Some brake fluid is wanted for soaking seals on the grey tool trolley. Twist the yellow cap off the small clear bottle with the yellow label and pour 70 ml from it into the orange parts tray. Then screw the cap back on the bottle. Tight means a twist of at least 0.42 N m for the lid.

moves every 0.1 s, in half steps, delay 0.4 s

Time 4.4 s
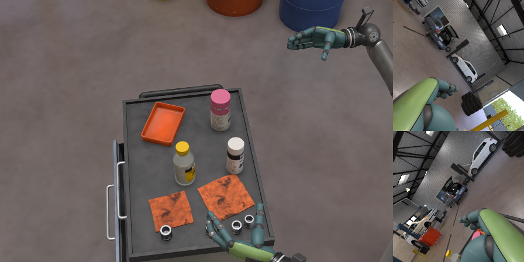C553 R575787543436495424424499564096t515488623i521606624m504606625r487607622l472604602e674853533 L513775397480492598598501520096t515512623i521394624m504394625r487393622l472396602e593852342

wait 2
Ri501500500r500489501l500498501
Ri502500500m501500500r500458494l502476507
Rm502500500r502436467l506446496
Rm502500500r503448447l507438468
Ri501500500r502476454l504461454
Rr501496475l502487462
Rr500500493l500501484
Rl501500495
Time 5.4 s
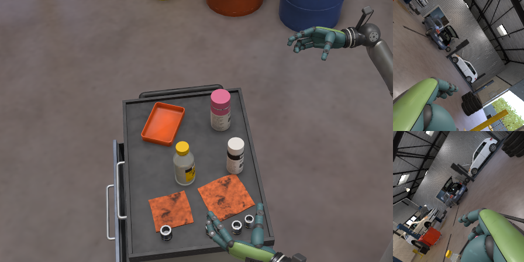C553 R575787543436495424424499564096t515488623i523605624m505606625r488565615l474579609e674853533 L513775397480492598598501520096t515512623i521394624m504394625r487393622l472396602e593852342

Rr500500498 L490508508498502499500
Rl500500498 L478520522497506501500
L460534539495512501500
Rl500500499 L448546553493516500500
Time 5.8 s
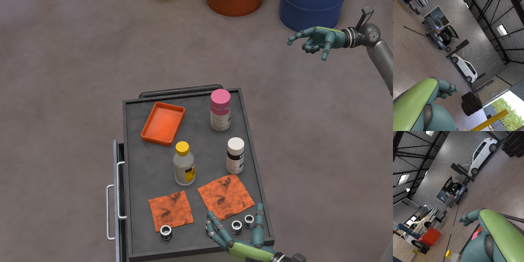C553 R575787543436495424424499564096t515488623i524605624m506606625r490540568l478539562e674853533 L513775397480492598598501520096t515512623i521394624m504394625r487393622l472396602e593852342

L442552559490518501500
L441554560490518501500
L443554561490518501500
L444556562491516499500
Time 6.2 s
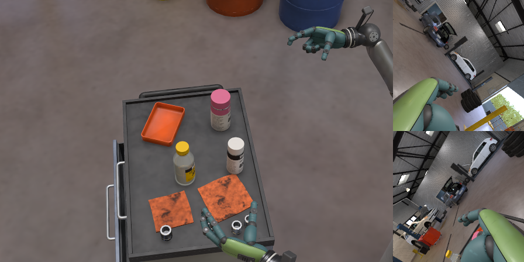C553 R575787543436495424424499565096t515488623i524605624m506606625r490540566l478539560e674853533 L507781403487495599599502513096t515512623i521394624m504394625r487393622l472396602e589851343

L444556562491516499500
L444556562490518501500
L446558563490518501500
L451558564490518501500
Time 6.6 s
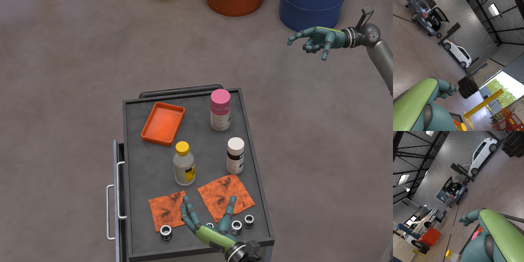C553 R575787543436495424424499565096t515488623i524605624m506606625r490540566l478539560e674853533 L495793417501502600600504499096t515512623i521394624m504394625r487393622l472396602e580849348

L452558565490518501500
L454560566490518501500
L456562567490516501500
L460562567490516501500
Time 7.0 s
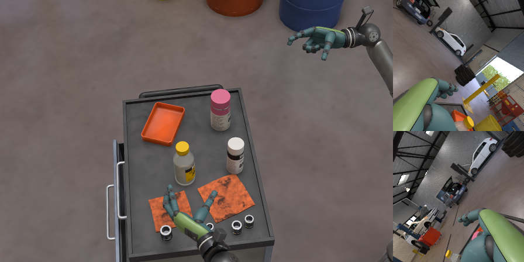C553 R575787543436495424424499565096t515488623i524605624m506606625r490540566l478539560e674853533 L485804429513508599599504486096t515512623i521394624m504394625r487393622l472396602e573846355

L466564568488518500500
L473566570488518500500
L481562563491516499500
L492554553493512500500
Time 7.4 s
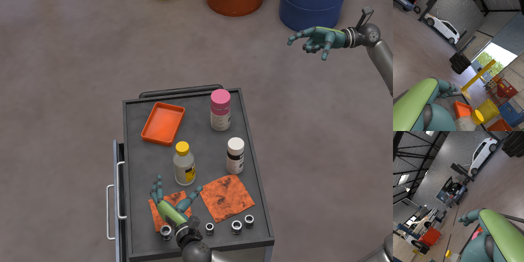C553 R575787543436495424424499565096t515488623i524605624m506606625r490540566l478539560e674853533 L475817443527515595596503472096t515512623i521394624m504394625r487393622l472396602e563842368

L500542539495508501500
L503530527495506501500
L504516514
L502508504
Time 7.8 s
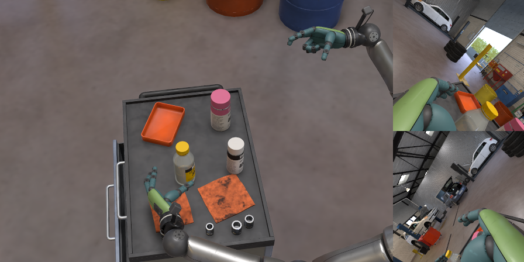C553 R575787543436495424424499565096t515488623i524605624m506606625r490540566l478539560e674853533 L470832460541522589591501458096t515512623i521394624m504394625r487393622l472396602e553832385

L500502500500500500500
L500500500
Lr500501500
L503506507t500496501i500505501m500505500r500505500l500503502
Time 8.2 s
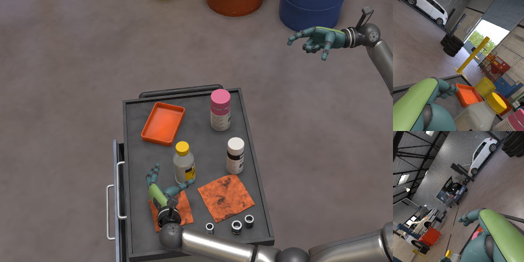C553 R575787543436495424424499564096t515488623i524605624m506606625r490540566l478539560e674853533 L471838465544524586589500454096t515512623i521394624m504394625r487393622l472396602e552831388

L509514517
L515520530m500505500r500505500l500503502
L522520541t500494501i500502500m500500501r500502500l500502501
L526518550t500498500i500501500m500501500
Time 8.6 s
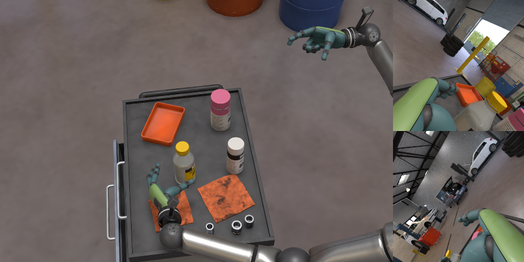C553 R575787543436495424424499564096t515488623i524605624m506606625r490540566l478539560e674853533 L471838465544524586589500454096t515512623i521394624m504394625r487394622l472396602e552831388

L525512552m500501500
L522508546
L518504536
L514500527
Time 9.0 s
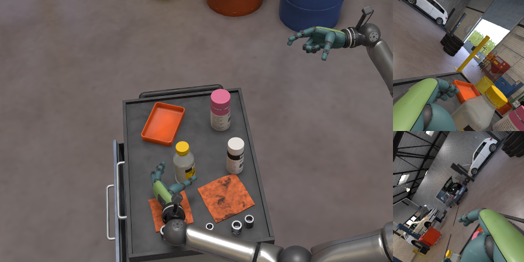C553 R575787543436495424424499564096t515488623i524605624m506606625r490540566l478539560e674853533 L474842471544524586589500454093t515507624i521400625m504399625r488399622l472399604e554834391

L510500518
L504500509
hold
hold
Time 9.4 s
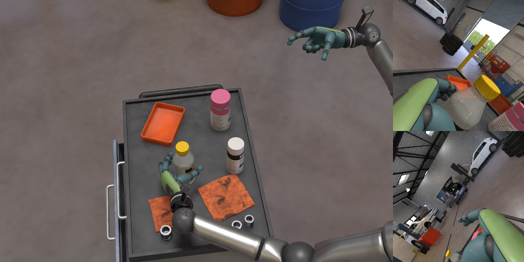C553 R575787543436495424424499564096t515488623i524605624m506606625r490540566l478539560e674853533 L479844480544524586589500454091t515506624i521401625m504400625r488399622l472400605e557836395

Lt500499500i500501500l500498499
Lt500494500i500505500m500505500r500505500l500501500
Li500505500
Lt500494500i500505500m500505500r500505500l500501501
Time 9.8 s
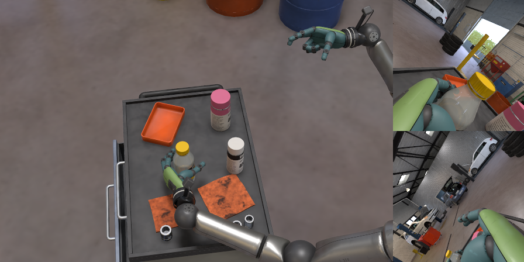C553 R575787543436495424424499564096t515488623i524605624m506606625r490540566l478539560e674853533 L480844483544524586589500454091t515506624i521401625m504400625r488399622l472400604e558837396

Lt500494500i500505500m500505500r500505500
Lt499494500i500505500m500505500r500505500l500504502
Lt499494500i500505500m500505500r500505500l500501500
Lt500495500i500505500m500505500r500505500l500501501
Lt500495500i500505500m500505500r500505500l500502501
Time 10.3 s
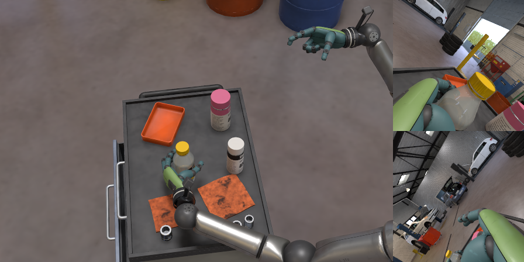C553 R575787543436495424424499564096t515488623i524605624m506606625r490540566l478539560e674853533 L480844483544524586589500454079t516499624i521406625m504405625r488404622l472400605e558837396

Lt500495500i500505500m500505500r500505500l501507503
Lt500496500i500505500m500505500r500505500l501500500
Lt500496500i500505500m500505500r500501500l500501501
L502500501t500496500i500505500m500505500r500499500l500505502
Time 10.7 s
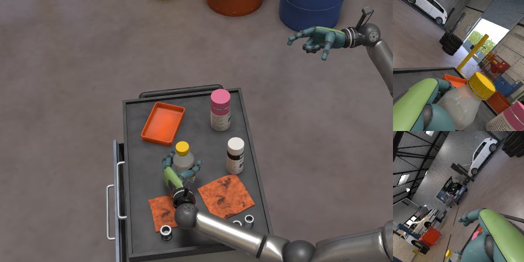C553 R575787543436495424424499564096t515488623i524605624m506606625r490540566l478539560e674853533 L480844483544524586589500454066t515493624i521413625m504411625r488411622l472402605e558837396

Lt500496500i500505500m500505500l500504501
Lt500497500i500499500m500505500r500499500l500505502
Lt500493500i500504500m500502500r500501500l500506500
Lt502476496i500512499m500505499r500503500l500511500
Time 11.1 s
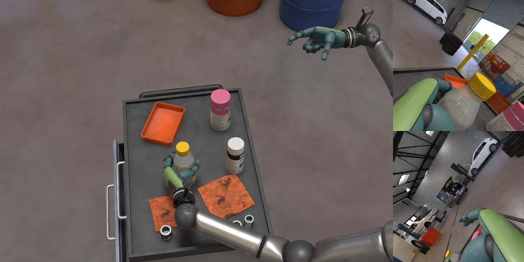C553 R575787543436495424424499564096t515488623i524605624m506606625r490540566l478539560e674853533 L480844483544524586589500454054t515487624i521419625m504418625r488414622l472406608e558837396

Lt503462489i500521496m500510497r500505500
Lt504459487i499522495m500512497r500506500l500501500
Lt503459486i499523495m500513497r500506500l500503501
L498498499t502461487i499523495m500513497r500506500l500504501
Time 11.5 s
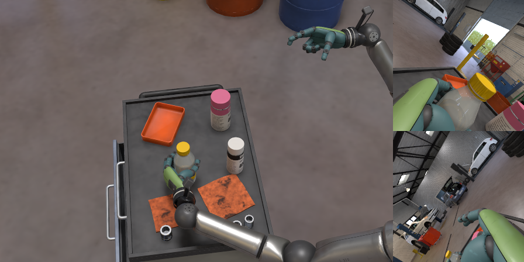C553 R575787543436495424424499564096t515488623i524605624m506606625r490540566l478539560e674853533 L480844483544524586589500454049t515485624i521421625m504420626r488414622l473416609e558837396

L498490499i500524495m500514497l501504501
L500482500l501503500
L502474501
L500474500
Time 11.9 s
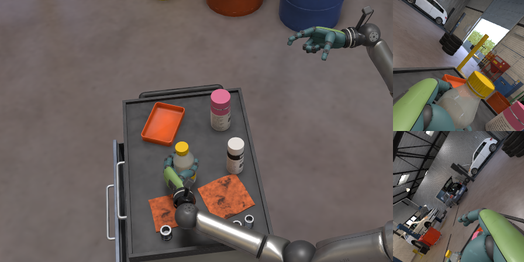C553 R575787543436495424424499564096t515488623i524605624m506606625r490540566l478539560e674853533 L480844483544524586589500454045t517481624i520422625m504421625r487418622l472416609e558837396

L498476499
L498484499
L500492500t501461487l501504501
hold
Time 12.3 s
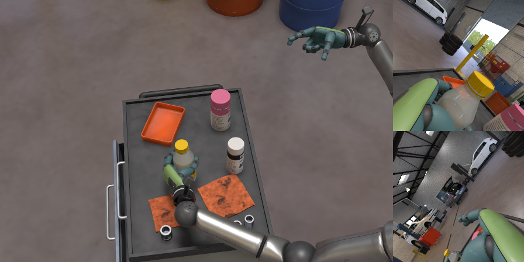C553 R575787543436495424424499564096t515488623i524605624m506606625r490540566l478539560e674853533 L480840483544524586589500454045t516482624i520422625m503421625r487418622l472416609e558837395

hold
Lt500461487r501506499l502503500
hold
hold
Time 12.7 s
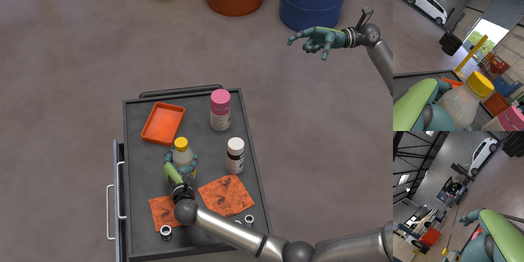C553 R575787543436495424424499564096t515488623i524605624m506606625r490540566l478539560e674853533 L480838483544524586589500454045t516482624i520422625m503421625r487418622l472416609e557837395

hold
hold
hold
R475496495502504492500t500505501i500491501m500494500 L504480498499498502500
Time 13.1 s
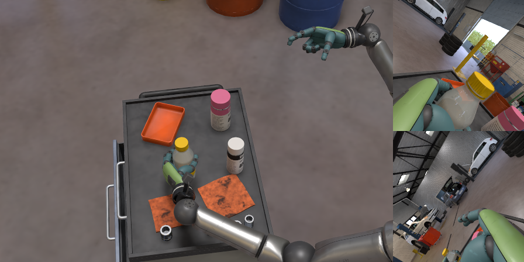C553 R575787543436495424424499564096t515488623i524605624m506606625r490540566l478539560e674853533 L480838483544524586589500454045t514482624i520423625m503421625r488418622l473416609e557837395

R451490485503506483500t500511501i500486501m500489500 L510462494499496502500
R442482456507512469500t500511501i500486500m500488500e459456557 L523448488496492502500
R445476428511518458500t500513500i500489500m500488500e440436569 L539444481495488504500
R454470412512522452500t500512500i500495500m500488500e416420571 L554444476496484507500
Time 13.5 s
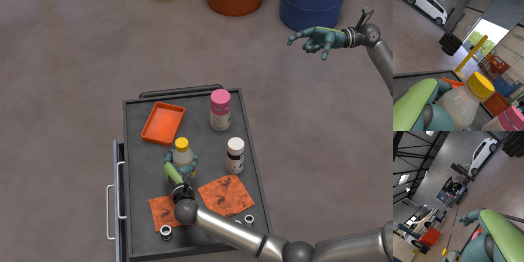C553 R574787543435495424424499565096t515488623i524605624m506606625r490540566l478539560e674853533 L480837483544524586589500455045t514482624i520423625m503421625r488418622l473416609e557837395

R461472409512522452500t500506500i500495500m500495500 L560454473496484507500
R465474410512522452500t500505500m500495500 L565458473496484507500t503461487i500523495r500506499l500504501
R469474407512522452500t500510500i500495500m500496500r500500499l501500499 L567462470496484507500
R471474404512522452500t500502500i500499500m500498500r500501500l501500500 L569468469496486507500
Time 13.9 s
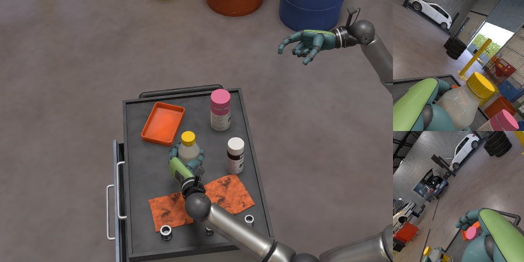C553 R560783529429521433435516574069t515504624i524587625m506590625r490540566l478539560e660839548 L488825479535529589593502463045t514482624i520423625m503421625r488418622l473416609e562843385

R474476403511520453500m500499500e363362479 L564472471496486507500
R477478410511516458500e410330498 L560474473496486507500
R482482424511516462500e450318503 L555478477497486505500
R483486427509516461500e461318484 L554482479497488505500
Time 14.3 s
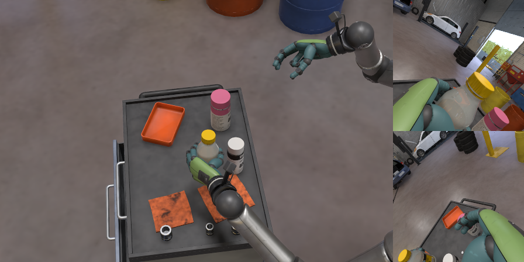C553 R553778510432551447456529585056t515513624i524583625m506584625r490540566l479539559e629816552 L502818473522533592597506475045t514482624i520423625m503421625r487418622l472416609e570850375

R478486415509516457500e456320448 L559482475496486507500
R475484401510518452500e449322409 L568480471495482509500
R475486397512520452500e452344381 L572480468495482509500
R476492400511520453500e459370364 L571480470493482508500
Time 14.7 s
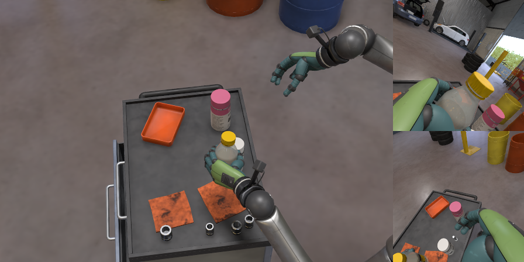C553 R549776495443571459475533591060t515509624i524584625m506584625r490541566l479539560e616788552 L512814468511536593598509485045t515482624i520423625m503421625r487418622l472416609e577854371

R479500411509518461500e470408371 L559484475493482508500
R483506427507514469500e479436386 L550486483493482508500
R487516451503510479500e488462418 L531488491496486507500
R491518472503504488500e495480450 L516492496498492503500
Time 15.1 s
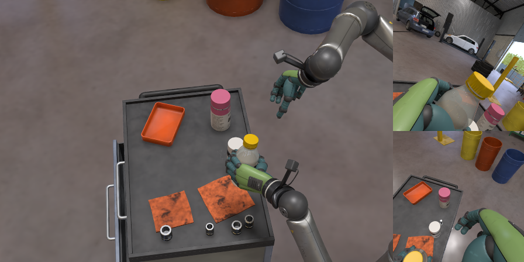C553 R544774474467590472500530595060t515509624i524584625m506584625r490541566l479539560e605751534 L526811461496539592599515498045t515482624i520423625m503421625r487418622l472416609e587859370

R495512488e499492478 L505496499497496501500
R498504496500500500500
hold
hold
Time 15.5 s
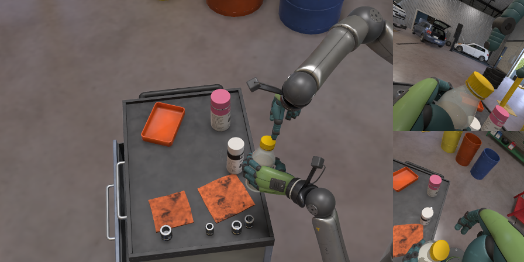C553 R542776460484596479516524596060t515509624i524584625m506584625r490541566l479539560e600736510 L534808458483542589598520509045t515482624i520423625m503421625r487418622l472416609e594862373

R498514496t500503500i500496500m500497500e502494497
R494528494502500501500t500506500i500497500e503490490
R492536493t501524497i499488499m500489498r500500498l500500498e497500489
R492540490502502501500t500502500i500499500m500499500r500499500l499500500
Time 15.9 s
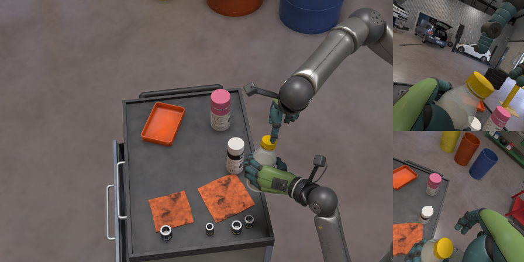C553 R541777459485597479516523596060t515509624i524584625m506584625r490541566l479539560e600735507 L535808457482543589597520510045t515482624i520423625m503421625r487418622l472416609e594862374

R492534493m501500500l500500501
R496522495i501504501m500503501r500500501l500500501 Lt501461487m501513496l502503500
hold
R500502500
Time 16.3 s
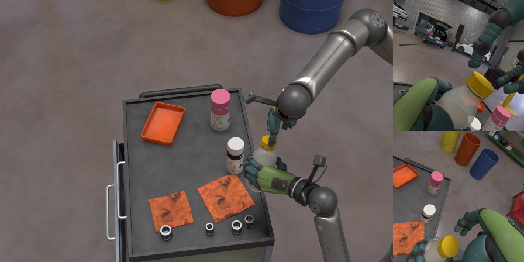C553 R539784458484597480516522596037t516524623i523576625m506577624r490540565l479539559e599735505 L535808458482543589598520510045t515482624i520423625m503421625r487418622l472416609e594862374

hold
hold
Rt500506500i500494500m500495500
R500502500
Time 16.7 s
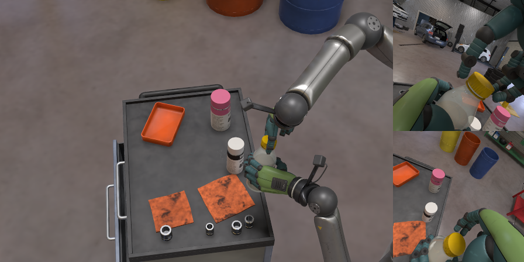C553 R539787457484597480516522596051t515514624i524580626m506580625r490540566l479539560e598736505 L535808458482543589598520510045t514482624i521423625m504421625r487418622l473416609e594862374

Ri500494500m500495500
Rt500504500i500493500m500495500
Rt500504500i500494500m500495500 Li500522496m501513497l501504501
Ri500496500m500495500
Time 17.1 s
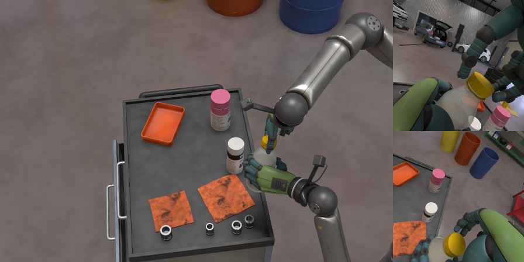C553 R539787457484597480516522596046t515516624i524577626m506578625r490540566l479539560e598736505 L535808458482543589598520510045t514482623i521423625m504421625r487418622l473416609e594862374

R501500498t500504500i500499499m500495500
Rt500501500i499496499m500499500
Rt501521495i498487497m500491497r500500498l500500499
Rt504538485i497478493m500482492r500500497l501500497
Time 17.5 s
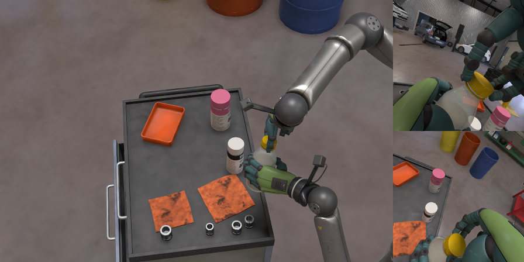C553 R539788457484597480517522596035t515521625i524571626m506571625r490540566l479539560e598737505 L535808457482543589598520510045t514482623i521423625m504421625r487418622l473416609e594862373

Rt505545479i497474491m499479490
Rt505544479m499479490r500500497l501501497
Rt505545479i496472490m499477490r500500497l501500497 Lt503461487l500503500
Rt505545478
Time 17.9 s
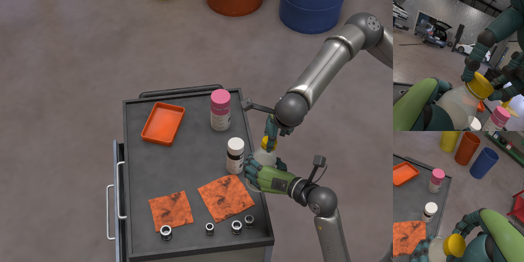C553 R539788457484597480517522596032t515523624i524570626m506570625r490540565l478539559e598737505 L535808457482542589598520510045t514482623i521423625m505421625r488418622l473416609e594862373

R500500500502496501500t506546476i495471489m500476489r500500497l500500498
R500500500504482505500t506548475m501476489l500500498 L500498500498506499500l501504501
R500500500505464508500i497470488r500501497l500500498 L500498500497512498500
R503500499507454509500i499468488l500501498 L500498500497514498500
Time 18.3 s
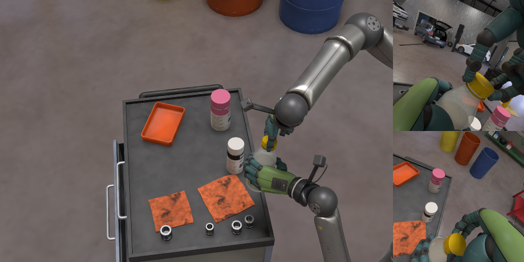C553 R539788457484597480517522596030t515524624i524569626m504569625r490540561l479539555e598737505 L535808457482542589597520510045t514482623i521423625m505421625r488418622l472416609e594862373

R500500500508448510500t501549474i496469488 L502498501497516498500
R499498502510444511500r499501498l500501499e519488535 L503500499497518498500
R502500501509442512500t497550474m499479490l500501499e523488539 L501500498495520497500i500519496m500508498r500505499l501503500
R503498499511434513500t494549474i504469488r500501499 L499498497496520495500
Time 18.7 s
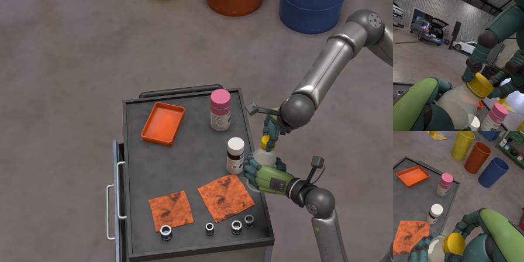C553 R539788457484597480498520598029t522524624i528569626m506567624r490540558l479539553e599736507 L535808458487544589598519505044t516482623i521423625m505422625r487419621l472417610e593862372

R502498501514424515500t490549474r500502499l500501499 L499498497496524495500
R502498501515416518500t485547475i505467487 L501500498494528494500t502465489r500506499l500505501
R502498501514406520500i505465485e535520579 L501500498495530492500
R502498501514402520500e539530583 L500502500493532491500
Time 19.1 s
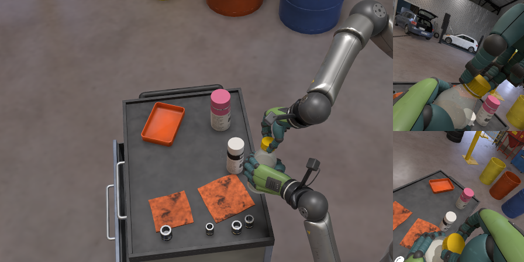C553 R539788456484597480450509586025t531527623i514569625m503564624r490541556l478541551e604734517 L536808458501546589598516490037t515479623i521427624m505427624r487420621l473416609e586858366

R503496499516400521500m503488493e535542581 L498502499492532493500i499519497m499503499r500505500l501505501
R503496499517400519500e534552576 L496502495493532491500t501471491i499511499l502503500
R507496497514400520500t472536480i500467488e530556567 L497502498494532490500
R508496495512406519500t470534481i501467487m501493495e524554554 L496504500494532490500r500503500
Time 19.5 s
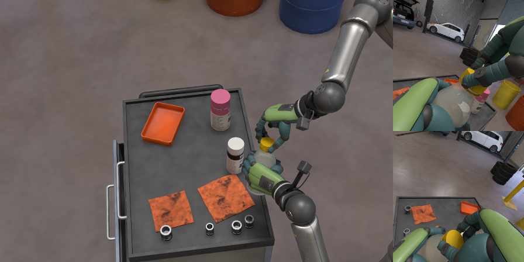C553 R539788457484597481412495546017t541533621i520571626m503558623r490543556l478542551e609737528 L537808458518548586595513473030t516475622i521428623m505432623r487424620l472417609e581854361

R510496494510414515500i499462484m501490494 L493502500493528491500
R510498494509418512500t475539478i498462485m501485492 L489500498493526491500t504469490i499511498r500503500l501504500
R508500498510422511500t485543475i494466487m500476488e485576514 L490500497495524492500
R506502501511422509500t495544476i493471490m499471487 L490500494495524492500
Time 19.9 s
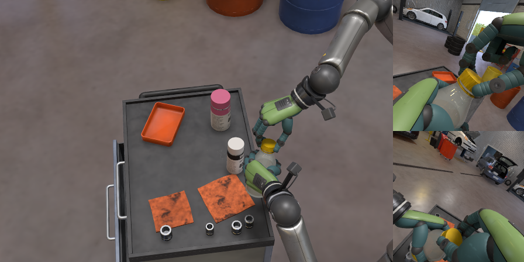C553 R538788458483597482405479478015t544536619i520573626m505559623r490543556l478542551e615746543 L538808457537551578588508453028t513475622i521432624m504433623r487428620l473418609e575849358

R504502505513420510500t501544477 L490498494495526492500r500498501l501504500
R503502507516416512500t504544477i497471489m503469486 L491498492495526492500
R504502505518410513500i495475491m502468486 L492500493495526492500
R502500504520406514500t513543479i494479492m504468486e443520439 L492500493493528491500
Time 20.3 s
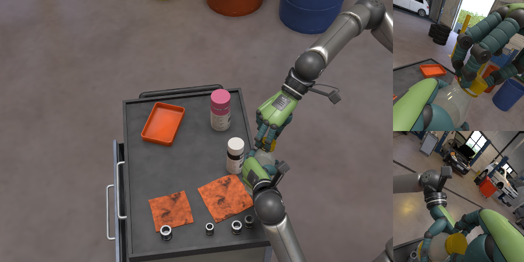C553 R539787456481596481437473427029t508527623i524570626m503573625r490543556l478542551e615759549 L539808457552552568578503438028t514475622i521431624m504433623r487431620l473419609e570845359

R502496504519404516500t517544479e443498427 L494498494493528491500t504470490l500505501
R502494504519404518500t526542482i495486494m498469487e446484419 L496500495493528491500
R503494502518410517500t530542482i497486493m501469486e453476419 L498502499493526491500
R504494500515422514500t531543481i497484492e462472426 L496502500492522493500
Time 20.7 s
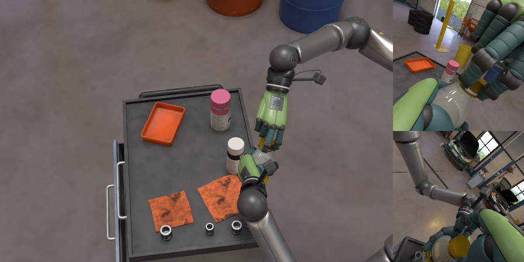C553 R539788457482596480496479402023t493529620i526560624m505573625r490543556l478542551e607773543 L539808456567551554564497423028t513475622i521431624m504433623r487429621l473419609e564842362

R505492499513438510500t531545479e473472440 L496502500494518494500t507470490l500505501
R505490499511454509500t532546478e484470456 L495500501494514494500
R505492499507470504500t531548476i496482491e492474474
Rt529550475m499473487 L495498501496502495500
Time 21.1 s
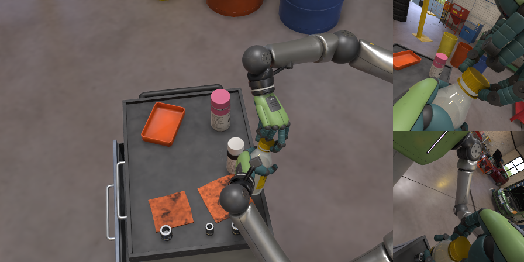C553 R539787458483596479566495425022t491527620i525558624m505570624r490543556l478542551e594771524 L540808455579550535545492411028t513475622i521431624m504433623r487429621l473418609e558837367

Rt527552473
Rt524552473i492479490m500475488
hold
R503496499i493474488m502479489
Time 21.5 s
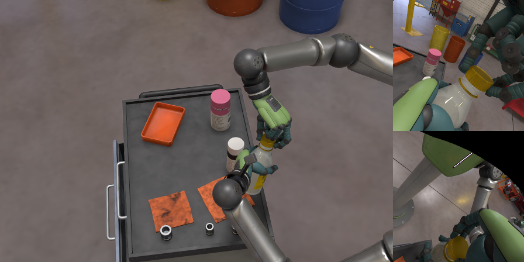C553 R539786458483597480581502442027t503522623i528560624m505568624r490543556l478542551e591766518 L540808454582550529538490408028t514475622i521431624m504433623r487429621l472419609e556835370

R496490502t505554472i498473488m497482491e500486496 L493498500500498496500
R496482507t498553473m497484493e504476498
R499478506t490550475e505476499 Lt504471491i499513498l501502500
R501480505t485546476i503470487e504480500 L491504504499496502500
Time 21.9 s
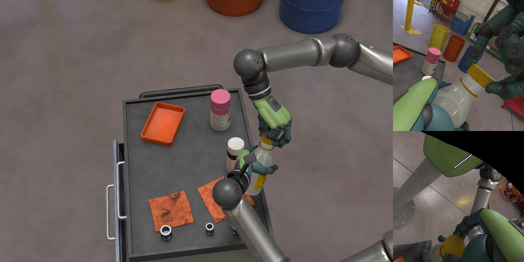C553 R539785458483597480582502442030t525520625i521566625m508563623r490543556l478542551e591766518 L540808455582550528538489408028t515474622i521431624m504433623r487429621l472420609e556835370

R502486504t483545477 L476508509498492508500
R501490503t482545476 L455510517496488511500
Rt482546476m501484492 L437508528495484516500
L425508537495480520500
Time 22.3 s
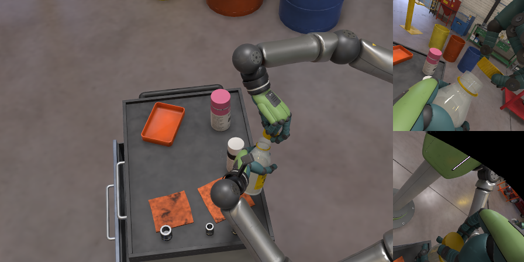C553 R539781459484597480582502442023t537527622i517568625m505562623r490543556l478542551e592761517 L539808455582548530539489409028t516474622i520430624m504433623r487429621l472420609e556835370

Rt492549475i499470488m500479490 L417508542494476522500
Ri498472488m499475488 L411508545493474524500
Rt510548477i498473489m498472487 L410508546493474524500
Rt518547478m498471486 L409510548494474526500
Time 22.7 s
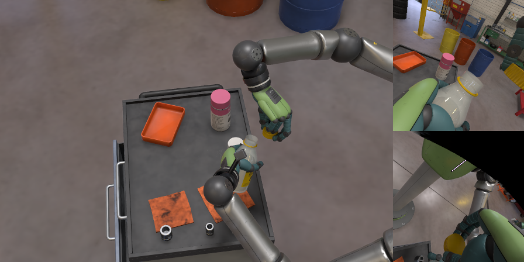C553 R539780459484597480581502442030t519523624i522568626m506568625r490543556l478542551e592760517 L528811460575556536548491413028t516474622i520430624m504433623r487429621l472420609e554832372

Rt525545479i496479491 L410510549494474526500
Rt526540485i498483494m498474488 L410512549494472526500
Rt525534489i498486495m498478490 L413514548494472526500t502471491i500513497l501502500
Rt522536487 L414516547494472526500
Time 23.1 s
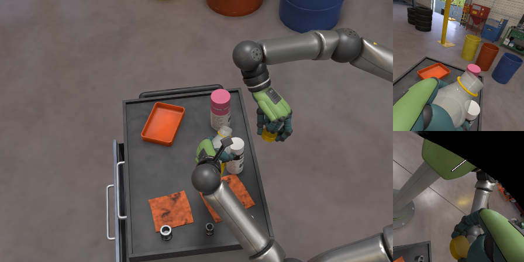C553 R539780459484597480581502442025t495527620i523562624m507571626r490543556l478542551e592760517 L506814471555570546566497425028t516474622i520430624m504433623r487429621l473420609e548825380

Rm499479491 L416520548493472528500
Rt508538486i497480493m500482493 L421524546493472528500
L428526543494472526500
Rt501538486 L431532543494472526500i499511499l501503500
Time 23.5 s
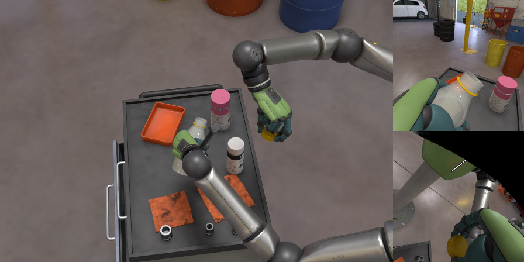C553 R539780459484597480581502442030t514523624i524567626m505569624r490543556l478542551e592760517 L486818482532580552579508440027t515474622i521431623m504433623r487429621l473420609e545819390

L437536539492472525500
Rt500540484i497478492m500483493 L444544536492470525500
L453550532493470528500
Rt501542483i497477492m500482492 L466554526494476526500
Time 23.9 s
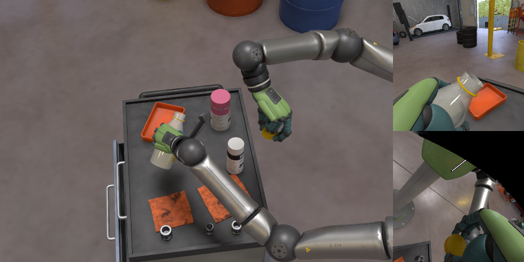C553 R539780459484597480581502442030t519522624i524568626m505567624r490543556l478542551e592760517 L470823490509585552587519454027t515474622i521432623m504433623r487429621l473420609e545817397

Rm500481492 L477554519494480522500
L487548513494482518500
Ri495478492 L498538508497486512500
L501524503498492508500
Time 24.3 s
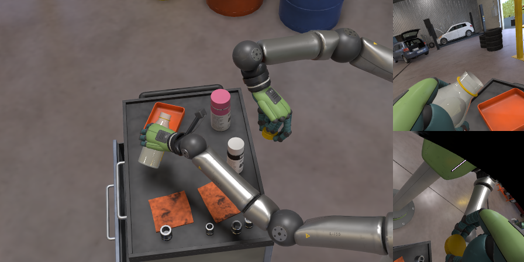C553 R539780459484597480581502442030t517522624i525567626m505568625r490543556l478542551e592760517 L458834498483587547590533471028t515474622i520430624m504433623r487429621l473421609e547816407

L500512500
Lt504464487i500520495m500505499r500505499l500503500
L502496501
hold
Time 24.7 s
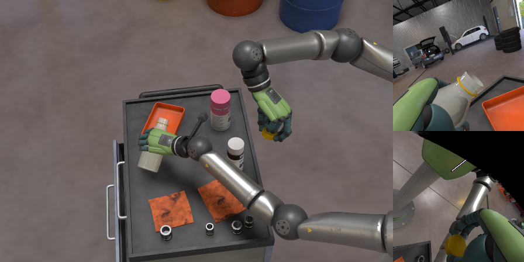C553 R539780459484597480581502442030t515522624i525567626m506568625r490543556l478542551e592760517 L455844500469585542589542480028t515474622i520430624m504433623r487429621l473421609e551819413

Lm500502500r500503500l500503500
hold
hold
Lt504463486i499518496m500501500r500503500l500504501
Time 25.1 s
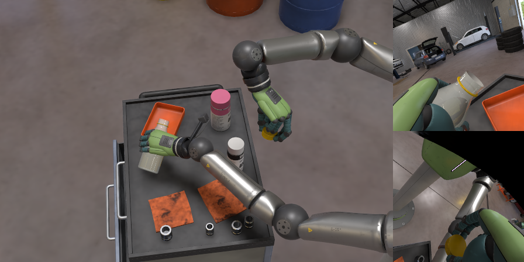C553 R539780459484597480581501442030t515522624i524567626m506568625r490543556l478542551e592760517 L454845500468585541588543481024t515474622i521432623m504437622r488433620l473421609e552820414

hold
hold
Lr500504499l500503500
hold
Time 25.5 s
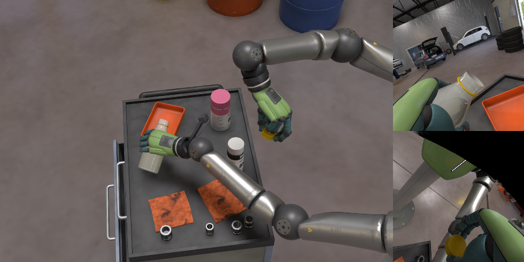C553 R539780459484597480581501442030t515522624i524567626m506568625r490543556l478542551e592760517 L454845500468585541588543481024t515475622i521433623m504438622r487435621l473422609e552820414

hold
L499500502498498503500
L498500503497496505500
L499502506496496507500
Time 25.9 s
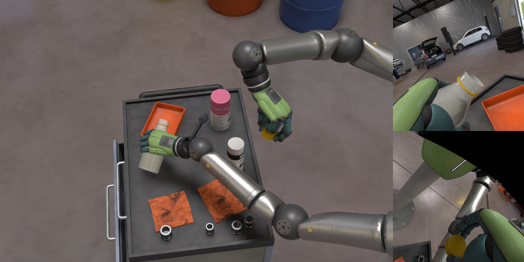C553 R539780459484597480581501442030t515522624i524567626m506568625r490543556l478542551e592760517 L454845500468585541588543481024t516475622i521433623m504439622r487436621l473422609e552820414

L497502505493496508500
L498506503491494507500
L498508503490494508500
L498508503489496510500
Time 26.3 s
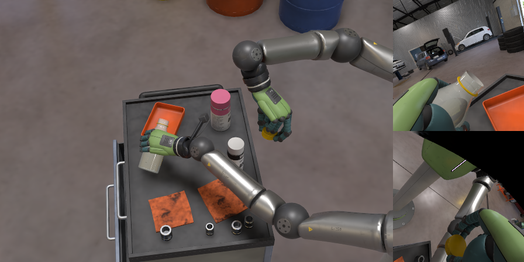C553 R539780459484597480581501442030t515522624i524567626m506568625r490543556l478542551e592760517 L454845500464585539587546482024t516475622i521433623m504439622r487436621l473422609e552820415

L496508502488496509500
L497510505486496508500
R502500501 L499510506486494508500e500484516
L498510503489494507500e500482516
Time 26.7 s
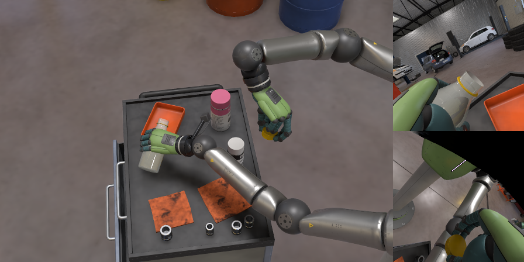C553 R539780459484597480581501442030t515522624i524567626m506568625r490543556l478542551e592760517 L453847501457584533585550482024t516475622i521433623m504439622r487436621l473422609e554819418

L496508502489496507500e502482520
L499508502487498506500e501484517
L500508500488498505500e501488510
L501504498489500503500e499490506
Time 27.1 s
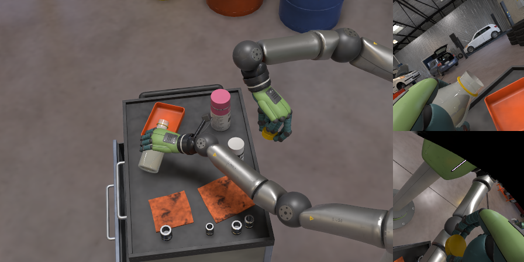C553 R539780459484597480581502442030t515522624i524567626m506568625r490543556l478542551e592760517 L452849501451584523582553481024t516475622i521433623m504439622r487436621l473422609e554816422

L500502500492500502500e500492504
L498500499495500501500e498492503
L500498500496500500500e497494501
L500496500497500501500e498496499
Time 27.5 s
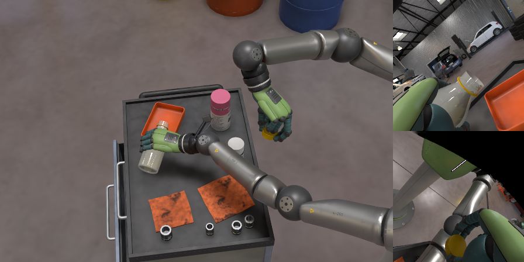C553 R539780459484597480581502442030t515522624i524567626m506568625r490543556l478542551e592760517 L452851501448584517581555478024t516475622i521433623m504439622r487436621l473422609e554814425

hold
hold
hold
hold
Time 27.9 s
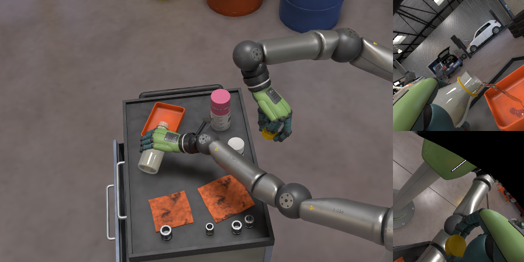C553 R539780459484597480581501442030t515522624i524567626m506568625r490543556l478542551e592760517 L451851501447584514580555476024t516475622i521433623m504439622r487436621l473422609e554813426

hold
hold
hold
Rt503542482
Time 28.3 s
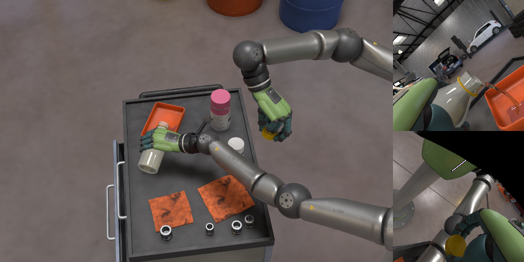C553 R539780459484597480581501442030t515522624i524567626m506568625r490543556l478542551e592760517 L451851501447583514580555476024t516475622i521433623m504439622r487436621l473422609e554813426

hold
hold
hold
hold
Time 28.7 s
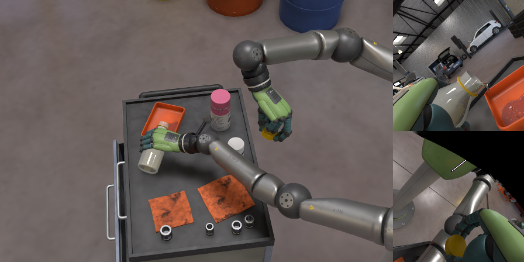C553 R539780459484597480581501442030t515522624i524567626m506568625r490543556l478542551e592760517 L451851501447583514580555476024t516475622i521433623m504439622r487436621l473422609e554813426

hold
hold
hold
hold
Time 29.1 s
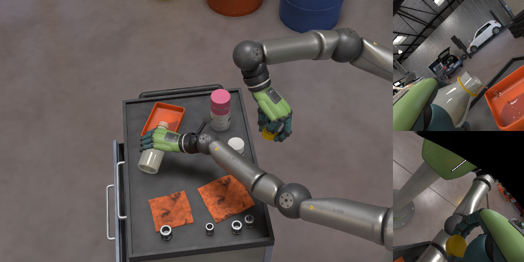C553 R539780459484597480581501442030t513523624i524567626m506569625r490543556l478542551e592760517 L451851501447583514580555476024t516475622i521433623m504439622r487436621l473422609e554813426

hold
Rt506542482
hold
hold
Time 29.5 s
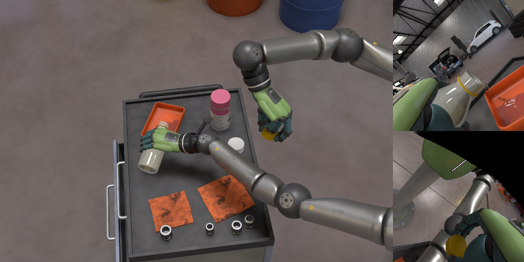C553 R539780459484597480581501442030t513523624i524567626m506569625r490543556l478542551e592760517 L451851501447583514580555476024t516475622i521433623m504439622r487436621l473422609e554813425

hold
L500496500497500501500
L500496500495500501500
L502494501493500500500
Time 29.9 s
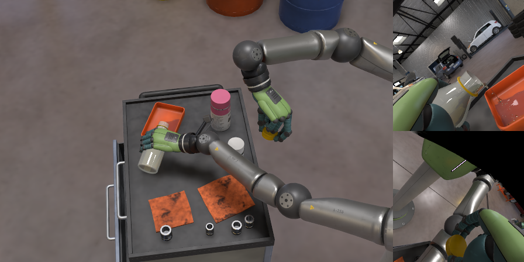C553 R539780459484597480581501442030t513523624i524567626m506569625r490543556l478542551e592760517 L451851501447583514580555476024t516475622i521433623m504439622r487436621l473422609e554813425

Rt507542482 L501494498493500500500e494490499
L501494498492500502500e493488496
L499496497493500503500e496490500
L500494500495500501500
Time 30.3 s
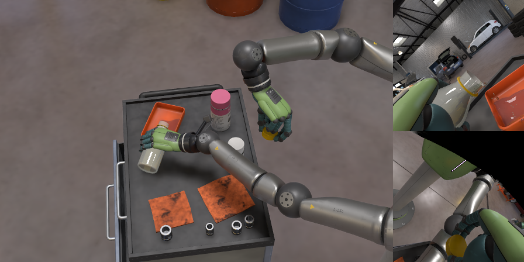C553 R539780459484597480581501442030t513523624i524567626m506569625r490543556l478542551e592760517 L451851501446583512580555475024t516475622i521433623m504439622r487436621l473422609e554812426

hold
hold
hold
hold
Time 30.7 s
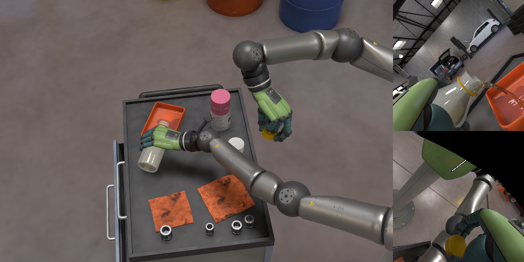C553 R539780460484597480581501442030t515522624i524567626m506568625r490543556l478542551e592760517 L451850501445583508579555472024t516475622i521433623m504439622r487436621l473422609e553810426

hold
hold
hold
hold
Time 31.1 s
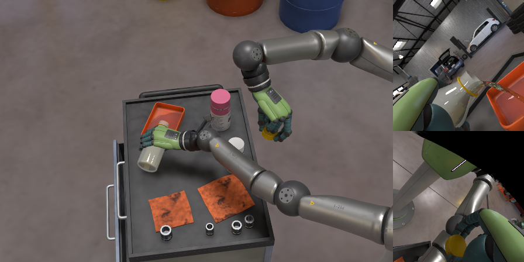C553 R539780459484597480581501442030t515522624i524567626m506568625r490543556l478542551e592760517 L451850500445583507579555472024t516475622i521433623m504439622r487436621l473422609e553810426

hold
hold
hold
hold
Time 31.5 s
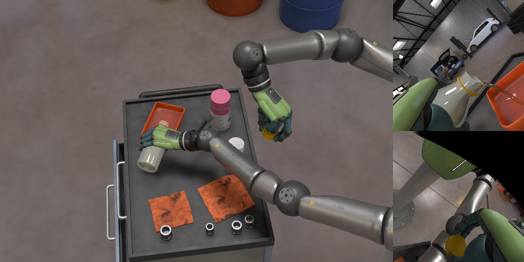C553 R539780459484597480581501442030t515522624i524567626m506568625r490543556l478542551e592760517 L451850500445583507579555472024t516475622i521433623m504439622r487436621l473422609e553810426

hold
hold
hold
hold
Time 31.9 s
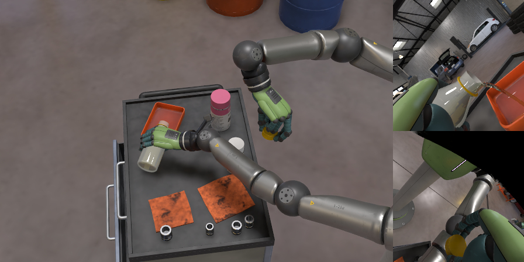C553 R539780459484597480581501442030t515522624i524567626m506568625r490543556l478542551e592760517 L451850500445583507579555472024t516475622i521433623m504439622r487436621l473422609e553810426

hold
hold
hold
hold
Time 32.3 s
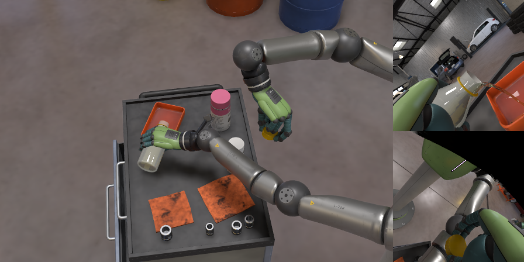C553 R539780459484597480581501442030t515522624i524567626m506568625r490543556l478542551e592760517 L451850500445583507579555472024t516475622i521433623m504439622r487436621l473422609e553810426

hold
L502504501505500499500
L501506503515500495500e494502490
L501500503523500493500e489500479
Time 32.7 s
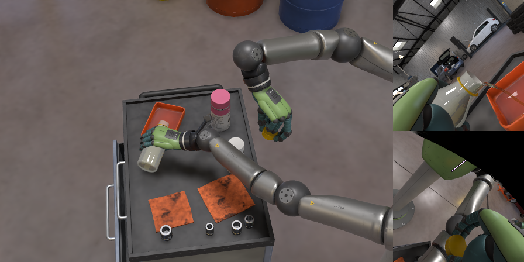C553 R539780459484597480581501442030t515522624i524567626m506568625r490543556l478542551e592760517 L451850500445583507579555472024t516475622i521433623m504439622r487436621l473422609e553810426

L501486505528500491500e486502473
L503480507532500489500e487506471
L503474507533500487500
L504470509532502489500
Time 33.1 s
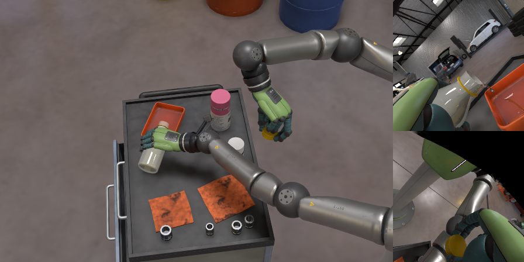C553 R539780460484597480581501442030t515522624i524567626m506568625r490543556l478542551e592760517 L451851501447583516580555478024t516475622i521433623m504439622r487436621l473422609e552810424

L505464508528504489500
L508450498518512485500
L515434490509522480500
L526432483506526478500
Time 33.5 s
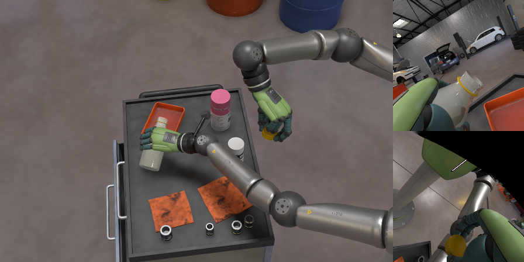C553 R539780459484597480581501442030t515522624i524567626m506568625r490543556l478542551e592760517 L452846503454582534585552489024t516475622i521433623m504439622r487436621l473422609e550812419

L537440478503528479500
L544448473503530479500
L552452468504530477500
L560460466504530477500
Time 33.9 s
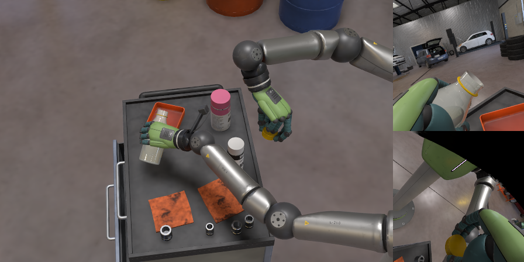C553 R539780459484597480581501442030t515522624i524567626m506568625r490543556l478542551e592760517 L455835503469581549589543486024t516475622i521433623m504439622r487436621l473422609e546811410

L564464463504530477500
L567468461504530477500
L573472459504530477500
L576478459504528477500
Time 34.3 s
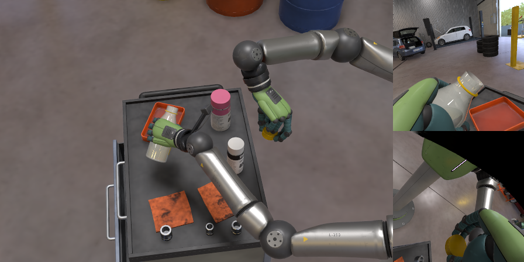C553 R539780459484597480581501442030t515522624i524567626m506568625r490543556l478542551e592760517 L466824497493582556590529469024t516475622i521433623m504439622r487436621l473422609e541807395

L577480457504528477500
L579482456506528478500e507508449
L582484456506530478500e509508450
L585486455504530477500
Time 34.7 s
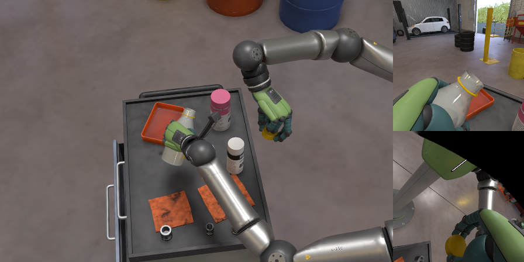C553 R539780459484597480581501442030t515522624i524567626m506568625r490543556l478542551e592760517 L485817488522578559585515449024t516475622i521433623m504439622r487436621l473422609e540808379

L585486455504528477500
Ri498479493 L588490454504528477500
L587492456504528477500
L588492457504528477500
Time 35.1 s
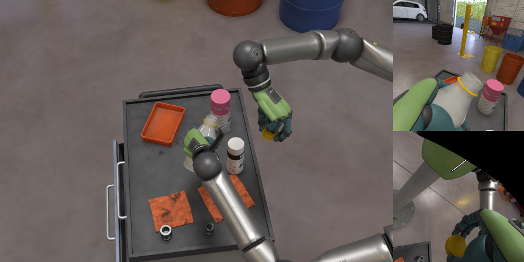C553 R539780459484597480581501442030t515522624i524567626m506568625r490543556l478542551e592760517 L501814480543571556575506434024t516475622i521433623m504439622r487436621l473422609e542810370

L587492459504528477500
L578492463503526479500e516512470
L569492469504522481500e513508475
L555492477502518485500
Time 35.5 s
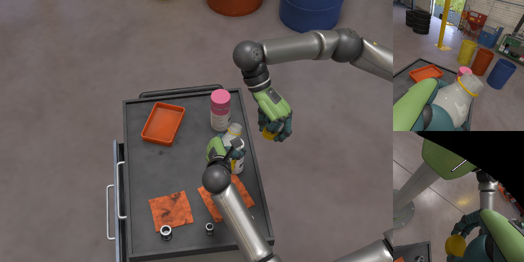C553 R539780460484597480581501442030t515523624i526567626m506569625r490543556l478542551e592760517 L523811468567558546559497419024t516475622i521433623m504439622r487436621l473422609e546815359

L541492482502514489500
L528494489501512491500
L517494494501508494500
L508496498
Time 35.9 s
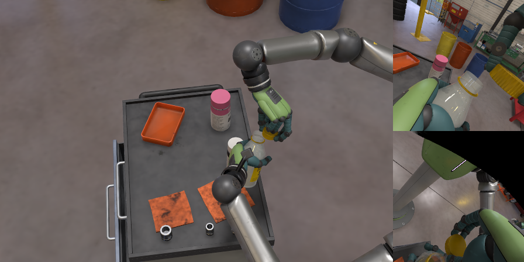C553 R539780459484597480581501442030t515523624i526567626m506569625r490543556l478542551e592760517 L538809462580548537545493411024t515475622i521433623m504439622r487436621l473422609e549817354

Rt507542482
hold
hold
hold
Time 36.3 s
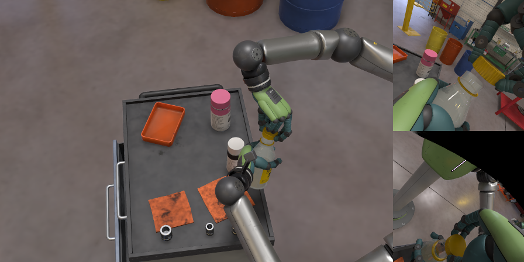C553 R539780460484597480581501442030t515523624i526567626m506569625r490543556l478542551e592760517 L543807459585543532539491408024t515475622i521433623m504439622r487436621l473422609e550818353

hold
hold
hold
hold
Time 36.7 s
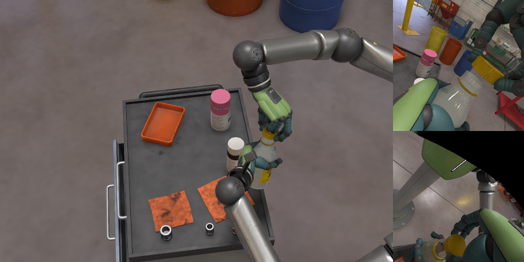C553 R539780459484597480581502442030t517523624i526567626m506568625r490543556l478542551e592760517 L543807459585543531538491408024t515475622i521433623m504439622r487436621l473422609e550818353

hold
hold
hold
hold
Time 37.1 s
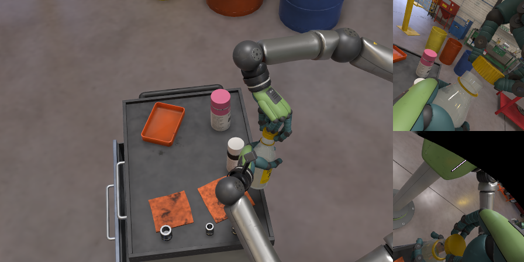C553 R539780459484597480581502442030t517523624i526567626m506568625r490543556l478542551e592760517 L543807459585543531538491408024t515475622i521433623m504439622r487436621l473422609e550818353

hold
hold
hold
R503506507499502509500
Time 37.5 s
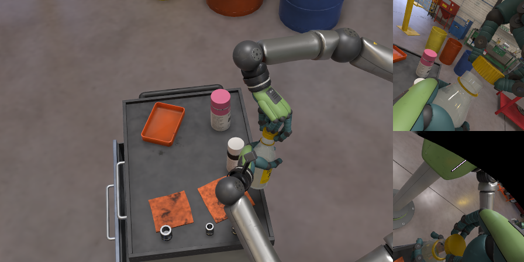C553 R539780459484597480581502442030t517523624i526567626m506568625r490543556l478542551e592760517 L543807459585543531538491408024t515475622i521433623m504439622r487436621l473422609e550818353

R506514510498502515500
R509516512500502516500
R508512507501504514500
R503506502t504542482i495479492m499481492
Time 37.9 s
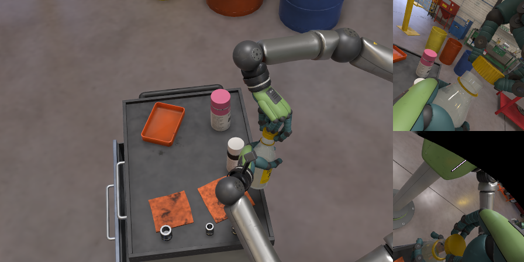C553 R539780459484597480581502442030t517523624i526567626m506568625r490543556l478542551e592760517 L543807459585543531538491408024t515475622i521433623m504439622r487436621l473422609e550818353

R502502501501500503500
hold
Rt504543481i496478492
Rt504544480i496477491m500480491
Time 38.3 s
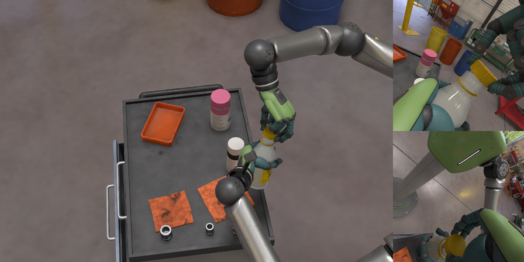C553 R540783461472594481579511440030t517523624i526567626m506568625r490543556l478542551e596762525 L543807459585543532539491408024t515475622i521433623m504439622r487436621l473422609e550818353

Rt504545479
hold
R500500500i495477491
hold
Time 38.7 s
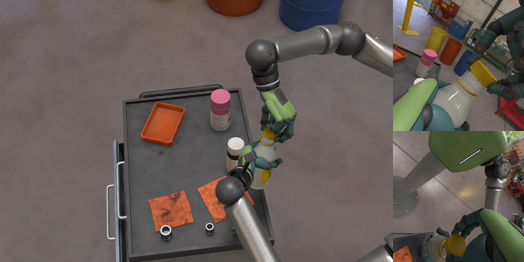C553 R540783462472594481579512440030t517523624i526567626m505568625r490543556l478542551e596762526 L543807459585543531539491408024t515475622i521433623m504439622r487436621l473422609e550818353

hold
hold
R498506499
R496510500503500499500
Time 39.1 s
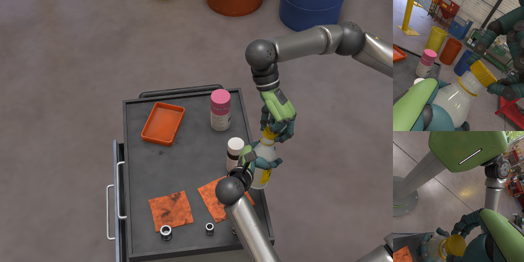C553 R540783462472594481579512440030t516523624i526567625m506568625r490543556l478542551e596762526 L543807459585543531538491408024t515475622i521433623m504439622r487436621l473422609e550818353

R495508501
R492504505499500497500
R492502505495498492500
R491502504491496488500
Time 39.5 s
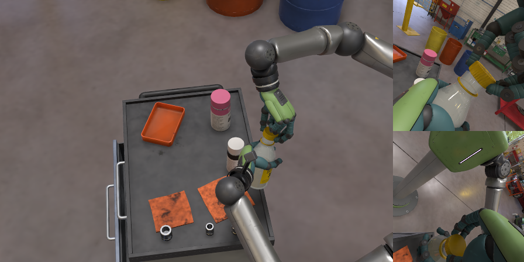C553 R540784461472594481579512440030t516523624i526567625m506568625r490543556l478542551e596762526 L543807459585543531538491408024t515475622i521433623m504439622r487436621l473422609e550818353

R495504501491496488500t506549475i495474489m499477489
R497506501493496489500t507550474i494473489m499475489
R499508497i494473489
R500508496t508550473
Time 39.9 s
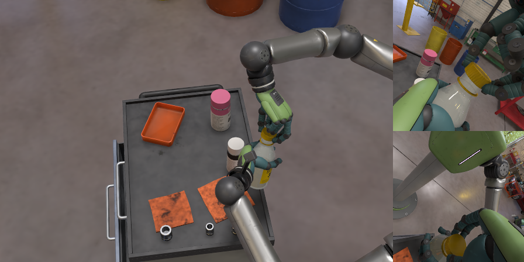C553 R539785462476595479580507441030t516523624i526567626m506569625r490543556l478542551e595763524 L543807459585542531539491408024t516475622i521433623m504439622r487436621l472422609e550818353

R502506497
hold
hold
L500498500
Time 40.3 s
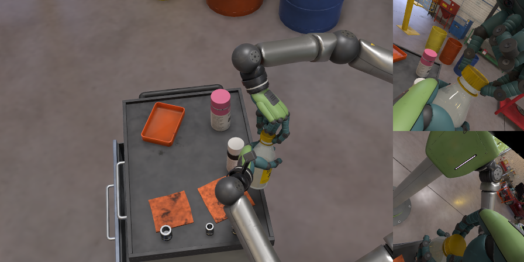C553 R538786461483595475582500443030t515523624i525567625m508569625r490543556l478542551e593766521 L543807459585542531538491408024t515475622i521433623m504439622r487436621l472422609e550818353

hold
hold
L500498500499500502500
hold
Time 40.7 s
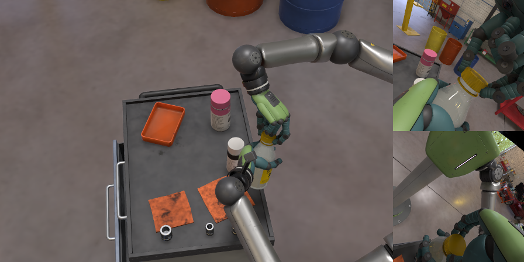C553 R538787461483595475582500443030t516523624i526567625m509569625r490543556l478542551e593766521 L543807459585543531538491408024t515475622i521433623m504439622r487436621l472422609e550818353

R500500500498506499500 L500498500499498502500
R500500500496522495500e510502522 L500498500501494503500
R498502499493544489500e519508539 L501498503501488505500t505462486m500501500l500504500
R497502501488568481500e532516561 L500498504503480507500
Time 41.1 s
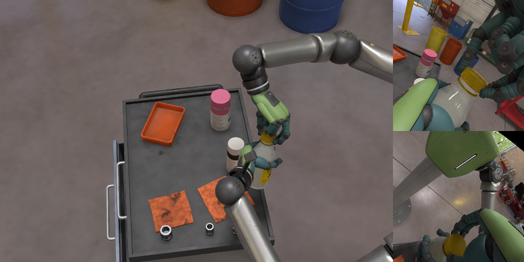C553 R539787461483595475582500443030t516523624i526567625m509569625r490543556l478542551e593766521 L543807459585543531539491408024t515475622i521433623m504439622r487436621l472422609e550818353

R497502501485584477500e543520577 L498500503505474508500
R499502502484590476500t509550473m496475488e553516580 L500500504504472509500
R499502502484592476500e559504577 L498498503504470509500
R498502503484594476500e563488570 L498498503504470509500
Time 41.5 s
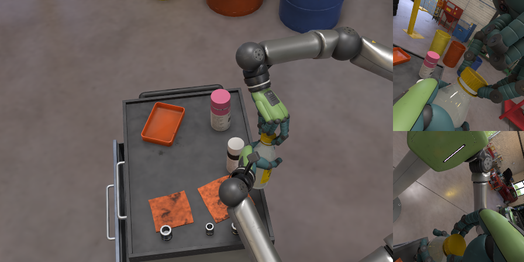C553 R538787461483595475566492425030t515523624i526567625m509569625r490543556l478542551e595767526 L543807460582544537545493411024t515475622i521433623m504439622r487436621l472422609e551818351

R499502502485590477500e561470557 L498498503504472509500
R499502502484588479500e560448545 L498498503504472509500
R499502502484586479500e555426528 L497498501504474509500
R501502503486576480500e547412507 L497498501504476509500
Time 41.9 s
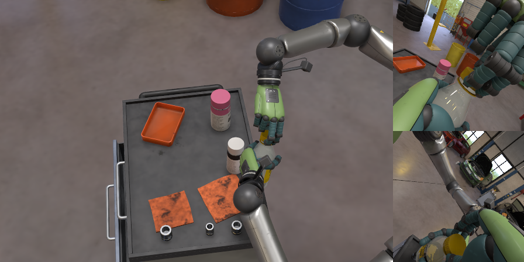C553 R538787462483595475503475403029t518524624i525568625m504568624r490543556l478542551e606770542 L542808462570546555563499422024t516475622i521433623m504440622r487436621l472423609e555818344

R499502502488570481500t502550474i495472489m501478490e539400488 L497498501504478509500
R498502503490568482500e535384468 L497496501505480508500
R501502503489564484500e531384451 L497496501505480508500
R501502503489562484500 L497496501502480508500
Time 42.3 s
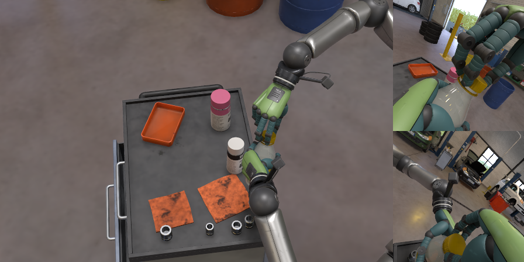C553 R538787462483595475441469425029t521524624i525568626m504567624r490543556l478542551e618759551 L540808463555547569576504435024t516475622i521433623m504440622r487436621l472423609e557816338

R500502504490566482500t501550473e503450460 L497496501502480508500i499519496l500504500
R498504503487578478500e484476465 L497496501505476508500
R499502502484588476500e477470449 L497496501507472509500
R499502502485592475500t501550474e475456429 L496494500506472510500
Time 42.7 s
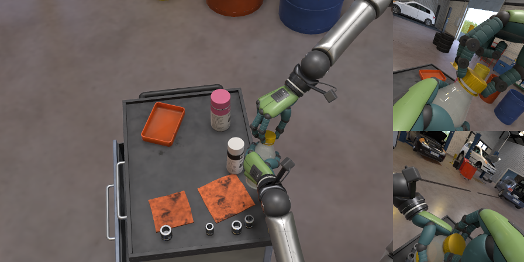C553 R538787462482595474408475470029t521524624i525568626m504567625r490543556l478542551e627731542 L539808464541548578585510449024t516475622i521433623m504440622r487437621l472423609e559817335

R499500502486590476500e474458422 L496494500506472510500
R501502503489580479500e475470429 L496494500507474509500
R501502503490568482500e477480440 L497496498507478509500
R501502503492554486500t502550474m501476488 L497496498505482508500
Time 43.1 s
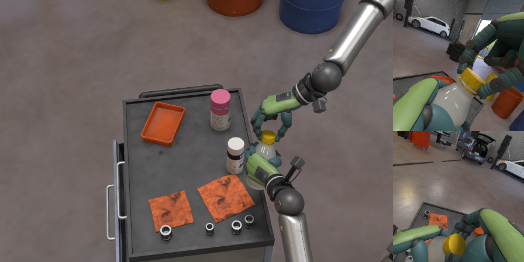C553 R538787462483595474405492531029t519524624i525568626m504567625r490543556l478542551e623724532 L538808465524547585593516466024t516475622i521432623m504440622r487437620l472424609e562823337

R501504503494546487500 L497496498504484505500
R501504503494544487500 L495494497504486505500
R502504501494540487500 L494494494504486505500
R504504500494530490500t517549475i495476490m498473487 L495494492503488502500
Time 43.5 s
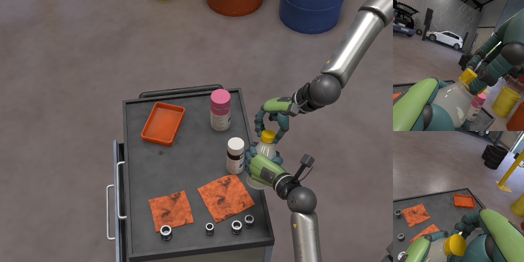C553 R538787462482595474429506570029t513524624i525567625m504569626r490543556l478542551e619720521 L537808465509545589596521480024t515475622i521432623m504440622r487437620l472424609e565831341

R506504501497520493500
R505502503497516493500t522548475i494478490 L494496494504494500500e503502499
R503504502497514493500t524549474m496472486 L494496494504494500500
R503504502497514493500 L494496494503494499500
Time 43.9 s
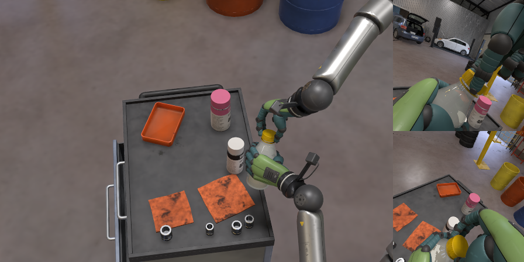C553 R538787462482595474454515587027t501525622i526563625m508571626r490543556l478542551e616719514 L536808466500544590596524489024t514475622i521433623m504440622r487438620l472424609e567836345

R503504502497514493500t526549474i493478490e496498486 L494496494502494501500
R504504500497516493500t527550473 L494496494503492502500
R504502500497516493500
R504504500497516493500 L493496496503494499500
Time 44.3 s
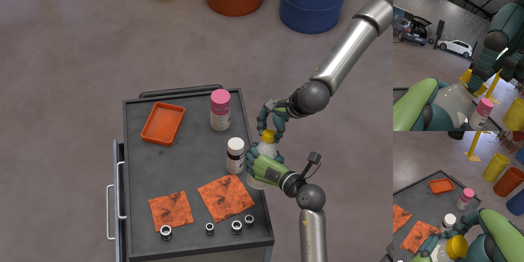C553 R538787462481595475464517592026t501525622i527562625m512570625r490543556l478542551e614719511 L536808466497543590597525492024t514475622i521433623m504440622r487438620l472424609e568837346

R504504500495516492500 L493498496503492499500
R500500500500496500500t528550472m493472485 L501498498499500502500
L501498498
hold
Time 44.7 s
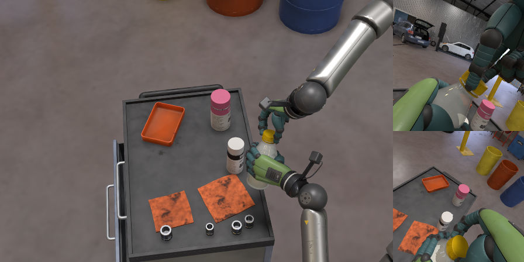C553 R538787462481595475474520595027t501525622i526563625m512570625r490543556l478542551e613719508 L536808466494543590596526494024t513476622i521434623m504440622r487438620l472424609e568839348

Rt521551471i497479490m502472486
Ri498479491m504473487
Rt494522488i499483493m502481492
R499498497500500500500t491509498
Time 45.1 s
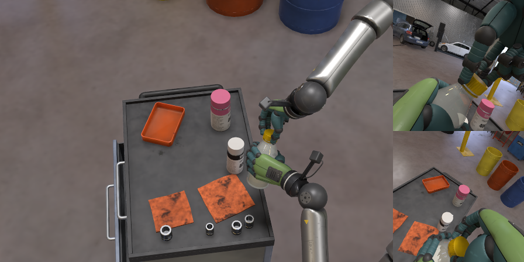C553 R538787462481595475471519594027t511523624i522562625m501570625r490543556l478542551e614719509 L536808466495544590596527492024t514476622i521434623m504440622r487438620l472424609e568838347

Rt491509497i499483493m499486494
Rt492512493i499482492m502486493
R505498491498498499500t492514491i499481491
Rt494514491m501487493
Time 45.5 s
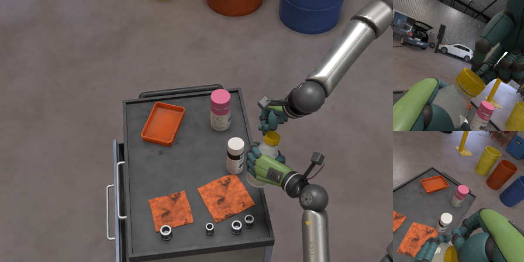C553 R537787464480595476473518595000t530561610i520551621m503552620r490543556l478542551e613719509 L536807465493542591596528494024t515476622i521434623m504440622r487436621l472423609e569839347

Rt493507497i499487493m500493496r500500501l500500501
Rt489483509i501507501m501510502r500500503l500499503
Rt486458513i501526502m501525504r500499506l500499505
Rt486454513i501530503m502526504r500497508l501498505
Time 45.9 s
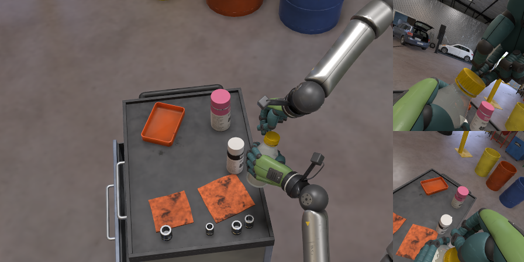C553 R537787464480595477473517595000t531561611i520550622m505549620r490543556l478542551e613719509 L536807465493541591596528494024t515476622i521434623m504440622r487436621l472423609e569839347

Rt486460509i501528502m502523502r500498506
Rt487466504m500511501r500499504l500500502
Rt485471500i499504500m500504500r500500502l500500502
Rt482471499
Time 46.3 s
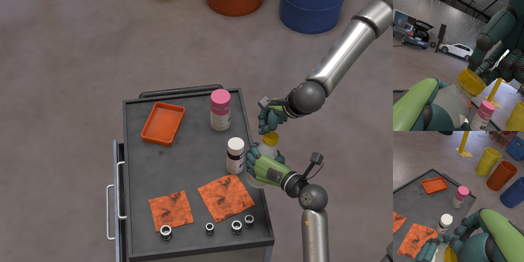C553 R537787464479595476473518595016t527539621i523570625m506570625r490542561l478540555e614719509 L536808465493542591596527494024t514476622i521434623m504440622r487436621l472423609e569839347

Rt480474498i500499501m500499500
Rt478475497l501500501
Rt478476496
Rt477478496i501499500
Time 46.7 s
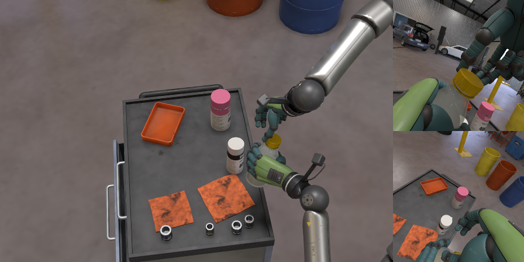C553 R536786464479595476473518595044t525522624i523582625m506581625r490540565l478540558e614719509 L536807465492541591596529495023t513476622i521435623m504440622r487435621l472422609e570840347

Rt477479495i501499500l500499501 L491502504493502491500
Rt477481495
Rt477482495i500499500
Rt477484496
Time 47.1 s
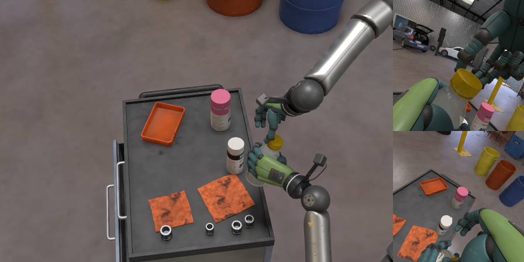C553 R536786465479595476474518595051t520514624i523581625m506580625r490540566l479540559e613719509 L537807465491540591595530496023t513476622i521437623m504440622r487435621l472421609e571841347

Rt477487496
Rt479489496
Rt480491496
L487502502
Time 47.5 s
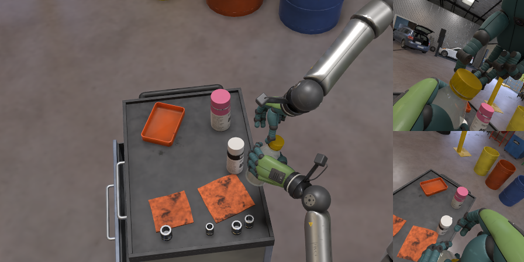C553 R536786465479595476475518595052t517513623i524580625m506580625r490540566l479539560e613719509 L537807465491540591595531496023t512476622i521437623m504440622r487435621l473421608e571841347

hold
hold
hold
Rt481487497
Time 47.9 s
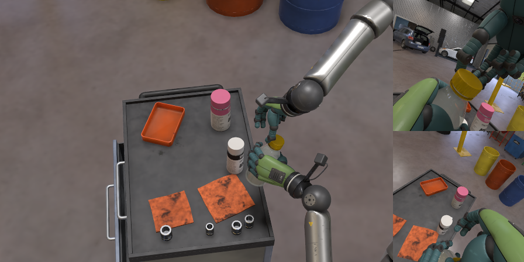C553 R536786464479595476474518595048t517517622i524580625m506580625r490540566l479539560e613719509 L537807465491540591595531496023t512476622i521437623m504440622r487435621l473421608e571841347

hold
hold
hold
Rt481487498
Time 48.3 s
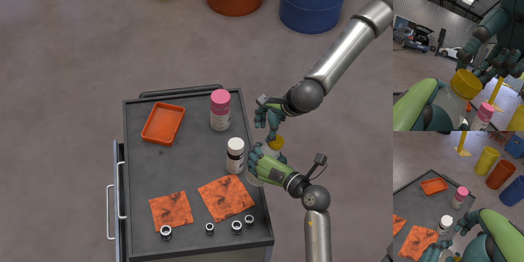C553 R536786464479595476474518595047t517518622i524580625m506580625r490540566l479539560e613719509 L537807466491541591595531496023t512476622i521437623m504440622r487435621l473421608e571841347

hold
hold
Rt481487498
hold
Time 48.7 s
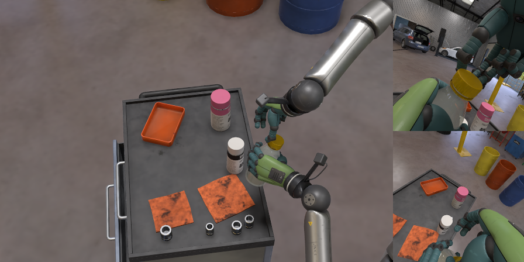C553 R536786464479595476474518595047t517518621i524580625m506580625r490540566l479539560e613719509 L537807466491541591595531496023t512476622i521437623m504440622r487435621l473421608e570841347

Rt482487498
hold
hold
hold
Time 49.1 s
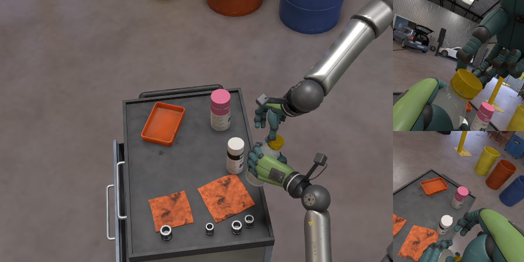C553 R536786464479595476474518595047t517518622i524580625m506580625r490540566l479539560e613719509 L537807466491541591595531496023t512476622i521437623m504440622r487435621l473421608e570841347

hold
hold
hold
hold
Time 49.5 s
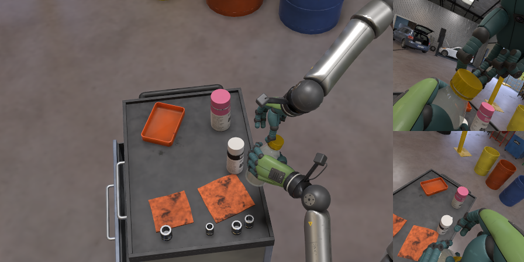C553 R536786464479595476474518595047t517518622i524580625m506580625r490540566l479539560e613719509 L537807466491541591595531496023t512476622i521437623m504440622r487435621l473421608e570841347

hold
hold
hold
hold
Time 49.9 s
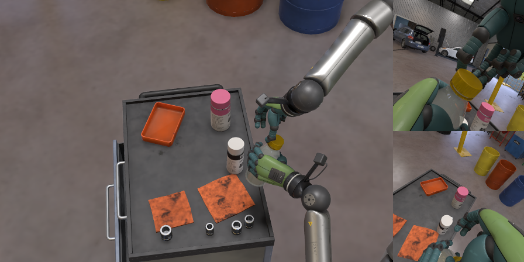C553 R536786464479595476474518595047t517518622i524580625m506580625r490540566l479539560e613719509 L537807466491541591595531496023t512476622i521437623m504440622r487435621l473421608e570841347

hold
hold
hold
hold
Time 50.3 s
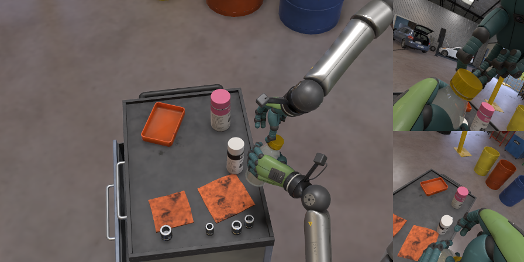C553 R536786464479595476474518595047t517518622i524580625m506580625r490540566l479539560e613719509 L537807466491541591595531496023t512476622i521437623m504440622r487435621l473421608e570841347

hold
Rt482487498
hold
hold
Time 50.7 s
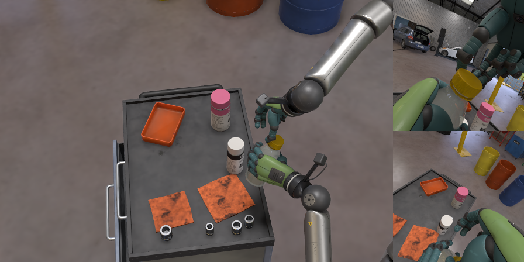C553 R536786464479595476474518595047t517518622i524580625m506580625r490540566l479539560e613719509 L537807466491541591595531496023t512476622i521437623m504440622r487435621l473421608e570841347

hold
hold
hold
hold
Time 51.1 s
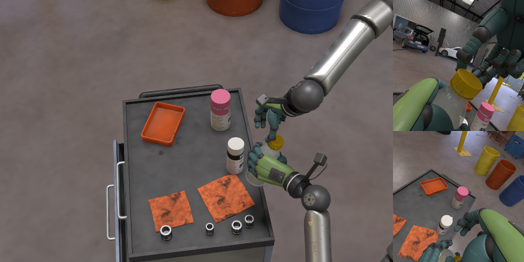C553 R536786464479595476474518595047t517518622i524580625m506580625r490540566l479539560e613719509 L537807466491541591595531496023t512476622i521437623m504440622r487435621l473421608e570841347

hold
Rt483487498
hold
hold
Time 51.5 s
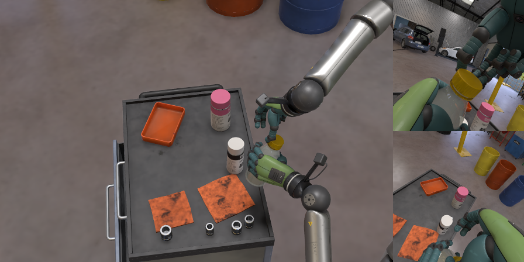C553 R536786464479595476474518595047t517518622i524580625m506580625r490540566l479539560e613719509 L537807466491541591595531496023t512476622i521437623m504440622r487435621l473421608e570841347

hold
hold
hold
hold
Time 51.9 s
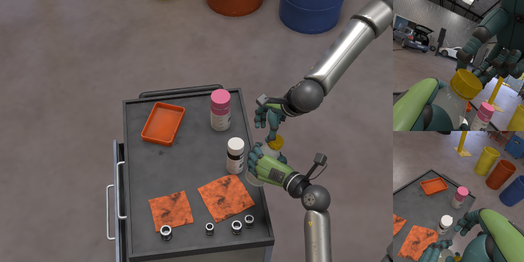C553 R536786464479595476474518595047t517518621i524580625m506580625r490540566l479539560e613719509 L537807466491541591595531496023t512476622i521437623m504440622r487435621l472421608e570841347

hold
hold
hold
hold
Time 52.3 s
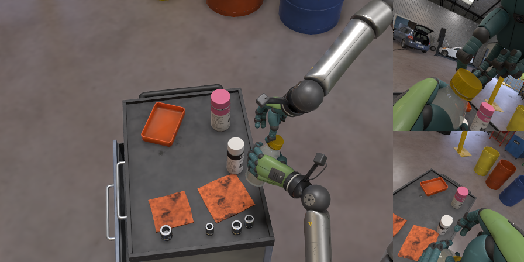C553 R536786464479595476474518595047t518518621i524580625m506580625r490540566l479539560e613719509 L537807466491541591595530496023t512476622i521437623m504440622r487435621l472421608e570841347

hold
hold
hold
hold
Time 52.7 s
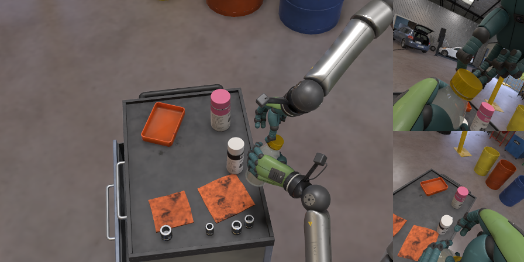C553 R536786464479595476474518595047t518518621i524580625m506580625r490540566l479539560e613719509 L537807466491541591595531496023t512476622i521437623m504440622r487435621l472421608e570841347

hold
hold
R504506498499496495500
R498502503
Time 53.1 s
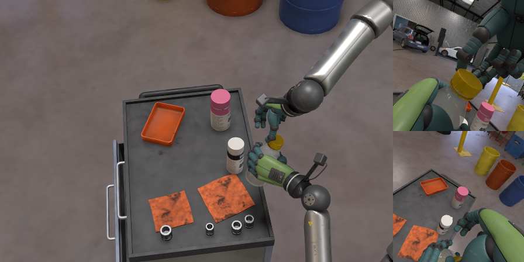C553 R536786464479595476474518595047t518518621i524580625m506580625r490540566l479539560e613719509 L537807466491541591595531496023t512476622i521437623m504440622r487435621l472421608e570841347

R495496509499494497500
R497488510500490500500 Lt506460486m500501500
R503480507502484501500t485492498
R511476502505478503500
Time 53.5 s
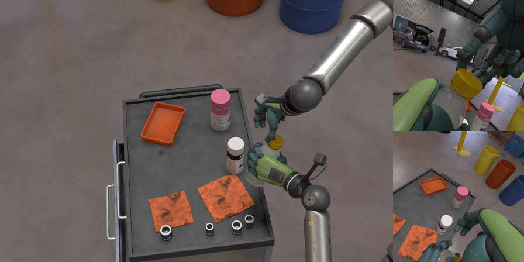C553 R535786465480595476475519595050t516515621i524580625m506580625r490540566l479539560e613720509 L537807466491541591595530496023t513476622i521437623m504440622r487435621l472422608e570840348

R524480491508472502500
R528486480509468505500t507505503
R531494472508466507500t513507504e524484510
R532500470508466507500t513507504 L500500500499502497500
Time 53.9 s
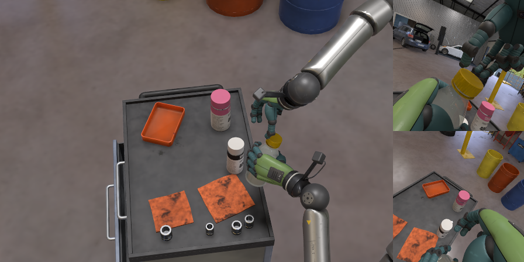C553 R535783467481595476466516593058t504507620i524580625m506580625r490540566l479539560e615719512 L536807466492543590596528495022t514476622i521435623m504441622r487435621l471423609e569839348

R523502477509470505500
R515502483507476504500t503502501
R507502492503486502500
L501498498
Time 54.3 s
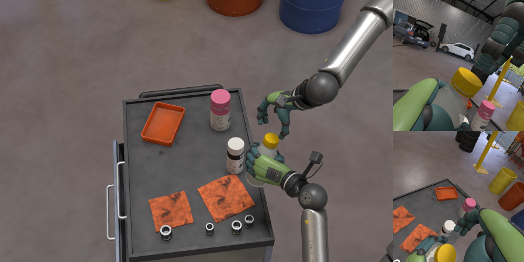C553 R540781462482596478447509584054t511511623i524580625m506580625r490540566l479539560e619716514 L536807466494543590596526494022t514475622i521435623m504441622r487436621l471423609e568839347

hold
hold
hold
hold
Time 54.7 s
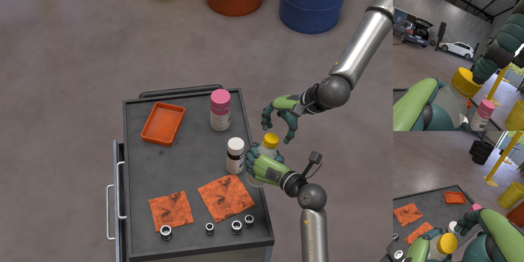C553 R543781460483596480435504576052t515513625i524580625m506580625r490540566l479539560e621715515 L536808466495543590596526494022t514475622i521435623m504441622r487436621l471423609e568838347

hold
hold
hold
R499502497502500501500
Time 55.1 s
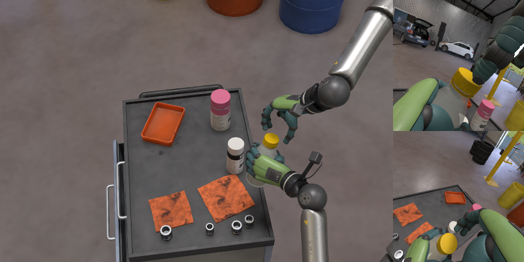C553 R543781460483596480435504576052t515513625i524580625m506580625r490540566l479539560e621715515 L536807466495543590596526494022t514475622i521435623m504441622r487436621l471423609e568838347

R492514493508502502500
R486524489515504506500
R487526490511504504500
R493520496505502503500
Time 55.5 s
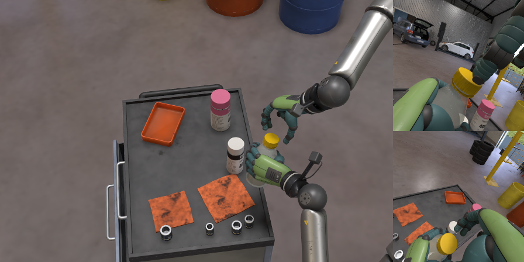C553 R543781460482596480435504576052t515514625i524580625m506580625r490540566l479539560e621715515 L536807466495543590596526494022t514475622i521435623m504441622r487436621l471423609e568838347

R496512500
hold
hold
hold
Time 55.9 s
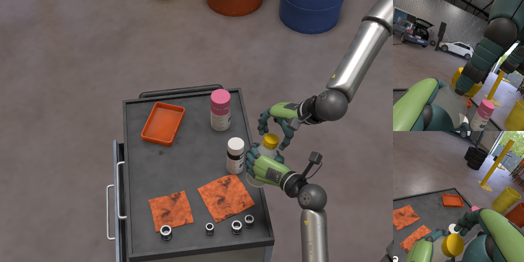C553 R541786458479597488437496577052t515514625i524580625m506580625r490540566l479539560e617716509 L536807466495543590596526494022t514475622i521435623m504441622r487436621l471423609e568838347

hold
hold
hold
Rt500504500i500495500m500495500
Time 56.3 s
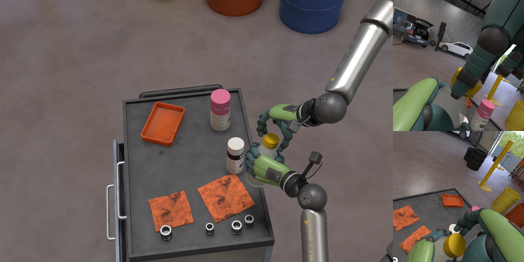C553 R540787458479597488437496577052t515514625i524580625m506580625r490540566l479539560e617716509 L536807466495543590596526494022t514475622i521435623m504441622r487436621l471423609e568838347

R502500501
Rt500505500i500495500m500495500
Rt500505500i500495500m500495500
Rt500505500i500495500m500495500
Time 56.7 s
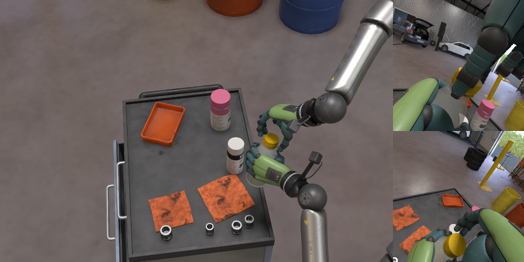C553 R540787458479597488437496577050t515514625i524579625m506579625r490540566l479539560e617716509 L536807466495543590596526494022t514475622i521435623m504441622r487436621l471423609e568838347

Rt500505500i500495500m500495500
Rt500505500i500500499m500495500
Rt500501500i500499500m500499500
Rt501519495i499490498m500492497r500500499l500500499
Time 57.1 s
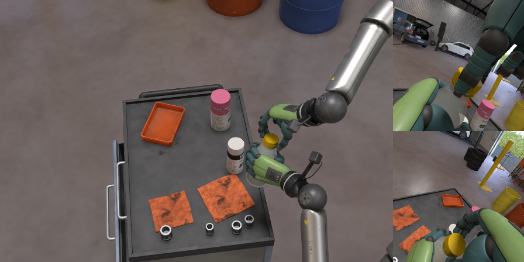C553 R540787458479597488437496577038t515520625i524573626m506572625r490540566l479539560e617716509 L536807466495543590596526494022t514475622i521435623m504441622r487436621l471423609e568838347

Rt503537486i498480495m499483493r500500497l501500497
Rt504538485i497479494m499481492
Rt504538484i497478493m499480492r500500497l501501497
Rt504538484m500479492r500500497l501501497
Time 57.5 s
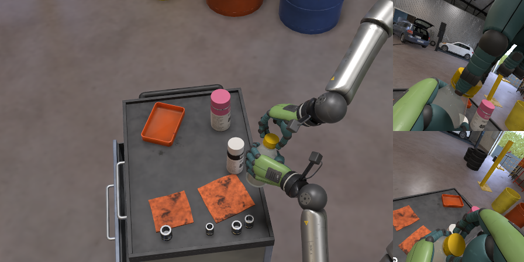C553 R540787458479597488437496577035t515522625i524572625m506571626r490540566l479539560e617716509 L536807465494543590596526494022t514475622i521435623m504441622r487436621l471423609e568838347

Rt505543480i497475492m500477490
Rt506547476i496473490m500475488r500500497l500500498
Rt507547475i496472490r500500497l500500498
Rt507548474m500474488l500500498
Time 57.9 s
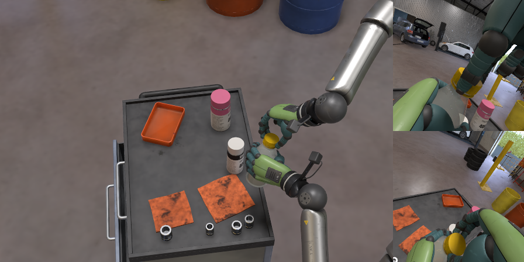C553 R540787458479597488437496577030t515525624i524571625m505570625r490540562l479540556e617716509 L536807466495543590596526494022t514475622i521435623m504441622r487436621l471423609e568838347

Rt507549473i496471489r500501498l500501498
hold
Rr499501498l500501499
hold
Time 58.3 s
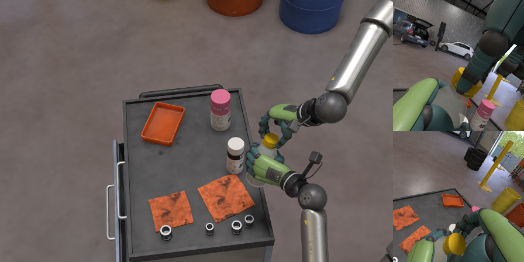C553 R540787458479597488437496577030t515525624i524570625m505570625r490540559l479540553e617716509 L536807466495543590596526494022t514475622i521435623m504441622r487436621l471423609e568838347

hold
Rr500502499l500501499
hold
hold
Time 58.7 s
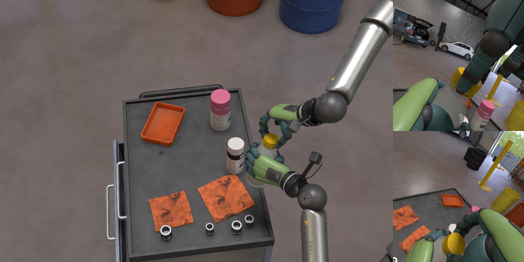C553 R541787458479597488437496577031t516525624i522571625m509570625r490541557l478541552e617716509 L536807465494543590596526494022t515475622i521435623m504441622r487436621l471423609e568838347

R501500498498506499500
R501500498497514498500
R501500498497522498500t506547476i498473491e495496476
R501500498495524497500t506543480i499476492m496477490e495496474
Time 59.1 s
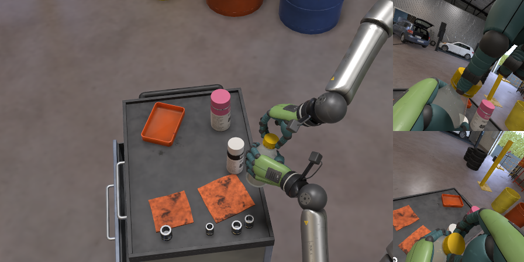C553 R541787458479597488437496577031t516525624i522571625m509570625r490543556l478542551e617716509 L536807465494542590596526494022t515475622i521435623m504441622r487436621l471423609e568838347

R500500500495526497500t508543479m496476489e491502480
R500502500495526497500t511547475i496474490m496473487e482514492
R502500501496526495500t514549473i495474490m499472486e475522499
R502500501494526494500e475526504
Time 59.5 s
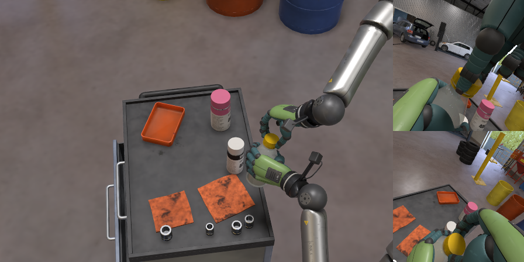C553 R541787458479597488447499584031t513525624i523570625m509570625r490543556l478542551e616716506 L536807466495542590596526494022t514475622i521435623m504441622r487436621l471423609e568838347

R502500501495520497500i495473490m506478490e479520504
R500500500497514498500e487514502
R500500500498512499500t517547474i493471489e488510500
R498498499498510499500e490510501
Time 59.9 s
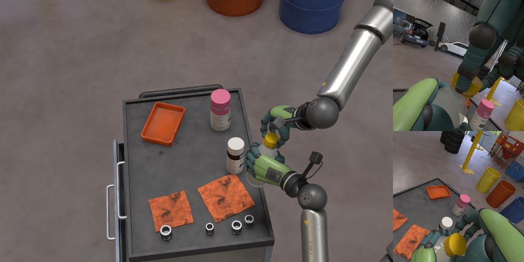C553 R541787458479597488463503593026t508526623i526569625m498566624r490543556l478542551e613718504 L536807466495543590596526493022t514475622i521435623m504441622r487436621l471423609e568838347

R498498499498510499500e490510501
R498498499497510501500i495468488m502478489e490510501
R498498499496510500500e492510502
R498500499497510498500e490510501
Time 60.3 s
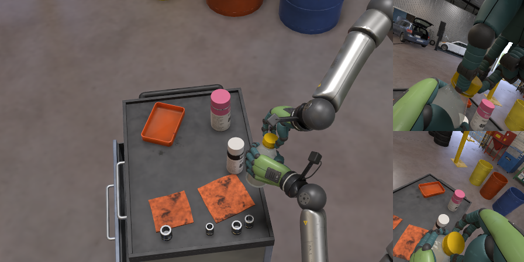C553 R541787458480597489473506596027t510527623i525571626m503567624r490543556l478542551e609722505 L536807465495543590596525493022t514475622i521435623m504441622r487436621l471423609e568838347

R498500499497510498500e490512501
R498498499497510501500e490512501
R500498500497510501500t517547474m502480491e490510501
R498498499497510498500e491510499
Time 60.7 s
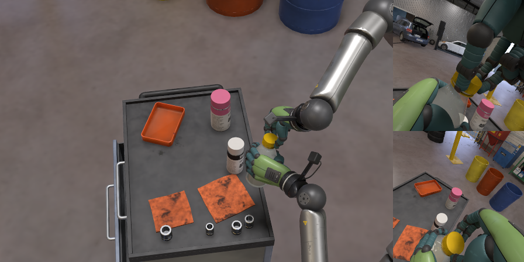C553 R541787458480597488479507598026t510527623i521571626m503565624r490543556l478542551e607724505 L536807465496543590597525493022t515475622i521435623m504441622r487436621l471423609e568838346

R498498499497510498500e489512498
R498500499497512498500e491512499
R498500499497512498500t519547474m503481491e491512499
R498498499497512501500e491512499
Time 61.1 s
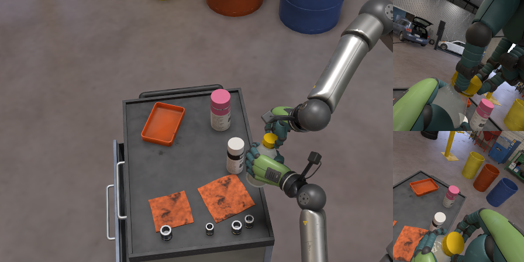C553 R541787458479597488484508598026t509528623i521571625m502565624r490543556l478542551e606726505 L536807465496543590597525492022t515475622i521435623m504441622r487436621l471423609e568838346

R498498499497510501500e491512499
R498498499497512498500e489514498
R496498500495518497500e485520498
R494498499494524499500t514544474i500468487m499487493e485518494
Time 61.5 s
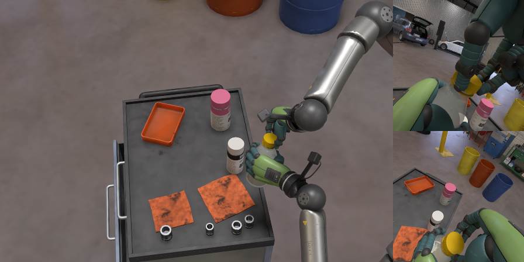C553 R541787458480597488491510599025t509528623i521571625m504565624r490543556l478542551e604728505 L536807465496543590597525492022t515475622i521434623m504441622r487436621l471423609e568837346

R494498499494526499500
R495496501494528499500t512541476i499463486m499489496 Lt503463486r501504499l501504500
R492496502494528499500t511539478i494460484m500494499
R492498502494526499500 L508498502500498507500
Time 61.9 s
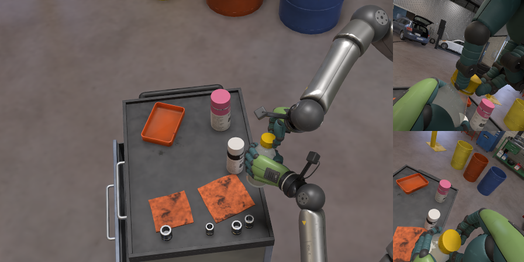C553 R541787458480597488504513599013t515534622i520572626m506552619r490543556l478542551e601732505 L535807465496543590597523493022t517473622i520432623m504441622r487437621l471424609e567837346

R495498501494526499500t513538477i494458482m501496498
R495498501494526499500t513539477i493457482m500494497
R493498503494526499500t508541474i493462486m500493497
R493498503496526500500 L507498500
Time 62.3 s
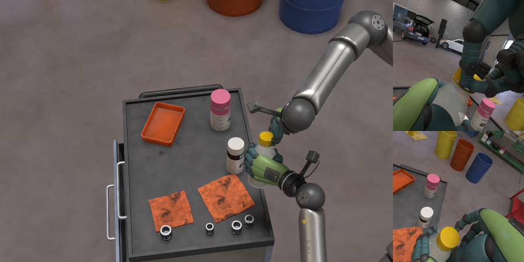C553 R541787458480597488524516596005t514539621i526573626m505545617r490543556l478542551e599734503 L535808465496544590597523493022t519473622i520431623m504440622r488438620l471426609e567837347

R491498499494526499500t505524483i497472488m500493497 Li501522495r500502500l501503500
R492498498494524499500t505520486i495471487e495502488
R491498499497514501500m500494497
Rt505520485i495469486m500493497 Lr500501500
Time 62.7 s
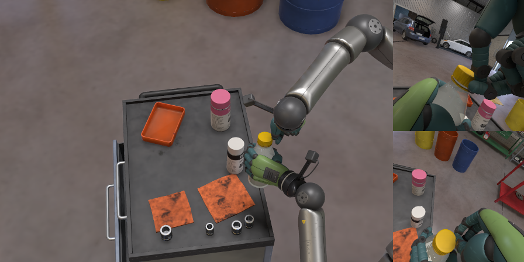C553 R542787458480597488540519590000t517558614i523561625m505542616r490543556l478542551e598735502 L534807465496543590597523494022t520473622i520430623m504440622r488438620l472427609e567837347

Rt505520484
Rt505520484i494469485m499493496
Rt505521484i494469485m499492495
hold
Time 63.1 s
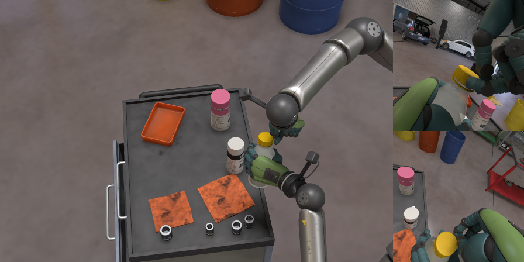C553 R542787458480597489553520582000t517561614i524560626m505541617r490543556l478542551e597736500 L535807465495543590597523494022t520473622i520431623m504440622r488438621l472427609e568838347

Rt505521484
hold
Rt504519486i493470486m499494496r500501499l500500499
Rt502513490i495474489m499497498r500501498l500501498
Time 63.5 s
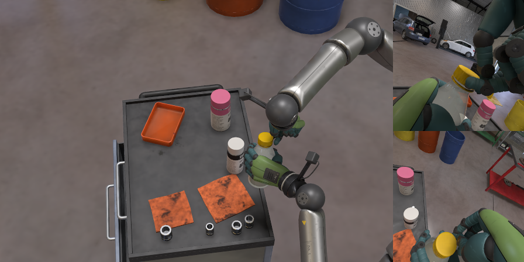C553 R542787458481597489553520582000t517561614i524560626m505540617r490543556l478542551e597736500 L534807465496542590597523494022t520473622i520431623m504440622r488438621l472427609e568838347

Rt501507495i496478492m499501500
Rt500500499i497482495m499504502r499501498l500501498
Rt499493503i497486497m499507504r499501498
Rt498483507i495496499m500510505l500501499 Lr500499500
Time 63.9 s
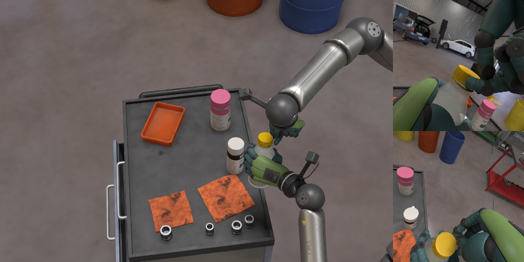C553 R542787458481597489553520582000t517561615i525559626m505540617r490543555l478542550e597736500 L534807465496542590597523494022t521473622i520431623m504440622r488438621l472427609e568838347

R492500498498498503500t498481508i498497500m501510505r500501500l500500501
R492500498t499482507i499496499m501508504r500499503l501498503
Rr500499505l501498505 Lr500503499
Rt500502500i496484494m500498499r500498505l502498505
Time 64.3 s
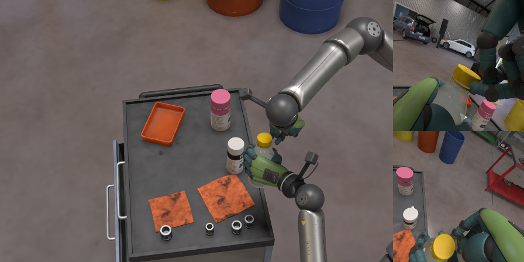C553 R542787458481597489553520582000t515560614i525557627m504545620r490544553l477543548e597736500 L534807465496542591597522494022t522472622i520430623m504440622r488437621l472427609e568838347

Rt503519489i494476488m499490494l501499503
Rt505528480i492470484m499485490r500499500l501500500
Ri493470483r500501498
Rm499490495l500501498
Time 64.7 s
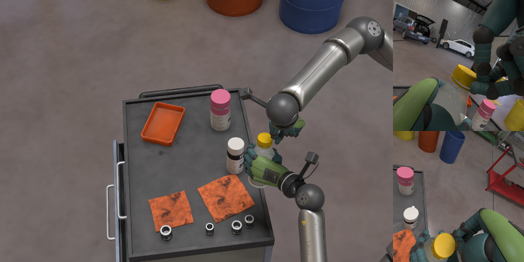C553 R542787458480597489553520582000t516555616i525558628m505547621r490543557l478541552e597736500 L534808465496542591597522494022t521472622i520430623m504440622r488437621l472427609e568838347

Rt506525481i493471484r500501498
Rm499491495
Rm499491494
Rt505523482
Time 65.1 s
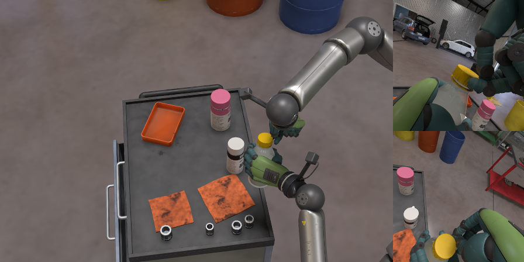C553 R542787458480597489553520582000t516559616i524557626m505541617r490542558l479541552e597736500 L534807465496542591597523494022t521472622i520430623m504440622r488437621l472427609e568838347

hold
hold
Rt504517487i494475488m499495496r500501498l500501498
Rt502510493i495479491m499499499
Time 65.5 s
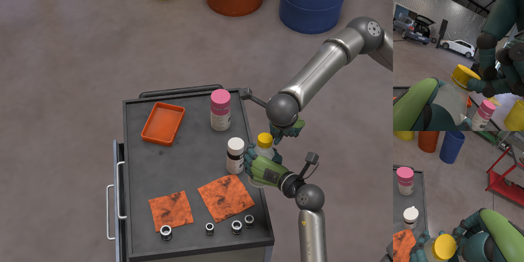C553 R542787458480597489553520582000t517561615i525556626m505540618r490543556l478542551e597736500 L534807465496542591597523494022t521472622i520430623m504440622r488437621l472427609e568838346

Rt501506496i496482492m499502501
R503498502499496502500t500495501i500489496m500510504r500499501l500499501
R515494506501492503500t498472508i502506500m500528508r500497506l502497504e515480514 Lr500501500
R517486507502484504500t498453509i500522501m498536507r500497509l501497508e521472515
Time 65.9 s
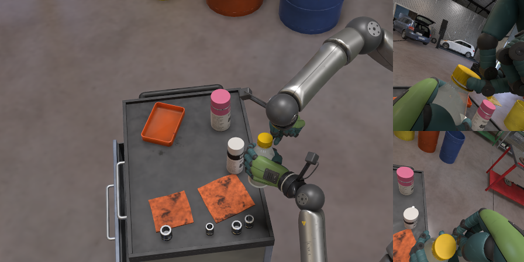C553 R542787458480597489553520582000t516562615i524557626m505539617r490543555l478542550e597736500 L534807465496542591597523494022t521472622i520430623m504440622r488437621l472427609e568838346

R515476506504476505500t497454507i501524500m499531504r500498509l501498506
R507476504504470505500t500463503i499519499m501520501
R501478503505466503500t501482500i498508499r500500502l500500502
R495484501507464504500t501496501i498502500r500500501
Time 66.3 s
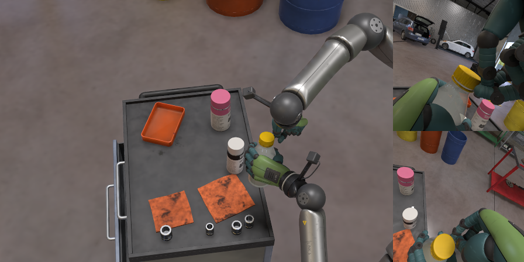C553 R544786459480597488550520584000t516552617i526559626m504554622r490541558l478540552e598734502 L535807465496542590597524494022t520473622i521431623m504440622r488437621l473426609e568838347

R494492499507462504500t501502501m501500501r500500501l500500502
R494498499507462504500t500504501
R492500498507464504500t501503501i499499500m501499501
R492502498507464504500i499499499e513488510
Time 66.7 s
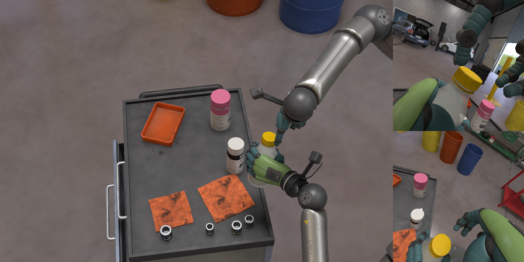C553 R545781460480597487529518594057t514509623i525581626m505581624r490540565l479539558e602730504 L536807466494543590596526494022t519473622i521432623m504440622r488437621l473425609e568839347

R494502499507464504500e523474504
R497502498507464504500t500501500e523476509
R497502498505464503500e514490515
R496500500505464503500
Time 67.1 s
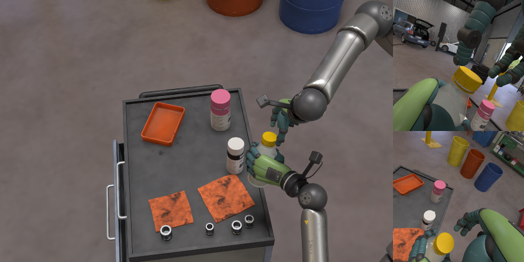C553 R543781459481597487501514599053t515513624i524581626m506580625r490540566l478539559e604729507 L536807466494543590596526494022t519473622i521432623m504440622r488437621l473425609e568839347

R496500500507466504500
R498502499505472503500
R498502499503478502500
R500500500501486503500
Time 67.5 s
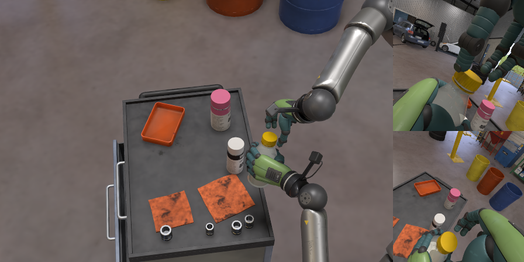C553 R542781459482597486473508596051t515514625i524580625m506580626r490540566l478539559e608725509 L536807466494543590596526494022t519473622i521432623m504440622r488437621l473425609e568839347

R500500500
R500500500500500500500
hold
hold
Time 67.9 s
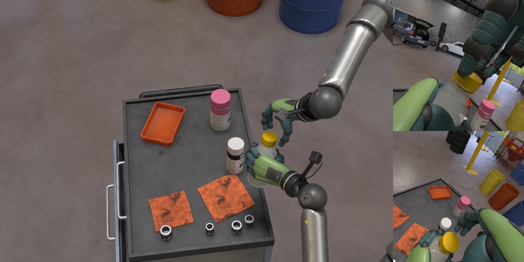C553 R542782459482597486454504589051t515514625i524580625m506580626r490540566l478539559e609725513 L536807466494543590596526494022t519473622i521432623m504440622r488437621l473425609e568839347

hold
hold
hold
hold
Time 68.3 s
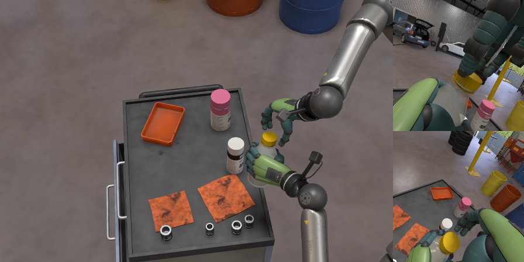C553 R542781459482597486454504588051t515514625i524580625m506580626r490540566l478539559e609726514 L536807466494543590596526494022t519473622i521432623m504440622r488437621l473425609e568839347

hold
R492512502499498495500
R484524504495498488500
R485526502496498491500
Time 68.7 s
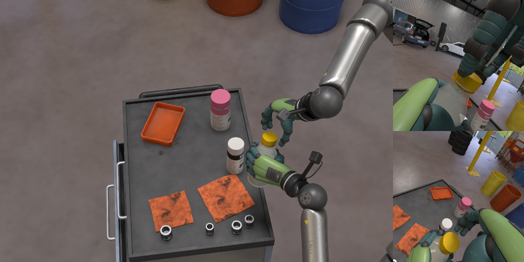C553 R542781459482597486454504589051t515514625i524580625m506580626r490540566l478539559e609725514 L536807466494543590596526494022t519473622i521432623m504440622r488437621l473425609e568839347

R491520499499500495500
hold
R500502500500500500500
hold
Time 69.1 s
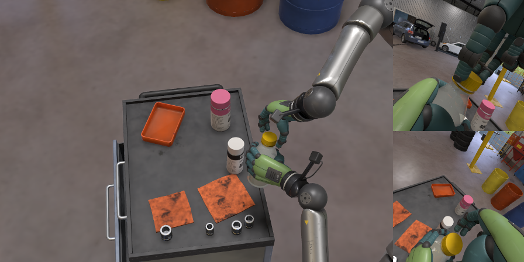C553 R539785459488598484453509588051t515514625i524580625m506580626r490540566l478539559e607729514 L536807466494543590596526494022t519473622i521432623m504440622r488437621l473425609e568839347

R500500500
hold
hold
hold
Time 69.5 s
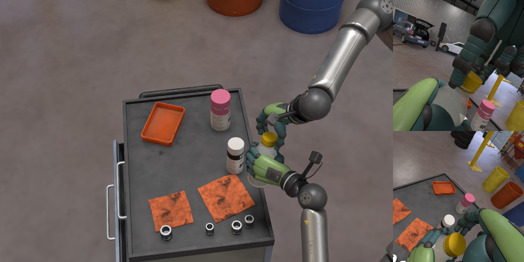C553 R539787459489598484453509588051t515514625i524580625m506580626r490540566l478539559e606729514 L536807466494543590596526494022t519473622i521432623m504440622r488437621l473425609e568839347

Rt500504500i500496500m500495500
Rt500505500i500495500
Rm500495500
Rt500505500i500495500m500494500
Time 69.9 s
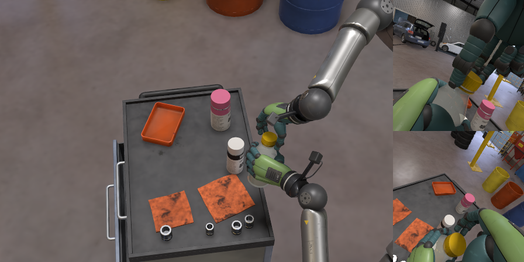C553 R539787459488598484453509588051t515514625i524580625m506580626r490540566l478539559e606729514 L536807466494543590596526494022t519473622i521432623m504440622r488437621l473425609e568839347

Rt500504500i500495500m500495500
Rt500504500m500494500
Rt500505500i500499500m500500499
Rt500505499i500498500m500497499
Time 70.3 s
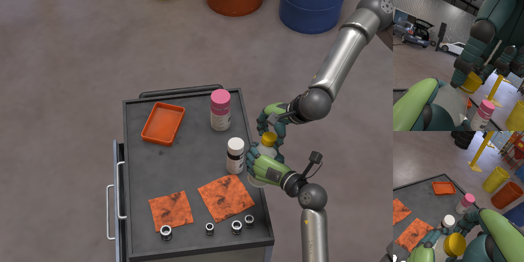C553 R539787459488598484453509588041t515519625i524575625m506574626r490540566l478539559e606729514 L536807466494543590596526494022t519473622i521432623m504440622r488437621l473425609e568839347

Rt502528491i499486496m500486494r500500498l501500499
Rt506547478i497475492m499474489r500500497l501500497
Rt508554468i496469488m499470485
Rr500500497
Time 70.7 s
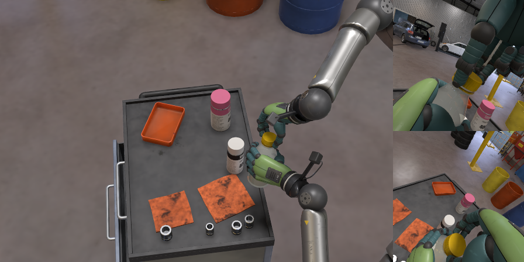C553 R539787459488598484453509588035t515522625i524572625m506572625r490540566l478539559e606729514 L536807466494543590596526494022t518473622i521432623m504440622r488437621l473425609e568839347

Rt506550472i497471489m500472487r500500497l500500498
Rt507553468i499468487m500470485l500501498
Rr500500497l500501498
Rt505550472i499472490m495472487r500500497l500501498
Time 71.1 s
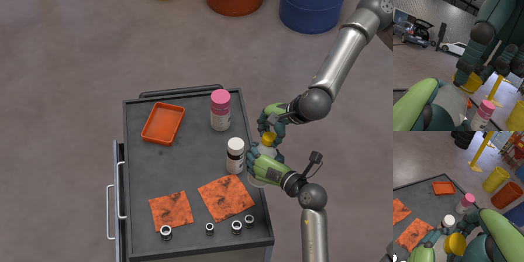C553 R539787459488598484453509588030t516525624i522571625m505570625r490540563l479539556e606729514 L536807466494543590596526494022t518473622i521432623m504440622r488437621l473425609e568839347

Rt507554467i497470488m496469485l500501498
Rr500501498l500501498
Ri494471489r500501498l500501498
Rt506553469m499471486
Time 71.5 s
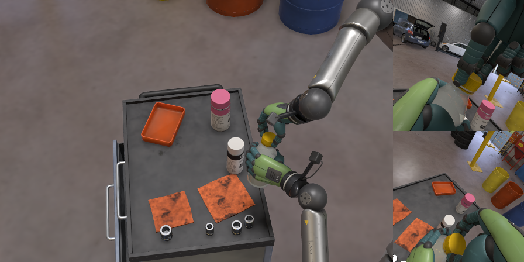C553 R539787459489598484453509588030t516525624i523570625m509570625r490540560l479540554e606729514 L536807466494543590596526494022t518473622i521432623m504440622r488437621l473425609e568839347

Rt504547476i498474491m500475489r500501498l500501498
Rt505547475i500472490m501475488
Rt507551470i499470488m503472486r499502499
Rt506553467i496469488m500471485
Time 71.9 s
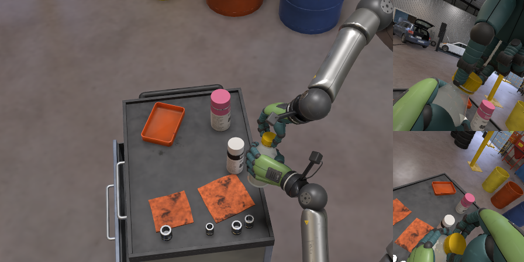C553 R539787459488598484453509588030t516525624i521571625m504569625r490541557l478542551e606729514 L536807466494543590596526494022t518473622i522432623m504440622r488437621l473425609e568839347

Rt506552468m503473486l500500501
Rt505549472i497472489m504475488r500501500
Rt504553467i492471488m499472486
R498500499500504500500
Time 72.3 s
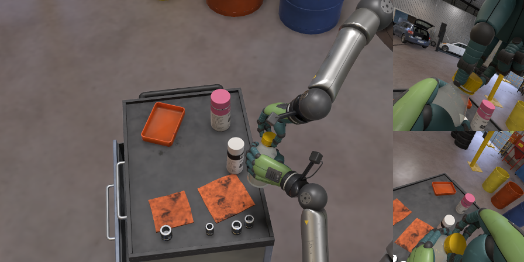C553 R539787459488598484453509588028t515526624i523570625m500568625r490542556l478542550e606729514 L536807466494543590596526494022t518473622i522433623m504440622r488437621l473425609e568839347

R499500497498510499500
R500500500497516498500i495469488
R500500500498516496500
R500500500498518496500
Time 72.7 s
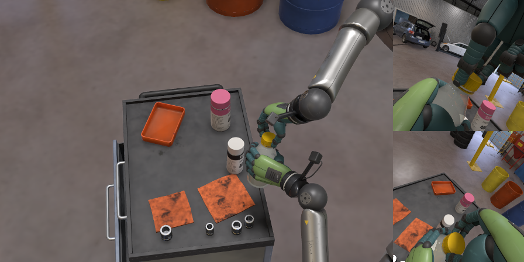C553 R539787459489598484454509588029t517525624i525570625m506568625r490543556l478542551e606729514 L535807465494543590596526495022t518473622i521432623m504440622r488437621l473425609e568839347

R500500500499518497500e499494483
R502500501498518496500
R503498499498518496500
R502500501498518496500t513553468m502470485
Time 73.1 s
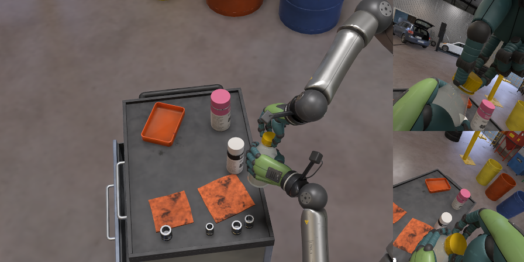C553 R539787459489598484465511593028t512526624i525569625m502569625r490543556l478542551e605730512 L536807466494543590596526494022t518473622i522433623m504440622r488437621l473425609e568839347

R500500500498518496500e488514493
R501500498498520496500e484520495
R500500500498520496500e486518496
R503500499498518496500t517553468m498469484e490512494
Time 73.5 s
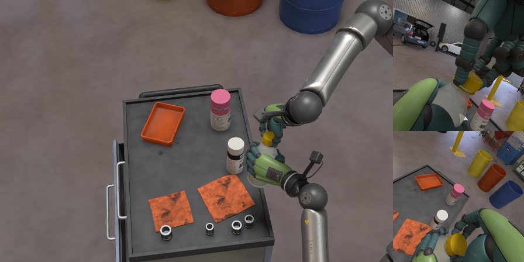C553 R539787459488598484479514597028t508526623i526568625m504570626r490543556l478542551e604729508 L536807466494543590596527494022t517474622i522433623m504440622r488437621l473425609e568839347

R503500499497518498500
R502500501497518498500t520553467i493472487m498468483 Lt503462485l500504500
R502500501496518495500
R503498499498516496500t523553467
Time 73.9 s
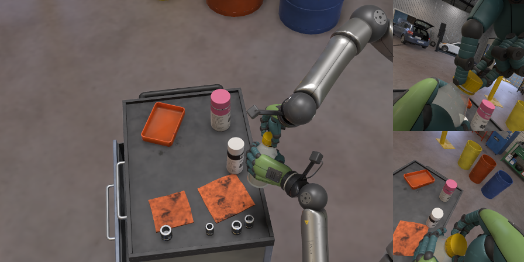C553 R539787459488598484492515599028t506526623i527567625m507571626r490543556l478542551e601732507 L536807466494543590596526494022t517474622i522433623m504440622r488437621l473425609e568838347

R501498498498512496500
R503498499497510498500t526553466m499467483
R500500500500498500500 L500498500500500500500t506462486i498518496
hold
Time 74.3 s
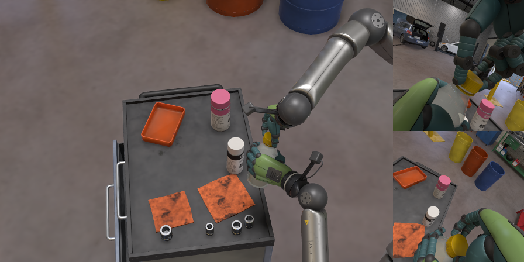C553 R539787459488598484504516599027t503527622i527565624m506571626r490543556l478542551e600734505 L536807466495543590596527493022t516474622i522434623m504440622r488436621l473424609e568838347

L500498500500498500500
Rt525554465i493472487
hold
hold
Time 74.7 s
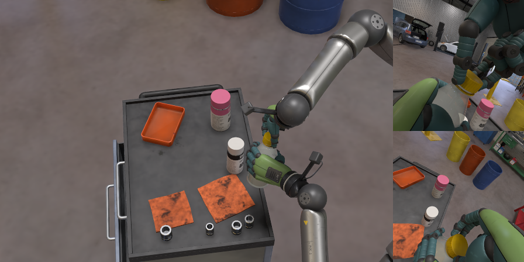C553 R539787459488598485504516599027t504526623i527565624m507571626r490543556l478542551e599734504 L536807465496543590596527492022t516474622i521433623m504440622r487436621l472424609e568838346

hold
hold
hold
Rt521543481i494479492m498476490
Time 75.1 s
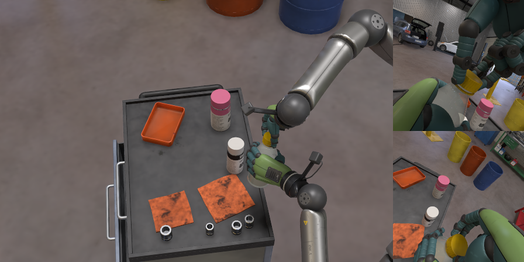C553 R539787459488598485504516599027t504526623i527565624m507571626r490543556l478542551e599734504 L536807466496543590596526492022t517474622i521433623m504440622r487437621l472425609e568837346

Rt507513498i498494499m499492498
Rt500499500i500501500m500501500
Rt500499500i500501500
Rt502499500i500502500m500502500
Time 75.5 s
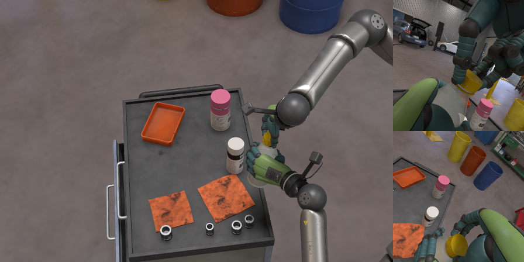C553 R539787459488598485504516599027t504526623i527565624m507571626r490543556l478542551e599734504 L536807466496543590596526492022t517474622i521433623m504440622r487437621l472425609e568837346

Rt502499500i500502500m500502500
Rt504494500i499507500m500505500r500499502l500499501
Rt509488500i498514500m499510499r500498504l500499502
Rt510488501i497517500m499511499r500497505l501498505
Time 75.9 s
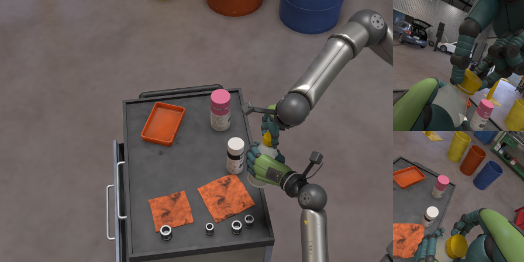C553 R539787459488598485505516599032t502523623i527567625m507573626r490543556l478542551e599734504 L536807466495543590596527492022t517474622i520433623m504441622r487437621l472425609e568838347

Rt507493501i498509500m499506499r500499506l501499503
Rt504498501i498501500m499500500l501498505
Rt502501500m500497500r500501504
R502498501t501501500r500500502
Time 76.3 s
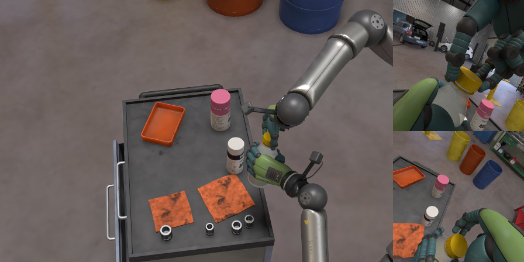C553 R539787459488598484505516599053t511513623i526580625m507582625r490541559l478541553e599734504 L536807466495543590596527493022t518474622i520433623m504441622r487437621l472425609e568838347

R502488504r500500502l500500502
R504474505r500499501
R506462506
R505458508
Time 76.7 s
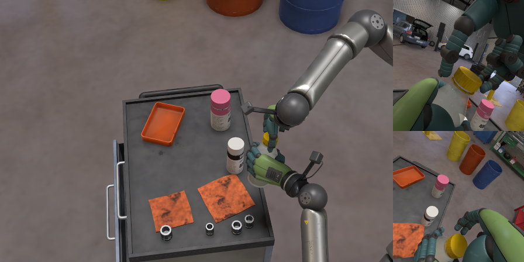C553 R539787459488598484505516599056t515511624i524582625m506582625r490541564l479539558e599734504 L536807466495543590596527493022t518474622i520433623m504441622r487437621l472425609e568838347

R505462508
R504472505
hold
R500496500
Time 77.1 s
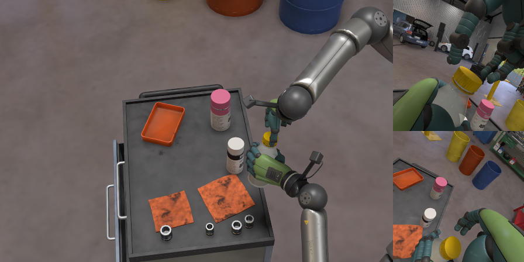C553 R540781460488598484505516599055t515512624i524582625m507581625r490540566l478539559e601732505 L536807466495543590596527493022t518474622i520433623m504441622r487437621l472425609e568838347

hold
hold
hold
R505486512497500505500 L484508507501506498500
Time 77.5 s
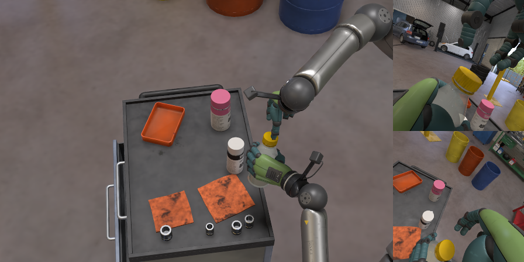C553 R540776461488598484505516599055t515512624i524582625m507581625r490540566l478539559e602730505 L536807466495543590596527493022t518474622i520433623m504441622r487437621l472425609e568838347

R511472525493500512500e534470532 L464516514503514495500
R516470544489498519500e557458557 L438522522505518491500
R520478556488494523500e561472581 L421526528505520491500
R518486564488492528500 L411530533505520491500
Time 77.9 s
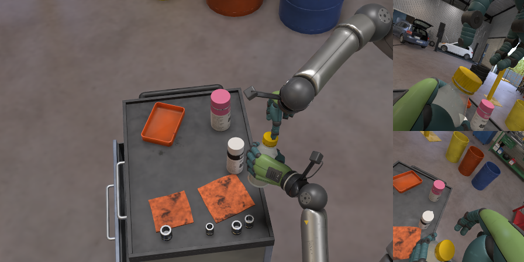C553 R540776461488598484505516599055t515512624i524582625m507581625r490540566l478539559e602730505 L536807466495543590596526492022t518474622i520433623m504441622r487437621l472425609e568838347

R517492561488492528500 L411530533505518491500
R519496558489492526500 L412532531505516491500
R517500557489490526500 L417534530504514493500
R514502548491492523500 L430530524503512495500
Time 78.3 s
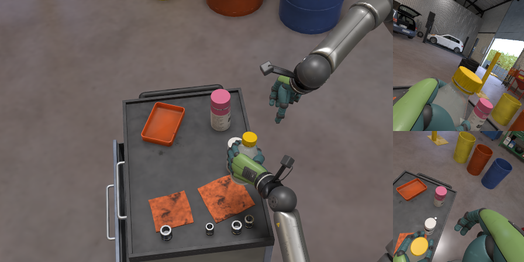C553 R543770471474594476499524597055t515512624i524582625m507581625r490540566l478539559e613724517 L522813471511539591596521480022t518474622i520433623m504441622r487437621l472425609e564833346

R511502537494494518500 L446524517500508496500
R509500528496496514500 L451522513500506496500t502462486i500520495e482492534
R509502531495496516500 L451526515502506497500e503544550
R512504542493494519500 L443542522502510497500e513572580
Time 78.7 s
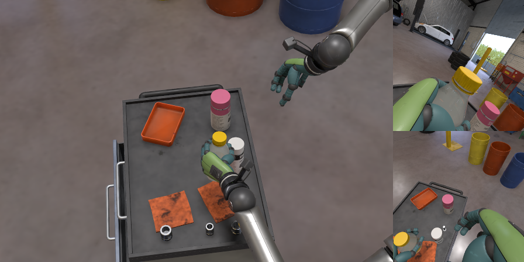C553 R547769483457584467487531594055t515512624i524582625m507581625r490540566l478539559e625726536 L505820478524534591594517469022t518474622i520433623m504441622r487437621l472425609e553821350

R515506553490492524500 L435554524503512495500e513566600
R515506553492492525500 L445558523503512495500e508542596
R514504543494492522500 L459554515502508497500e503520576
R512504530495494516500 L474548508501506498500e502510555
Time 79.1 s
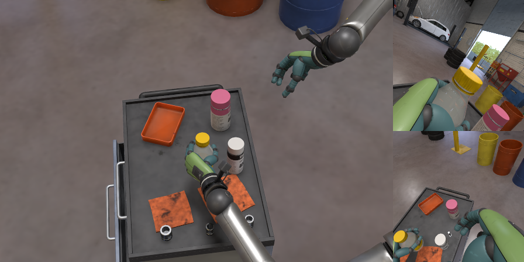C553 R549769492447575461478532592055t515512624i524582625m507581625r490540566l478539559e636733549 L492826483532531589592514463022t517474622i521433623m504441622r487437621l472425609e550824363

R508504526496496511500 L485540505e502506536
R506502517497498510500 L493530503500502500500e503504523
R505500512499498506500 L497520501e502502513
R503502507e507516509 L497512501e501500505
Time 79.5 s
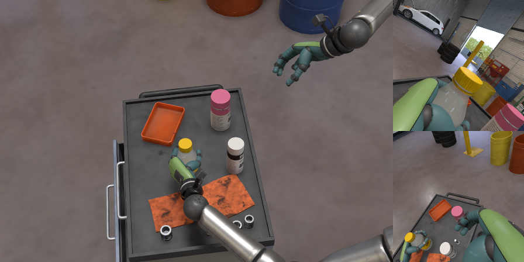C553 R551770500438565455469532589055t515512624i524582625m507581625r490540566l478539559e647740558 L483837486539528588589511456022t517474622i521433623m504441622r487437621l472425609e551830378

R501502503499500502500e501512505 L498506499
R499500502499500502500
hold
hold
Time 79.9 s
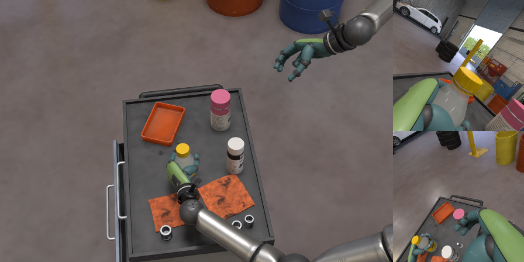C553 R552770504436560453465532588055t515512624i524582625m507581625r490540566l478539559e653745563 L482843487541527587589511455022t517474622i521433623m504441622r487437621l472425609e552831384

hold
hold
L500500500
hold
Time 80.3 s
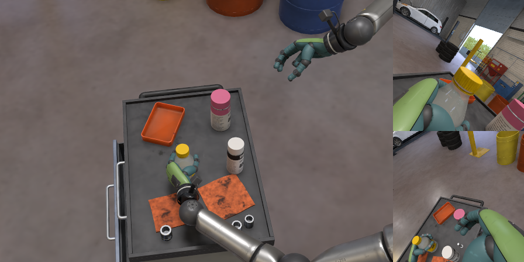C553 R552770504435559452464532588055t515512624i524582625m507581625r490540566l478539559e653746563 L482843487541527587589511455022t517474622i521433623m504441622r487437621l472425609e552831384

hold
hold
L500500500
hold
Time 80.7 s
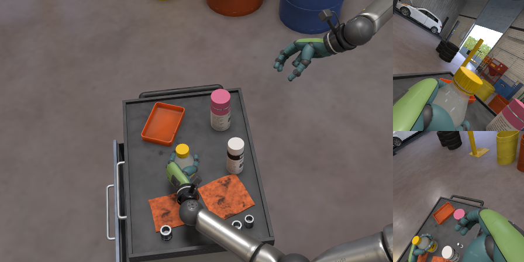C553 R552770504435559452465532588055t515512624i524582625m507581625r490540566l478539559e653746563 L482843486541528587589511455022t517474622i521433623m504441622r487437621l472425609e552831384

hold
hold
Lt502473492i499513497l500503500
Lt500492498i500504499r500501500l500501500
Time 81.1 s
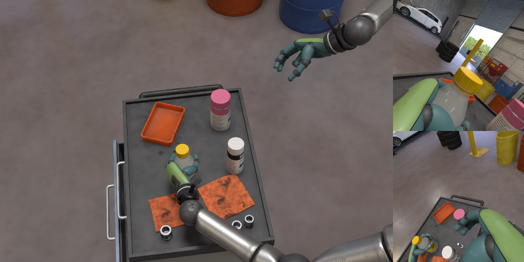C553 R552770504435559452465532588055t515512624i524582625m507581625r490540566l478539559e653746563 L482843486541528587589511455022t517474622i521433623m504441622r487437621l472425609e552831384

Lt500501500i500499500m500499500r500499500l500499500
Lt500501500i500499500m500498500r500498500l500498500
Lt501500500i500498500m500497500r500497500l500498500
Lt501500500i500498500m500497500r500497500l500497500
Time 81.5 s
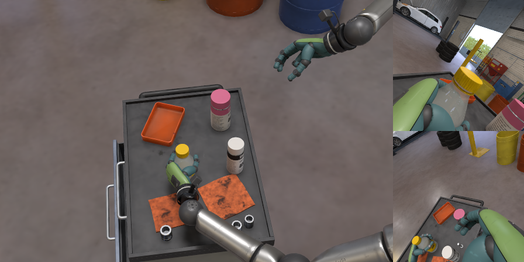C553 R552770504435559452465532588055t515512624i524582625m507581625r490540566l478539559e653746563 L482843486541527587589511455023t517475622i521433623m504441622r487437621l472424609e552831384

Lt500505501i500493501m500491501r500492500l500494500
Lt499513502i500485502m500481503r500482500l500491500
Lt498522501i500476501m500476502r500482501l500488500
Lt498523500i499471499m500476502r500480501l500487498
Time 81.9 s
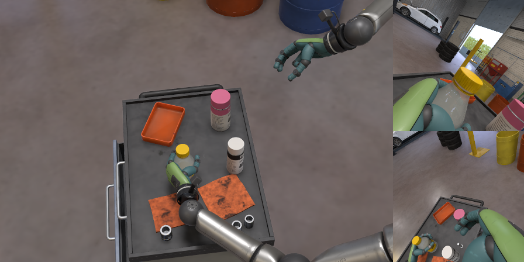C553 R552770504435559452465532588055t515512624i524582625m507581625r490540566l478539559e653746563 L482843486541528587589511455029t517479622i521430623m504438622r487434622l472422609e552831384

Lt499519500i499479499m500478501r500481499l500487496
Lt500513499m500483500r500483499l500491496
Lt500505500i500500501r500488499l500492496
Lt500501500
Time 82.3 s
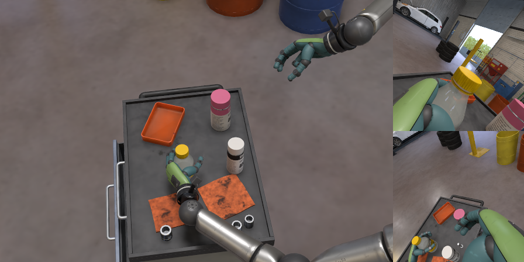C553 R552770504435559452465532588055t515512624i524582625m507581625r490540566l478539559e653746563 L482843486541528587589511455066t516494624i521410625m504417625r487417622l472410609e552831384

L498500499m500498500l500498499
L497502493
L493502484
L485500470i500501500
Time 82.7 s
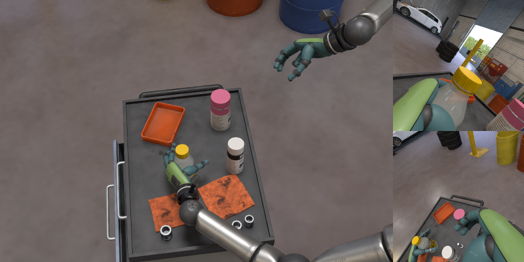C553 R552770504435559452465532588055t515512624i524582625m507581625r490540566l478539559e653746563 L482843486541527587589511455096t515511623i521395624m504397625r487397622l472398604e552831384

L480496460
L473490444
L467486434
L464478432498500499500
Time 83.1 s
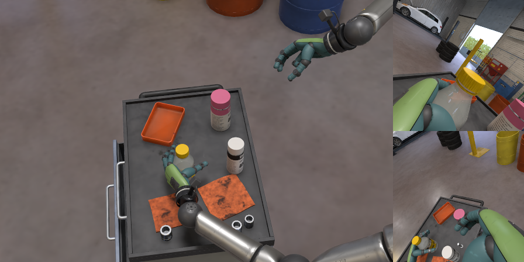C553 R552770504435559452465532588055t515512624i524582625m507581625r490540566l478539559e653746563 L481843484541528587589511455096t515510624i521396625m504396625r487396622l472397603e552831383

L465470433497500498500
L468460439493500496500
L472454446491500495500e481460465
L480454460490500494500e482460468
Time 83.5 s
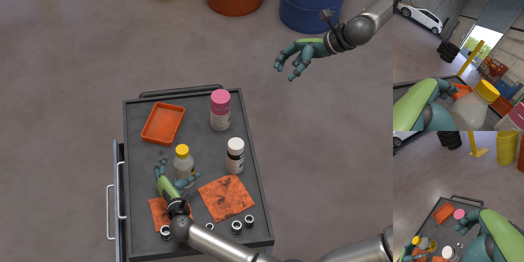C553 R552770504435559452465532588055t515512624i524582625m507581625r490540566l478539559e653746563 L473840470541528587589511455096t515510624i521397625m504396625r487396622l472397603e550828378

L487460471491500492500e485466477
L491468483492500493500
L494478490493500496500
L496488495
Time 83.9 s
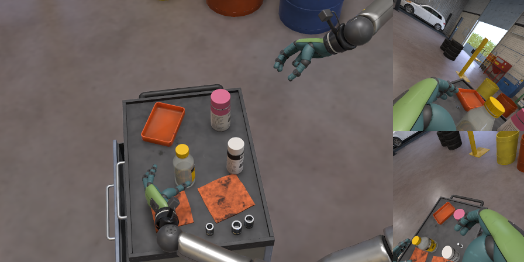C553 R552770504435559452465532588055t515512624i524582625m507581625r490540566l478539559e653746563 L468831458541531585589505455096t515510624i521397625m504396625r487396622l472397603e546820371

hold
hold
L502500501
hold
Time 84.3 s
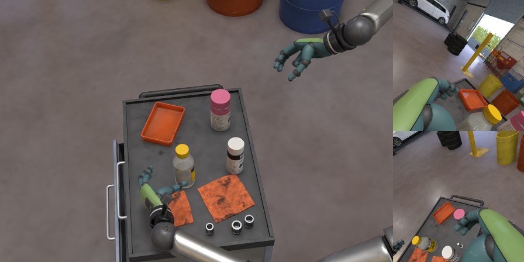C553 R552770504435559452465532588055t515512624i524582625m507581625r490540566l478539559e653746563 L466826455543534584589500455096t515510624i521397625m504396625r487396622l472397603e544816369

hold
hold
hold
hold
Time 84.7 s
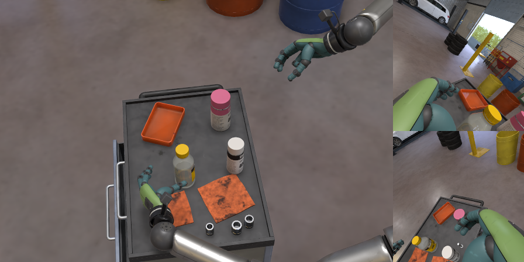C553 R552770504435559452465532588055t515512624i524582625m507581625r490540566l478539559e653746563 L466826456543534584589500455096t515510624i521397625m504396625r487396622l472397603e544816369

hold
hold
hold
hold
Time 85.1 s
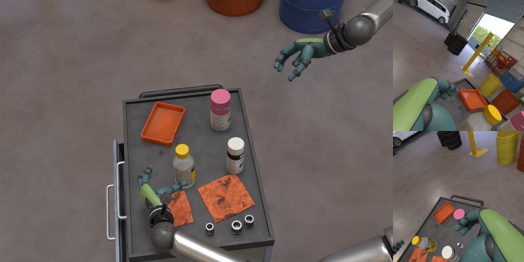C553 R552770504435559452465532588055t515512624i524582625m507581625r490540566l478539559e653746563 L466826456543534584589500455096t515510624i521397625m504396625r487396622l472397603e544816369

hold
hold
hold
hold
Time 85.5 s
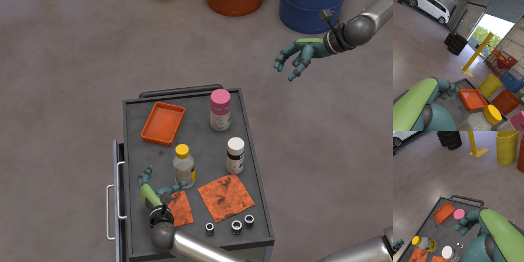C553 R552770504435559452465532588055t515512624i524582625m507581625r490540566l478539559e653746563 L466826455543534584589500455096t515510624i521397625m504396625r487396622l472397603e544816369

hold
hold
hold
hold
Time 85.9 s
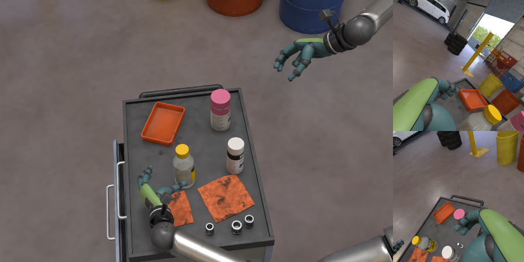C553 R552770504435559452465532588055t515512624i524582625m507581625r490540566l478539559e653746563 L466826456543534584589500455096t515510624i521397625m504396625r487396622l472397603e544816369

done
